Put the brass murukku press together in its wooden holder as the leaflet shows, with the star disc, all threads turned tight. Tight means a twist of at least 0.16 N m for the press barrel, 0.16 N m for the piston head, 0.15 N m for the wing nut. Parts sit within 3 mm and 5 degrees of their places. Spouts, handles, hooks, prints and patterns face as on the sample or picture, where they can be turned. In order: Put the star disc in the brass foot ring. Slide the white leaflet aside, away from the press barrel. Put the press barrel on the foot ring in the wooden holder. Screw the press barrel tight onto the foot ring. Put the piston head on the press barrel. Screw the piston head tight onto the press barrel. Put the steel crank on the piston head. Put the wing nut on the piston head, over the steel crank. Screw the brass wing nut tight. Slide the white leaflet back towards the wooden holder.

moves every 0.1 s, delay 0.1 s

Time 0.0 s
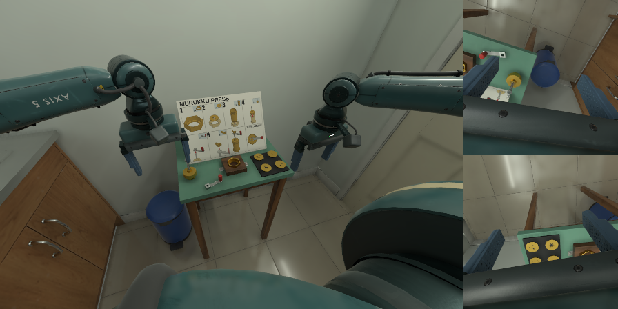C540 R558586339500600499408500461110e616521292 L454576328500600500408500462110e401524276

hold
B501499500
B505495499
B510489497
B515484496
B519479495
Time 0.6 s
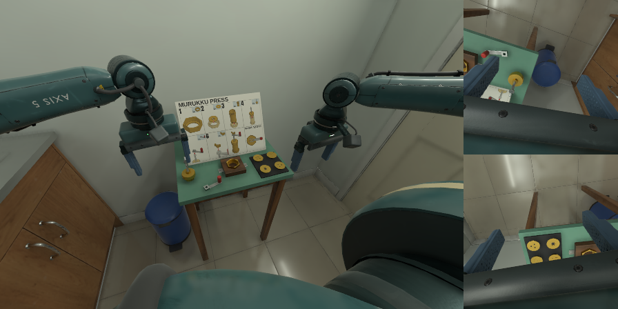C540 R558586339500600500408500461110e616521293 L455576328500600500408500462110e401524277

B522475494
B525472494
B528469493
B531466492
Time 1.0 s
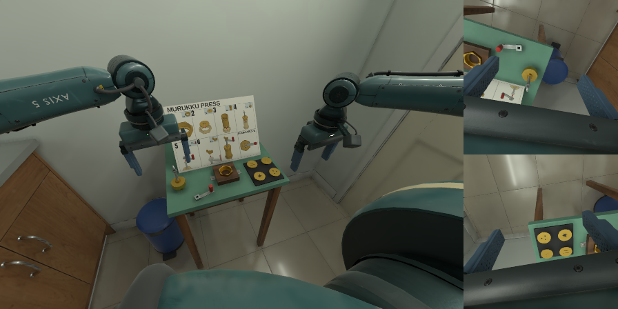C540 R558586339500600499408500461110e616521292 L454576328500600500408500462110e401524276

B532465492
B532464492
B533464491
B532464491
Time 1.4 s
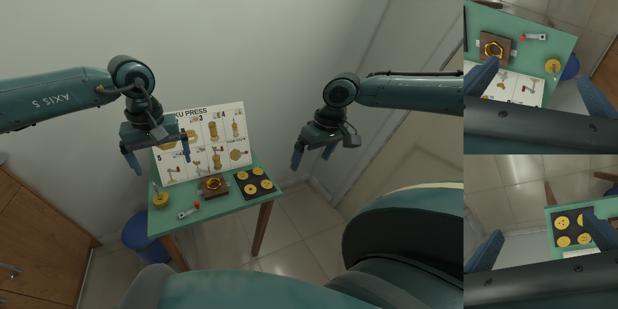C540 R558586339500600499408500461110e616521292 L454576328500600500408500462110e401524276

B531466492
B529469493
B526472494
B522475494
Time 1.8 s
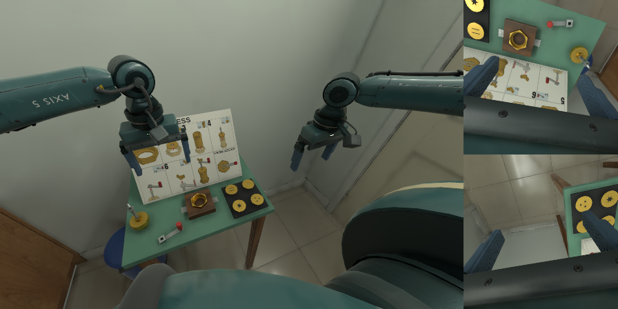C540 R558586339500600499408500461110e615521292 L454576328500600499408500462110e401524276

B518479495
B514484496
B511489497
B506494499
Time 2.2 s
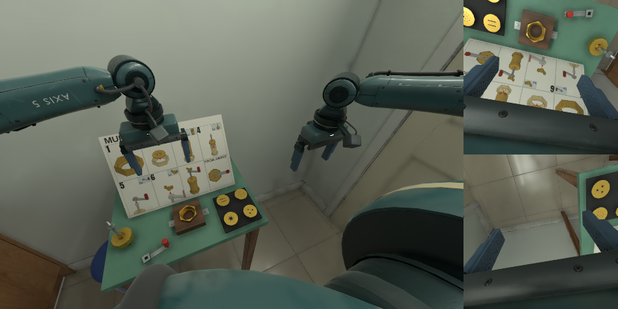C540 R558586339500600499408500461110e615521292 L454576328500600499408500462110e401524276

hold
hold
hold
hold
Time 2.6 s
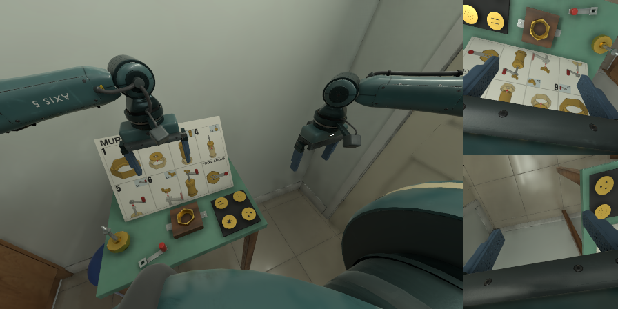C540 R558586339500600499408500461110e616521292 L454576328500600500408500462110e401524276

hold
hold
hold
R501508497500499500460 L493497502501491500460
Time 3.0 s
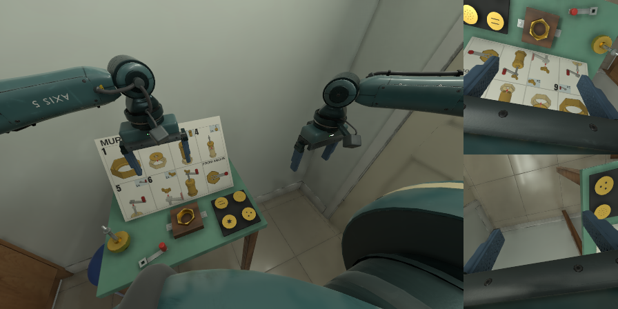C540 R558586339500600499408500461110e616521292 L454576328500600500408500462110e401524276

R503517494500497500460 L486494504502479500460
R506530489500495500460e508525494 L476489507503467500460
R508542485500494500500e507514492 L469486509503459500460
R507548482500493500460e502498495 L465484510504455500460
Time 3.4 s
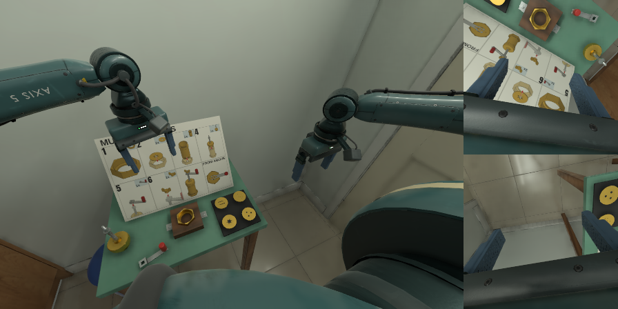C540 R560596335500600499410500456104e618527291 L447572330500600503428502431082e398522274

R507548482500493499463 L464484510505454500460
R502546482500493499500 L465485510505454498461
R495542484500493500500 L465485510505454497500
R487535486500494500500 L464486510505454497500
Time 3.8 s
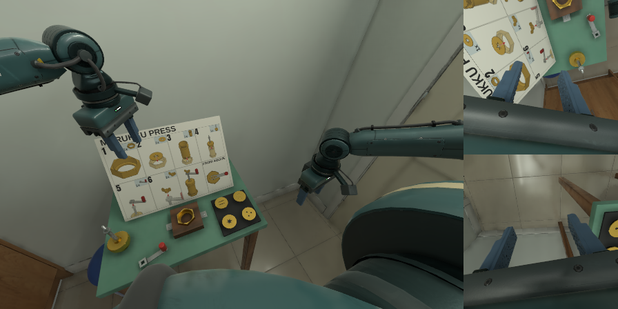C540 R561616327501600499415500447068e619530290 L431565334497600509490508401046e393519268

R479528488500494500500 L464487511505454497500
R470520490500494500500 L463488511506454496500e494492491
R463513493500493500500 L463490510507454496500
R455506496500493500500 L463490510507455495500
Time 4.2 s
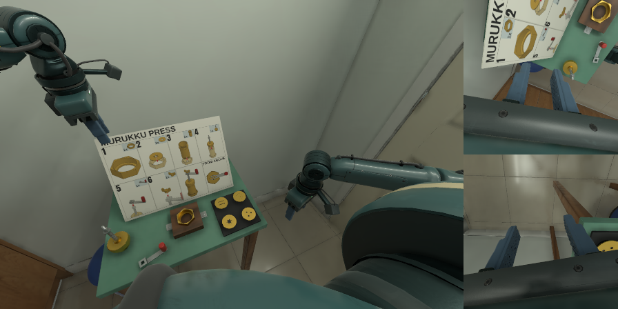C540 R550627322500600499421500439062e617558288 L415560339495599514557514419030e389516264

R449501498499494500500 L463491511507455494500
R446498499499494500500 L462492511507454493500
R446497498500493500500e452531527 L462493511507455493500
R446497498500493500500e454514533 L462494511507456492500
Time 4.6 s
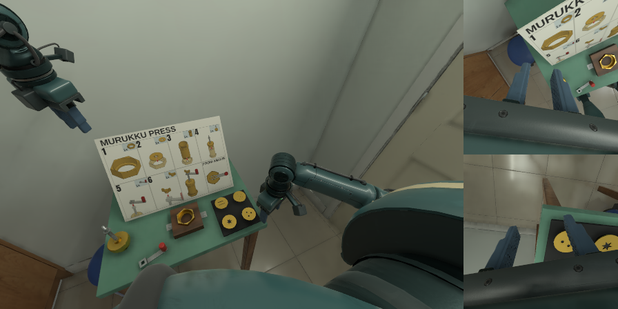C540 R527627322500600499428500431062e600583295 L398556344492598520596512476030e387515261

R447497499500493500500e456502535 L463495511508456491500
R450497499500493501500e458496532 L464496511508455491500
R456497499500494501500e463494526 L466496509508458491500
R469498500499495501500e473492518 L476496507507467493500
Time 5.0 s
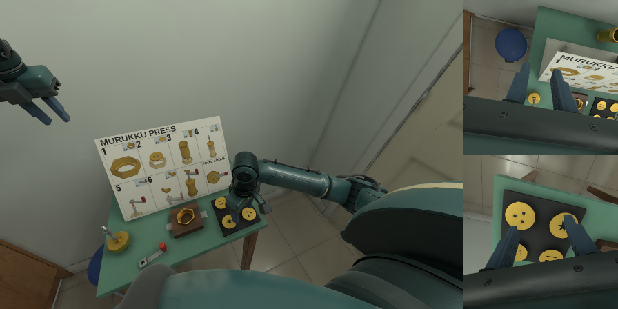C540 R505626322501600500436501423062e580586310 L382553348490596525590498543030e387516261

R481498500499497501500e484495510 L484497505504477495500
R491499500 L493499503502489498500
hold
hold
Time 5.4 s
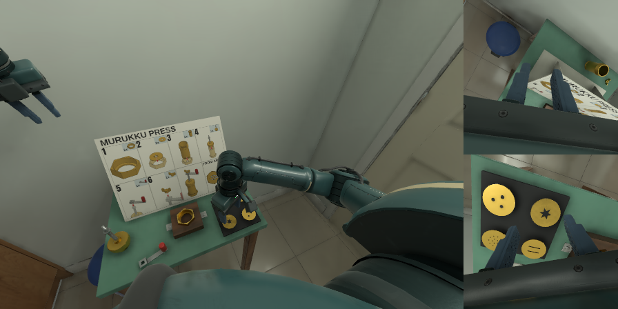C540 R497625322501600499439500421062e571584315 L376553350489596527574490567030e388516262

R501500500500499500500
L500499500500500500500
hold
R500501499
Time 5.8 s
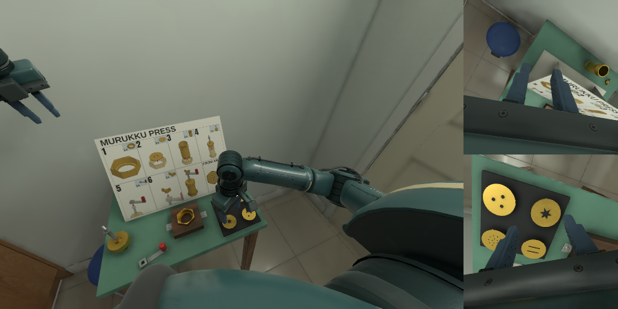C540 R498625322501600499440500420062e572584315 L376553350489595528574490567030e388516262

R499506498
R498512497
R498519496
R498524495501500500500
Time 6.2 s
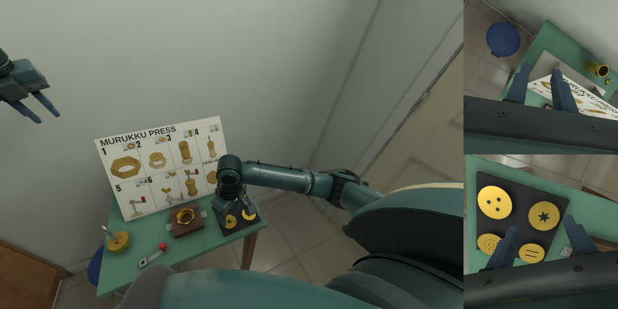C540 R497629321501600499440500420062e571585315 L376552350489595528574490567030e388516262

R499520497
R499512499
R500505500
R500501500500500500460
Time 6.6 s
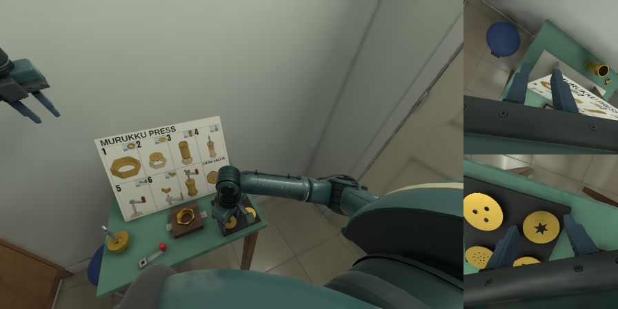C540 R497637320501600500440500420062e571588313 L376552350489595528574490567030e388516262

R500500500500500500460
R500500500500500500460
R500500500500500501460
R500500500500500500490
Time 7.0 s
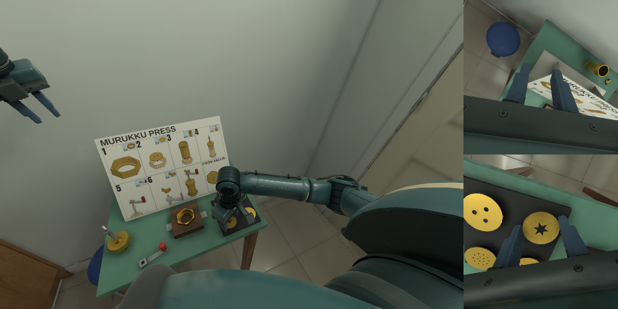C540 R497637320501600500440500420048e571588312 L376552350489595528574490567030e388516262

R500500500500500500490
R500499500500500500490
R500493500
R500487500
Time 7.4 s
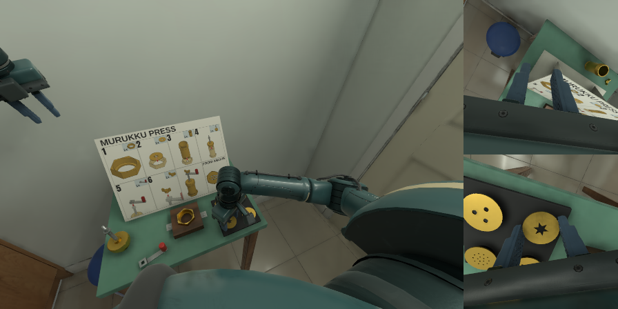C540 R497636320500600500440500420047e572588312 L376552350489595528574490567030e388516262

R500484500500497500500
R500483501500492500500
R500483501500481500500
R501484501500470500500
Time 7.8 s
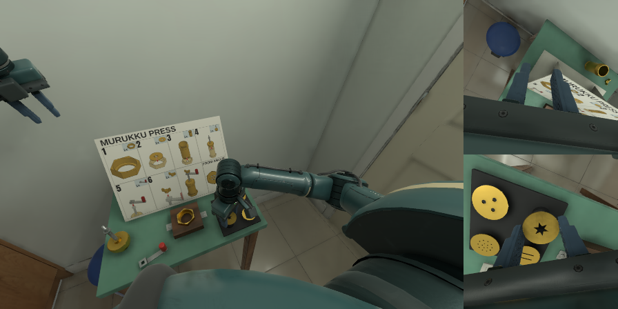C540 R497629320500600500448500415047e571586314 L376552350489595528574490567030e388516262

R502487501500472500500
R502490502500479500500
R501494501499489500500
hold
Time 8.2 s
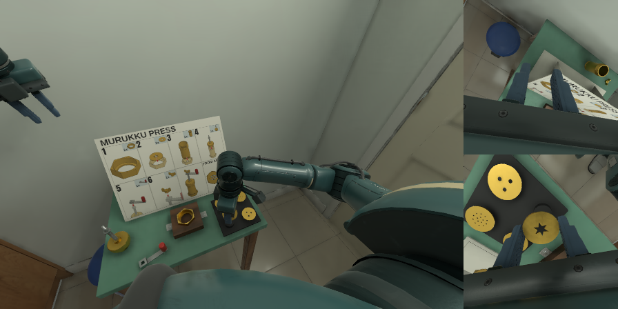C540 R497624320500600500482500402047e572581317 L376552350489595528574490567030e388516262

R500500500500500500500
hold
B500500501
B501498507
B502495520
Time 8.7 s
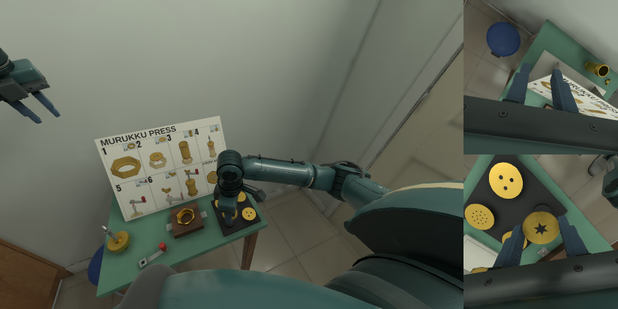C540 R497624320501600500483500401047e572581318 L376552350489595528574490567030e388516262

B504492534
B506489547
B507487557
B508485565
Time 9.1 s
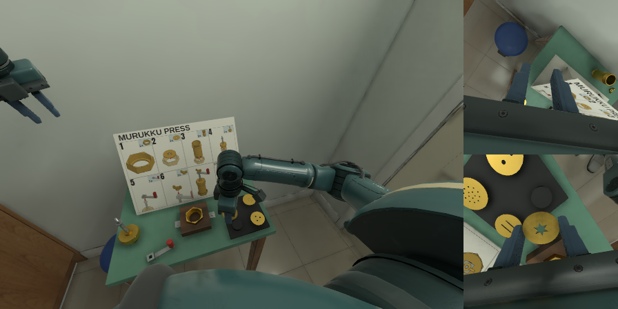C540 R497624320501600500483500401047e574581315 L376552350489595528574490567030e388516264

B509484570
B509483572
B509483571
B508484568
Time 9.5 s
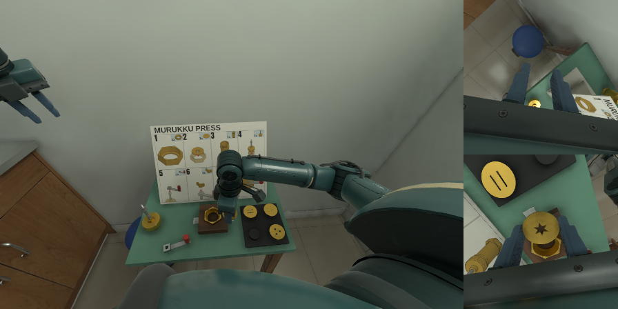C540 R498624320501600500483500401047e574581315 L376553350489595528574489567030e388516264

B508486561
R500500500 B507488552
B505491540
B503494527
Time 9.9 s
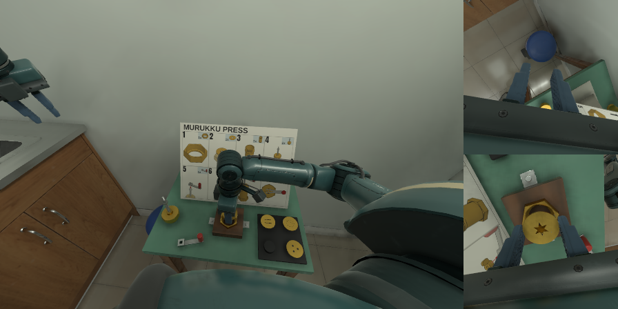C540 R498624320501600500483500401047e573581316 L376553350489595528574489567030e388516263

B501497513
hold
hold
hold
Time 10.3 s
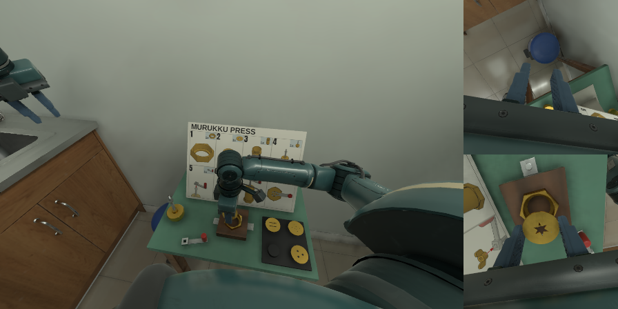C540 R498624320501600500483500401047e572581318 L376552350489595528574489567030e388516262

hold
R503505500
R505511500
R506516499
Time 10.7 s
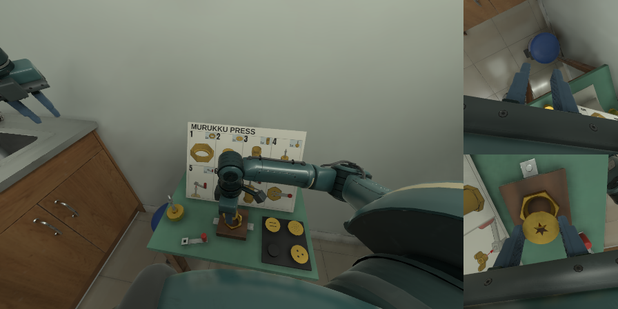C540 R498625320500600500483500401047e573581317 L376553350489595528574490567030e388516262

R506517499
R504514500
R502509500
R501504500
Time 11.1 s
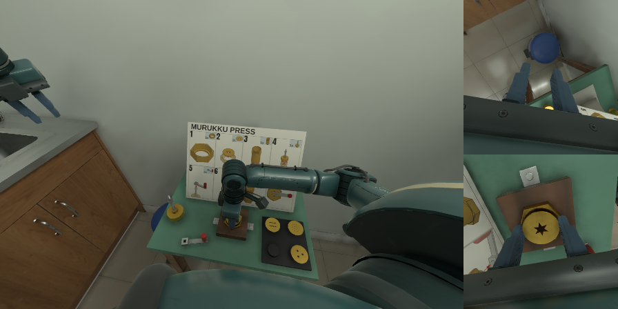C540 R500632320500600500483500401047e575582315 L376552350489595528574490567030e388516262

R500501500
hold
hold
R500500500500500500510
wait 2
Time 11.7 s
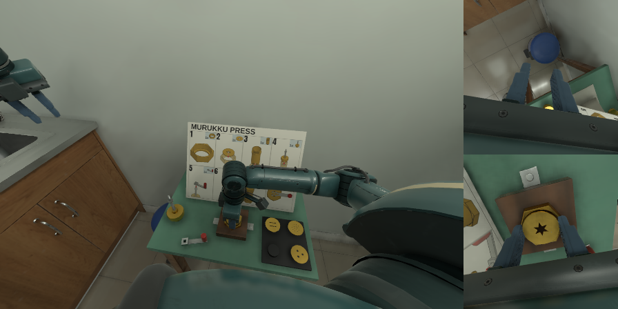C540 R500632320500600500483500401051e575583315 L376552350489595528574490567030e388516262

hold
R500496500
R500488500
R505481501499500502500
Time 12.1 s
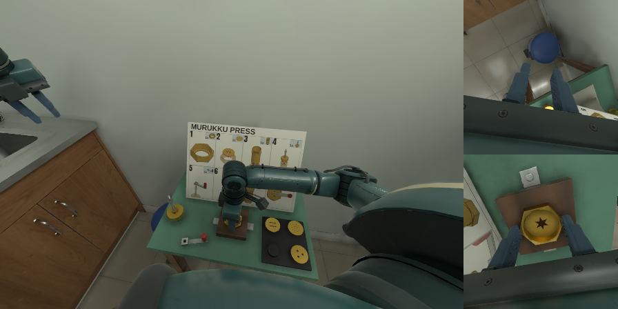C540 R500632320500600500483500401057e575583315 L376552350489595528574490567030e388516262

R513479503498501506500
R524482505497502510478
R536488506495503513500
R542492507493504516500
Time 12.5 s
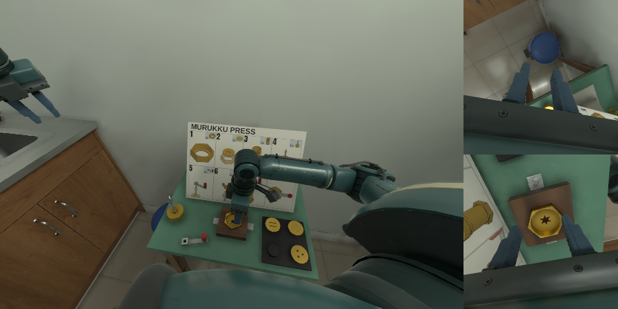C540 R506624321492600497482496402052e585578313 L376553350489595528574490567030e388516262

R544492508493504517500
R544491508494503516500
R543490508495503515500
R543490508494504516500
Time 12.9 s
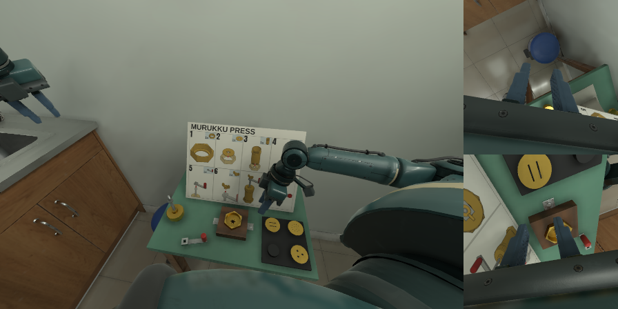C540 R525620324468594487479480404035e611560299 L376552350489595528574490567030e388516262

R544491509494504516500
R545490510494504516500
R544490509494504516500
R544490509494503516500
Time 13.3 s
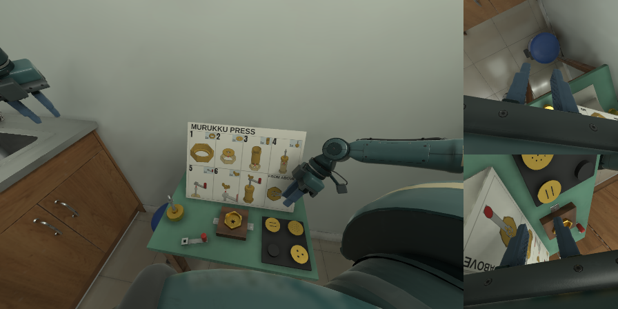C540 R545616327445582482480466408035e620536288 L376552350489595528574489567030e388516262

R543490509494503517500
R537493513495503515500
R526499517496503512500
R512507521497502509500
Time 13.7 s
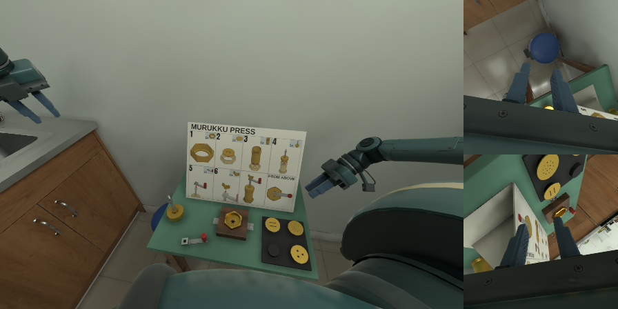C540 R563612332427565479484454413035e621531285 L376552350489595528574490567030e388516262

R498513525
R491514523499500501500
R490511516
R493507509
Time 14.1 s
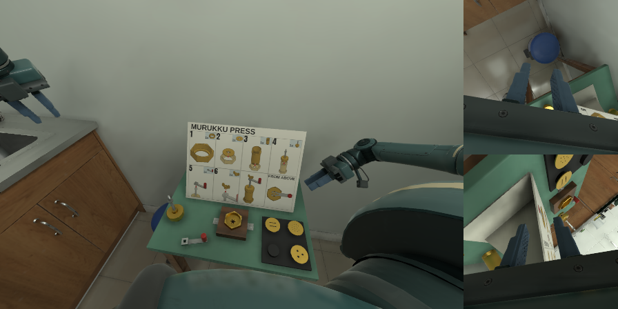C540 R565617342421558478487450414035e619545290 L376552350489595528574490567030e388516262

R497503504
hold
hold
R494503497
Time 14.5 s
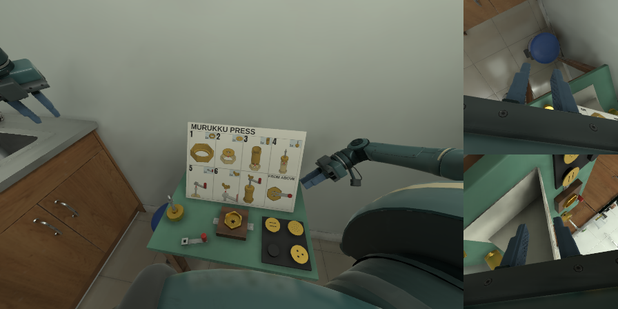C540 R563618344421558478487450414035e617548292 L376552350489595528574490567030e388516262

R487506494
R481508492
R478510491
R481509493500500501500
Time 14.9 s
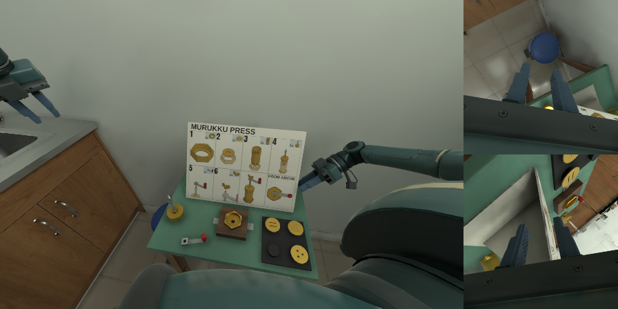C540 R558621342421558479487450414035e617549292 L376552350489595528574490567030e388516262

R487506495
R494503497
hold
hold
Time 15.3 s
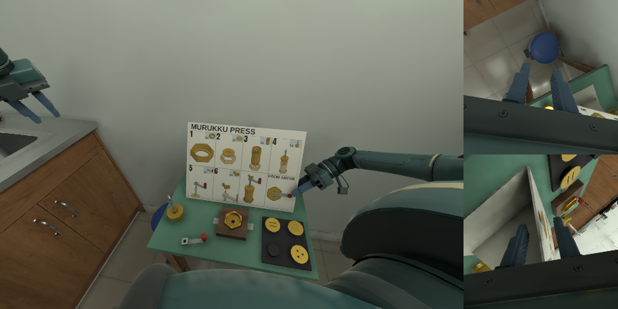C540 R552623340421557479487450414035e617551292 L376552350489595528574490567030e388516262

R500500501500500500464
hold
hold
hold
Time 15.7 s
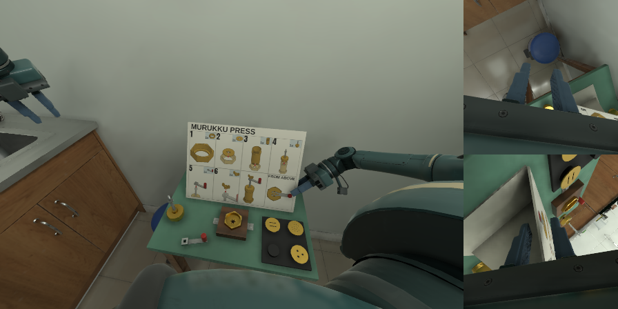C540 R552623340421557479487450414023e617551292 L376552350489595528574490567030e388516262

hold
hold
R499500500
R491500500
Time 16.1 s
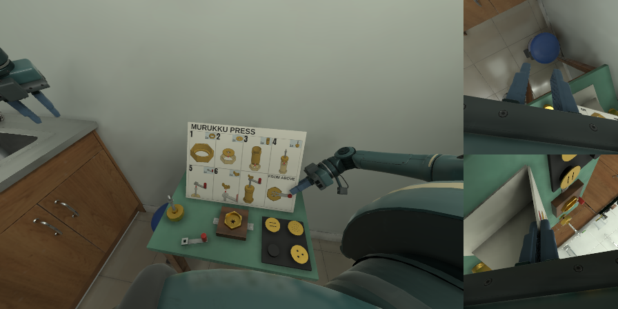C540 R552623340421557478487450415003e617551292 L376552350489595528574490567030e388516262

R482500501
R471500502
R464500503
R461500503e491512510
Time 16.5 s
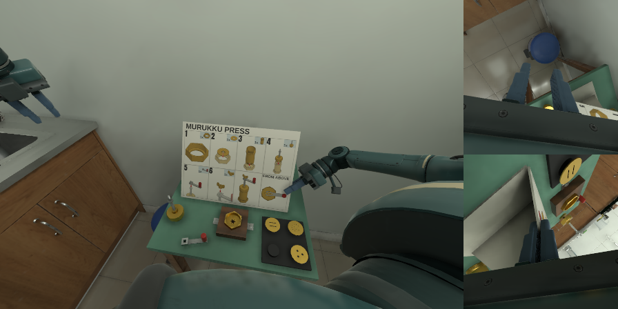C540 R545623341421558478487450415003e616553294 L376552350489595528574490567030e388516262

R461500503
R461499503
R461499503500501502500
R461499503
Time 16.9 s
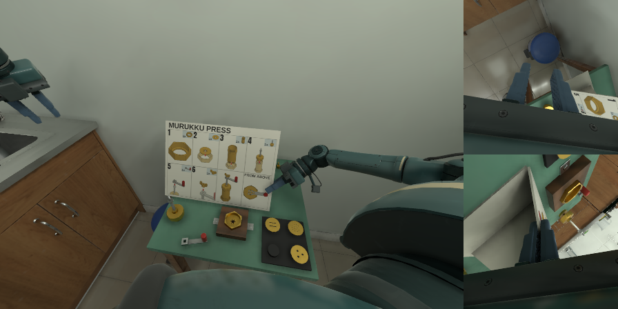C540 R528623342422559478486450415003e611559298 L376553350489595528574490567030e388516262

R461499502
R462499502
R463499502
R471499502
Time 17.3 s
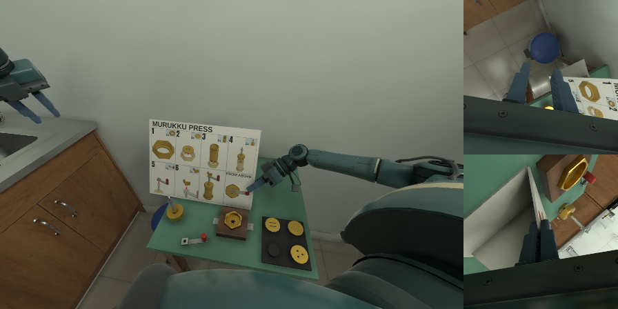C540 R511623343422559479485450415003e604566304 L376553350489595528574490567030e388516262

R481499502
R491499501
R497499500500500502525
hold
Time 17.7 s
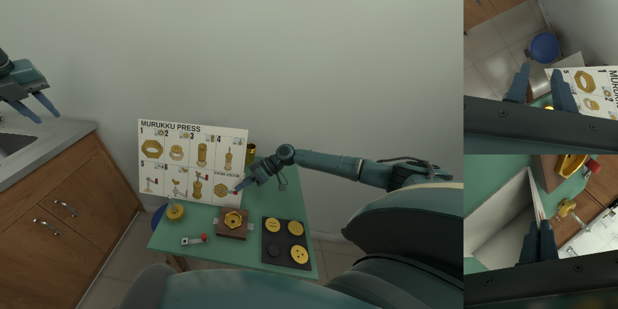C540 R502623344422559479485450415003e599569307 L376553350489595528574490567030e388516262

hold
hold
hold
hold
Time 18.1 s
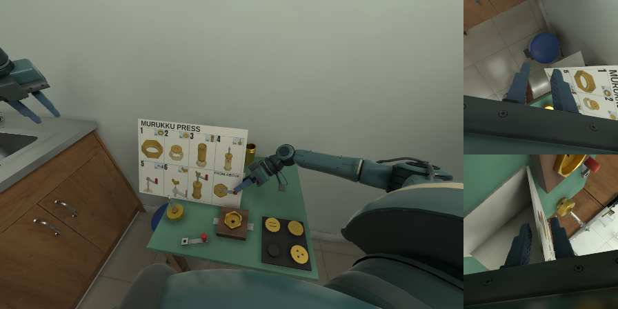C540 R502623344421558479486450415028e599570307 L376553350489595528574490567030e388516262

R501500500
R506497502
R515493503
R528490502e516484492
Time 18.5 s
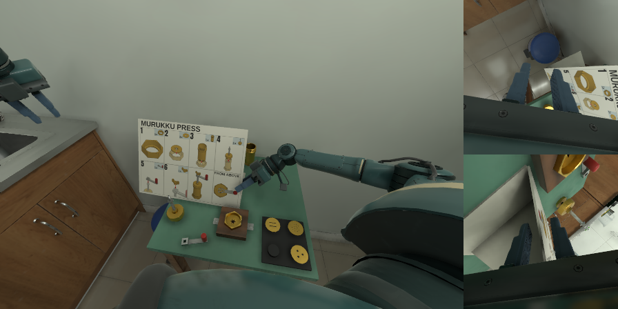C540 R504622344421557479486450415028e600569307 L376553350489595528574490567030e388516262

R540488500e522478488
R543491498
R539495496
R528497497
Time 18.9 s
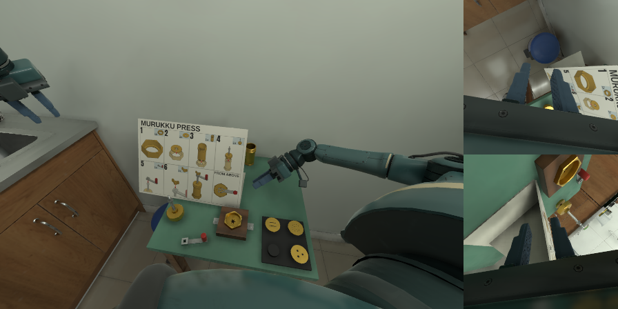C540 R520618344421557479486450415028e608561302 L376552350489595528574490567030e388516262

R517499498
R508500499
hold
R500500500501500500500
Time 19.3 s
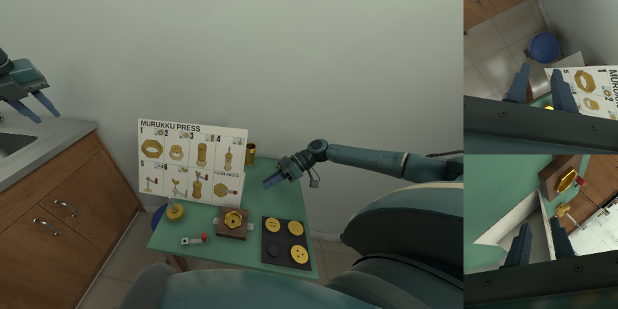C540 R527617343421557479486449415028e612557298 L376552350489595528574490567030e388516262

hold
hold
R500497502502500498500
R500494505504502495540
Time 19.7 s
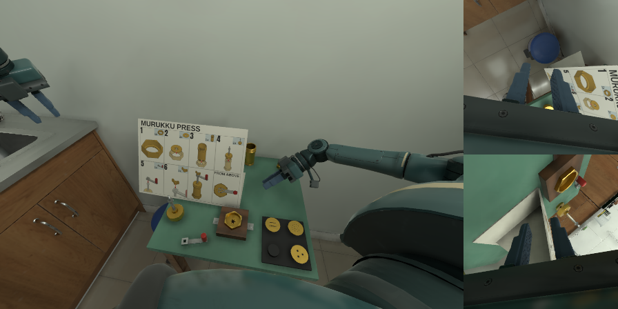C540 R527617343421558479486450414028e612557298 L376552350489595528574490567030e388516262

R500489511505506493540
R500486518505509492540
R499485528505512490532
R499486538505516487500
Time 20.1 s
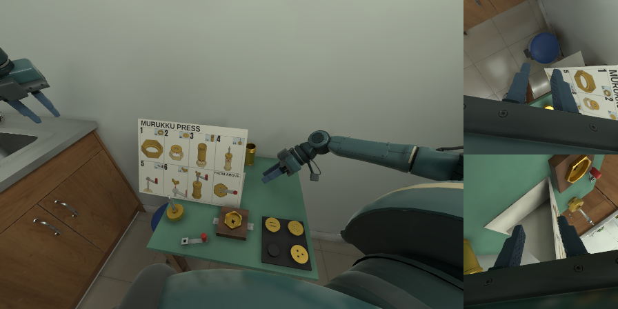C540 R527612349427568492472459413051e613553298 L376552350489595528574490567030e388516262

R498490547504519484500
R497496553503521482500
R496500555501523482500
R495503553499523482500e463507534
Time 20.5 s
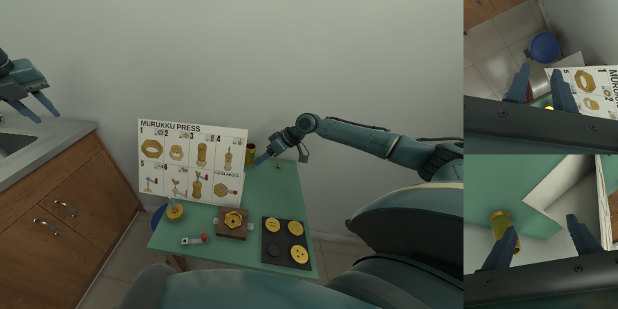C540 R526609371447584515440476424069e607555305 L376552350489595528574490567030e388516262

R493504548498523483500
R490504541498523484500
R490505531497520486500
R490504523497517489500
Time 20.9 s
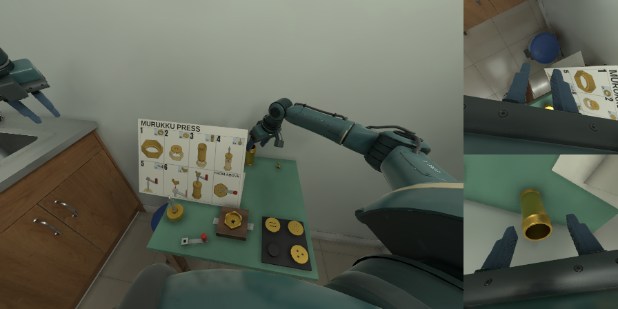C540 R523610391476594526414492450069e590558320 L376552350489595528574490567030e388516262

R492503515497512493500
R495502508498507496500
hold
R499500500500501499500
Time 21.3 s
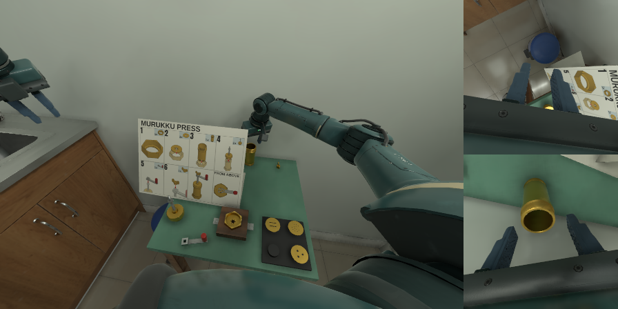C540 R520610397490596526407500464069e576558326 L376552350489595528574490567030e388516262

R500500500
hold
hold
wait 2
R500501500
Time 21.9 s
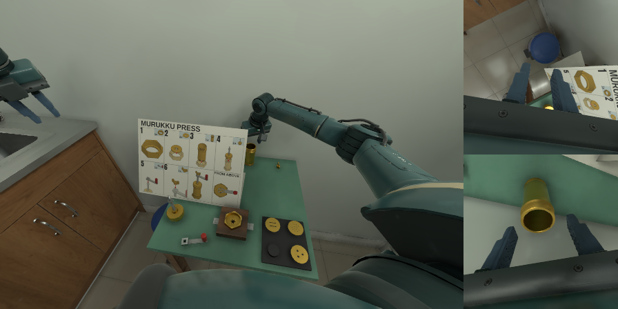C540 R520610397491596526407500465069e576558327 L376552350489595528574490567030e388516262

hold
hold
hold
R502506501
R503512502
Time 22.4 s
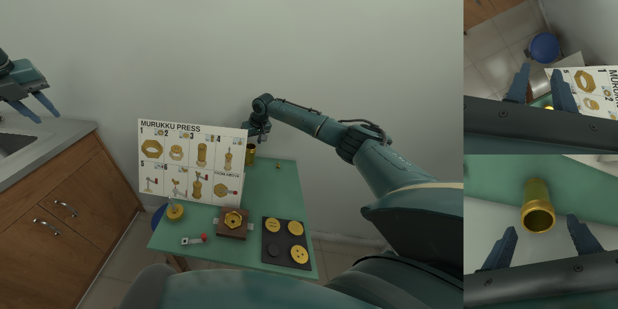C540 R520611397491596526407500464069e576558327 L376552350489595528574490567030e388516262

R501518504
R499522505
R499523506
R499522505
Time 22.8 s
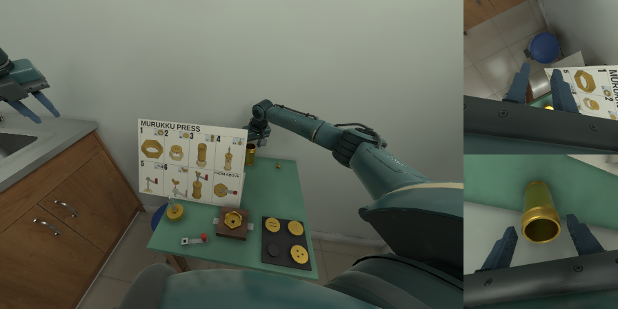C540 R520618399490596525407500464069e574561327 L376552350489595528574490567030e388516262

R499517504
R498511503
hold
R500501500500500500460
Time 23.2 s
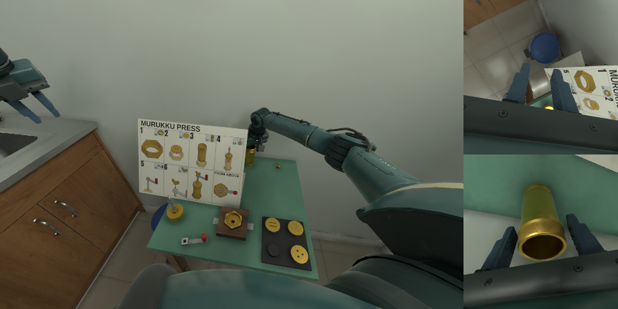C540 R520625401490596526407500464069e570564327 L376552350489595528574490567030e388516262

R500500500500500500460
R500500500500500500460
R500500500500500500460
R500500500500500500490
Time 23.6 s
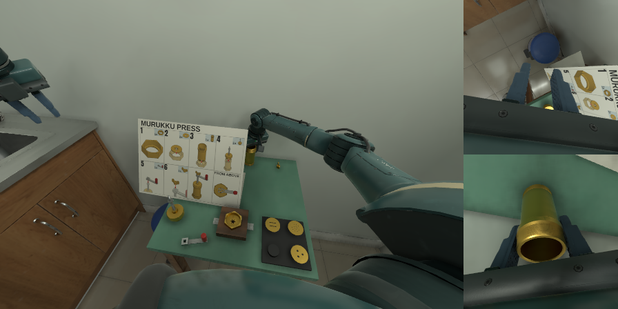C540 R520626401490596526407500464052e570564327 L376552350489595528574490567030e388516262

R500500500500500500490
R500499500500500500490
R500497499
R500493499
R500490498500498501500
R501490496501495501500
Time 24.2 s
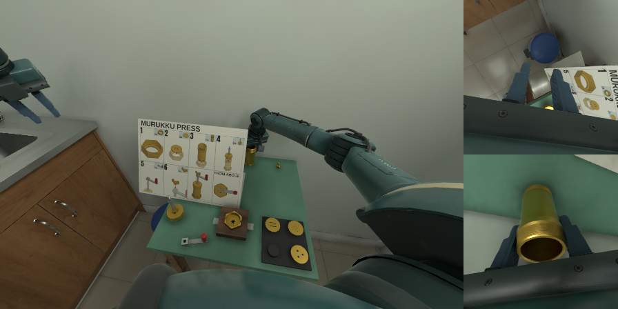C540 R520625401490596525407500464052e570564327 L376552350489595527574490567030e388516262

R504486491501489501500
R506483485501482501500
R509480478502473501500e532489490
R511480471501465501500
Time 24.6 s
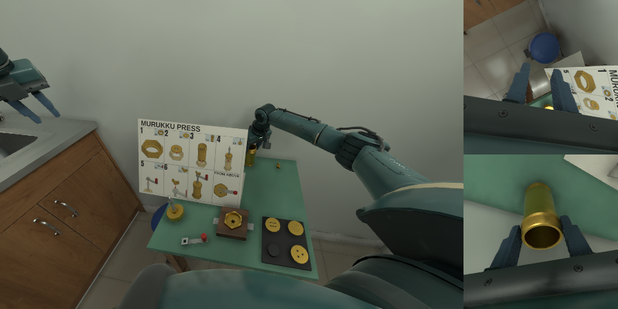C540 R521619397485596525414499449053e578562325 L376552350489595528574490567030e388516262

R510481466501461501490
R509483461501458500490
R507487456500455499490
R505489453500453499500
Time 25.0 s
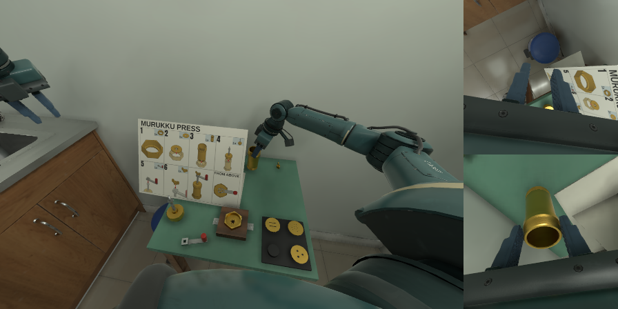C540 R526612382473595513456500410051e592558318 L376553350489595528574490567030e388516262

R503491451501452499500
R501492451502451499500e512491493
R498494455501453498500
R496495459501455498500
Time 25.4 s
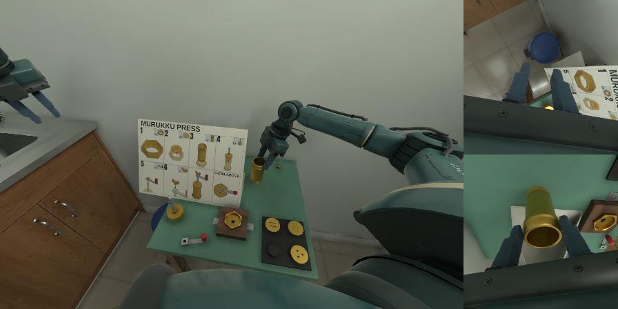C540 R527608360473596494526501404051e599554314 L376553350489595528574490567030e388516262

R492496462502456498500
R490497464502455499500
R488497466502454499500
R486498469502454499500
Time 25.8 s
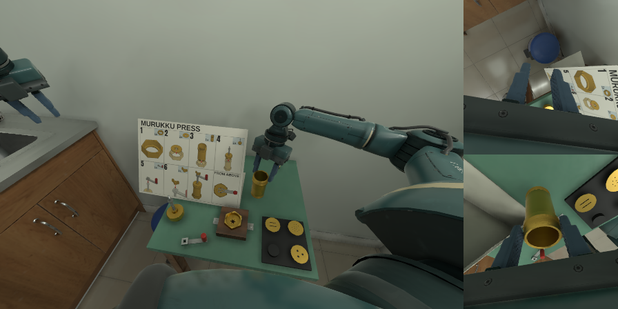C540 R525606343485597481582501442051e598555315 L376552350489595528574490567030e388516262

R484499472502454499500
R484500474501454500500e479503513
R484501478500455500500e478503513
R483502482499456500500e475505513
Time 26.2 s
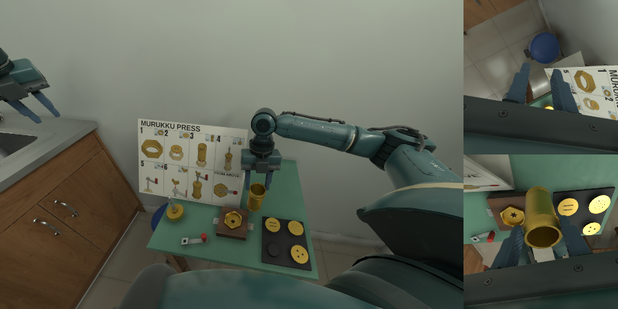C540 R518606331502598479600500509051e590557320 L376552350489595528574490567030e388516262

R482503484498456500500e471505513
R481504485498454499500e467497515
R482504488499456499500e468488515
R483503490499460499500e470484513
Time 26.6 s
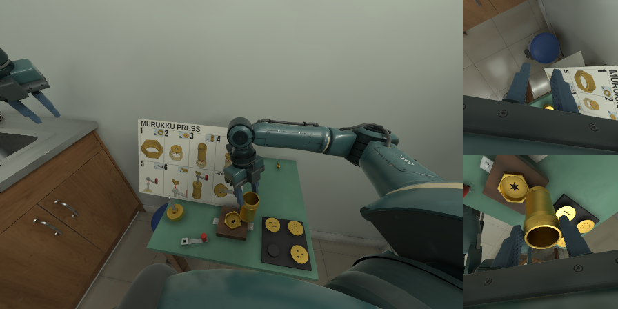C540 R511608323517597483570500571051e577558326 L376553350489595527574490567030e388516262

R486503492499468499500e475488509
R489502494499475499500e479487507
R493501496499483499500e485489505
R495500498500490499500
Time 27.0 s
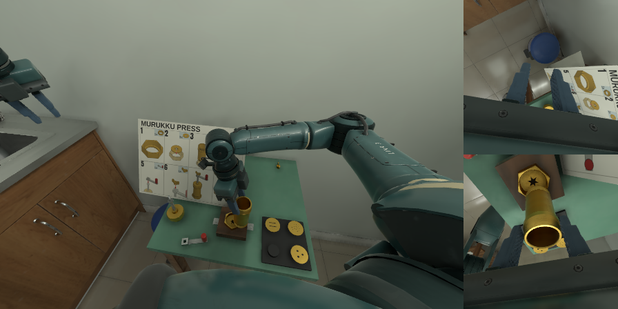C540 R505610320526596493526500596051e566552331 L376553350489595528574490567030e388516262

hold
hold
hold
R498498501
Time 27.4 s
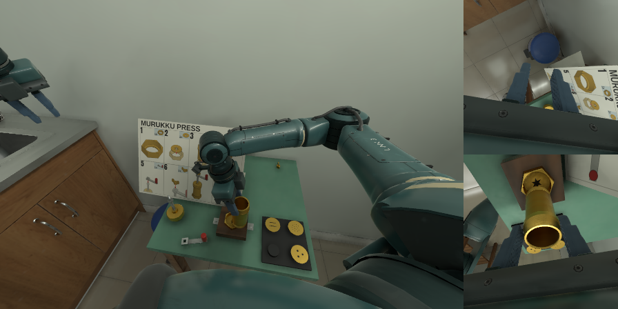C540 R503609320527596495518500598051e563550332 L376552350489595528574490567030e388516262

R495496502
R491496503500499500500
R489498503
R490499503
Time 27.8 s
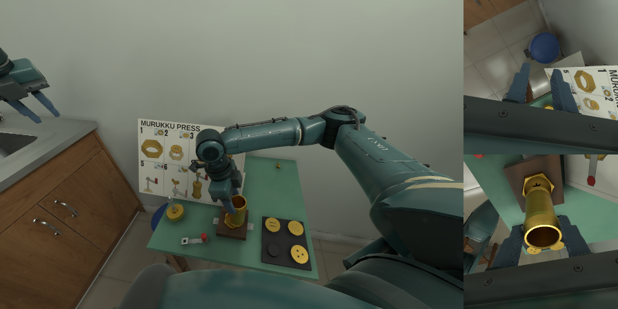C540 R501608320527596495517500599051e561550332 L376552350489595528574490567030e388516262

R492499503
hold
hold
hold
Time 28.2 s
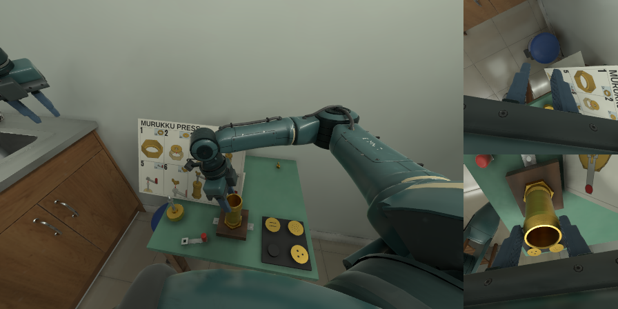C540 R498608321527596496517500599051e558550333 L376552350489595528574490567030e388516262

R500501500
R500504500
R500506500
R500506500
R500505500
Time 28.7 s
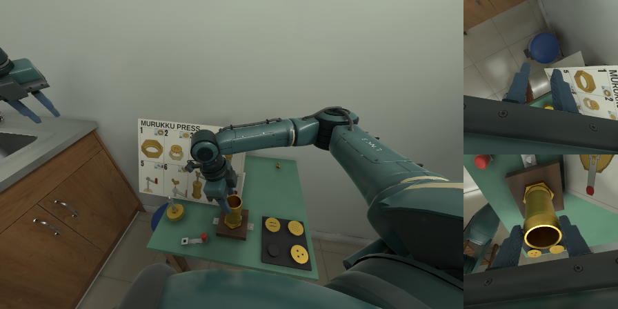C540 R498610321527596495517500599051e558551332 L376552350489595528574490567030e388516262

R500504500
R500503500
R501503500500500500519
hold
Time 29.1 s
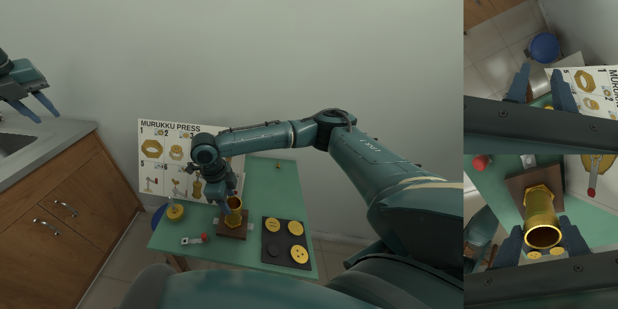C540 R498611322528596496517499599051e558552333 L376552350489595528574490567030e388516262

hold
R500501500
hold
hold
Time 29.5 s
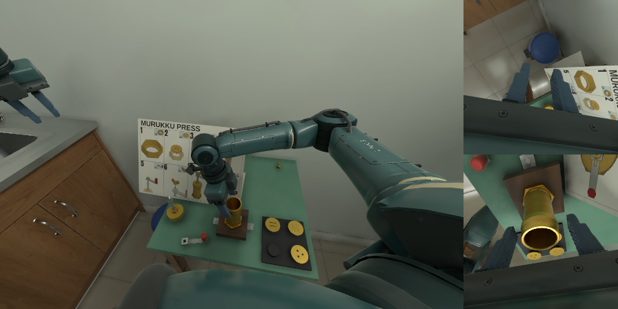C540 R498612322527596496517499599070e558552332 L376552350489595528574490567030e388516262

hold
R501503500500499503500
R503506499500498505500
R503508499501497508500
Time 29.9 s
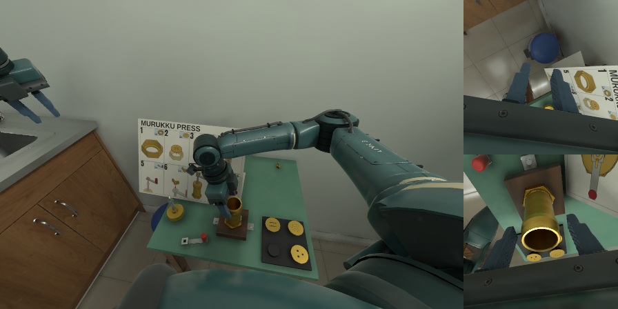C540 R499613321525597496516500599070e559552332 L376552350489595528574490567030e388516262

R502509500501495512500
R503509500502495513500
R503509500502495512500
R502508500501496509500
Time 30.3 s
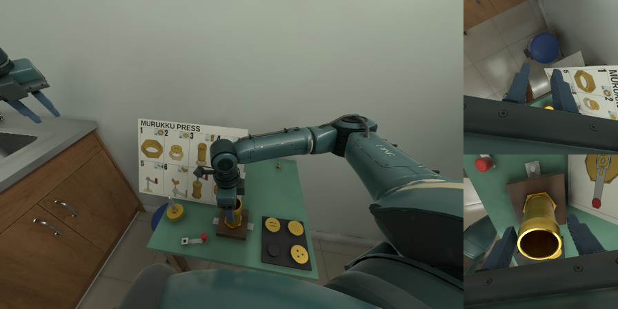C540 R500617321508600499509500600070e569554330 L376552350489595528574490567030e388516262

R502506500501497506500
R502503500
R501501500500500501500
hold
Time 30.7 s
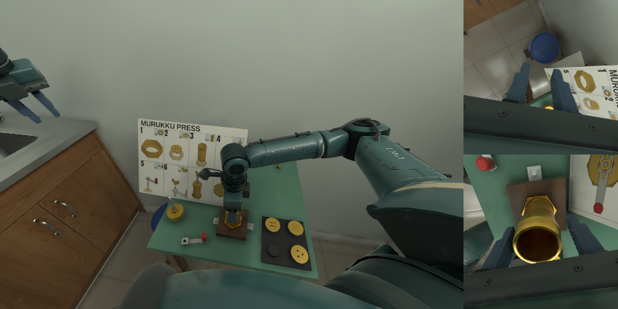C540 R500619321500600500505500600070e575555328 L376552350489595528574490567030e388516262

hold
R500500499500500500460
R500500499500500500460
R500501500500500500460
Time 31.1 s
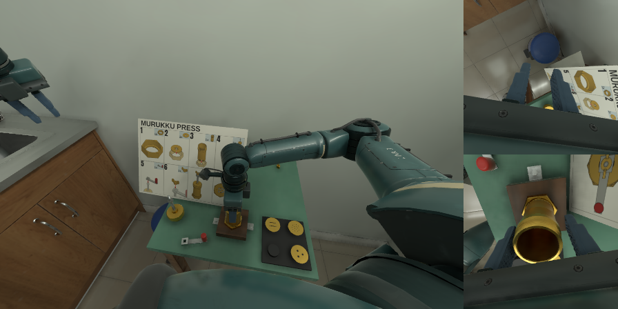C540 R500619321500600500505500600060e575555328 L376552350489595528574490567030e388516262

R500501501500500500460
R500501501500500500490
R500501501500500500490
R500501501500500500490
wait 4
R500502501500523500500
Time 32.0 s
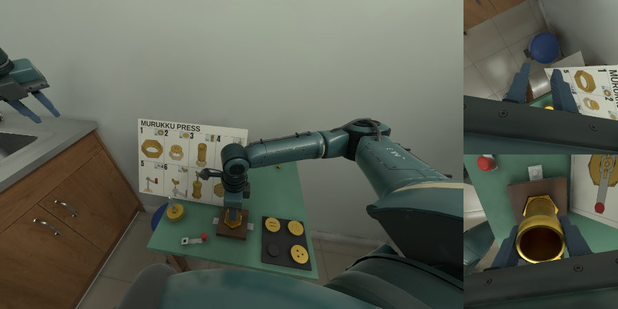C540 R500619321500600500505500600052e575556328 L376552350489595528574490567030e388516262

R500502501500547500500
R500502500500555500500
R500502500499555500500
R499502500499555500500e500504499
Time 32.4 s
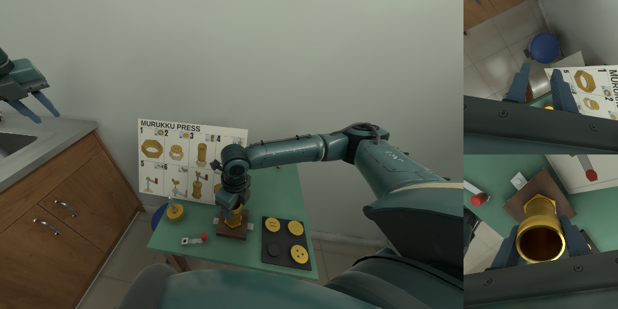C540 R500619321500600501565499576052e575558327 L376552350489595528574490567030e388516262

R499502500499556500500 L501501500500500500496
R499502500499556500500 L507505498499498499500
R498502500499556501500 L515511496498495498500
R498502500499555501500 L527519493498493497500
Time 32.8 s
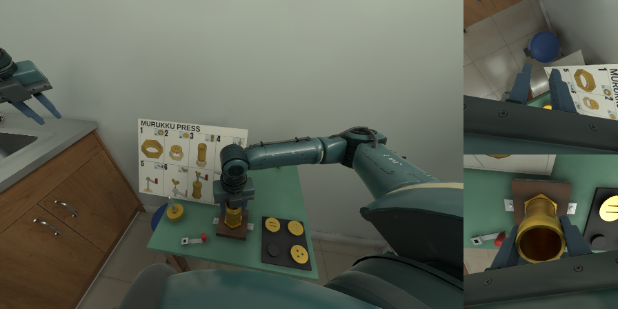C540 R500619321501600501600499502052e575560326 L378554350489596526572489568026e388516262

R498502501499555501500 L537526489497491496500
R498502501499555501500 L542530487496490495500
R498502502500556501500 L544531487496490495500
R499502502500556501500 L544531488496490496500
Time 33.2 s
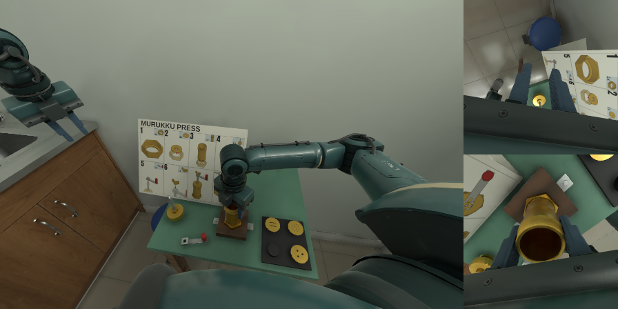C540 R500620320501600500569499428052e575564325 L394565345491597521561489578026e385519260

R499502502500556500500 L544531488496490496500
R499502503500556500500 L545531488496490496500
R499502503500556500500e501507497 L544531487496489496500
R500502503501555500500 L544531487496489496500
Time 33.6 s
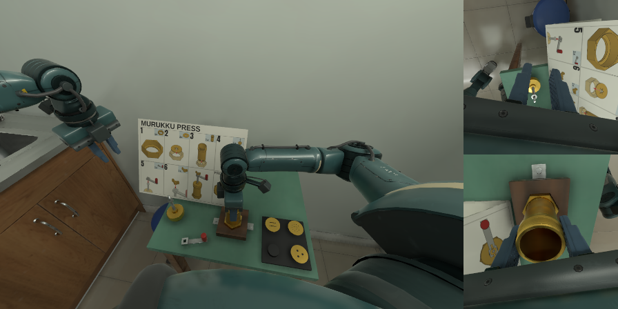C540 R500619321501600499492499400052e575569323 L414579339494599514548491587026e386522263

R500502503501556500500 L544531488496490496500
R500502503500556500500 L544530488495490497500e514507516
R501502503500556500500 L544530488495490497500
R501502502501556500500 L542528489496490497500
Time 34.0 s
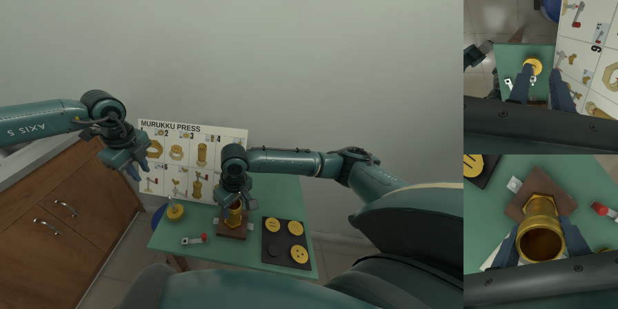C540 R500620321500600499421500439052e575572322 L434593333497600507533495594026e391526269

R501502502501556499500 L536525490496490497500
R501502502500555499500 L526518492496492498500
R502502502500556499500 L516511495497494499500
R502502501500556499500e500510494 L508505498
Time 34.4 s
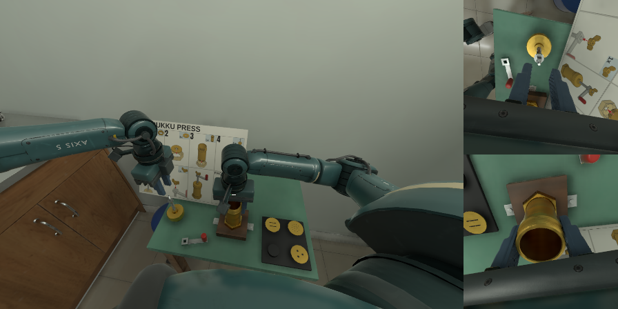C540 R500620321500600500402500517052e575578319 L448602329500600501520499598026e398531275

R502502501500556499500e502502499
R502502501500556499500
R502502500500552499500e500506496
R502502500500533499500
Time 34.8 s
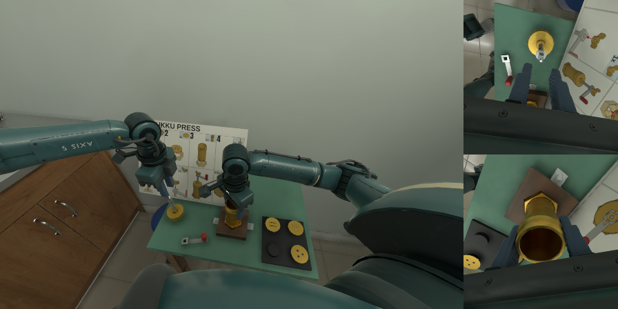C540 R500619321499600500447500585052e575580317 L449603329500600500518500598026e399531276

hold
hold
R501502501
R501502501500501499512
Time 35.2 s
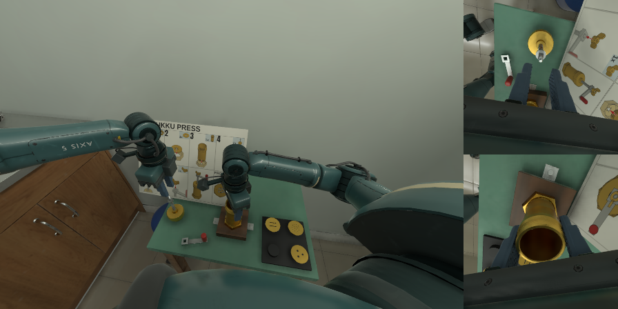C540 R500619321499600500463500593052e575581317 L449603329500600500519500598026e399531276

hold
R501501500500500500500
hold
R500500500500497500500
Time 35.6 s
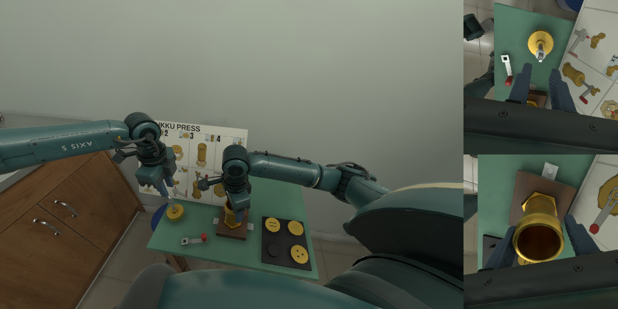C540 R501620321500600500464500593064e574581316 L449603329500600500519500598026e399531276

R499500500500486500500
R499500500500472500500
R500499500500458501500
R500499500500450501500
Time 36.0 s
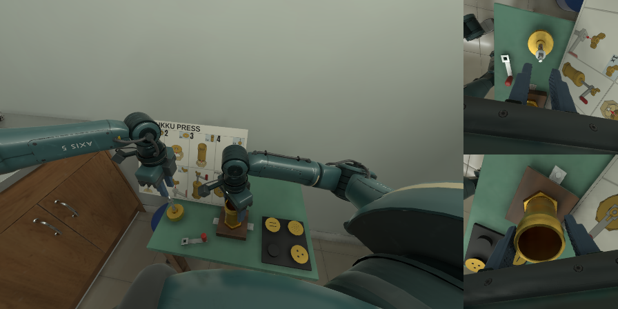C540 R500620321500600500438500578064e574580317 L449603329500600500519500598026e399531276

R500500500500446500500
R499500500500445500500
R499500501500445501500e502486507
R500500500500445501500
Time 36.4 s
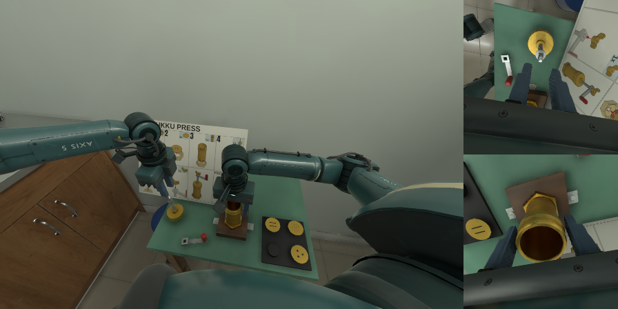C540 R500620321500600500400500508064e575576320 L449603329500600500519500598026e399531276

R500500500500445501500
R500500500500445501500
R500499500501445500500
R500500500501445500500
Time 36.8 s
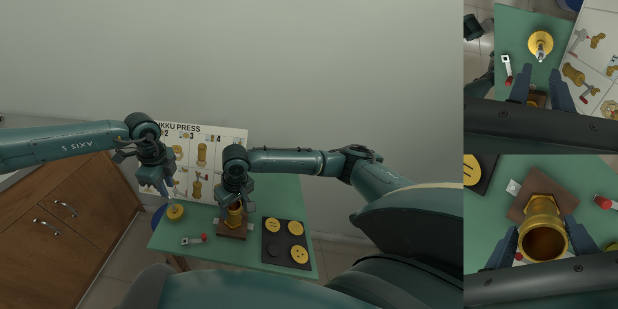C540 R501620321500600500428500431064e576571322 L449603329500600500519500598026e399531276

R499500500500445500500
R500500500500445500500e500488505
R500500500500446501500
R500500500500445501500
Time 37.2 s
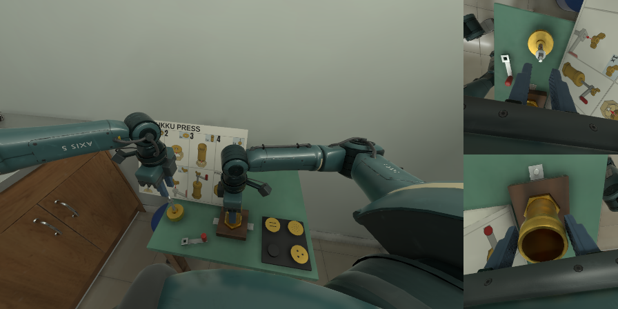C540 R500620321500600500502500400064e576567324 L449603329500600500519500598026e399532276

R500500500501445500500
R499499500501445500500
R499499500500445501500
R500500500500445501500
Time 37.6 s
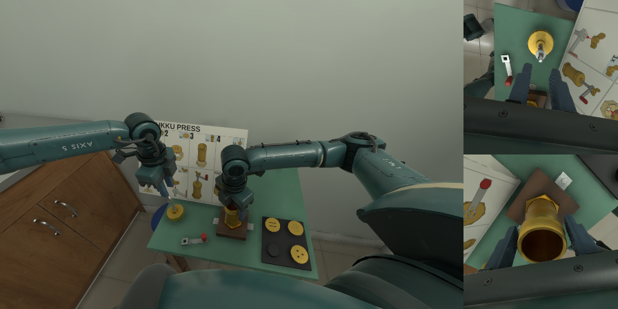C540 R500620321500600500576500435064e576563325 L449603329500600500519500598026e399532276

R500500500501445500500e499490504
R499500500501445500500
R499500500500445500500
R500500500500447500500
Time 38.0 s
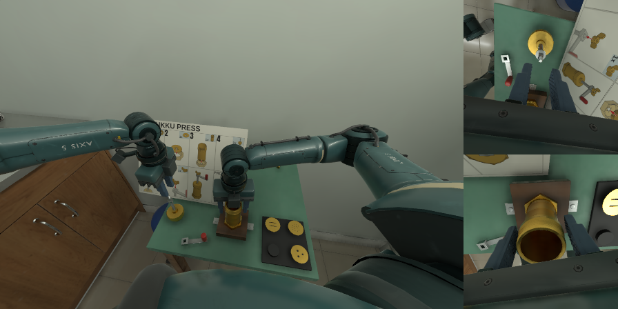C540 R500620321500600500599500513064e575559327 L449603329500600500519500598026e399531276

R500500500500454501500
R500500500500464501500
R500500500500480500500
R500500500
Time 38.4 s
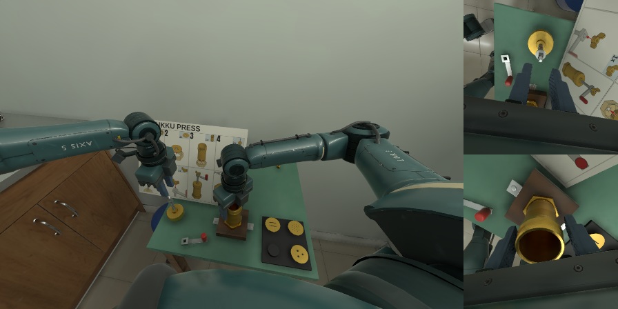C540 R500620321500600500573500568064e575557327 L449603329500600500519500598026e399531276

R500500500500499500500
R500500500500500500460
R500500500500500500460
R500500500500500500460
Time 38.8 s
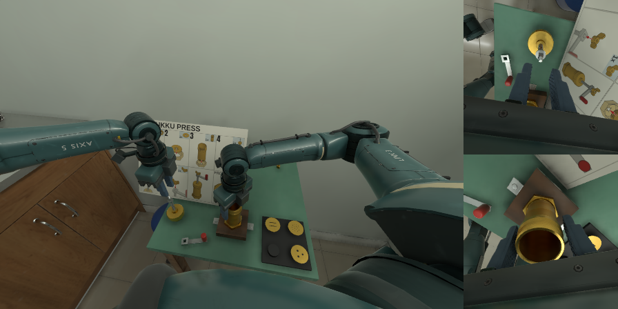C540 R500620321500600500571500570055e575557327 L449603329500600500519500598026e399531276

R500500500500500500460
R500500500500503500490
R500500500500515500490
R500500500500528500490
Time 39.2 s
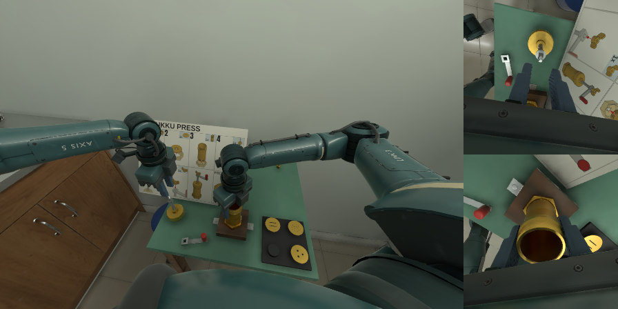C540 R500620321500600500575500567052e575557327 L449603329500600500519500598026e399531276

R500500500500541500500e501502499
R500500500500550500500
R500500500499555500500
R500500500499555500500
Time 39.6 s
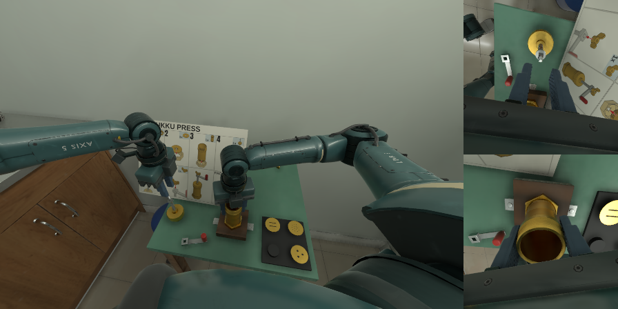C540 R500620321501600501600499507052e575559327 L449603329500600500519500598026e399532276

R500500500499555500500
R500500500500555500500
R500501500500555500500
R499500501500555500500
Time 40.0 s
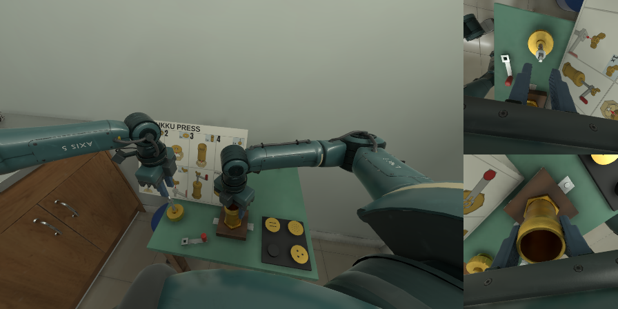C540 R500620321501600500572500431052e575563325 L449603329500600500519500598026e399532276

R499500501499555500500e501505498
R499501501500555501500
R499501501500555501500
R499501502500556500500
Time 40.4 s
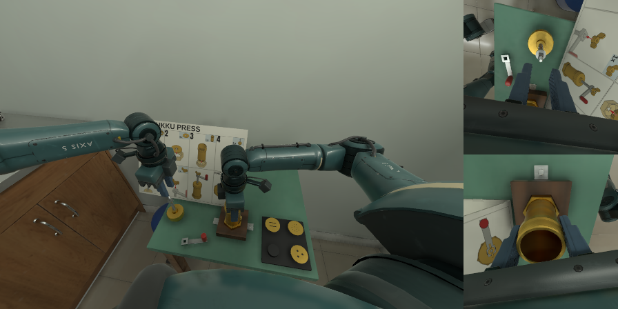C540 R500620320501600500497500400052e576566324 L449603329500600500519500598026e399532276

R499501502500555500500
R500501502501555500500
R500501502501555500500
R500501502501556500500e501508496
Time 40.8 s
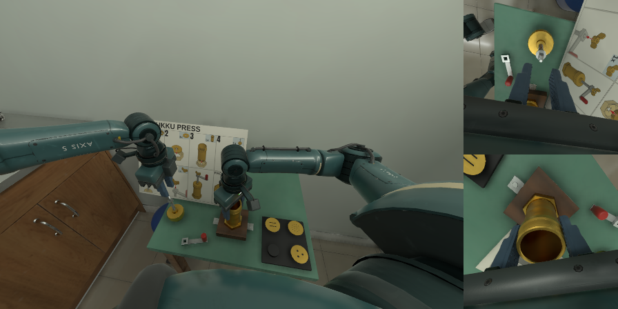C540 R500620320500600499424500435052e575570322 L449603329500600500519500598026e399532276

R500501502501556500500
R500501502500555500500
R500501502500555500500
R501502502501556499500
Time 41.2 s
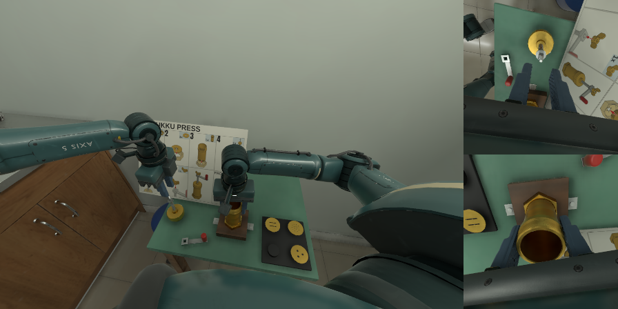C540 R500620320500600499401500513052e575575320 L449603329500600500519500598026e399532276

R501502502501555499500e499510495
R501502502500554499500
R501502502500546499500
R501502501501536499500
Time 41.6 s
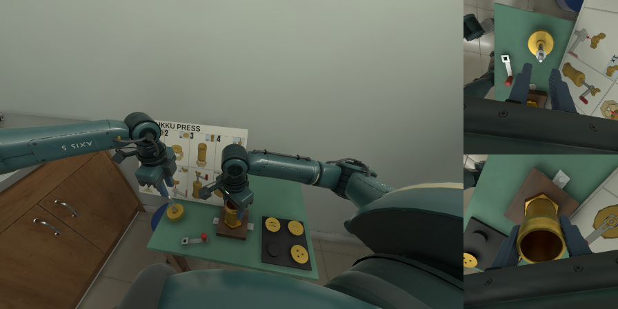C540 R500620321500600499442501581052e574579318 L449603329500600500519500598026e399531276

R501502501501521500500
hold
hold
R501502502500500500512
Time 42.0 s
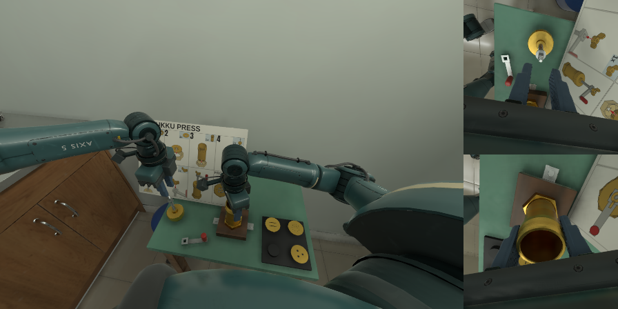C540 R500620320500600500464500593052e574582316 L449603329500600500519500598026e399531276

hold
hold
hold
R501502501
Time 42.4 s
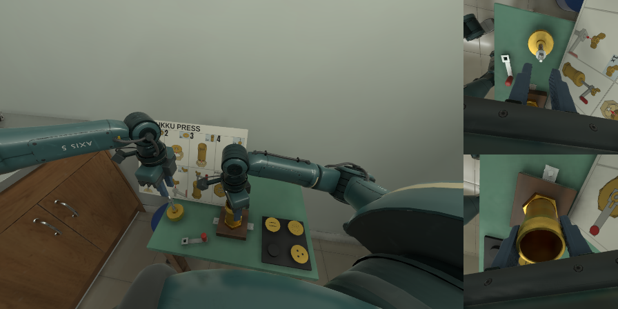C540 R500620321500600499465501594057e574582316 L449603329500600500519500598026e399531276

R500500500501499500500
R500499499501497500500
R500500500500485500500
R500500500500471500500
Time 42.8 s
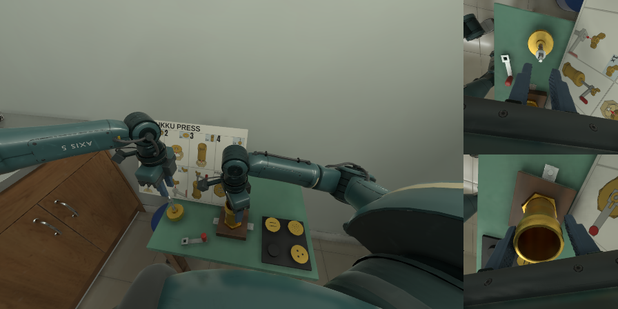C540 R500620321500600500460500592064e574582316 L449603329500600500519500598026e399531276

R500500500500459500500e502488506
R500500500500450501500
R500500500500446501500
R500500500500445500500 L500501500
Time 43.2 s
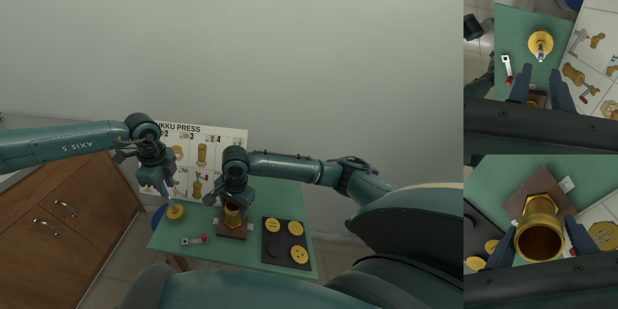C540 R500621321500600500412500548064e575578318 L449603329500600500519500598026e399532276

R499499500501445500500
R499500500500445501500
R500500500500445501500e502487506
R500500500500445500500
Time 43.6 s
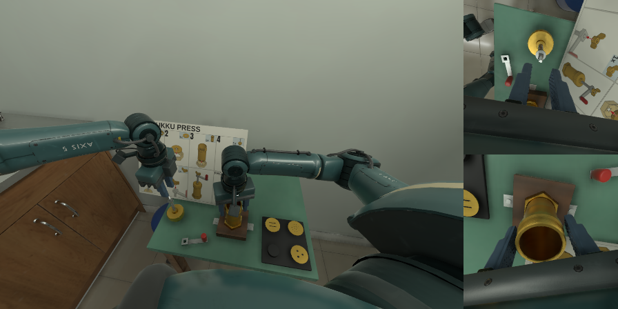C540 R500621321500600500406500467064e575574321 L449603329500600500519500598026e399532276

R500499500500445500500
R500500500500445501500
R500500500501445501500
R500500500501445500500
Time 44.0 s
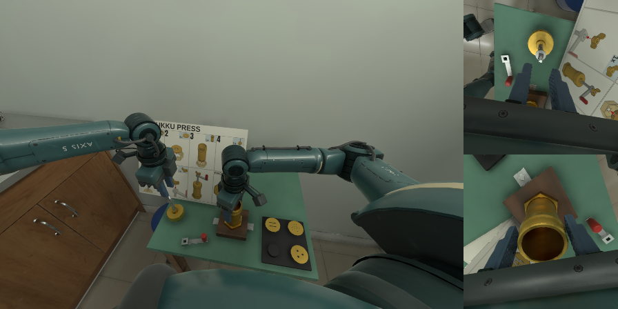C540 R500621321500600500462500408064e576569323 L449603329500600500519500598026e399532276

R500500500500445500500
R499500500500445500500e500489505
R500500500500445500500
R500499500501445501500
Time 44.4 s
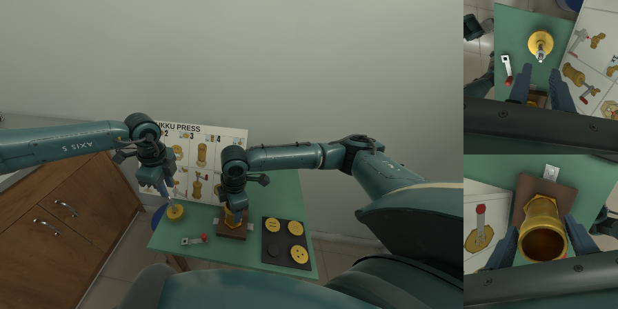C540 R500620321500600500543500410064e576565325 L449603329500600500519500598026e399532276

R500499500500445501500
R500500500500444500500
R499500500501445500500
R500500500501445501500
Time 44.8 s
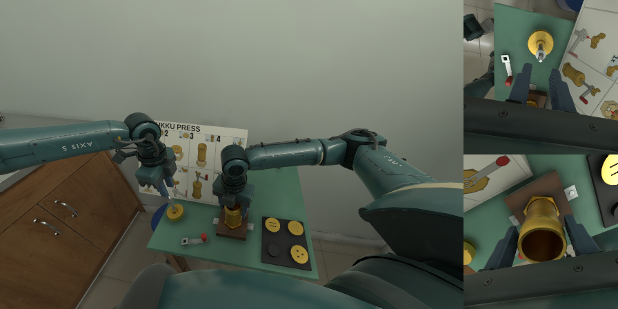C540 R500620321500600500596500471064e575561326 L449603329500600500519500598026e399532276

R500500500500445501500e500490503
R500500500500446500500
R499500500501454500500
R499500500500464501500
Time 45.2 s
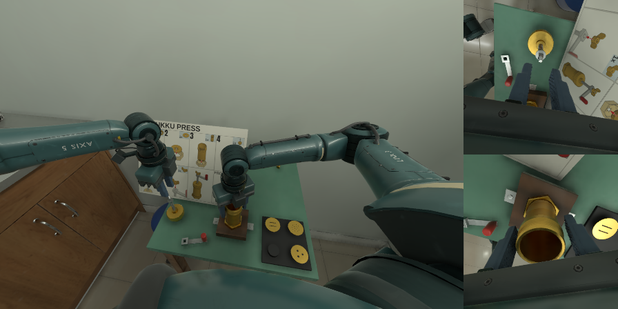C540 R500620321500600500587500550064e575558327 L449603329500600500519500598026e399532276

R500500500500480500500
hold
R500500500500499500500
R500500500500500500460
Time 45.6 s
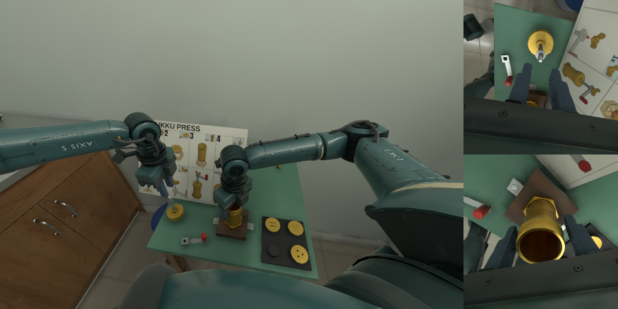C540 R500620321500600500571500570064e575557327 L449603329500600500519500598026e399532276

R500500500500500500460
R500500500500500500460
R500500500500500500460
R500500500500504500490
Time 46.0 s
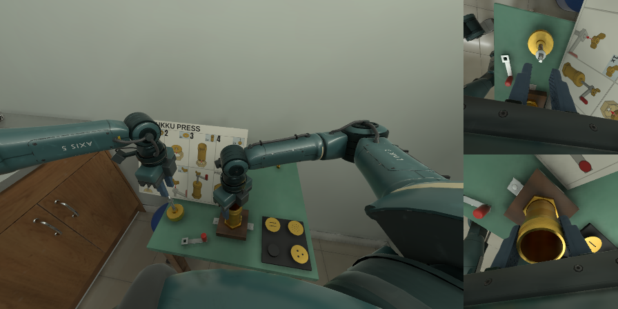C540 R500620321500600500571500570052e575557327 L449603329500600500519500598026e399532276

R500500500500520500490
R501500500500537500490
R501500500499547500500
R500500500499552500500
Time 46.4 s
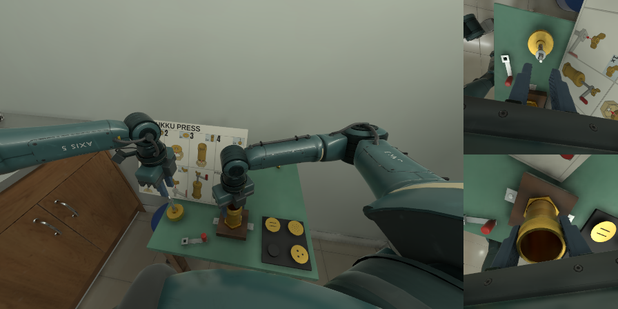C540 R500620321500600501592500538052e575558327 L449603329500600500519500598026e399531276

R500500500499555500500e501504498
R500500500499555500500
R500500500499555500500
R499500500500555500500
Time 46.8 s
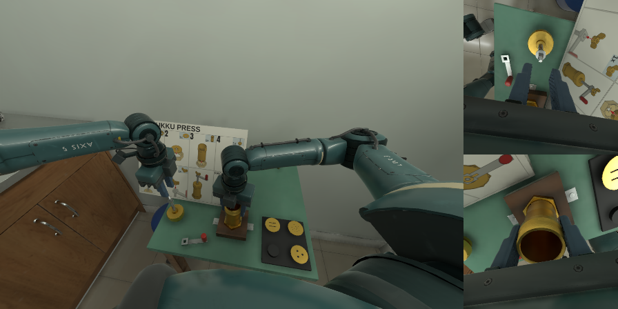C540 R500621321500600500591500458052e576561326 L449603329500600500519500598026e399532276

R499500500500555500500
R499500500500555500500
R499500501500555501500
R499500501500555501500e501506497
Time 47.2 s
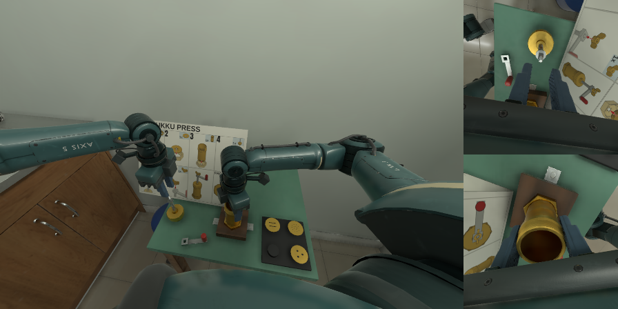C540 R501621320501600500529500404052e575565325 L449603329500600500519500598026e399532276

R499500501500555501500
R499501502500555500500
R499501502500555500500
R499501502501555500500
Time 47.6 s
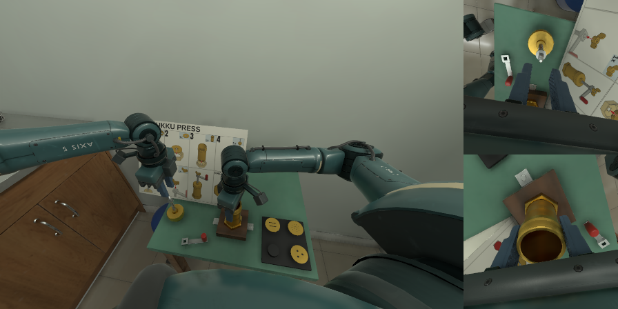C540 R500621320501600499449500414052e576569323 L449603329500600500519500598026e399532276

R499501502501555500500
R500501502501556500500e501508496
R500501502501555500500
R500501503501555500500
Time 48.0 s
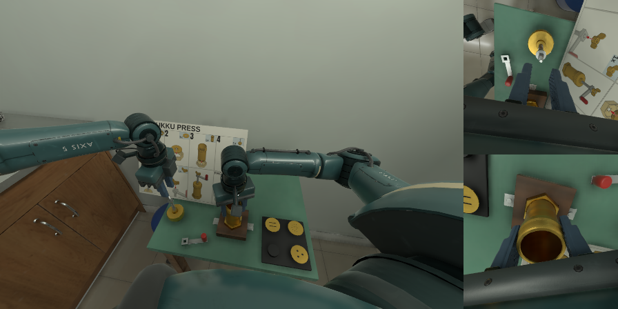C540 R500620320500600499402500481052e575573321 L449603329500600500519500598026e399532276

R501501502501555500500
R501501502500555500500
R501501502500555499500
R501502502500554499500e498509495
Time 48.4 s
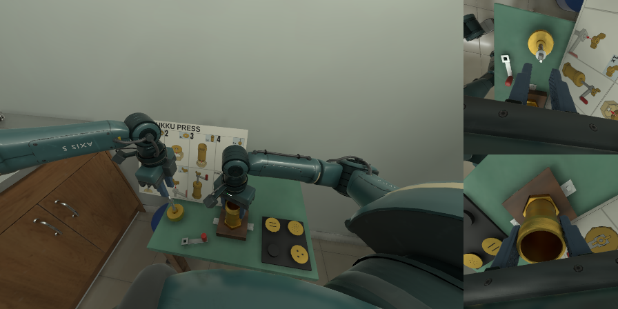C540 R500620320499600499420500559052e575578319 L449603329500600500519500598026e399532276

R501502502501542499500
R501502501501529500500
R500501501501517500500
hold
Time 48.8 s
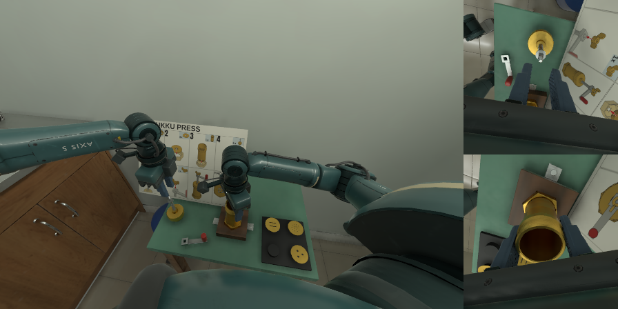C540 R500620320500600500460500592052e574581317 L449603329500600500519500598026e399532276

hold
R500501501500503501512 L498506500500499500500
L497513500500498500500
L497521500500497500500
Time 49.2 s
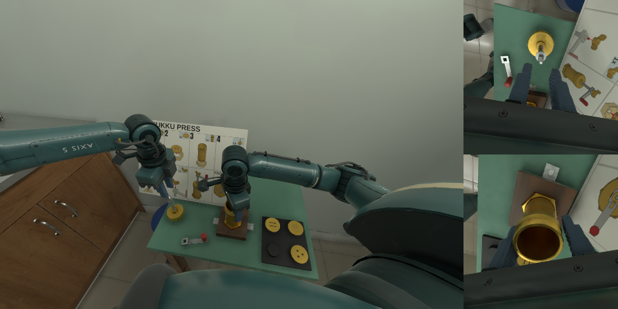C540 R500621321500600500463500593062e574581317 L448605329500600500517500598026e398532276

L497525500
L498521500500499500500
R500499500 L500513500
R500492500 L500505500
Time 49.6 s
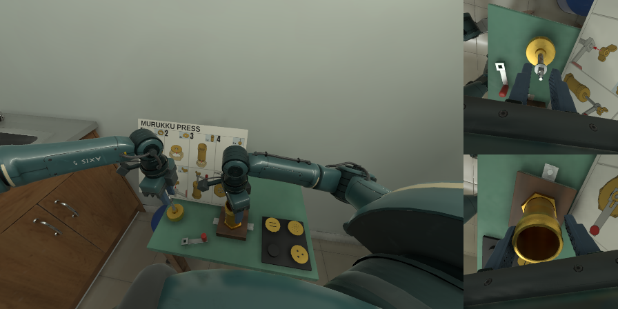C540 R500621321500600500464500593064e575581316 L447614329500600500515500599026e399537276

R500482500 L500502500500500500474
R499470500 L500500500
R501462501500499500500e497477515
R509468502500496500500e510465516
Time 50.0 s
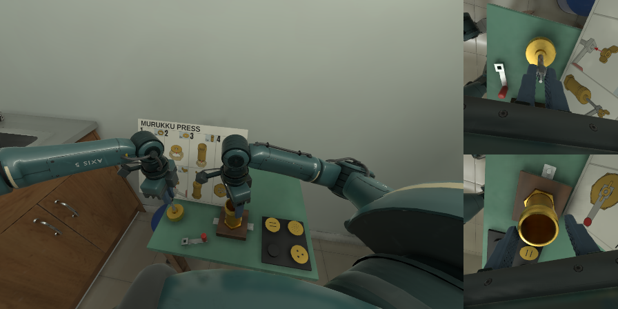C540 R500611321500600500464500593064e573579318 L447615329500600500515500599009e399538276

R520480506500494500464e523469506
R534493510500492500500
R545503513500490500500 L500499500
R549509515500489500500 L500492500
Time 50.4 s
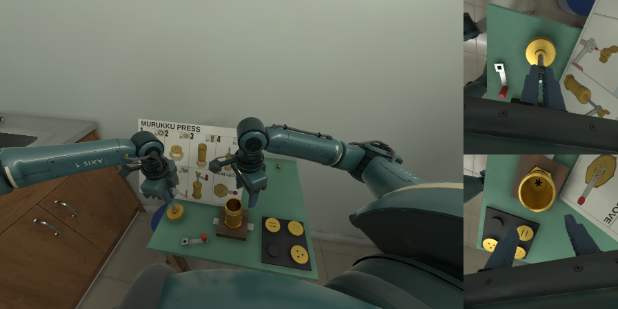C540 R512604324500600500455500589064e583567320 L448615328500600500515500599008e399538276

R548510518501489500500 L502483500
R543511523501489500500 L509470499
R539513529500490500500 L518461497
R534515535500490500500 L529460495
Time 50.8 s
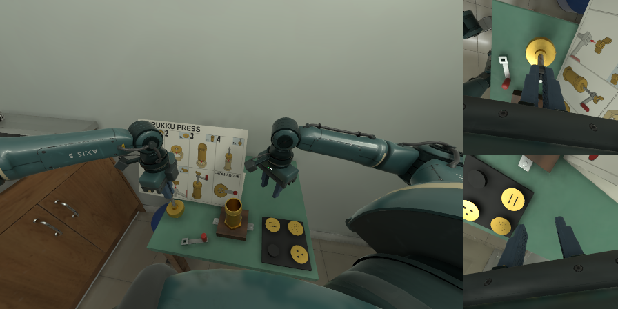C540 R532609333499600500441500580036e602560309 L450606328500600500515500599008e399534276

R530517540501489499500 L536464494500501500500
R525518543501489499500 L539466495
R520519545500489500500 L540466495
R516519546500490500500 L541468494
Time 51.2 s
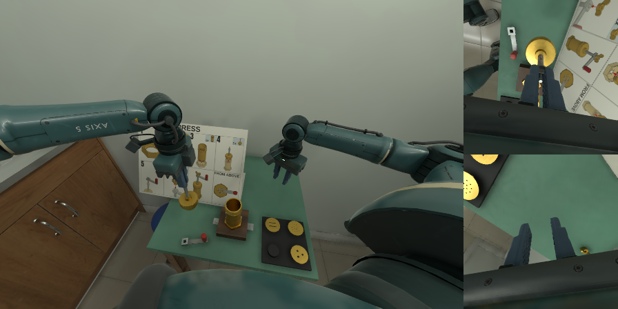C540 R544617351500600500428500570028e606558306 L466589326500600500516500599008e406526280

R514519546501490500500 L542471494500501500500
R513520547501489500500e480508516 L545477493
R512520547501489500500 L547484493e537489509
R511518543501489500500 L546493494500501500500e536492507
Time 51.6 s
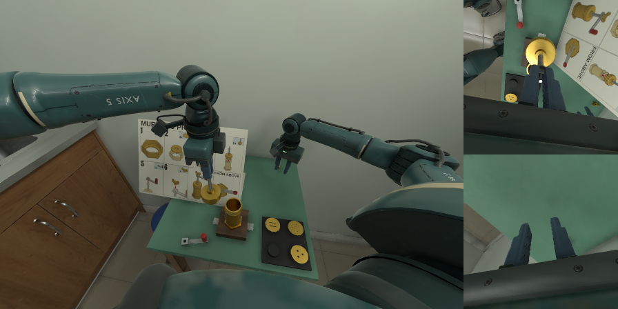C540 R551625371500600499418500558028e599562312 L486578323500600500517500599008e420519284

R509516538501490500500 L542498494
R506511528501492500500 L529501495
R502506517501494499500 L518500497
R500503508 L508500499
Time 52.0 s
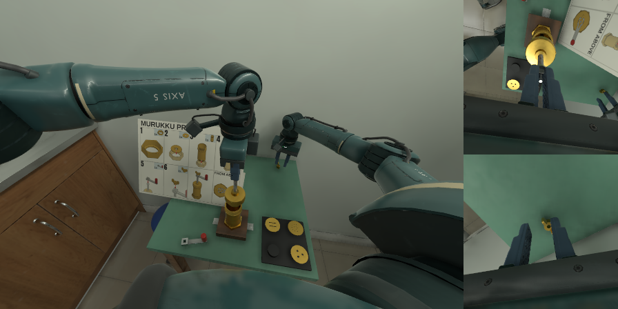C540 R555631386499600500411500546028e588565318 L501577321499600500517500598008e434517287

R499500503500499500500
hold
hold
hold
hold
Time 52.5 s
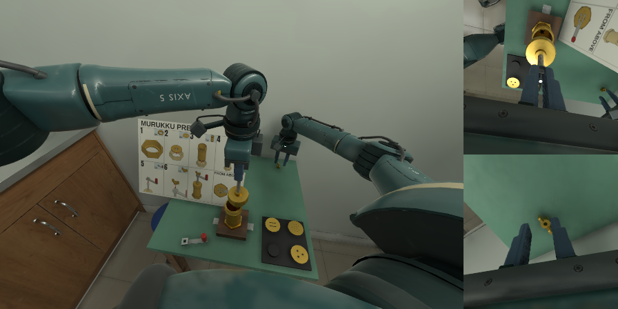C540 R555631387500600500410500544028e586565320 L503577320500600500517500598008e436517287

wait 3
L496504502
L492509503
L492513502500501499500
L495515502
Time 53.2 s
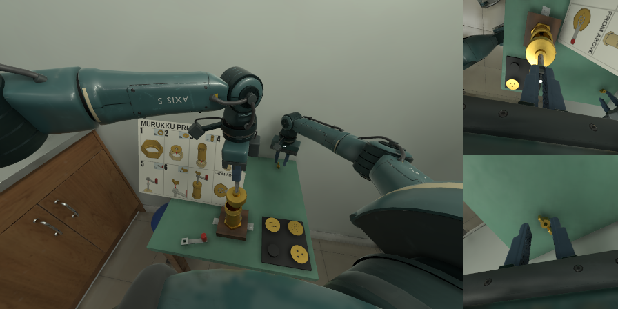C540 R555631387500600500410500544028e586565320 L501579321500600500518500598008e435518287

L498514501500500500500
L500513500
L500513499
L500511500
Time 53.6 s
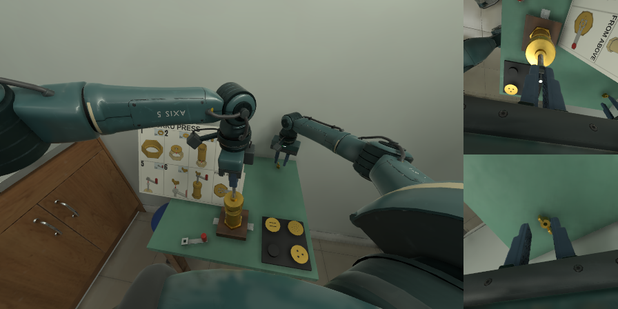C540 R555631387500600500410500544028e586565320 L499586322500600500518500598008e433522288

L500509500
L500508500
L500505500
hold
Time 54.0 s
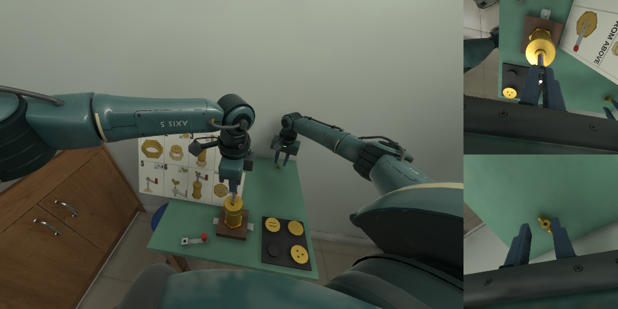C540 R555631387500600500410500544028e586565320 L499590322500600500518500598008e433524288

hold
L501502500500523500500
L501502500500546500500
L500502500500555500500
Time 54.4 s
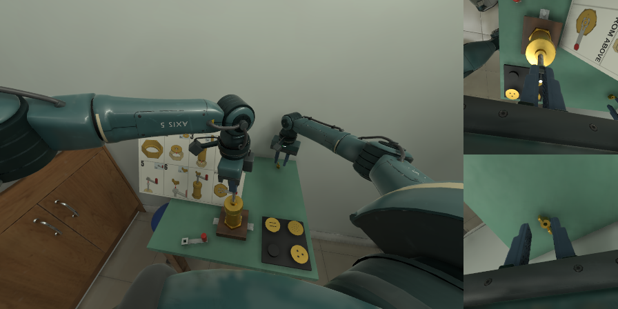C540 R555631387500600500410500544028e586565320 L499590322500600500531500595008e433524289

R500500500 L500502500500556500500
L500501500500556500500
L500501500500556500500
L500501500500556500500
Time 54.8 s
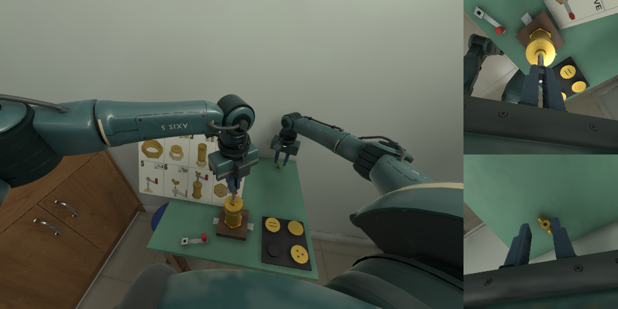C540 R555631387500600500410500544028e586565320 L499591322500600500591500541008e433527289

L500501500500555500500
L500501500500555500500
L500501500500555500500
L500500500500555500500
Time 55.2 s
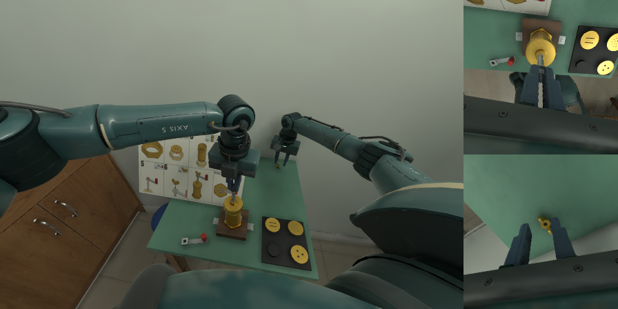C540 R555631387500600500410500544028e586565320 L499591322500600499591500459008e433530289

L500500500500555500500
L500500500500555500500
L500500500500556500500
L500500500500556500500
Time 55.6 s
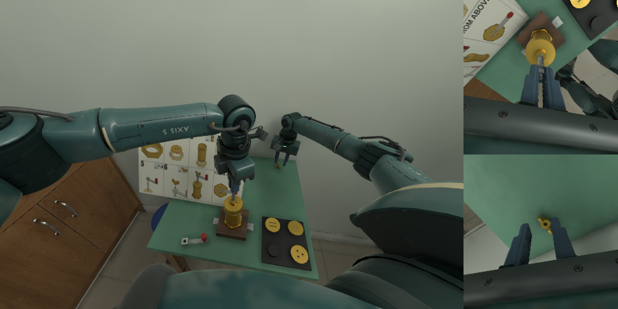C540 R555631387500600500410500544028e586565320 L499591321499600499531500405008e433531289

L500500500500555500500
L500500500500554500500
L500499500500555500500
L500499501500555500500
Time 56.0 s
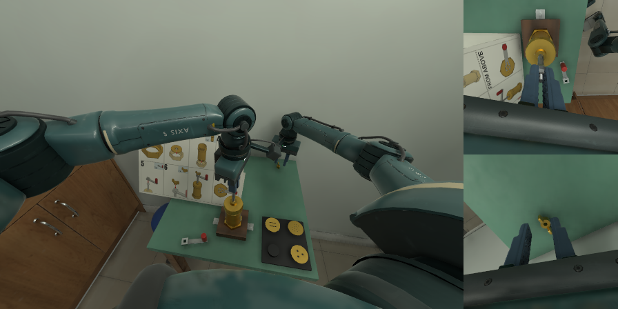C540 R555631387500600500410500544028e586565320 L499591321499600500450499413008e432533289

L500499501500554500500
L500499500501555500500
L500499500501555500500
L500499501500556500500
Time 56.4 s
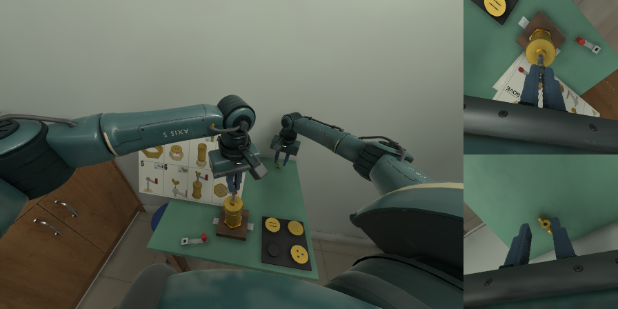C540 R555631387500600500410500544028e586565319 L499591321499600500402499478008e432534289

L500499501500552500513
L500499500501532500500
L500500499500511500500
L500501500
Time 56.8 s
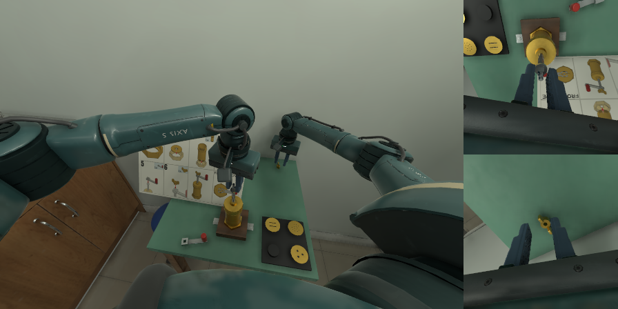C540 R555631387500600500410500544028e586565320 L499591322500600500411500546021e432535290

L500501500500496500500
L500500500500479500500
L500500500500461500500
L500500500500451500500
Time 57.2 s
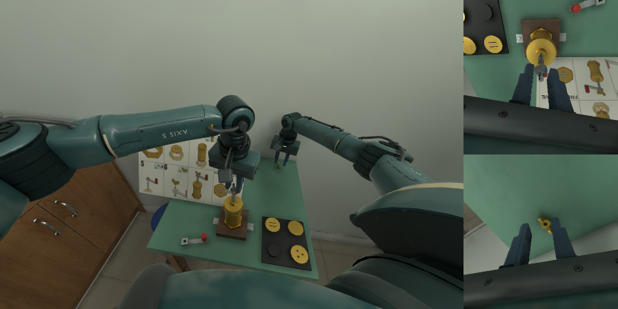C540 R555631387500600500410500544028e586565320 L499591322500600500406500535021e432535290

L500500500500446500500
L500500500500445500500
L500500500500445500500
L500500499500448500500
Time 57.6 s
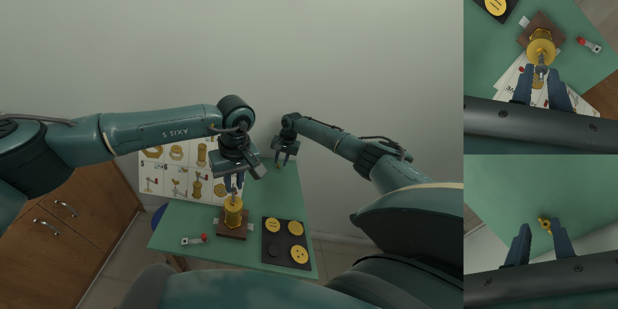C540 R555631387500600500410500544028e586565320 L499591322500600500409500459021e432534289

L500500500500454500500
L500500500500472500500
L500500500500490500500
hold
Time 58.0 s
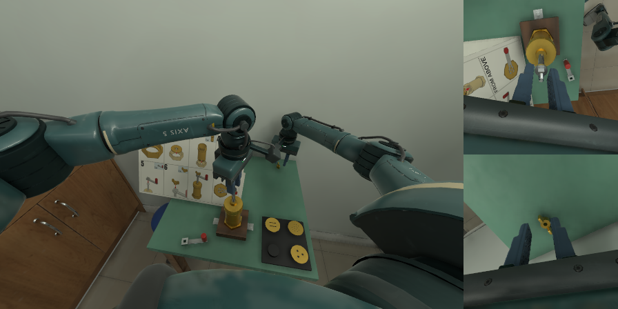C540 R555631387500600500410500544028e586565320 L499591322499600500452500412021e432533289

L500500500500500500480
hold
hold
hold
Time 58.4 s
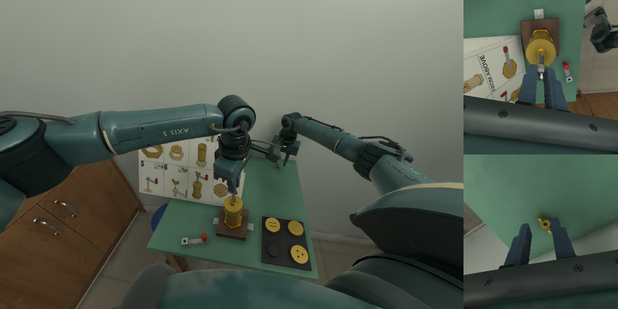C540 R555631387500600500410500544028e586565320 L499591321499600500453500412009e432533289

L500500500500503500500
L500500500500516500500
L500500500500531500500
L500500500500543500500
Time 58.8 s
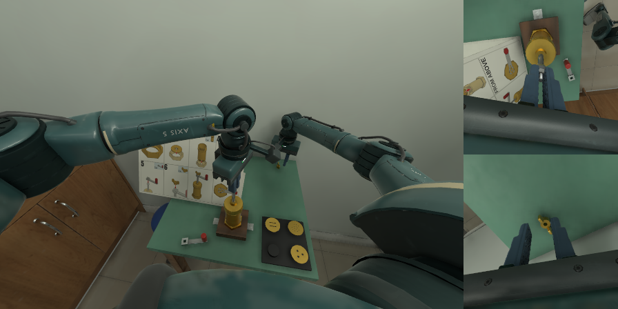C540 R555631387500600500410500544028e586565320 L499591321499600500444500417008e432533289

L500500500500551500500
L500500500500555500500
L500500500500554500500
L500500500500547500500
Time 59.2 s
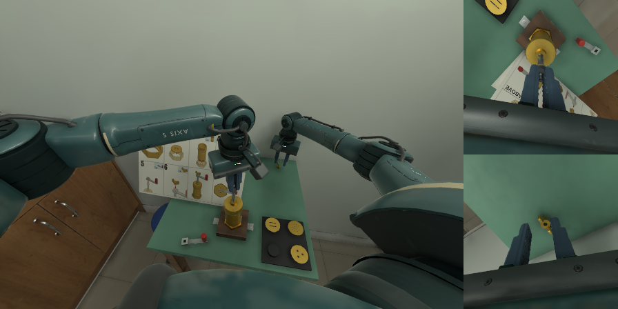C540 R555631387500600500410500544028e586565320 L499591321500600500403500476008e432534290

L500500500500538500500
L500500500500522500500
L500500500500507500500
L500500500500501500500
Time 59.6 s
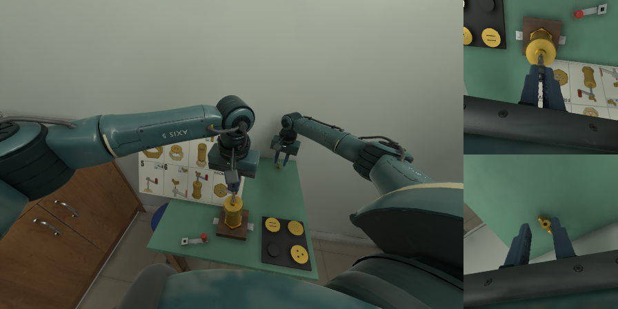C540 R555631387500600500410500544028e586565320 L499591321500600500405500531008e432535290

hold
L500500500500500500513
hold
hold
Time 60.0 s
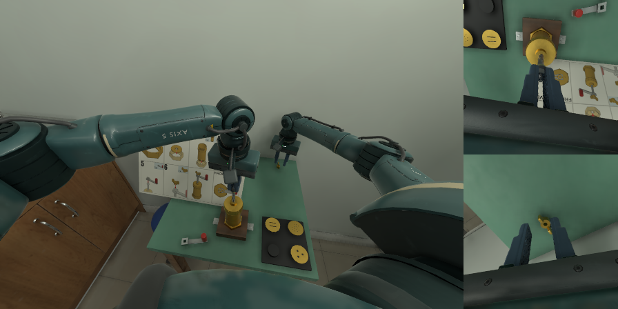C540 R555631387500600500410500544028e586565320 L499591321500600500405500532013e432535289

hold
L500500500500496500500
L500500500500477500500
L500500500500457500500
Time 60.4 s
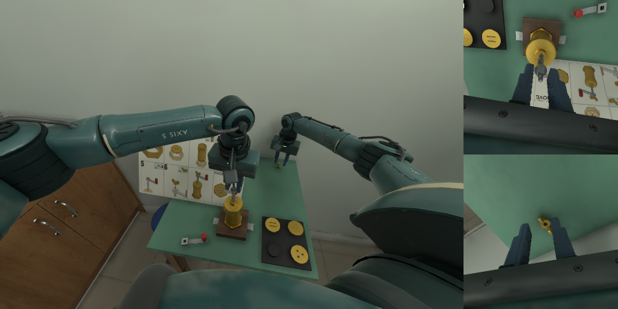C540 R555631387500600500410500544028e586565320 L499591321500600500404500529021e432535289

L501500500500448500500
L501500500500445500500
L500500500500445500500
L499500500500445499500
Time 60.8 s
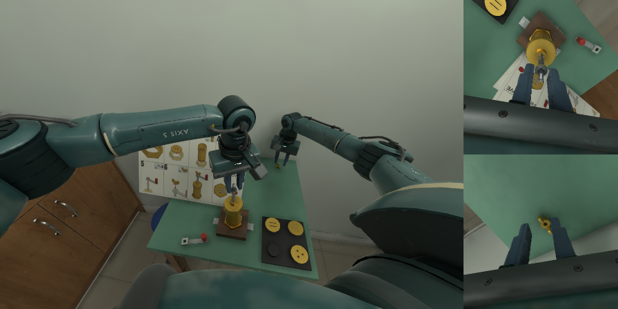C540 R555631387500600500410500544028e586565320 L500591321499600500409500458021e432534290

L500500500500445499500
L500500500500445500500
L500500500500445500500
L500500500500445500500
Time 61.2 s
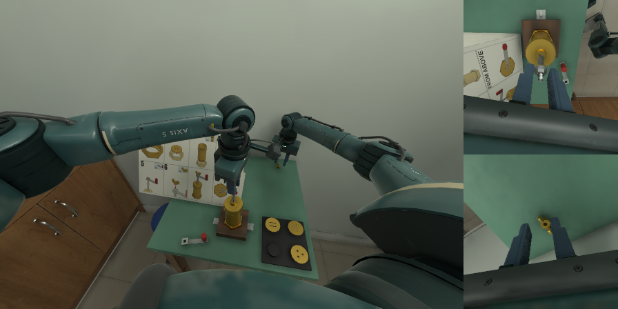C540 R555631387500600500410500544028e586565320 L499591321500600500470500405021e432533289

L500500500500445500500
L500500500500444500500
L500500500500445499500
L500500500500445499500
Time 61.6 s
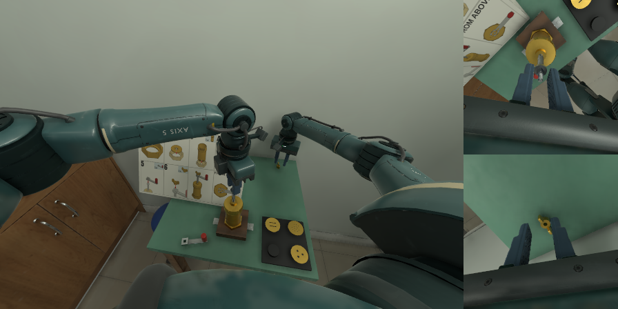C540 R555631387500600500410500544028e586565320 L499591321499600500551500414021e432531289

L500500500500445500500
L500500500499445500500
L500500500500445500500
L500500500500445500500
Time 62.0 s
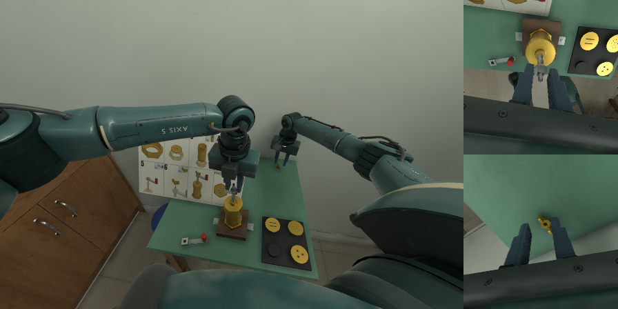C540 R555631387500600500410500544028e586565320 L499591321500600500598500481021e432530289

L500500499500446500500
L500500500500446500500
L500500500500445500500
L500500500500449500500
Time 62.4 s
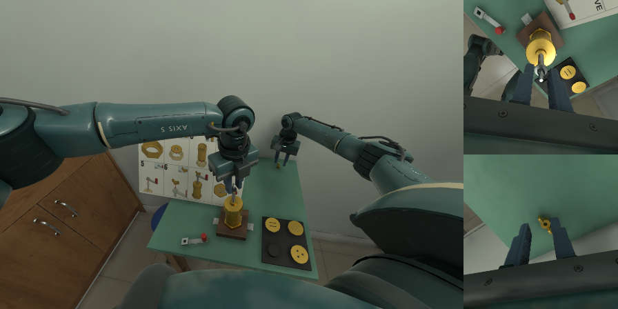C540 R555631387500600500410500544028e586565320 L499591321500600500580500560021e433528289

L500500500500469500500
L500500500500489500500
hold
L500500500500500500480
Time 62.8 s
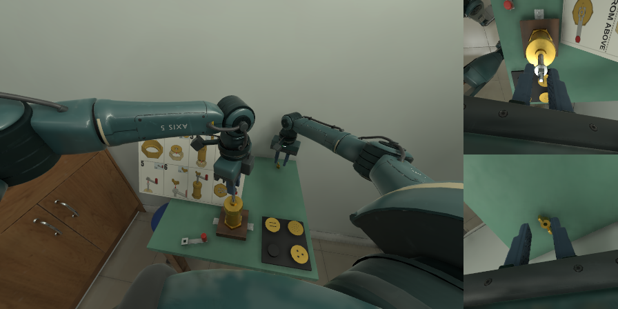C540 R555631387500600500410500544028e586565320 L499591321500600500543500590021e433526289

hold
hold
hold
hold
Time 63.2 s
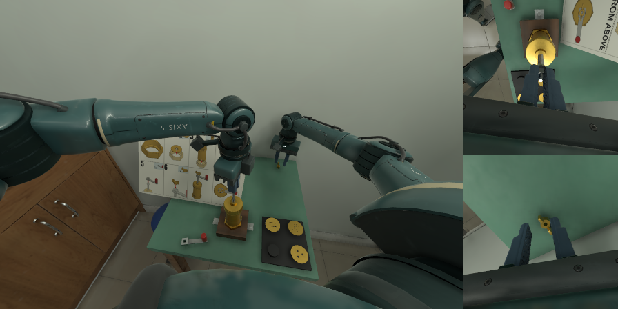C540 R555631387500600500410500544028e586565320 L499591321500600500543500591008e433526289

hold
L500500500500504500500
L500500500500523500500
L500500500500544500500
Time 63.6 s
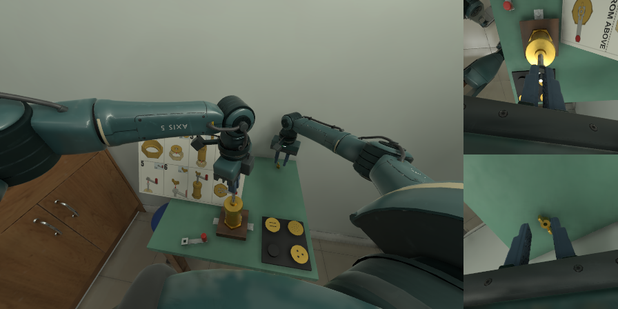C540 R555631387500600500410500544028e586565320 L499591321500600500549500587008e433526289

L500500500500553500500
L500500500500554500500
L500500500500555500500
L500500500500555500500
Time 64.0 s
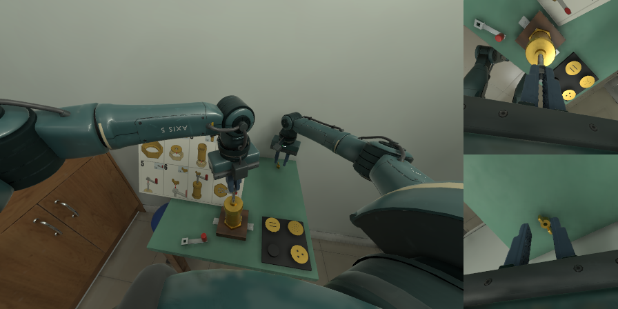C540 R555631387500600500410500544028e586565320 L499591321500600500596500526008e432529289

L500500500500555500500
L500500500500555500500
L500500500500555500500
L500500500500555500500
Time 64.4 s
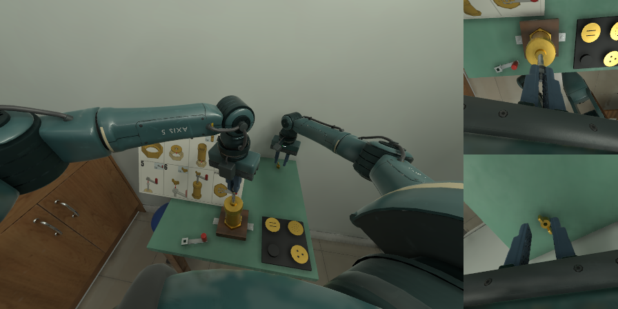C540 R555631387500600500410500544028e586565320 L499591321500600500584500446008e432531289

L500500500500555500500
L500500500500555500500
L500500500500555500500
L500500500500555500500
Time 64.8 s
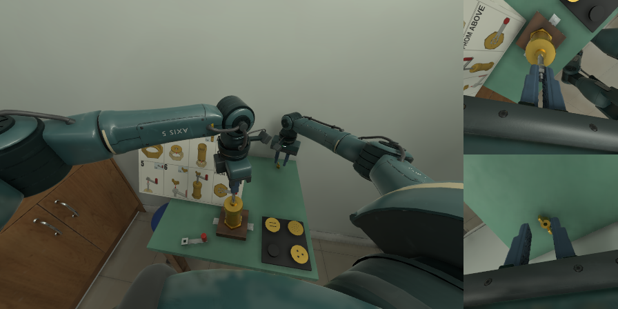C540 R555631387500600500410500544028e586565320 L499591321500600500516500401008e432532289

L500500500501555500500
L500500500501555500500
L500500500500555500500
L500499500500555500500
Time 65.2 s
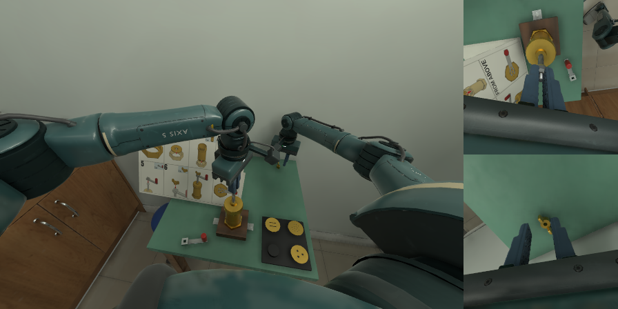C540 R555631387500600500410500544028e586565320 L499591321500600500438500421008e432534289

L500499500500555500500
L500499500501555500500
L500499500501555500500
L500499501500551500500
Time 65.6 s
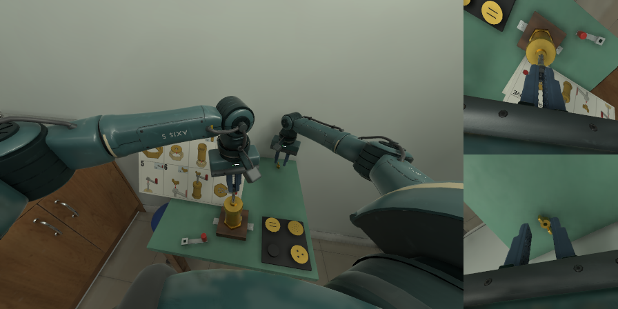C540 R555631387500600500410500544028e586565319 L499591321500600500400500494008e432535289

L501499501500531500500
L501499500501511500500
hold
hold
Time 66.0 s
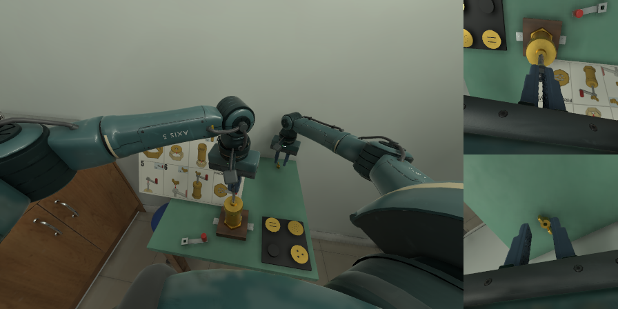C540 R555631387500600500410500544028e586565320 L499591321500600500405500532008e432535290

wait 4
L500498501
hold
hold
hold
L501498500500500500513
hold
hold
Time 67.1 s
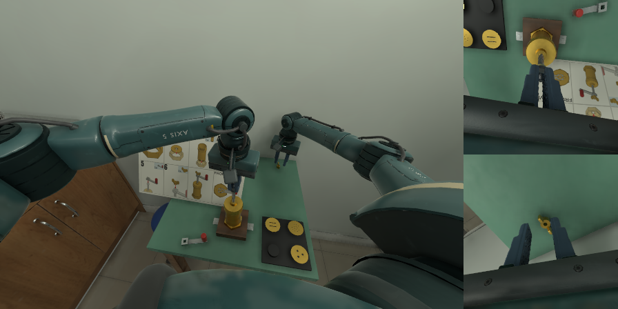C540 R555631387500600500410500544028e586565319 L499591322500600500405500532009e432535290

hold
L499501500500488500500
L499501500500466500500
L500500500500451500500
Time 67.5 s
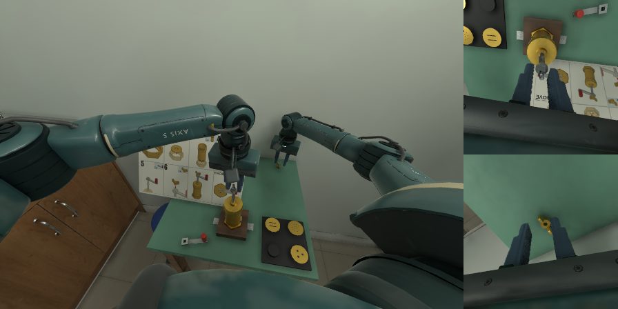C540 R555631387500600500410500544028e586565320 L500591322500600500403500525021e432535290

L500500500500446500500
L500500499500445500500
L500500499500445500500
L500500500500445500500
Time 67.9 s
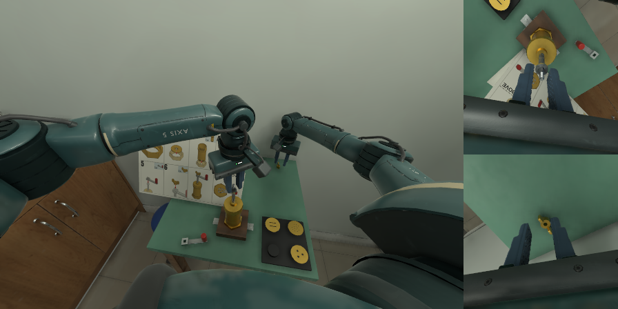C540 R555631387500600500410500544028e586565320 L499591322500600500414500449021e432534289

L500501500500445500500
L500501500500445500500
L500500500500445500500
L500499500500445499500
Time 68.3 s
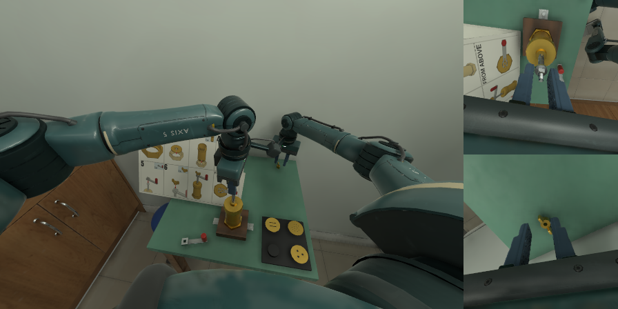C540 R555631387500600500410500544028e586565320 L499591321499600500480500402021e432533289

L500500500500445499500
L500500500500445500500
L500500500500445500500
L500500500500445500500
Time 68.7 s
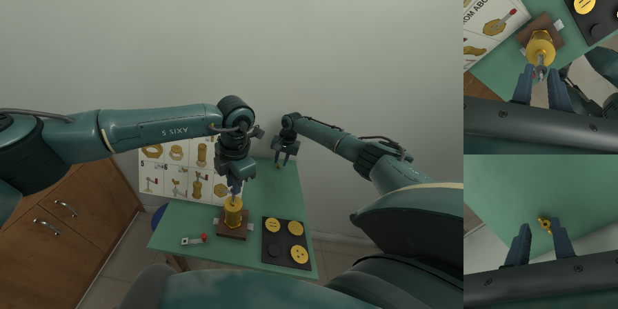C540 R555631387500600500410500544028e586565320 L499591322500600500560500420021e432532289

L500500500500445500500
L500500500500445500500
L500500500500445500500
L500500500500445500500
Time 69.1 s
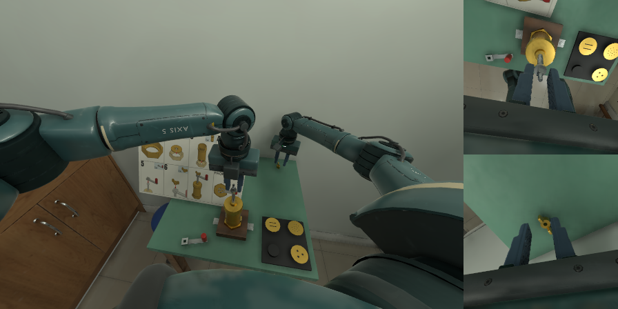C540 R555631387500600500410500544028e586565320 L499591322500600500600500491021e433530289

L500500500500445499500
L500500500500446499500
L500500500500446500500
L500500500499458500500
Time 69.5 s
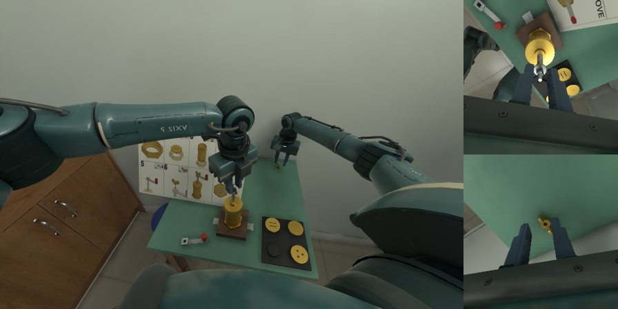C540 R555631387500600500410500544028e586565320 L499591322501600500574499568021e432528289

L500500500499480500500
L500500500500495500500
hold
L500500500500500500480
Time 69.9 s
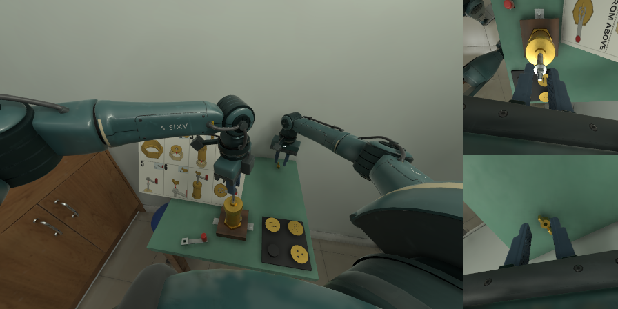C540 R555631387500600500410500544028e586565319 L500591322500600500543500590021e433527289

hold
hold
hold
hold
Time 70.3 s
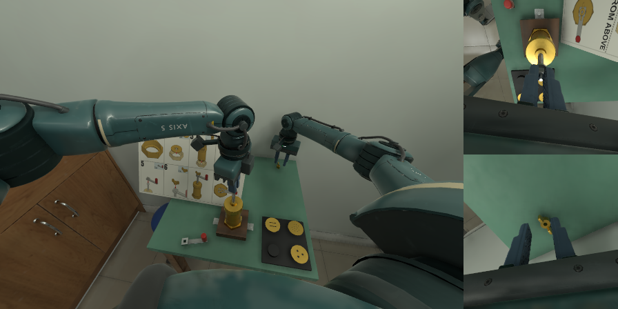C540 R555631387500600500410500544028e586565320 L499591322500600500543500590008e433527289

hold
L500500500500508500500
L500500500500520500500
L500500500500533500500
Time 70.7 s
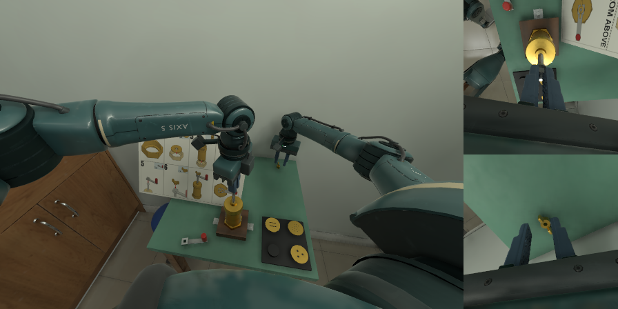C540 R555631387500600500410500544028e586565320 L499591322500600500551500586008e433527289

L500500500500546500500
L500500500500553500500
L501500500500555500500
L501500500500555500500
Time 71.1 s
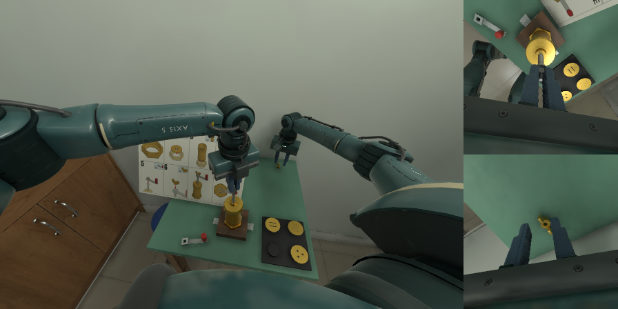C540 R555631387500600500410500544028e586565320 L499591321500600499594500533008e433529289

L500500500500555500500
L500500500500555499500
L500500500500555499500
L501500500500556500500
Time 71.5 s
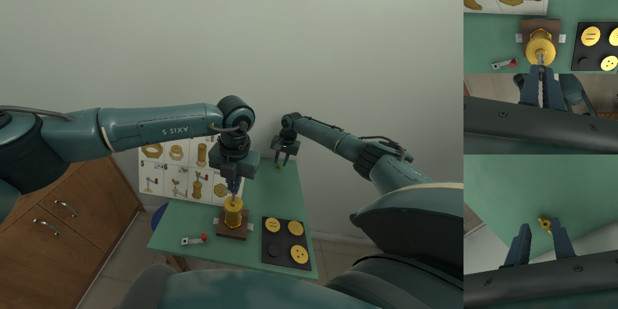C540 R555631387500600500410500544028e586565320 L499591321500600499588500452008e432531289

L501500500501555500500
L500500500500555500500
L500500501500555500500
L500500500500555500500
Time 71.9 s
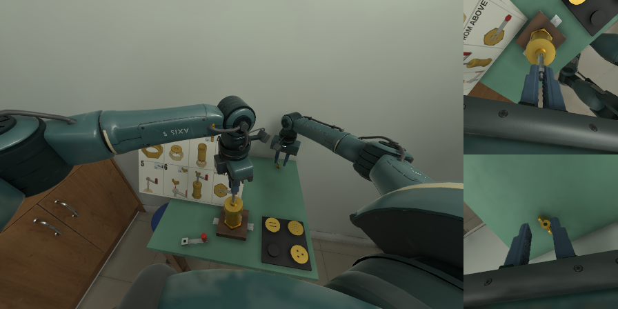C540 R555631387500600500410500544028e586565320 L499591321499600500523500403008e432532289

L500500500500555500500
L500500500500556500500
L500500500500555500500
L500500500500555500500
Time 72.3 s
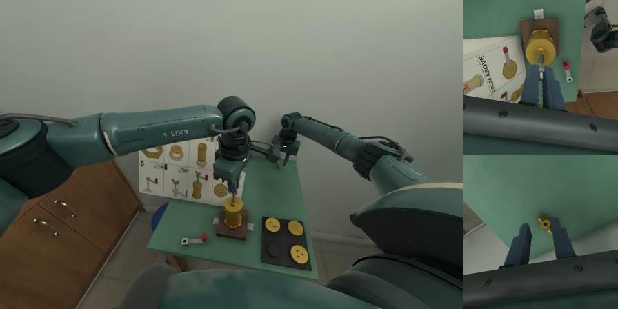C540 R555631387500600500410500544028e586565320 L499591321499600500443500418008e432534290

L500499500500555500500
L501499500500556500500
L501499500500555500500
L501499500501548500500
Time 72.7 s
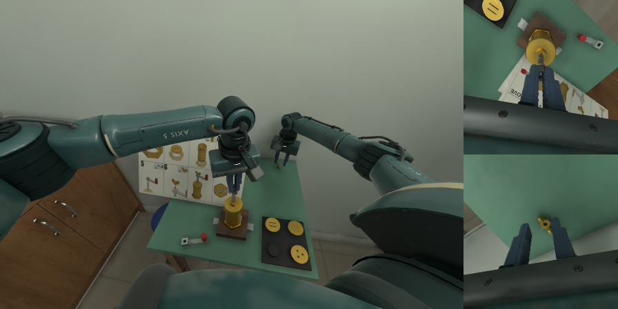C540 R555631387500600500410500544028e586565319 L499591321500600500401499487008e432535290

L500499500501535500500
L500499500500521500500
L500499500500509500500
hold
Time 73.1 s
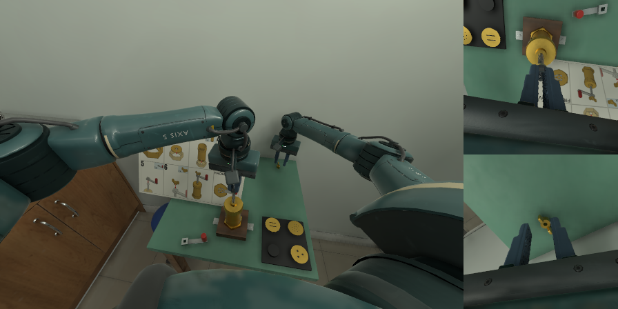C540 R555631387500600500410500544028e586565319 L499591321500600500405500530008e432535290

hold
L500499500500502500512
hold
hold
hold
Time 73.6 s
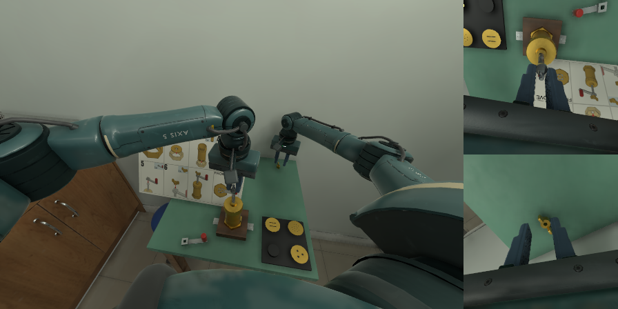C540 R555631387500600500410500544028e586565320 L499591321500600500405500531019e432535290

L500496500
L500488500
L498479499500497500500
L494472497500492500500
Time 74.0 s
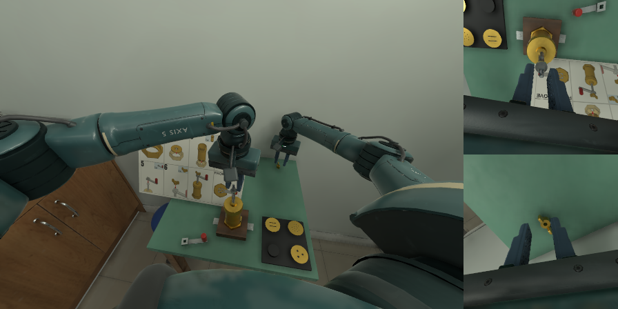C540 R555631387500600500410500544028e586565319 L500589322500600500405500532020e432534289

L485476495500483500512
L474490491500472500500
L471504489500465500500
L476513491499463500500
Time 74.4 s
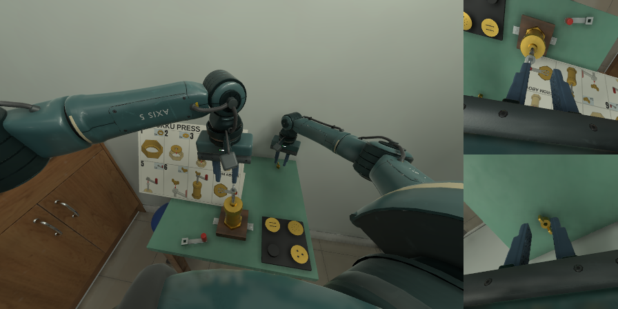C540 R554631387500600500410500544028e586565320 L493580319500600501400500506032e425529288

L479523492499462500500
R500500500 L477535491500461500500
L473543489500461499500
L472545489500461499500
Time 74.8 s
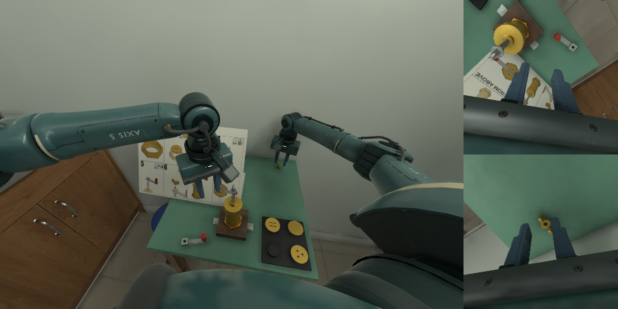C540 R554631387500600500410500544028e586565320 L482590315499600500413500451032e414533285

L472545489500461500500
L473545489500462500500
L473544490500462500500
L474541491500461500500
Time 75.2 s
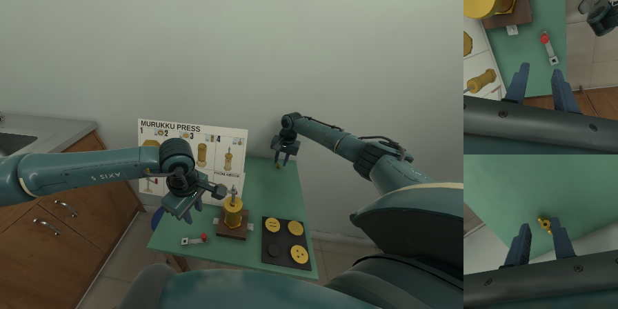C540 R554631387500600500410500544028e586565320 L470610310500600500455500411032e403543279

L480533492500466499500
L487522495500475499500e492511492
L492512497500484500500
L497503499500493500500
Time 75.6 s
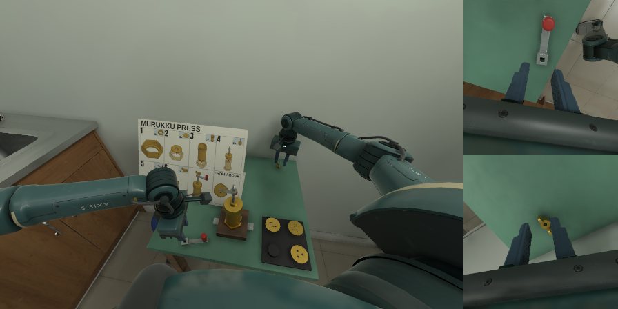C540 R555631387500600500410500544028e586565320 L461625306500600500503500400032e397551274

hold
hold
hold
L500509500
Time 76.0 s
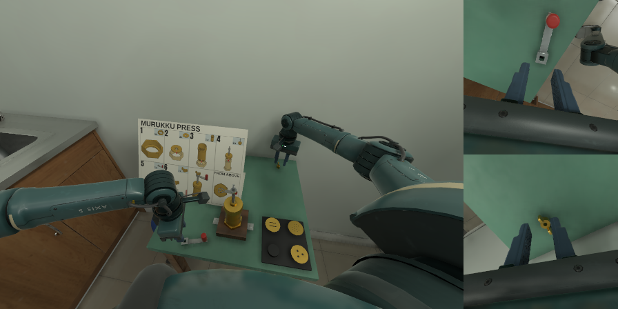C540 R554631387500600500410500544028e586565320 L460626306500600500510500400032e396551273

L500518499
L500526499
L500530499
L500525499
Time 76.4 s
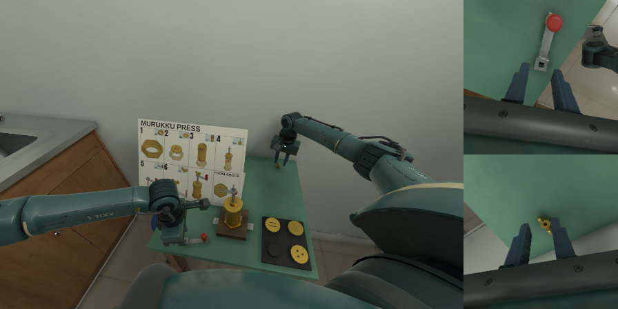C540 R554631387500600500410500544028e586565320 L460634306500600500509500400032e397555273

L501516500
L500507500
L500502500
L500500500
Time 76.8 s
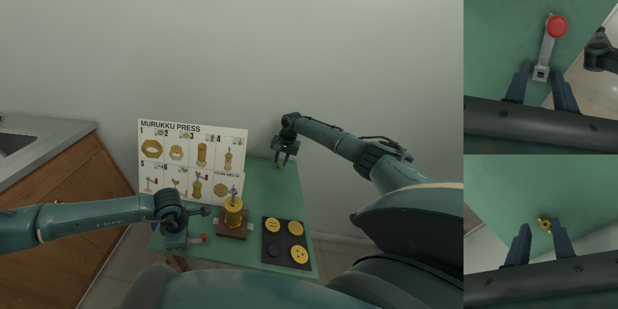C540 R554631387500600500410500544028e586565320 L460640306500600500509500400032e398559273

L500500500500500500468
hold
hold
hold
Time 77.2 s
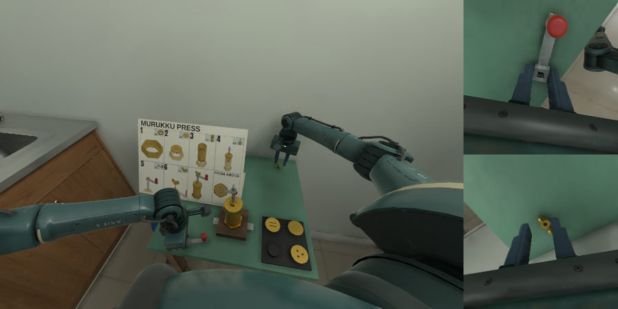C540 R554631387500600500410500544028e586565320 L460641306500600500509500400020e398559273

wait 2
L500499500
L500492500
L501482500
L503469501
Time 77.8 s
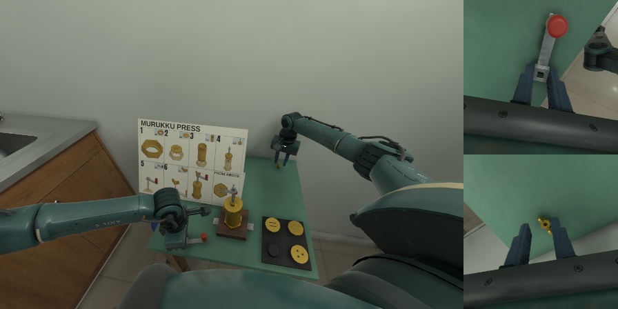C540 R554631387500600500410500544028e586565319 L460639306500600500509500400020e398559273

L506457502500501500500
L510451503499503501500
L514450504499504501500
L515450505500505500500
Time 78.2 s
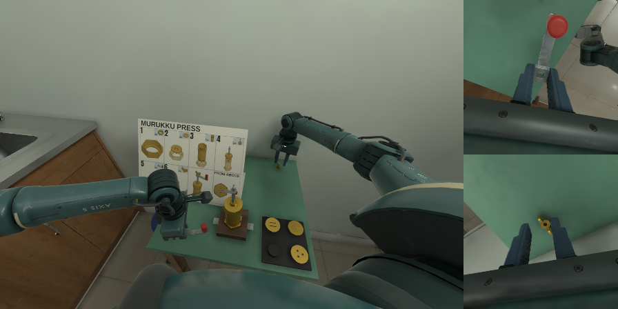C540 R555631387500600500410500544028e586565320 L463622307500600500507500400020e398550275

L515451505500506500500
Re500500500 L516451505500506500500e512472509
L517452506500506500500e513473508
L520454507500506500500e518474509
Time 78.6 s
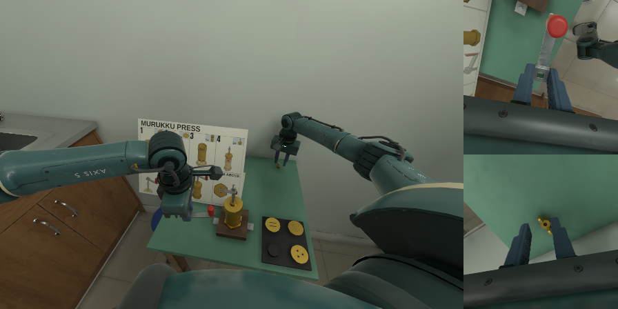C540 R555631387500600500410500544028e586565320 L470600309500600500499500400020e402538279

L524458509500506500500
L531469511500506500500
L536481513500506500500
L539492513500506500500
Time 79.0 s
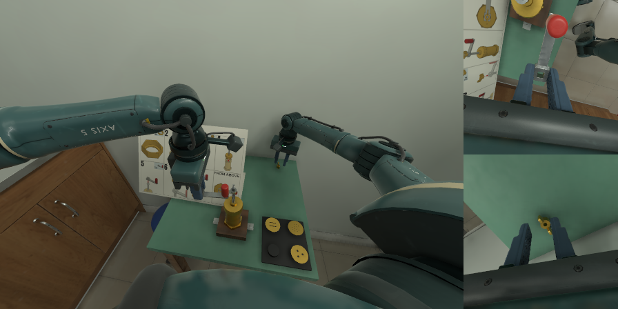C540 R554631387500600500410500544028e586565320 L481582313500600500490500401020e412528283

L538498513500505500500
L529501510500504499500
L517502506501503499500
L507502503501502500500
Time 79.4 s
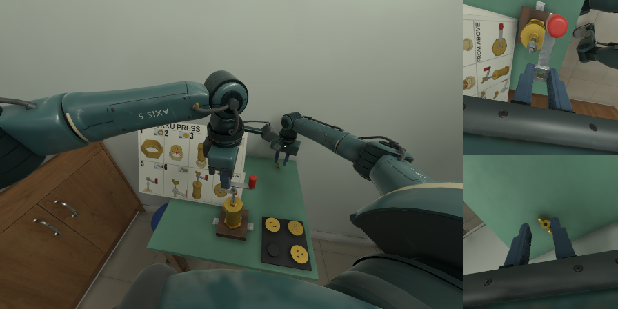C540 R554631387500600500410500544028e586565319 L496580318499600499482499402020e428528288

L502501501500501500500
hold
hold
hold
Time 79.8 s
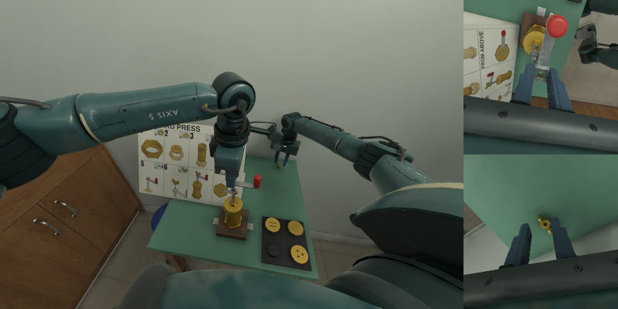C540 R554631387500600500410500544028e586565320 L498580319500600500480500402020e430528289

hold
L499500500
L499501500
hold
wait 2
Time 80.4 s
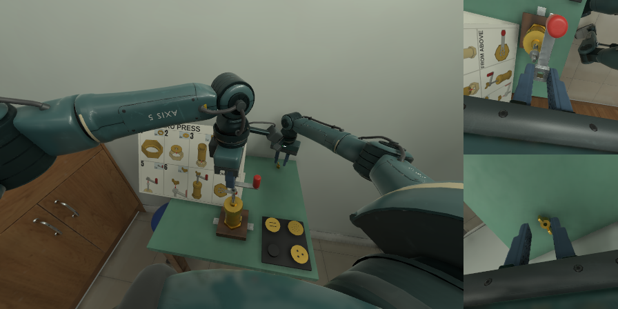C540 R554631387500600500410500544028e586565320 L498581319500600500480500402020e430528289

L502503504
L504507508
L504512506
L502514503
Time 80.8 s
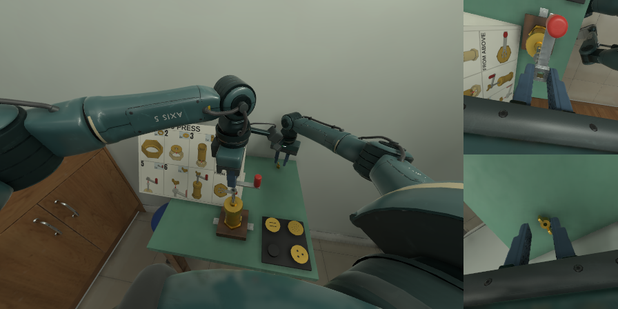C540 R554631387500600500410500544028e586565319 L499583321499600500480500402020e431529289

L501513501
L501510500
L500507499
L500504500
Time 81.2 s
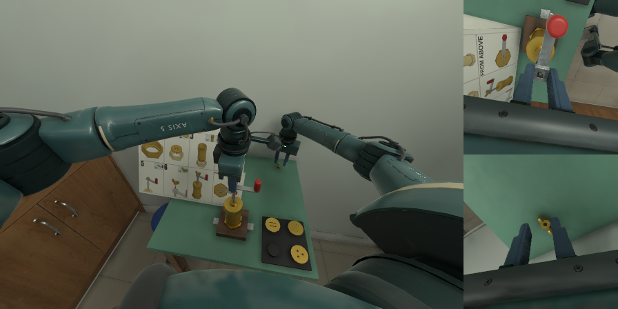C540 R554631387500600500410500544028e586565320 L499588321499600500480500402020e432532289

L499503500
L498504500
L499507500
L500508500
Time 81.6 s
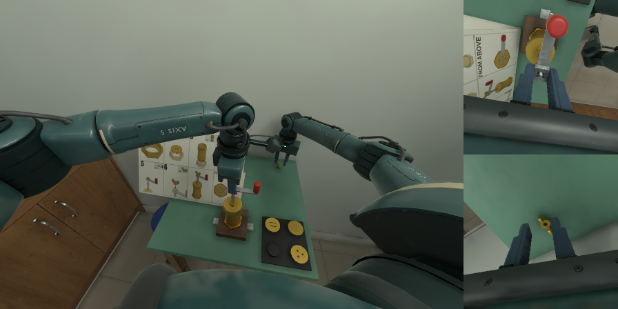C540 R554631387500600500410500544028e586565320 L499590321500600500480500402020e432533289

L500506500
L499502500500500500500
hold
hold
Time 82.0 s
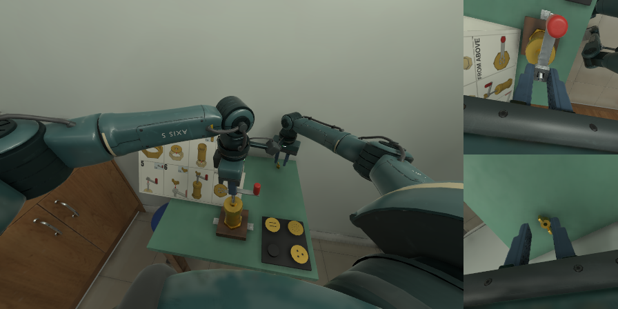C540 R554631387500600500410500544028e586565320 L499591321500600500480500402020e432534290

R500504503
R499509506500501500500
R499515507
R500518506500502500500
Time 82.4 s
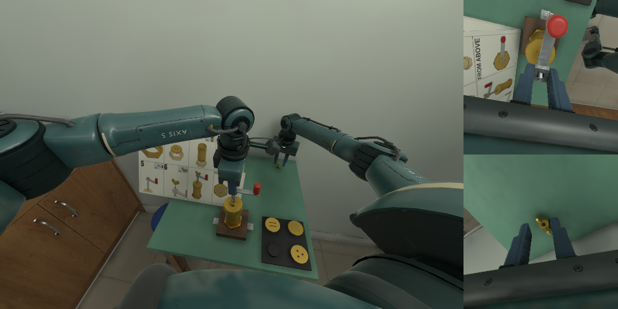C540 R554634389500600500411500545028e584566320 L499591321500600500480500402020e432534289

R501516503
R501510501
R500505501
R500502500501500500472
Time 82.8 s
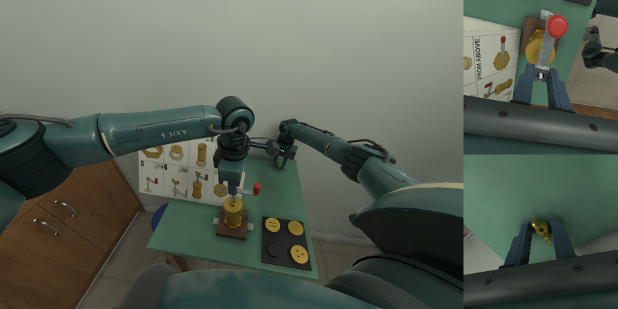C540 R555640390500600500412500547028e580568321 L499591321500600500480500402020e431534289

R500500500
hold
hold
hold
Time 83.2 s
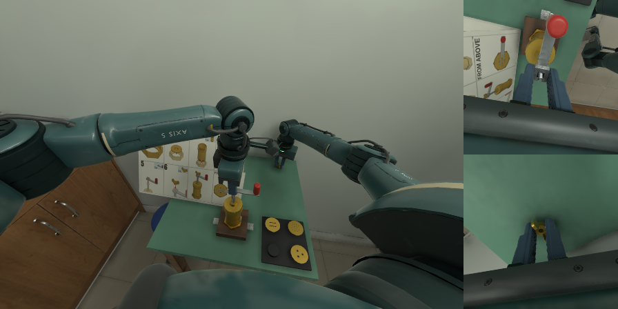C540 R555640390500600500411499547014e581569321 L499591321500600500480500402020e431534289

hold
R500499500 L499502500500500500515
R499492500
R499483498
R497470492
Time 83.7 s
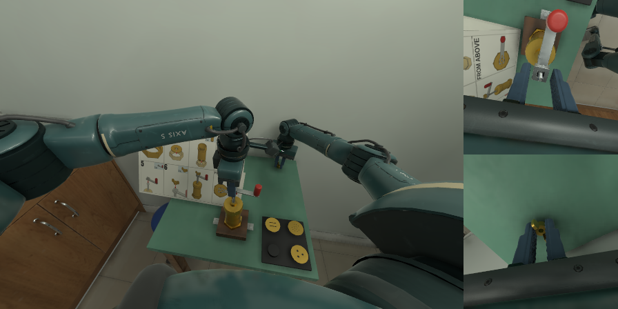C540 R554639390500600500412499547014e581568321 L499592321500600500480500402034e431534289

R494462486
R491463482499496500500
R490469481499489500500 L500499500
R491473481500475500500 L500493500
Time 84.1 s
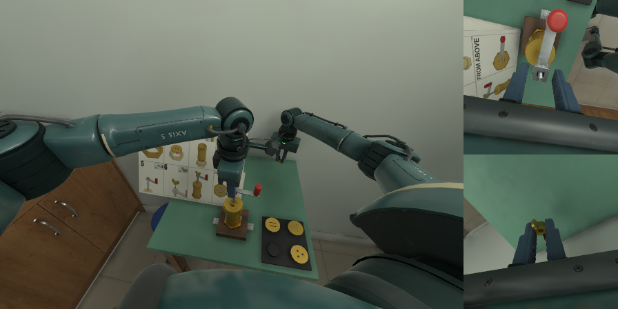C540 R552624385500600501410500544014e589563319 L499592321500600500480500402035e431534289

R491474481500461500500e513486496 L500484500
R491475482500455500500 L499473500500501501500
R491474482500453500500 L499467500500503501500
R491474482500452500500 L497474499500506500500
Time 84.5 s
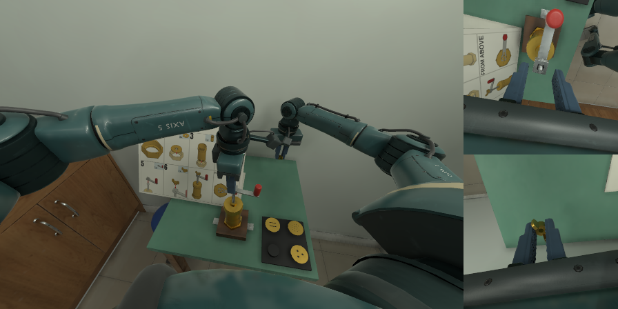C540 R548613376500600501400500494014e595558316 L499585321500600500479500402035e432530289

R491474482500452500500 L491486497500509500500
R490475481499452500500 L478497495500511500500
R490474481500451500500 L466504492500512500500
R490474481500452500500 L456508490500512500500
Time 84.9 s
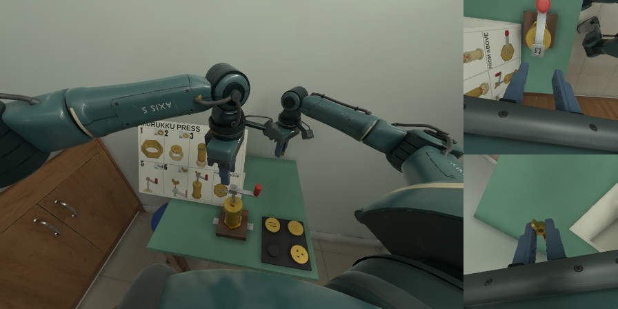C540 R544601368500600500430500429014e598554315 L494577320500600500467500406035e427527288

R491474482500452500500e503489500 L451509489500512500500
R491475481500451500500 L449509488500512500500
R490476480500452500500 L450509488499512500500
R487478480500452500500 L450509489499512501500
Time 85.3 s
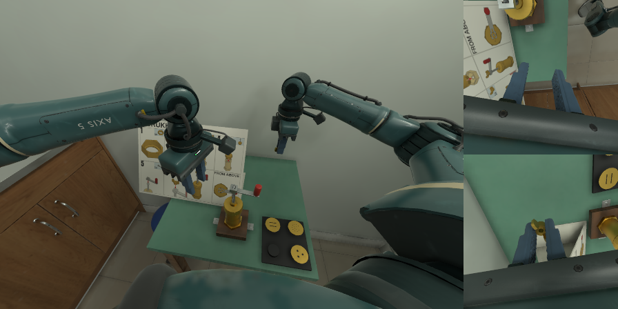C540 R540590360500600500497500400014e599550315 L473581315500600501450501413035e407530281

R485479479500452500500 L450509489500511501500
R484482478500452500500 L454509489500511500500
R483484477501452500500e495490505 L460508490500511500500
R481487476500452501500e495489505 L471505494500509501500
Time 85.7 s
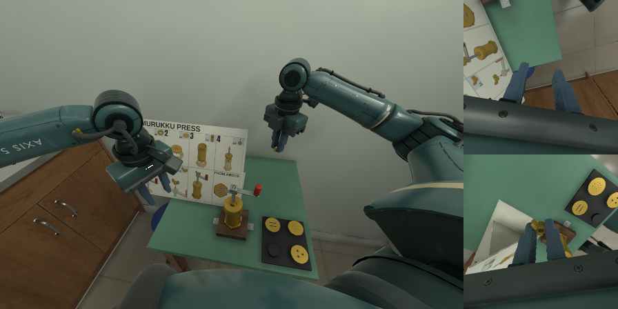C540 R534580350500600500564500424014e598548316 L452585310501600500436501424035e390534269

R479490476500452501500e494488506 L482503496500506501500
R478494477500451500500e491489508 L492502498
R477497477500451500500 L498501499499501500500
R476500477500452501500e487493509
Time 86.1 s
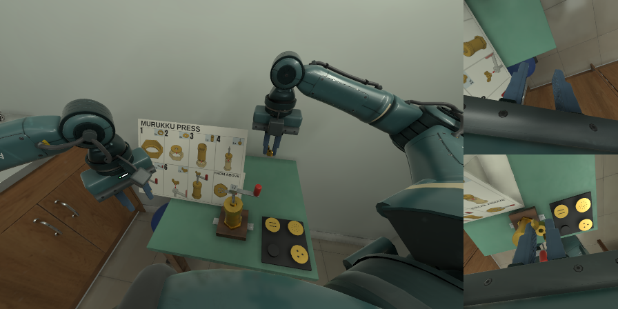C540 R525576340500600500599500487014e594543319 L443587308500600501428500430035e384535262

R477502477500453501500e486494509
R476503477500452500500e482499511
R475505478500451500500
R476506479500452501500
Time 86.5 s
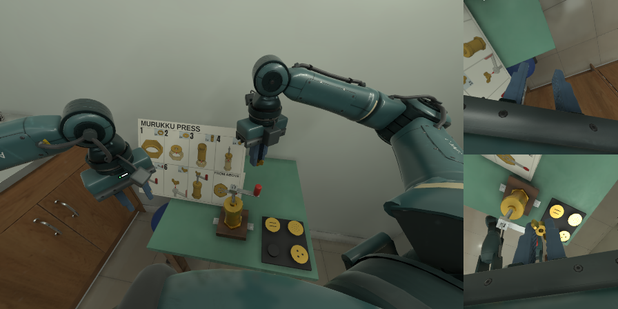C540 R515577330501600500582500557014e587542324 L443587308500600500428500431035e384535263

R477506479500454501500
R482504483500464501500
R488503489500476501500
R494502495500488501500
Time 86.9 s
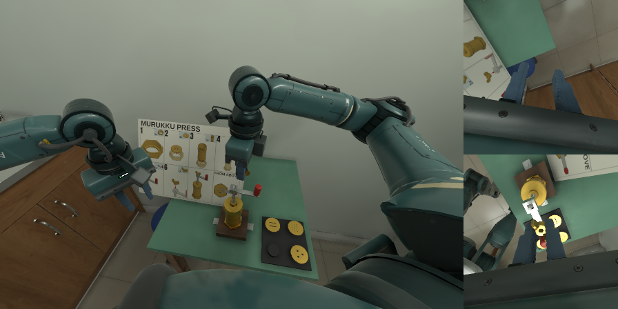C540 R505579321500600500529500596014e578544328 L443587308500600500428500430035e384535263

R498500498500496500500
hold
hold
R495504502500500500500
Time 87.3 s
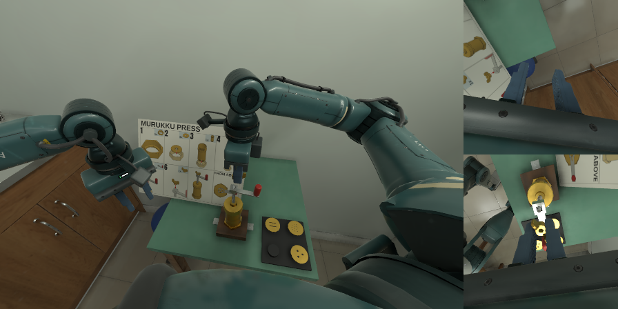C540 R503579320500600500518500598014e576544329 L443587308500600500428500430035e384535263

R490509502
R491512501500499500500
R496512501
R499510501
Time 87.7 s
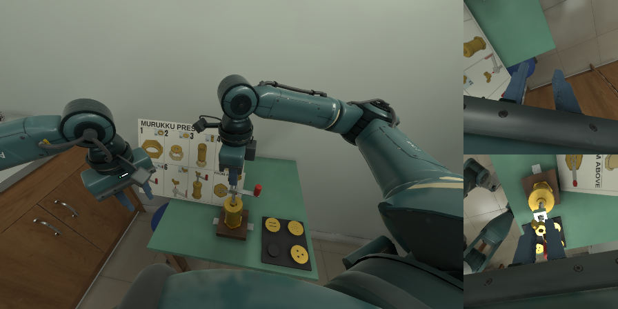C540 R501583320500600500517500598014e573546330 L443587308500600500428500430035e384535263

R500507500
R500504500
hold
hold
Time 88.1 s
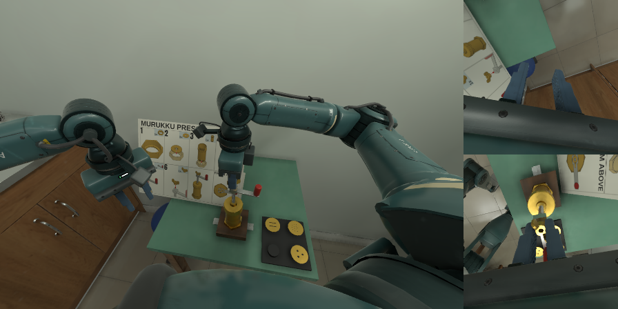C540 R500586320500600500517500599014e574548329 L443587308500600500428500430035e384535263

R500503500
R500506500500504500500
R500505500500523500500e501498500
R500501500500544499500
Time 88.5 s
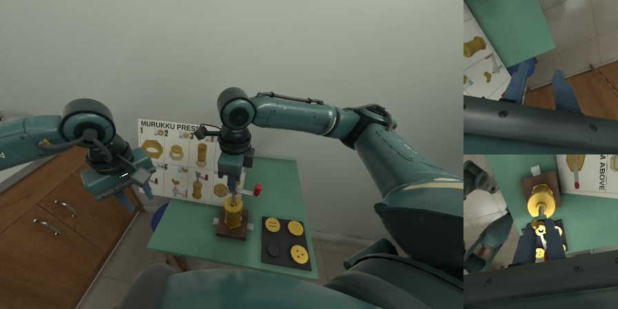C540 R500587320500600500524500597014e574548329 L443587308500600500428500430035e384535263

R501501501499554499500
R501501501499555500500 L500499501
R501501500499555500500
R500500500499555499500
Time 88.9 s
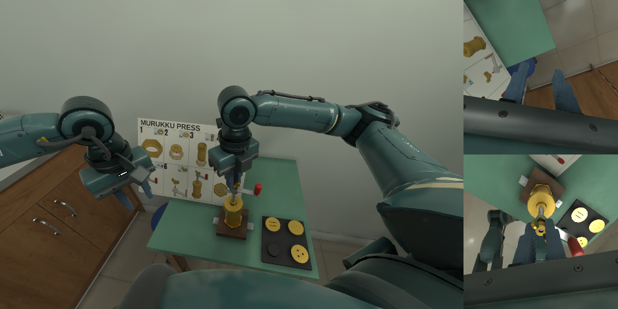C540 R500587321500600501586500550014e574547329 L443586308500600500428500430035e384535263

R500500500498554500500
R501500500498555500500
R501500500499555500500
R500500500499555499500e501497500
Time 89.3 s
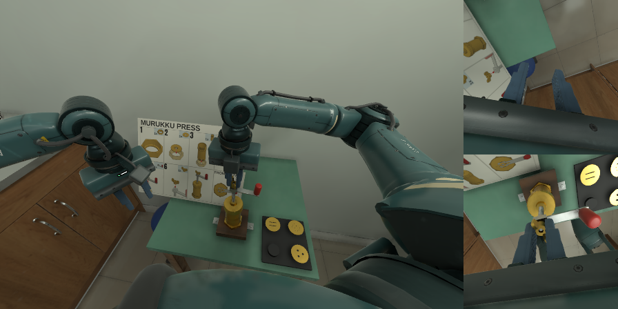C540 R501587321500600500595500470014e574548329 L443586308500600500428500430035e384535263

R500500499499555499500
R500500499499555500500
R500499499498555500500
R500499500498555500500
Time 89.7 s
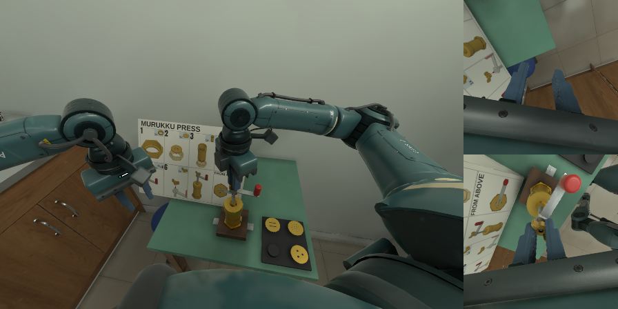C540 R501588320500600500542500409014e574548329 L443587308500600500428500430035e384535263

R500499499499556500500
R499499499499556499500
R499499499498555499500e500496501
R500499499499551500500
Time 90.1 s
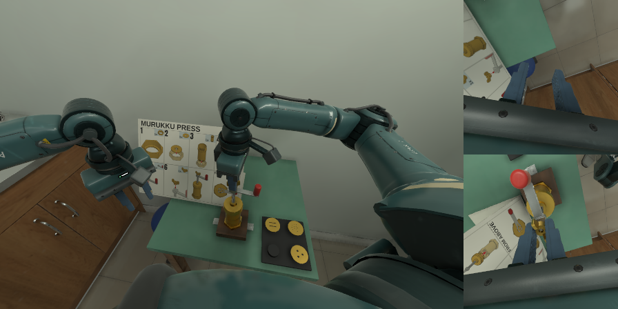C540 R501587320500600500460500408014e574549329 L443587308500600500428500430035e384535263

R500499499499532500500
R500499500499511500500 L500500500
hold
hold
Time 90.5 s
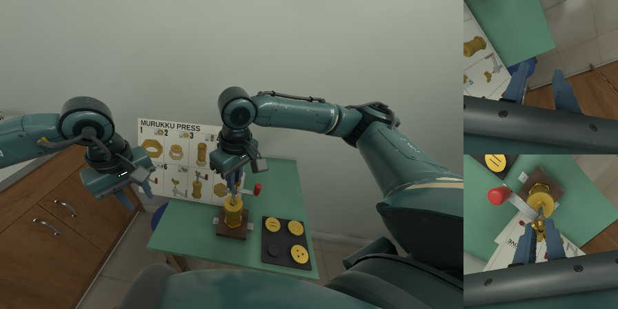C540 R501587320500600500429500430014e574547329 L443586308500600500428500430035e384535263

R500499500500500500532
hold
hold
hold
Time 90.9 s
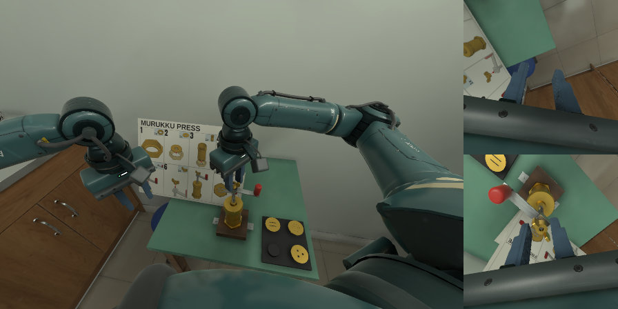C540 R501587320500600500429500430031e574547329 L443586308500600500428500430035e384535263

hold
hold
R500500500500489500500
R500500500500470500500
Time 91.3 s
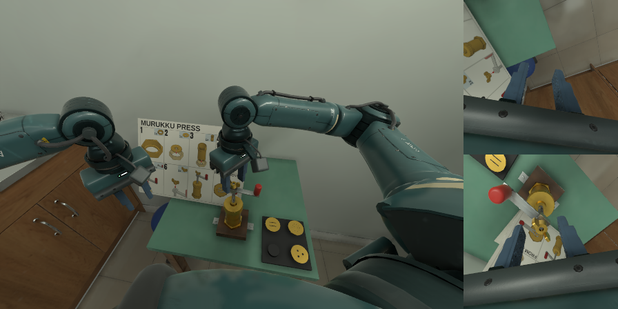C540 R501587320500600500430500429046e574547329 L443586308500600500428500430035e384535263

R500500500500455501500
R500500500501448501500
R500500500501446501500
R499500500501444500500
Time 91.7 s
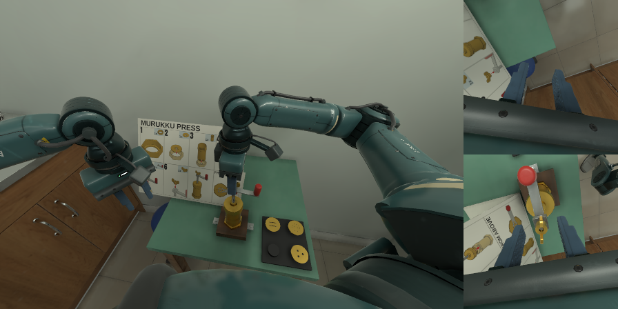C540 R501587320500600500491500400046e574548329 L443586308500600500428500430035e384535263

R500500500501445500500e499499500
R500500500501445500500
R500501500501445501500
R500501500500445501500
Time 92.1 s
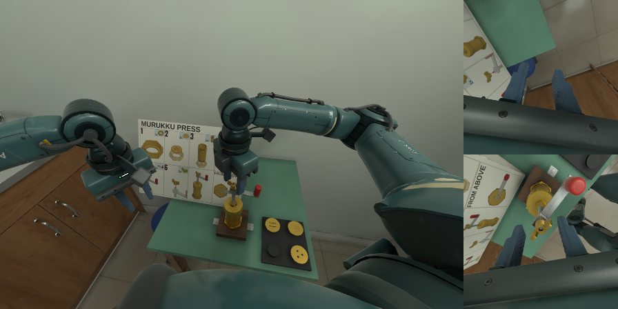C540 R500588320500600500568500427046e574549329 L443587308500600500428500430035e384535263

R500500500500445500500e500496501
R500499500501445500500
R500499500501446501500
R500500500501449501500
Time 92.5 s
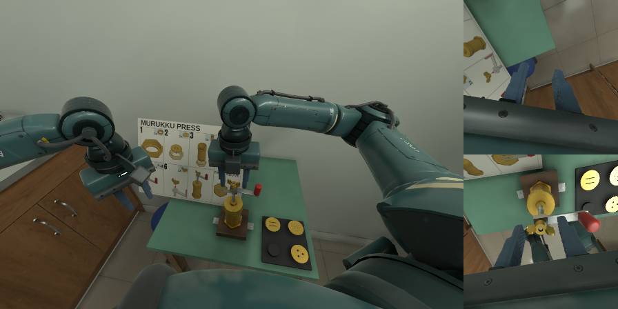C540 R501587320500600500600500501046e574547329 L443586308500600500428500430035e384535263

R500500500500462500500
R500500500500482500500
hold
hold
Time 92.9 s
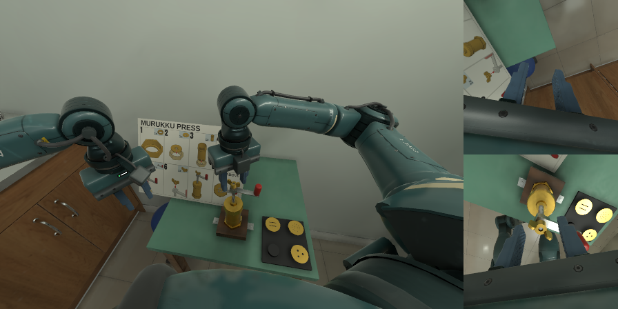C540 R501587320500600500589500545046e574547329 L443586308500600500428500430035e384535263

R500500500500501500460
R500500500500500500460
R500500500500500500460
R500500500500500500464
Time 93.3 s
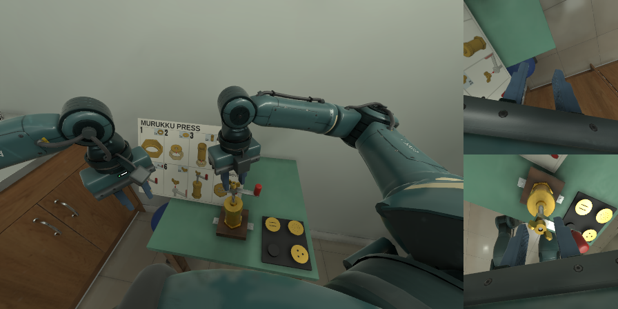C540 R501587320500600500589500545031e574548329 L443586308500600500428500430035e384535263

hold
hold
hold
hold
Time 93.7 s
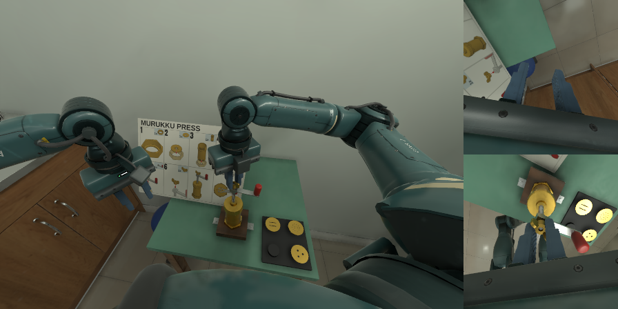C540 R501587320500600500589500545014e574548329 L443586308500600500428500430035e384535263

R500500500500509500500
R500500500500524500500
R500500500500538500500
R500500500499548500500
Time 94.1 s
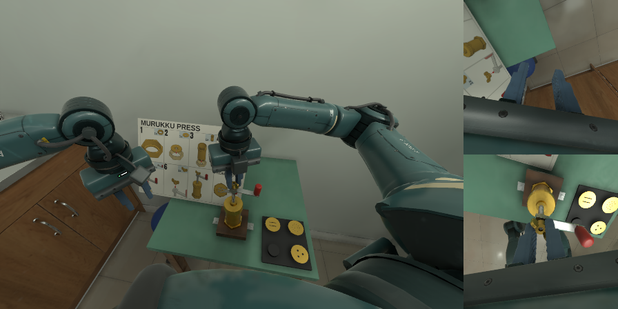C540 R500587320500600500598500522014e574548329 L443586308500600500428500430035e384535263

R500500500499553499500e501499500
R500500500499555499500
R500500500499556500500
R500500500499555500500
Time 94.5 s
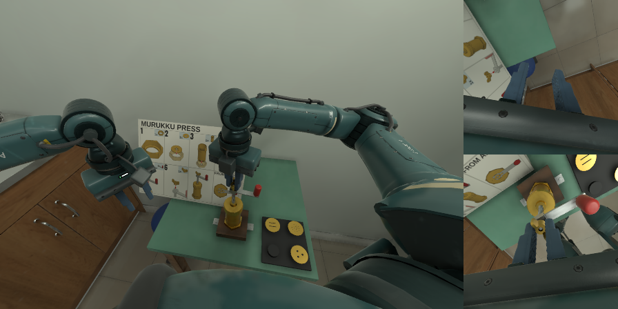C540 R500588320500600500583500445014e574548329 L443587308500600500428500430035e384535263

R500500500499555499500e500497501
R500500500499555499500
R500500500499555500500
R500500500499555500500
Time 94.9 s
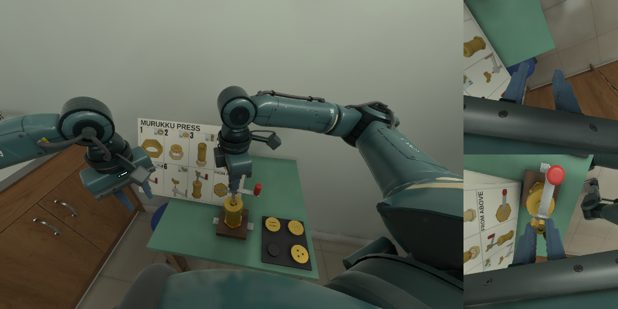C540 R501587320500600501515501401014e574547329 L443586308500600500428500430035e384535263

R500500500499555500500
R500500500498555500500
R500500500498556500500
R500500500499556500500
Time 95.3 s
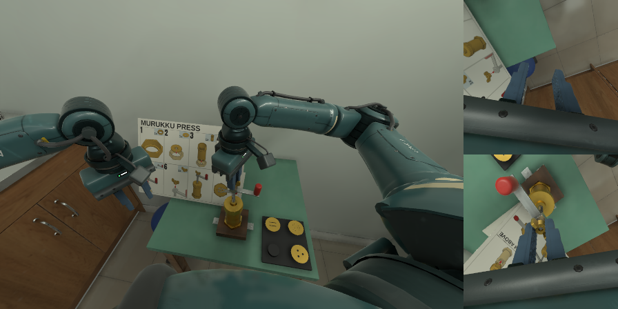C540 R501587320500600500437500423014e574548329 L443586308500600500428500430035e384535263

R500500500499555500500
R500500500499555500500e501496500
R500500500499555500500
R500500500499555500500
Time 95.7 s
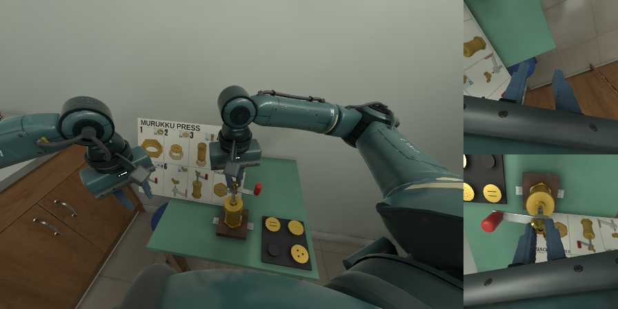C540 R501586320500600500400500496014e574547329 L443586308500600500428500430035e384534263

R500500500499555499500
R500500500499555499500
R500500500499551500500
R500500500499544500500
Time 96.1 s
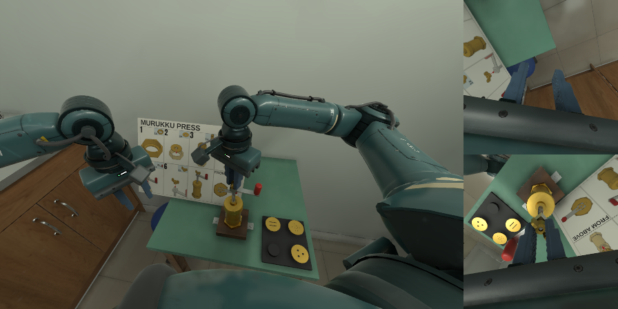C540 R501586320500600500429500571014e574547329 L443586308500600500428500430035e384534263

R500500500499530499500
R500500500500514499500
hold
hold
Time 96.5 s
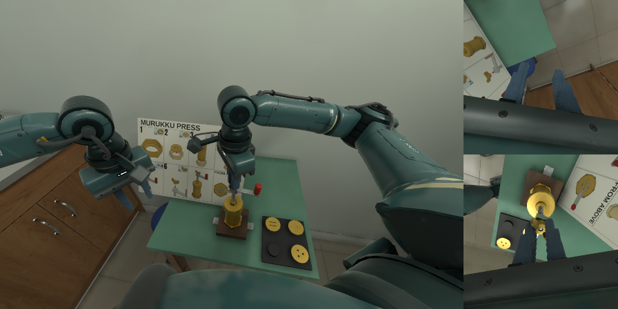C540 R500587320500600500460500592014e574548329 L443586308500600500428500430035e384535263

hold
hold
R500500500500500500532
hold
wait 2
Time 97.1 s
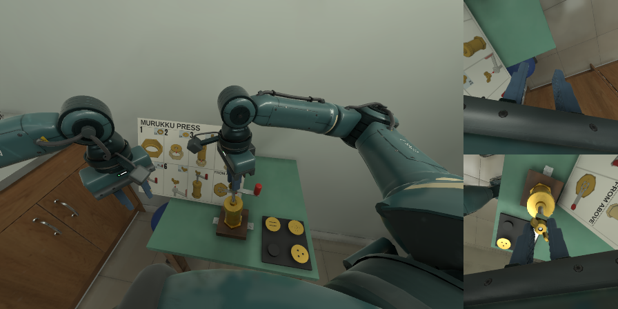C540 R500586320500600500460500592023e574548329 L443586308500600500428500430035e384535263

hold
hold
R500500500500496500500
R500500500500477500500
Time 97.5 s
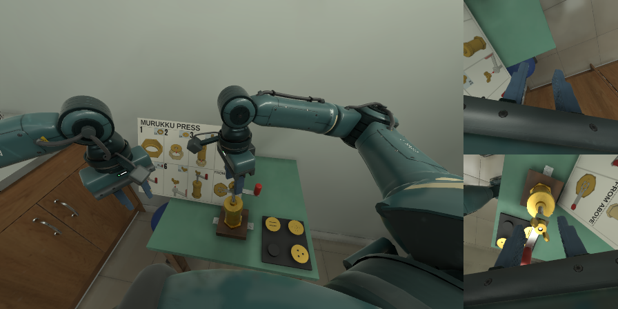C540 R500587320500600500460500592046e574548329 L443586308500600500428500430035e384534263

R500500500500457500500
R500500500500447501500e501499499
R500500500500445501500
R500501500501445500500
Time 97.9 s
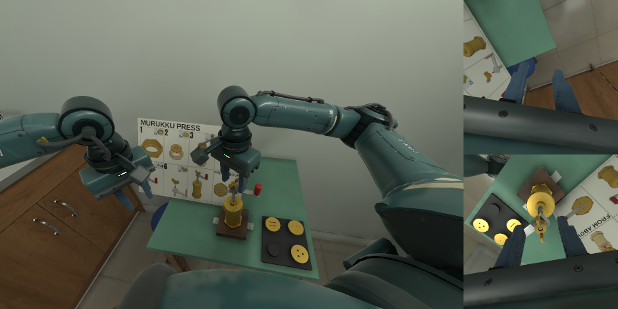C540 R500587320500600500418500557046e574548329 L443587308500600500428500430035e384535263

R500501500501445500500
R500500500501445501500
R500500500500445501500e502497500
R500500500501445500500
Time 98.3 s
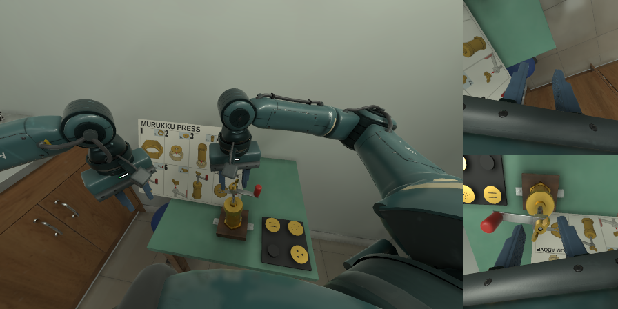C540 R500588320500600500403500477046e574549329 L443587308500600500428500430035e384535263

R500500500501445500500
R500500500500445501500
R500500500500445501500
R500500500501445500500
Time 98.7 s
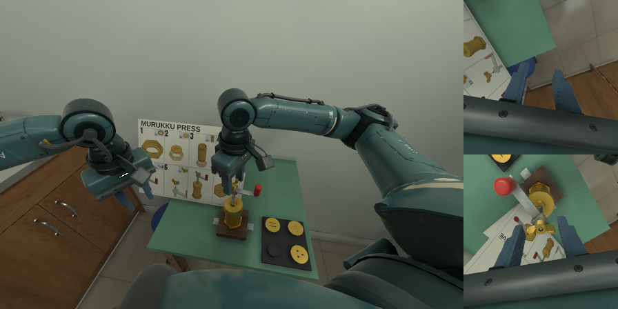C540 R500588320500600500452500412046e574549329 L443587308500600500428500430035e384535263

R500500500501445500500
R500500500501446501500e502496500
R500500500501446501500
R500499500501444500500
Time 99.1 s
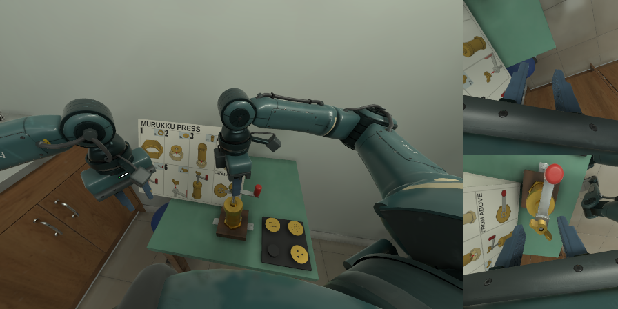C540 R500588320500600500532500405046e574548329 L443587308500600500428500430035e384535263

R500499500500445500500
R500500500500446501500
R500500500501445501500
R500500500501445501500
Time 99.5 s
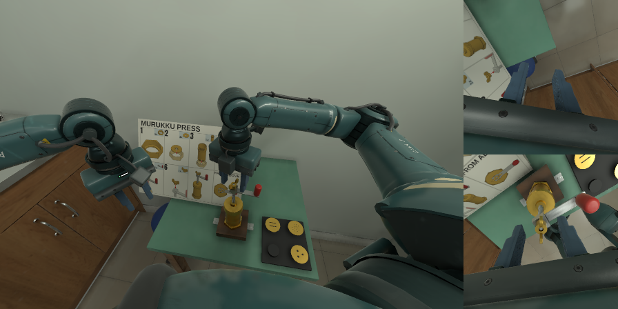C540 R500587320500600500592500461046e574548329 L443587308500600500428500430035e384535263

R500500500501445500500
R500500500501445500500e500498500
R500500500501445500500
R500501500500445501500
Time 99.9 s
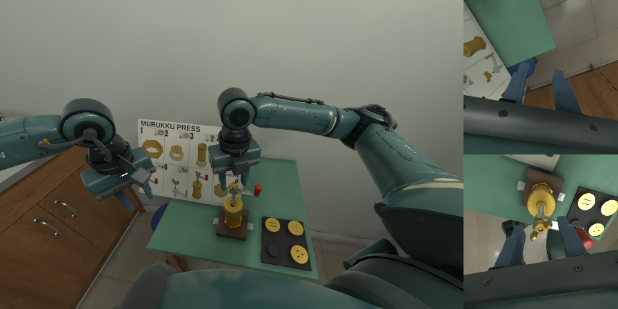C540 R500588320500600500591500542046e574549329 L443587308500600500428500430035e384535263

R500501500500445501500
R500500501501445501500
R500500500501449500500
R500500500500469500500
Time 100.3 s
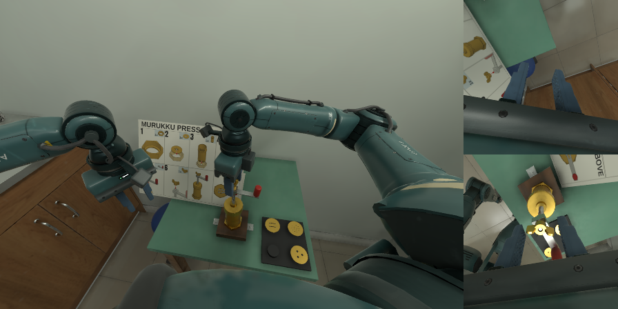C540 R500588320500600500529500596046e574549329 L443588308500600500428500430035e384535263

R500500500500489500500
hold
R500500500500500500460
R500500500500501500460
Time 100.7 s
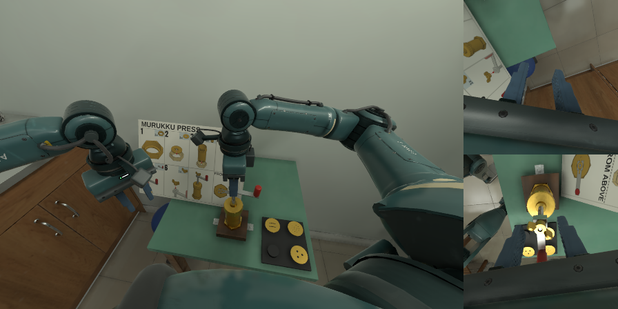C540 R500588320500600500501500600046e574549329 L443588308500600500428500430035e384535263

R500500500500501500460
R500500500500500500467
hold
hold
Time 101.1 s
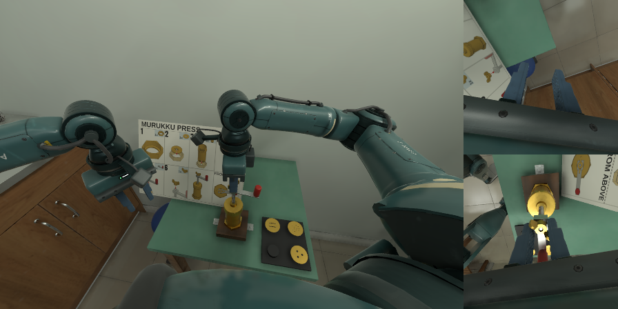C540 R500588320500600500502500600016e574549329 L443588308500600500428500430035e384535263

R500500500500504500500
R500500500500523500500e501496501
R500500500500543500500
R500500500499553500500
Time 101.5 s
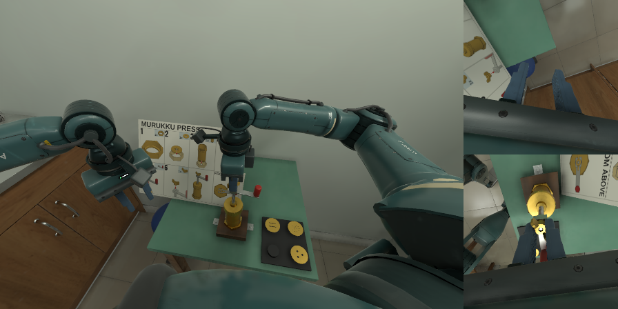C540 R500588320500600500516500599014e574548329 L443587308500600500428500430035e384535263

R500500500499555499500
R500500500499555499500
R500500500499555500500
R500500500499555500500
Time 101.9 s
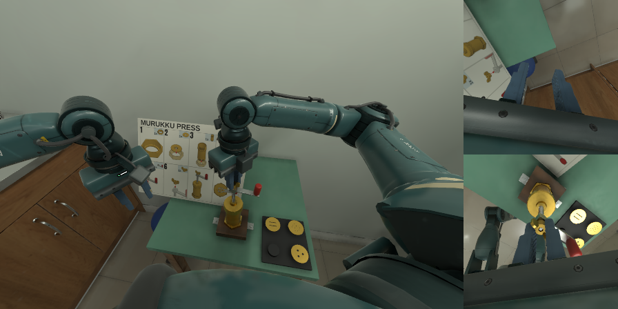C540 R500587320500600500583500556014e574547329 L443586308500600500428500430035e384535263

R500500500499555499500
R500500500499556499500e500498500
R500500500499556500500
R500500500499555500500
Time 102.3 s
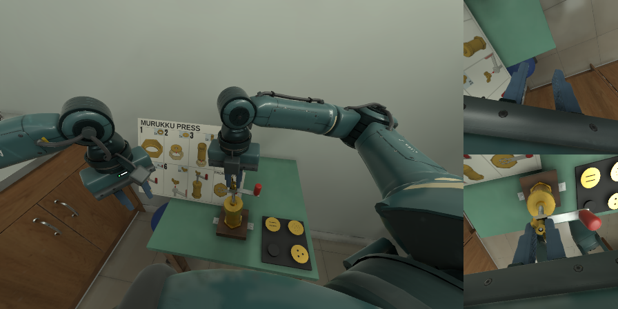C540 R500587320500600501597500475014e574548329 L443587308500600500428500430035e384535263

R500500500499554500500
R500500500499555500500
R500500500498555500500e500497500
R500500500498556500500
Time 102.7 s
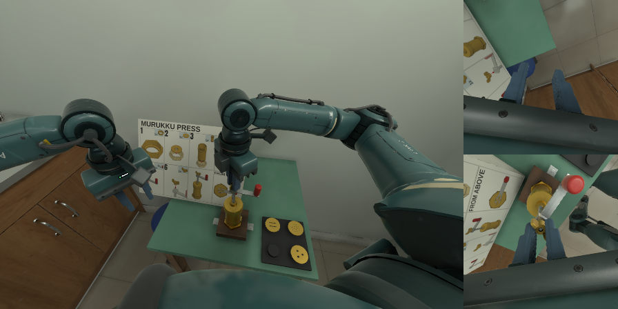C540 R501588320500600501547501412014e574549329 L443587308500600500428500430035e384535263

R500500500499555500500
R500500499499555499500
R500500500499555500500
R500500500499555500500
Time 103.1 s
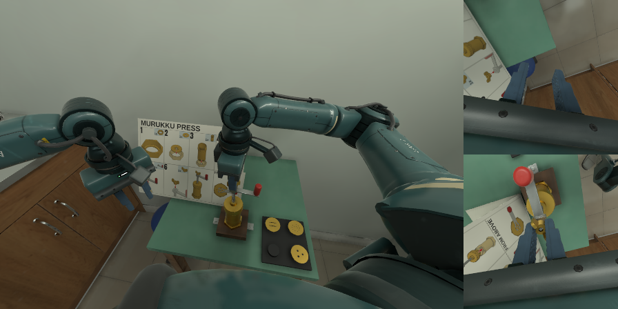C540 R501587320500600501466501406014e574548329 L443587308500600500428500430035e384535263

R500500500499555500500
R499500500499555500500
R500500500499555500500
R500500500499555500500e502497500
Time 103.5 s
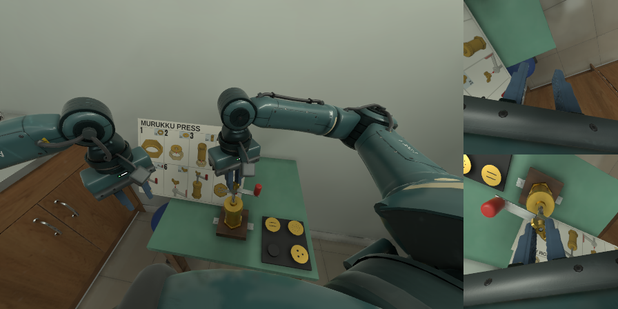C540 R500587320500600501407501463014e574549329 L443587308500600500428500430035e384535263

R500500500499555500500
R500500500499555500500
R500500500499555500500
R500500500499554500500
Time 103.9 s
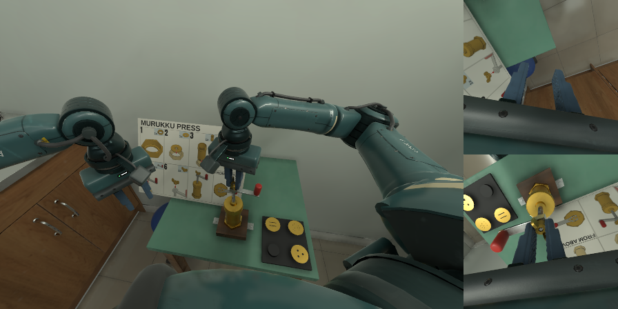C540 R501587320500600500410500544014e574548329 L443586308500600500428500430035e384535263

R500500500499551500500
R500500500499532500500
hold
R500500500500502500500
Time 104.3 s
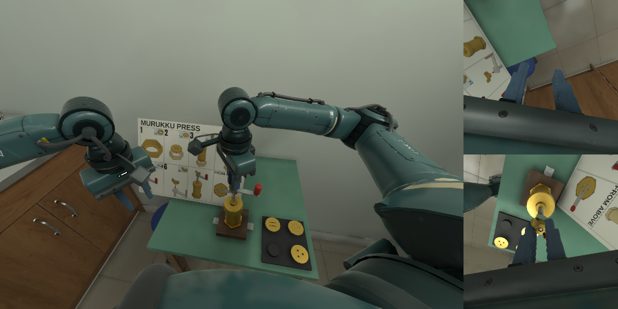C540 R500587320500600500458499591014e574548329 L443586308500600500428500430035e384535263

hold
hold
R500500500499500500532
hold
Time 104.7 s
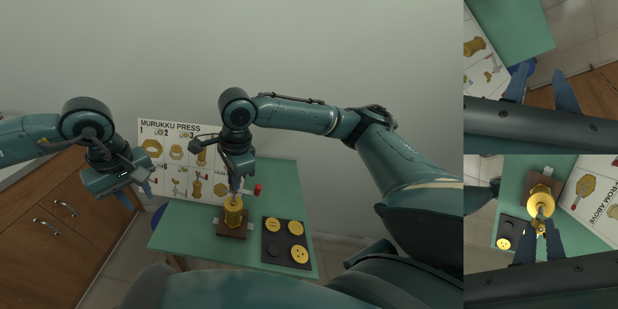C540 R500587320500600501460499592014e574549329 L443586308500600500428500430035e384535263

hold
hold
hold
hold
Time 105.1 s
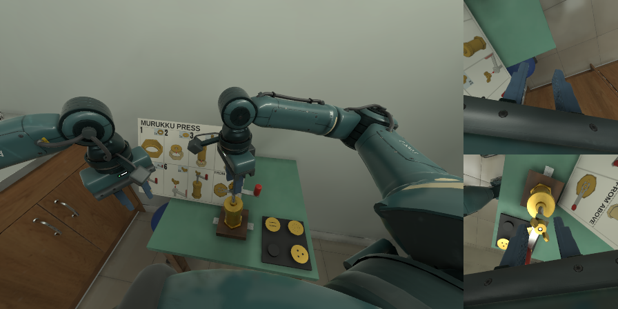C540 R500587320500600500460500592041e574549329 L443586308500600500428500430035e384535263

R500500500500496500500
R500500500501477500500
R500500500501456500500
R500500500501447500500e500498500
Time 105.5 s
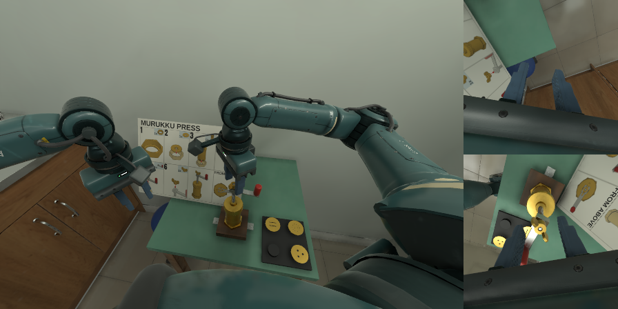C540 R500587320500600500447500585046e574549329 L443586308500600500428500430035e384535263

R500500500501446500500
R500500500500445501500
R500501500500445501500
R500500501501445500500
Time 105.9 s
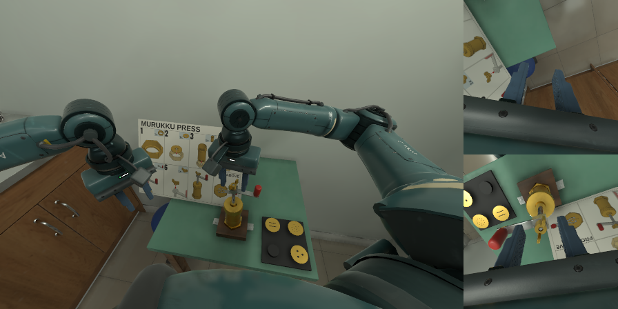C540 R500588320500600500402500519046e574549329 L443587308500600500428500430035e384535263

R500500500501445500500e500495501
R500500500501445501500
R500500500500445501500
R500499500500445500500
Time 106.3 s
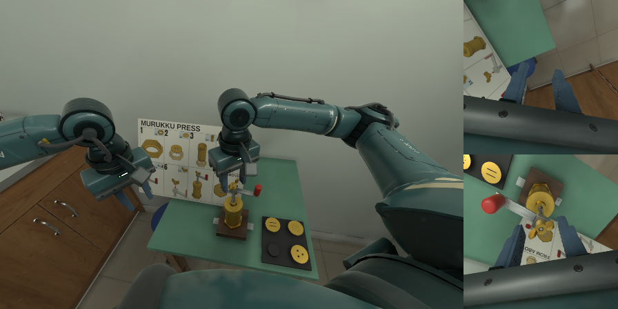C540 R501588320500600500420500440046e574548329 L443587308500600500428500430035e384535263

R500500500501445500500
R500500500501445501500
R500500500501444501500
R500500500501445500500
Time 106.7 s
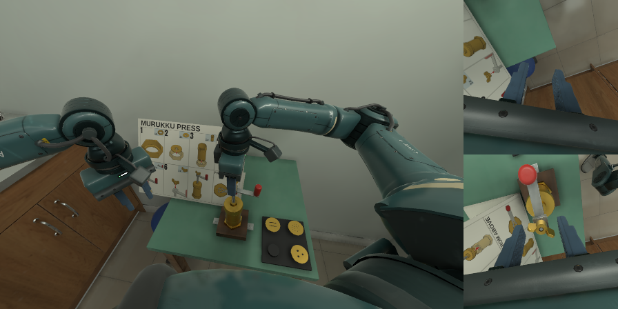C540 R501588320500600500491500400046e574548329 L443587308500600500428500430035e384535263

R500500500501445500500e500497500
R500500500500445500500
R500500500500446501500
R500501500500445501500
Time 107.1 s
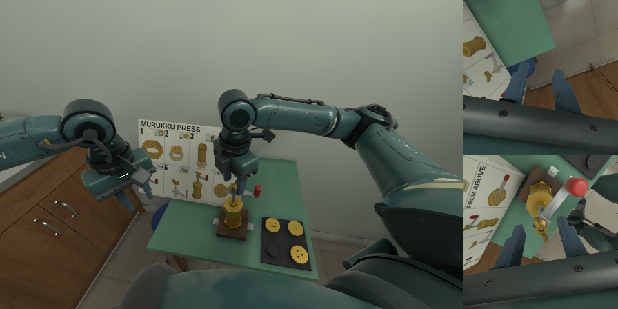C540 R501588320500600500568500427046e574549329 L443587308500600500428500430035e384535263

R500500500501445501500
R500500500501445501500
R500500500501445500500e500497501
R500500500501445500500
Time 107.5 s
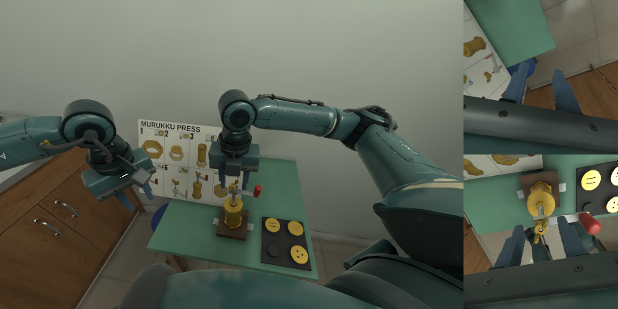C540 R500588320500600500600500502046e574549329 L443587308500600500428500430035e384535263

R500499500501445501500
R500499500500445501500
R500500500500445501500
R500500500501446501500
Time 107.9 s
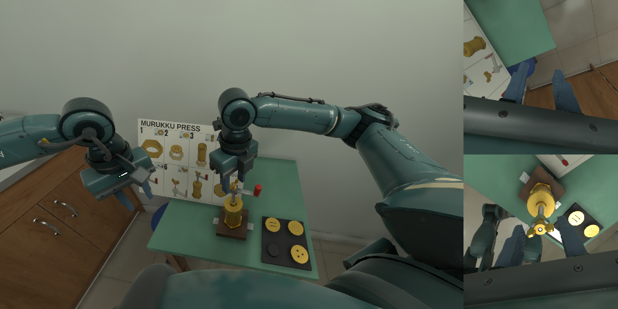C540 R501588320500600500565500576046e574548329 L443587308500600500428500430035e384535263

R500500500501449500500e500498500
R500500500501468500500
hold
R500501500
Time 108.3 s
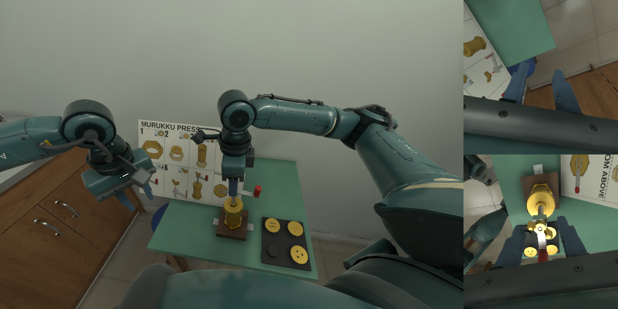C540 R500589320500600500503500600046e574549329 L443588308500600500428500430035e384535263

R500500500499500500460
R500500500500500500460
R500500500500501500460
R500500500500500500467
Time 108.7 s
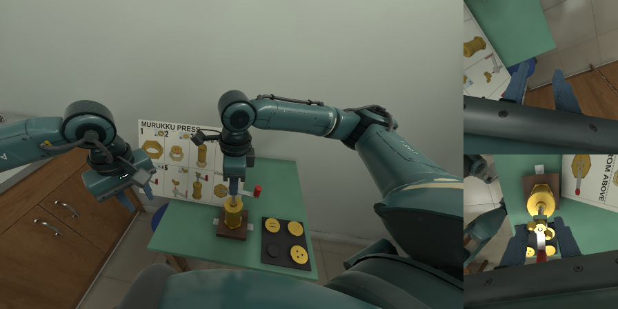C540 R500589320500600500501500600032e574549329 L443588308500600500428500430035e384535263

R500500500500500500500
hold
R500500500500504500500
R500500501500523500500
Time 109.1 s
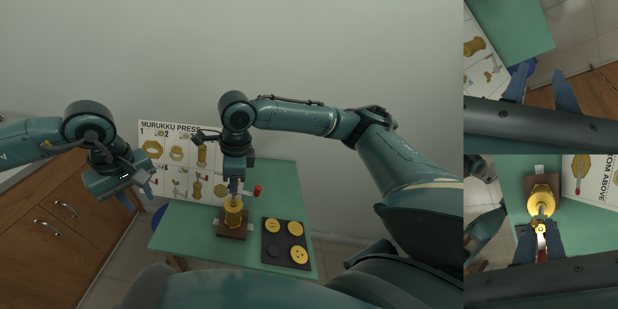C540 R501589320500600500502500600014e574549329 L443588308500600500428500430035e384535263

R500500501499543500500
R500500500499553499500
R500500500499555499500e500496501
R500500500499554499500
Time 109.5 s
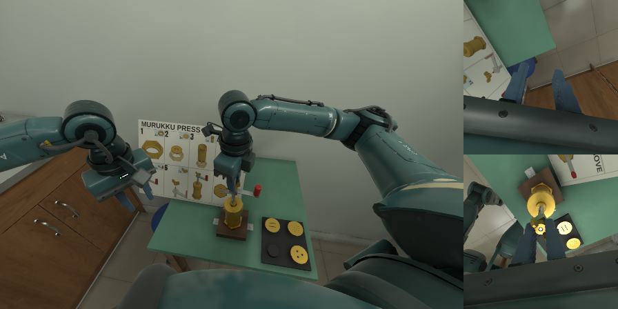C540 R500589320500600500554500584014e574549329 L443588308500600500428500430035e384535263

R500500500499555500500
R500500500499555500500
R500500500499555499500
R500500500499555499500
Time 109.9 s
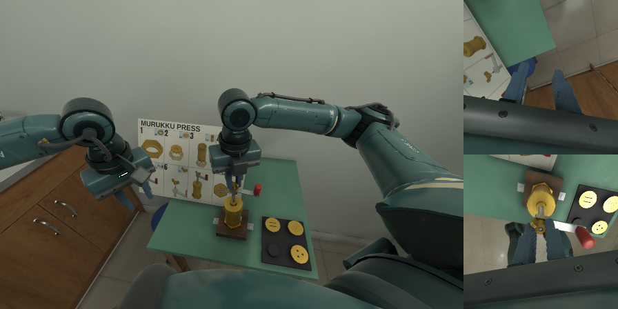C540 R500588320500600500599500517014e574548329 L443587308500600500428500430035e384535263

R500500500499555500500
R500500500499555500500
R500500500499555500500
R500500500499555499500e500499500
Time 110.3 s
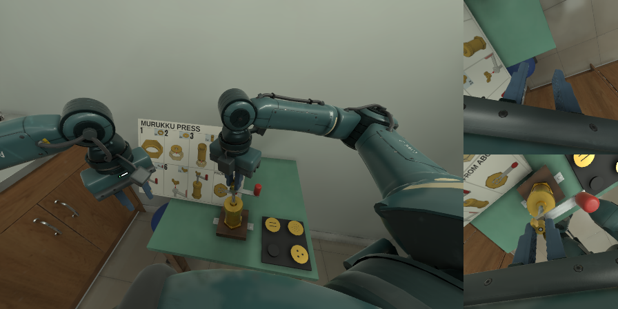C540 R500588320500600501578501438014e574549329 L443587308500600500428500430035e384535263

R500500499498555499500
R500500499499555500500
R500500500499555500500
R500500500499555500500e501499500
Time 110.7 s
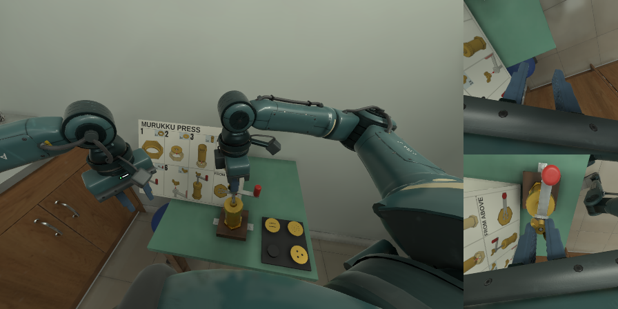C540 R500589320500600501506501400014e574550329 L443588308500600500428500430035e384535263

R500500500499555500500
R500500500499555500500
R500500500498556500500
R500500500499556500500e501500500
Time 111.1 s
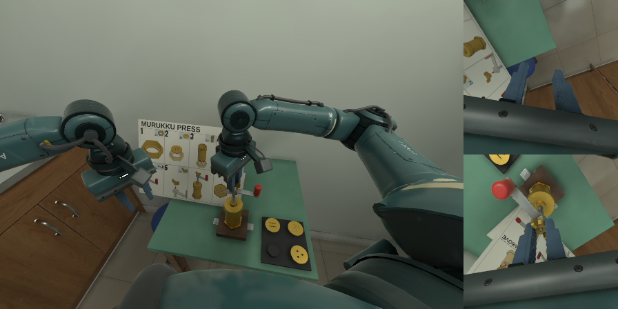C540 R500589320500600501431501428014e574549329 L443587308500600500428500430035e384535263

R500500500499554500500
R500500500499555500500
R500500500499555500500
R500501500499555500500e500498500
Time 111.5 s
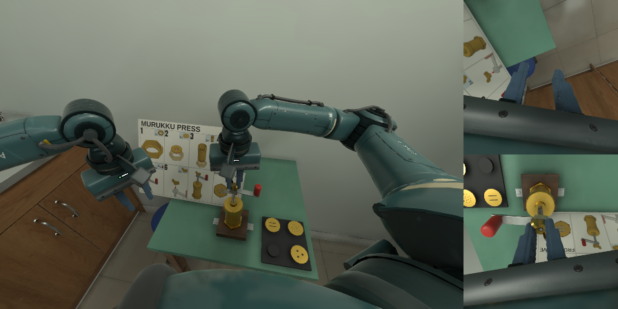C540 R501588320500600500400500504014e574549329 L443587308500600500428500430035e384535263

R500501500499555500500
R500500500499555500500
R500501500499551500500
R500501500499531500500
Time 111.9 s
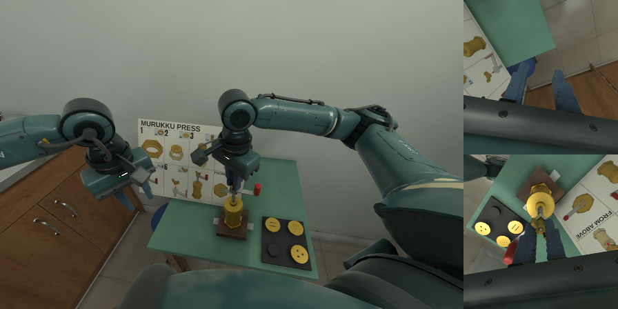C540 R501588320500600501436499577014e574549329 L443587308500600500428500430035e384535263

R500500500499511500500
hold
hold
R500500500500500500532
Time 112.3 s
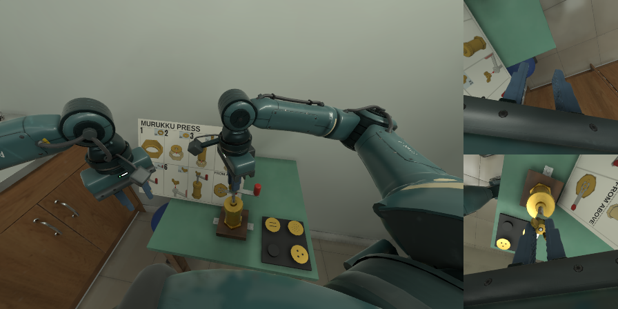C540 R500588320500600501460499592014e574549329 L443587308500600500428500430035e384535263

hold
hold
hold
hold
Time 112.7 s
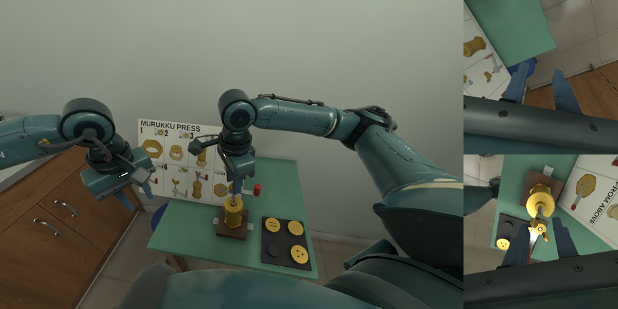C540 R500588320500600501460499592037e574549329 L443587308500600500428500430035e384535263

hold
R500500500500496500500
R500500500500477500500
R500500500500457500500
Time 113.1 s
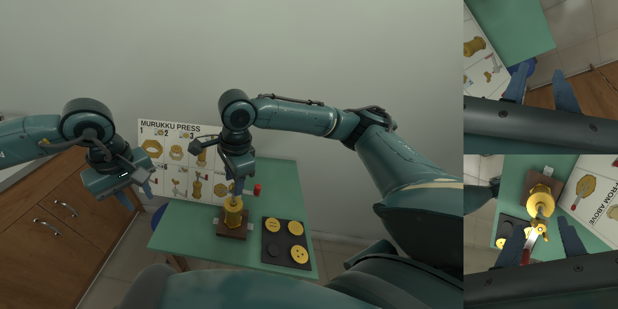C540 R500588320500600500458499591046e574549329 L443587308500600500428500430035e384535263

R500500500500447500500e500497500
R500500500501445500500
R500501500501445501500
R500501500500445501500
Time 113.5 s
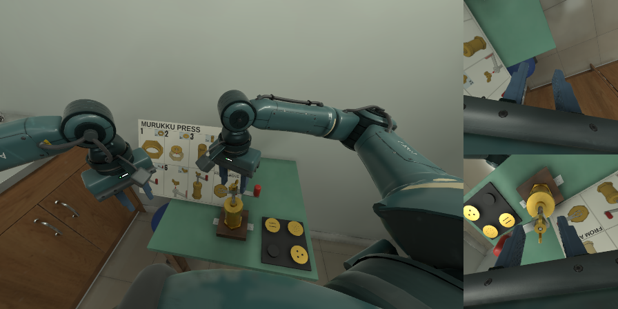C540 R500589320500600500408500538046e574549329 L443588308500600500428500430035e384535263

R500500500500445500500
R500500500501446500500
R500500500501445501500
R500500500500445501500e501498500
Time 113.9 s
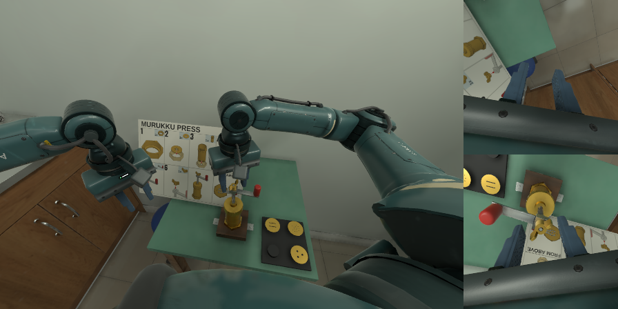C540 R500589320500600500409500458046e574550329 L443588308500600500428500430035e384535263

R500500500500445500500
R500499500501445500500
R500499500501445501500
R500500500501445501500
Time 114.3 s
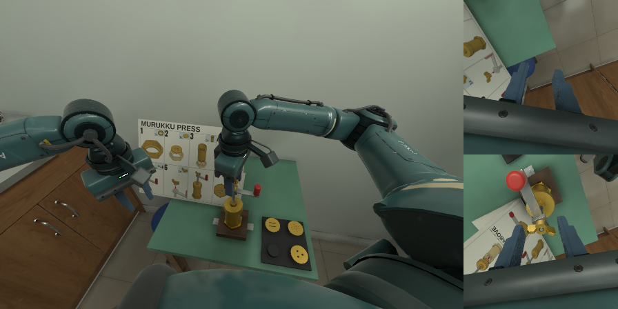C540 R500589320500600500471500404046e574549329 L443587308500600500428500430035e384535263

R500501500501445501500e501497500
R500500500501445500500
R500500500501445500500
R500500500500445500500
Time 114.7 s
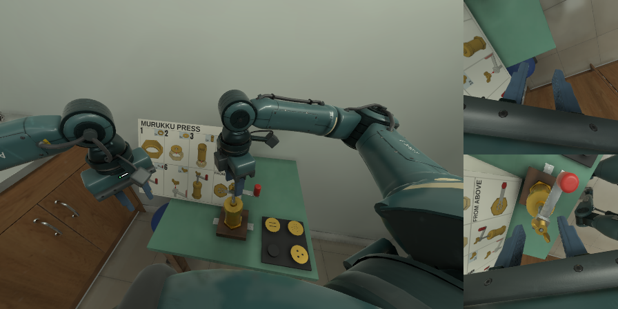C540 R501588320500600500551500414046e574548329 L443587308500600500428500430035e384535263

R500500500500445501500
R500500500501445501500
R500500500501445501500
R500500500501445500500e500496501
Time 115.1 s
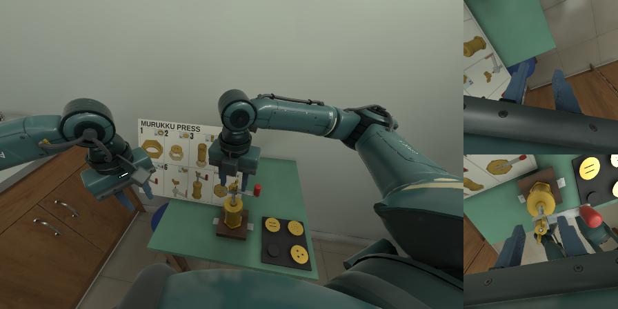C540 R501588320500600500598500481046e574549329 L443587308500600500428500430035e384535263

R500500500501445500500
R500500500500445501500
R500500500500445501500
R500500500501445500500
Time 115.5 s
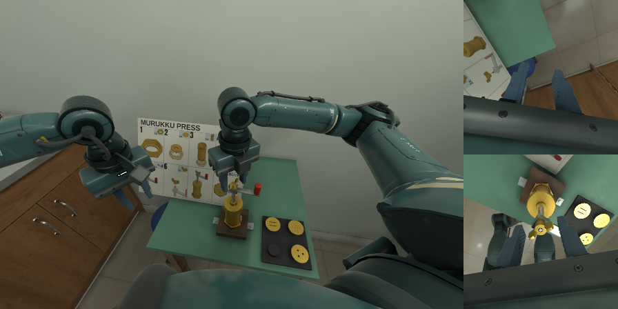C540 R501587320500600500580500560046e574547329 L443586308500600500428500430035e384534263

R500500500501445500500
R500500500500449501500e502497499
R500500500500469501500
R500500500500489500500
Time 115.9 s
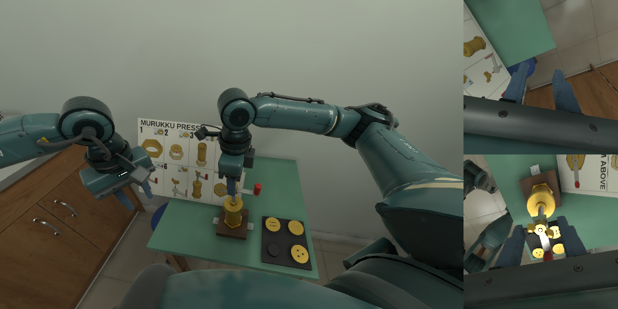C540 R501588320500600500511500599046e574548329 L443587308500600500428500430035e384535263

hold
R500500500500500500460
R500500500500501500460
R500500500500501500460
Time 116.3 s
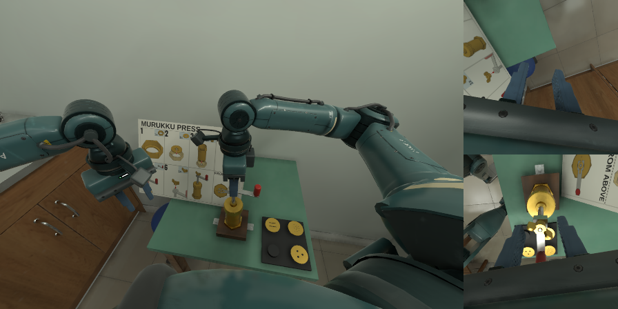C540 R501589320500600500501500600042e574548329 L443587308500600500428500430035e384535263

R500500500500500500467
hold
hold
R500500500500503500500
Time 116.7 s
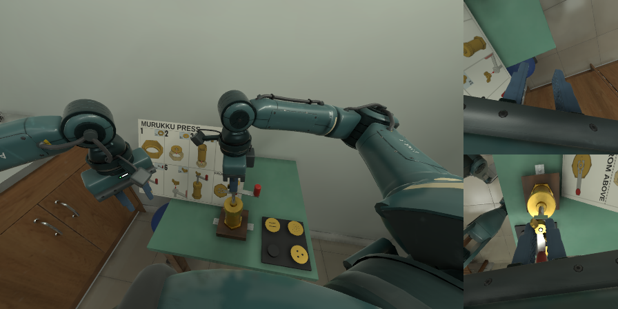C540 R500589320500600500502500600014e574548329 L443587308500600500428500430035e384535263

R500500500500515500500
R500500500500529500500
R500500501500542499500
R500500501499551499500
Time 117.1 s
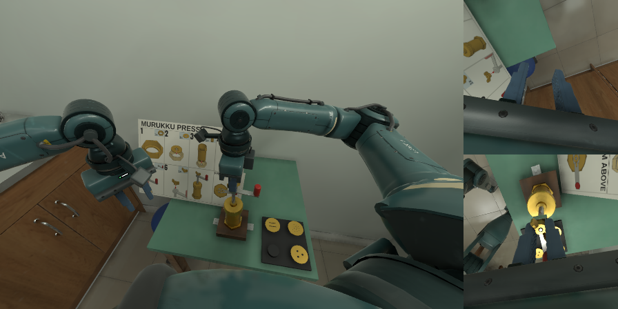C540 R500589320500600500525500597014e574548329 L443587308500600500428500430035e384535263

R500500500499554499500
R500500500499555499500
R500500500499555499500e501497501
R500500500499555500500
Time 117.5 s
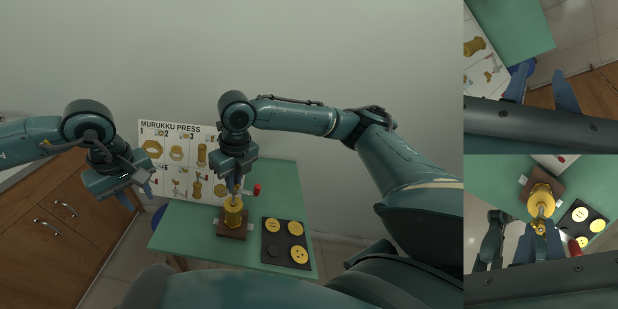C540 R500589320500600500586500550014e574549329 L443587308500600500428500430035e384535263

R500500500499555499500
R500500500499555499500
R500500499499555499500
R500500499499555500500
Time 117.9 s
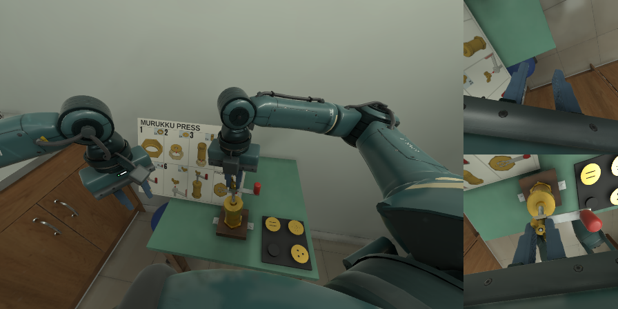C540 R500587320500600500595500470014e574547329 L443586308500600500428500430035e384534263

R500500500499555500500
R500500500499555500500
R500500500499556499500
R500500500499556499500
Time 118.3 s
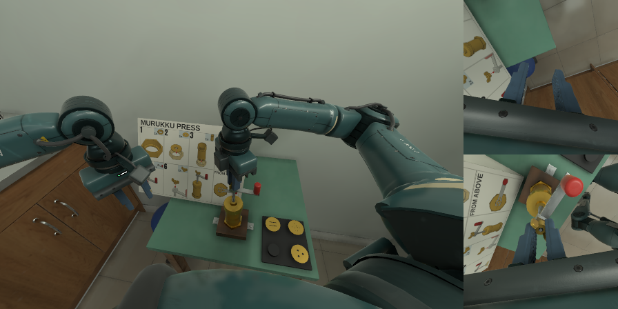C540 R501587320500600501541501409014e574548329 L443586308500600500428500430035e384535263

R500500500499555500500e501499499
R500500500499553500500
R500500500499541500500
R500500500499527500500
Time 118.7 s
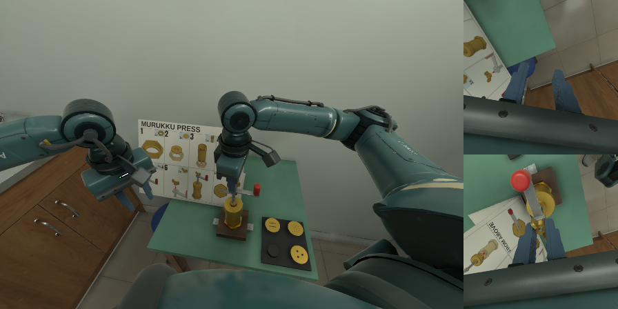C540 R500589320500600501461501408014e574549329 L443588308500600500428500430035e384535263

R500500500499515500500
hold
hold
R500500500499501500532
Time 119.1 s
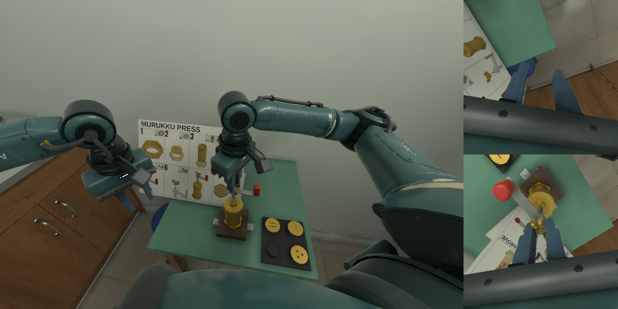C540 R500589320500600500440500420014e574550329 L443588308500600500428500430035e384535263

hold
R500500500500501500500
hold
hold
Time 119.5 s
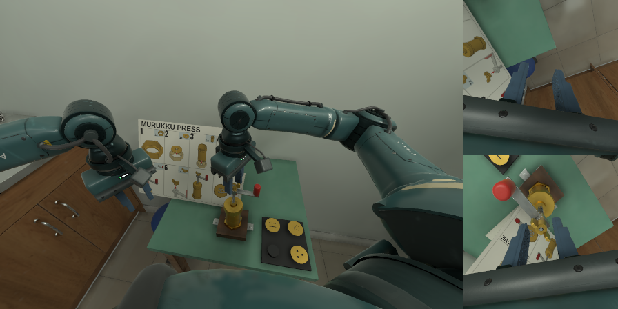C540 R500589320500600500439500421037e574550329 L443588308500600500428500430035e384535263

hold
R500499500
R500492500
R500484501e500489502
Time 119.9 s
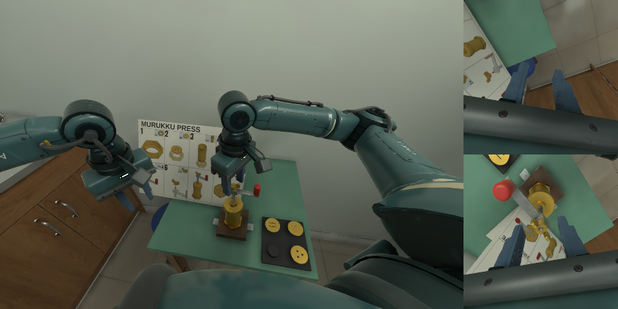C540 R500588320500600500439500421046e574550329 L443588308500600500428500430035e384535263

R502477503e503479502
R506474507e506476500 Le500499500
R512482514
R516494522499500501490
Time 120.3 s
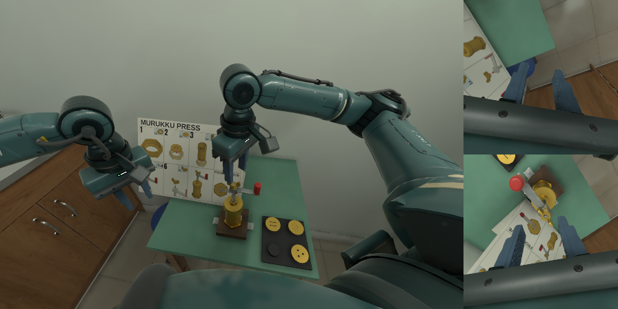C540 R502578323500600500439500421046e575541329 L443586308500600500428500430035e384535262

R520502527498498506500
R520503529497497511500
R521503529496496515500
R520504529496496517500
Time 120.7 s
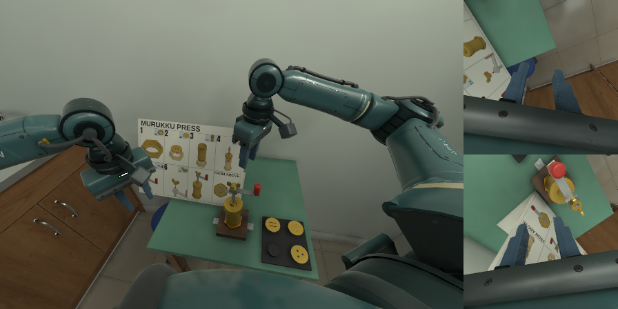C540 R511578334489599496442490419036e587542324 L443587308500600500428500430035e384535262

R519509528497496517500
R517514526497496517500
R514521521498496518500
R511527516499497518500
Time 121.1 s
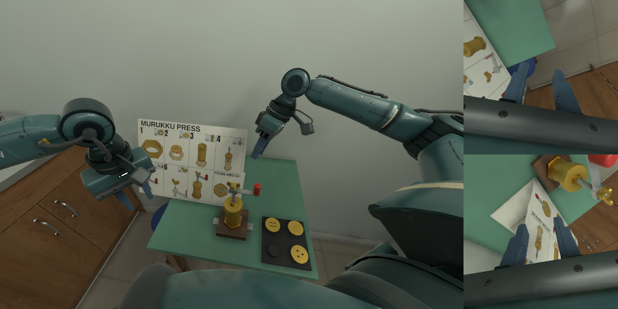C540 R518583346463592488453470417036e601546314 L443587308500600500428500430035e384535262

R506532510499497517500
R502534505499497517500
R499535502499497518500
R497535500500498518500
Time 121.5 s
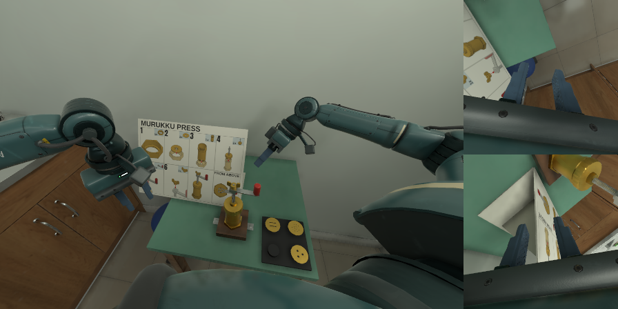C540 R521597349440578483467457416036e607550307 L443587308500600500428500430035e384535262

R493534497501498518500e502510495
R489533494501498517500
R488528493501499512500
R489522493501500506500
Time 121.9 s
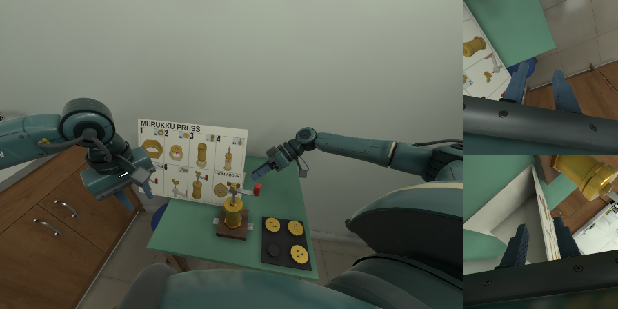C540 R517612347422560481482450415036e608555304 L443587308500600500428500430035e384535262

R490515494
R492512495500500501500
R495507497
hold
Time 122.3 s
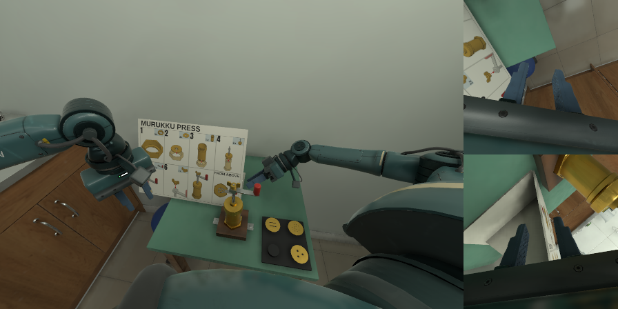C540 R513619345420557482484450415036e606560304 L443587308500600500428500430035e384535263

hold
R495502499
R488505498
R481508497
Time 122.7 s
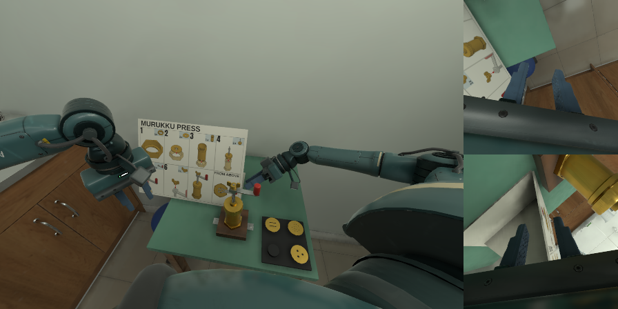C540 R511620345420557482484450415036e606561305 L443587308500600500428500430035e384535263

R478510497
R482509498
R488506499
R494503499
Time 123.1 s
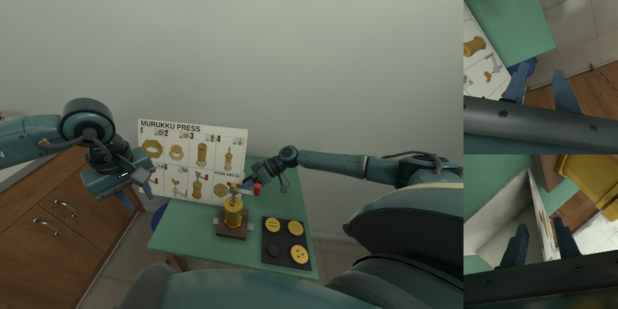C540 R503623344420557482484450415036e601565308 L443587308500600500428500430035e384535262

hold
hold
R500499500500500500464
hold
hold
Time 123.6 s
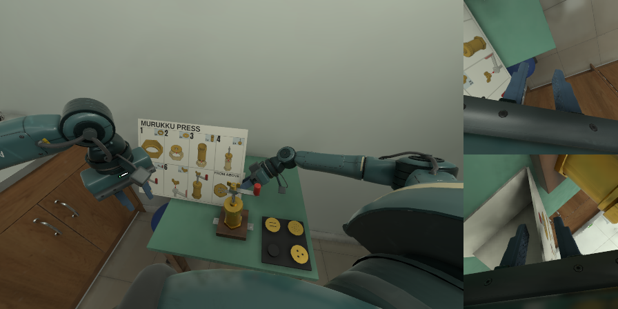C540 R502624343420557482484450415032e600566308 L443587308500600500428500430035e384535263

R500500500
hold
hold
R501500500
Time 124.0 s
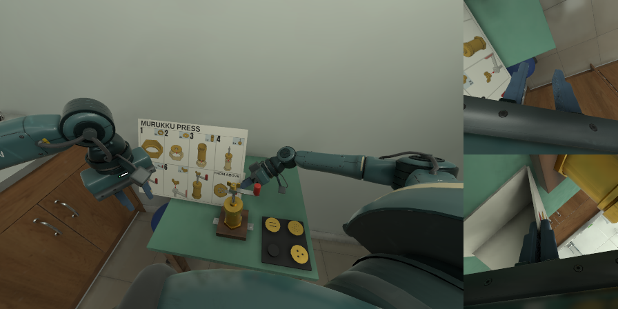C540 R502623343420557482484450415003e600566308 L443587308500600500428500430035e384535263

R509500500500500499500
R518500499
R529500498
R536500497
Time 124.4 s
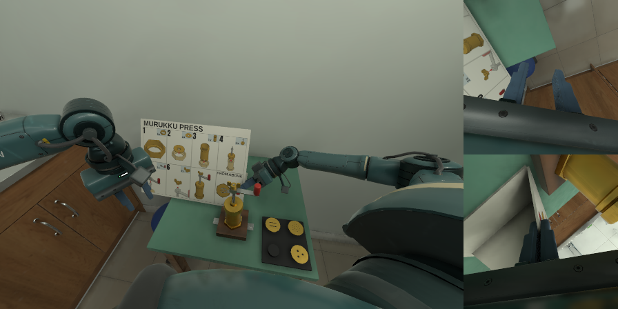C540 R506623343420557481484450415003e602565307 L443587308500600500428500430035e384535262

R539500498500499499500
R539499498
R539499497501499500500
R538499497
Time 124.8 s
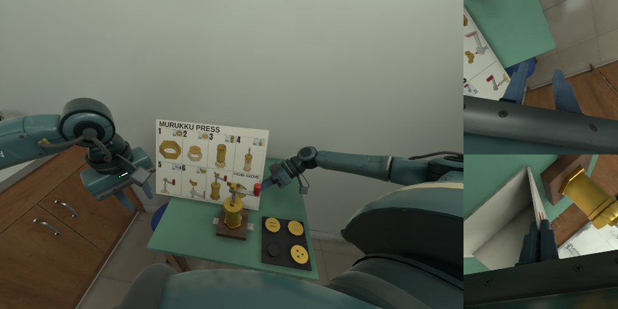C540 R522624342421558480485450415003e610559300 L443587308500600500428500430035e384535262

R538499497
R538499498500499500500
R537499498
R535499498501499501500
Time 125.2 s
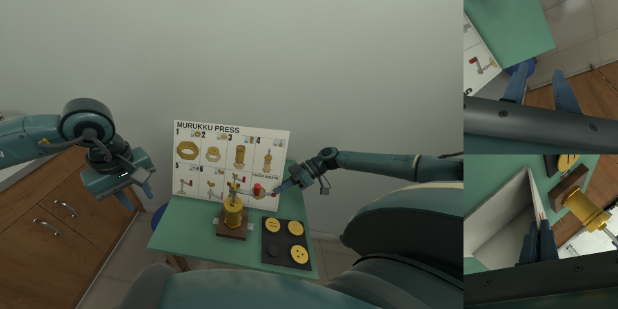C540 R539623340421558480485450415003e615553295 L443587308500600500428500430035e384535262

R528499498
R519499498
R508499499
R502499500500500501525
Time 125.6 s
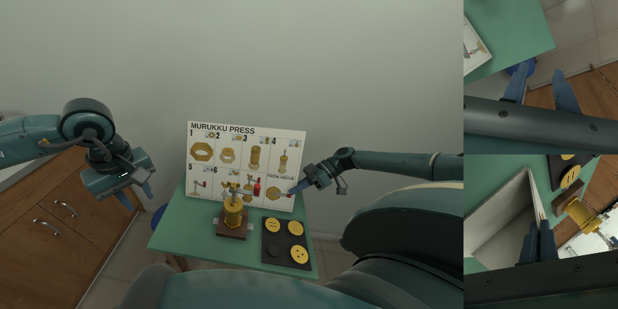C540 R551623340421558479486450415003e617549293 L443587308500600500428500430035e384535262

hold
hold
hold
hold
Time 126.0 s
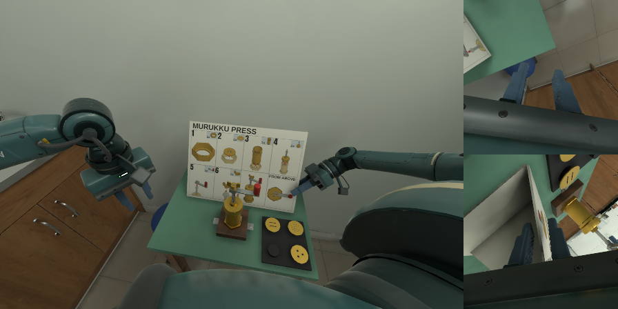C540 R552623340421557479486450415026e617549292 L443587308500600500428500430035e384535263

hold
R501500500
R506497501
R514493502
R528489502
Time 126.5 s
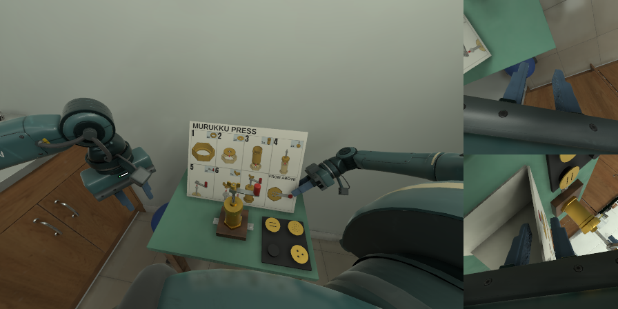C540 R553623340421557479486450415028e617549292 L443587308500600500428500430035e384535262

R540488501
R543492499
R539496496
R528498496
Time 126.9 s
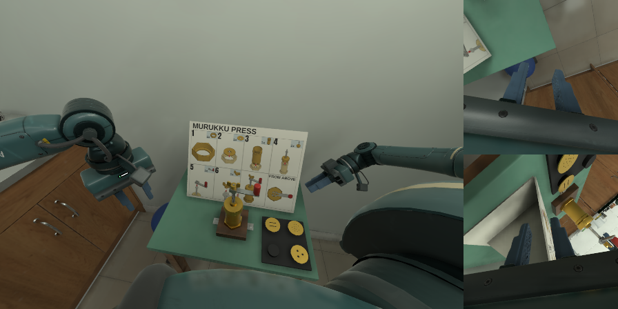C540 R568618340421557479486450415028e619544290 L443587308500600500428500430035e384535263

R518498498
R508499499
hold
hold
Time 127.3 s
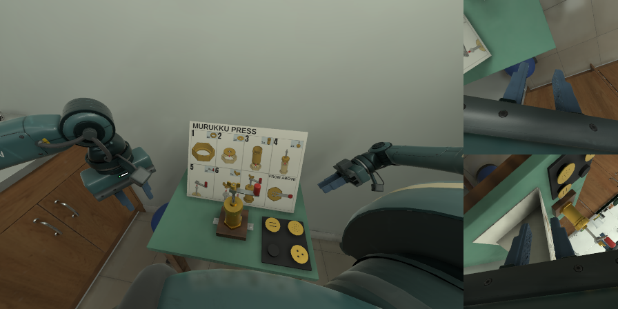C540 R577618339420557479486450415028e619542289 L443587308500600500428500430035e384535263

hold
hold
hold
hold
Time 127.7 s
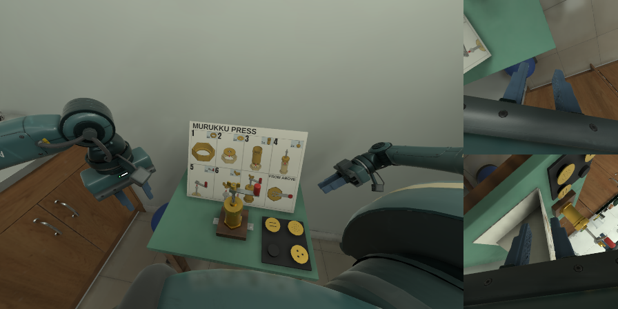C540 R577618339420557479486449415028e619542289 L443587308500600500428500430035e384535263

hold
hold
hold
hold
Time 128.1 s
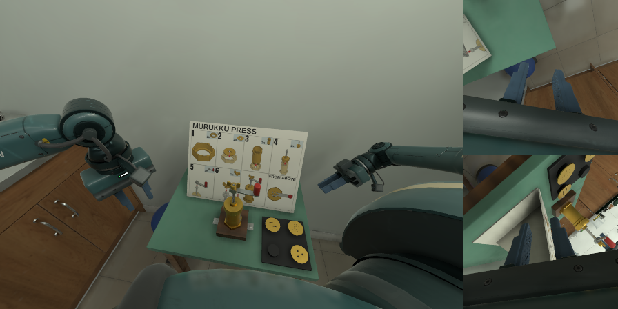C540 R577618339420557479486449415028e619542289 L443587308500600500428500430035e384535263

done
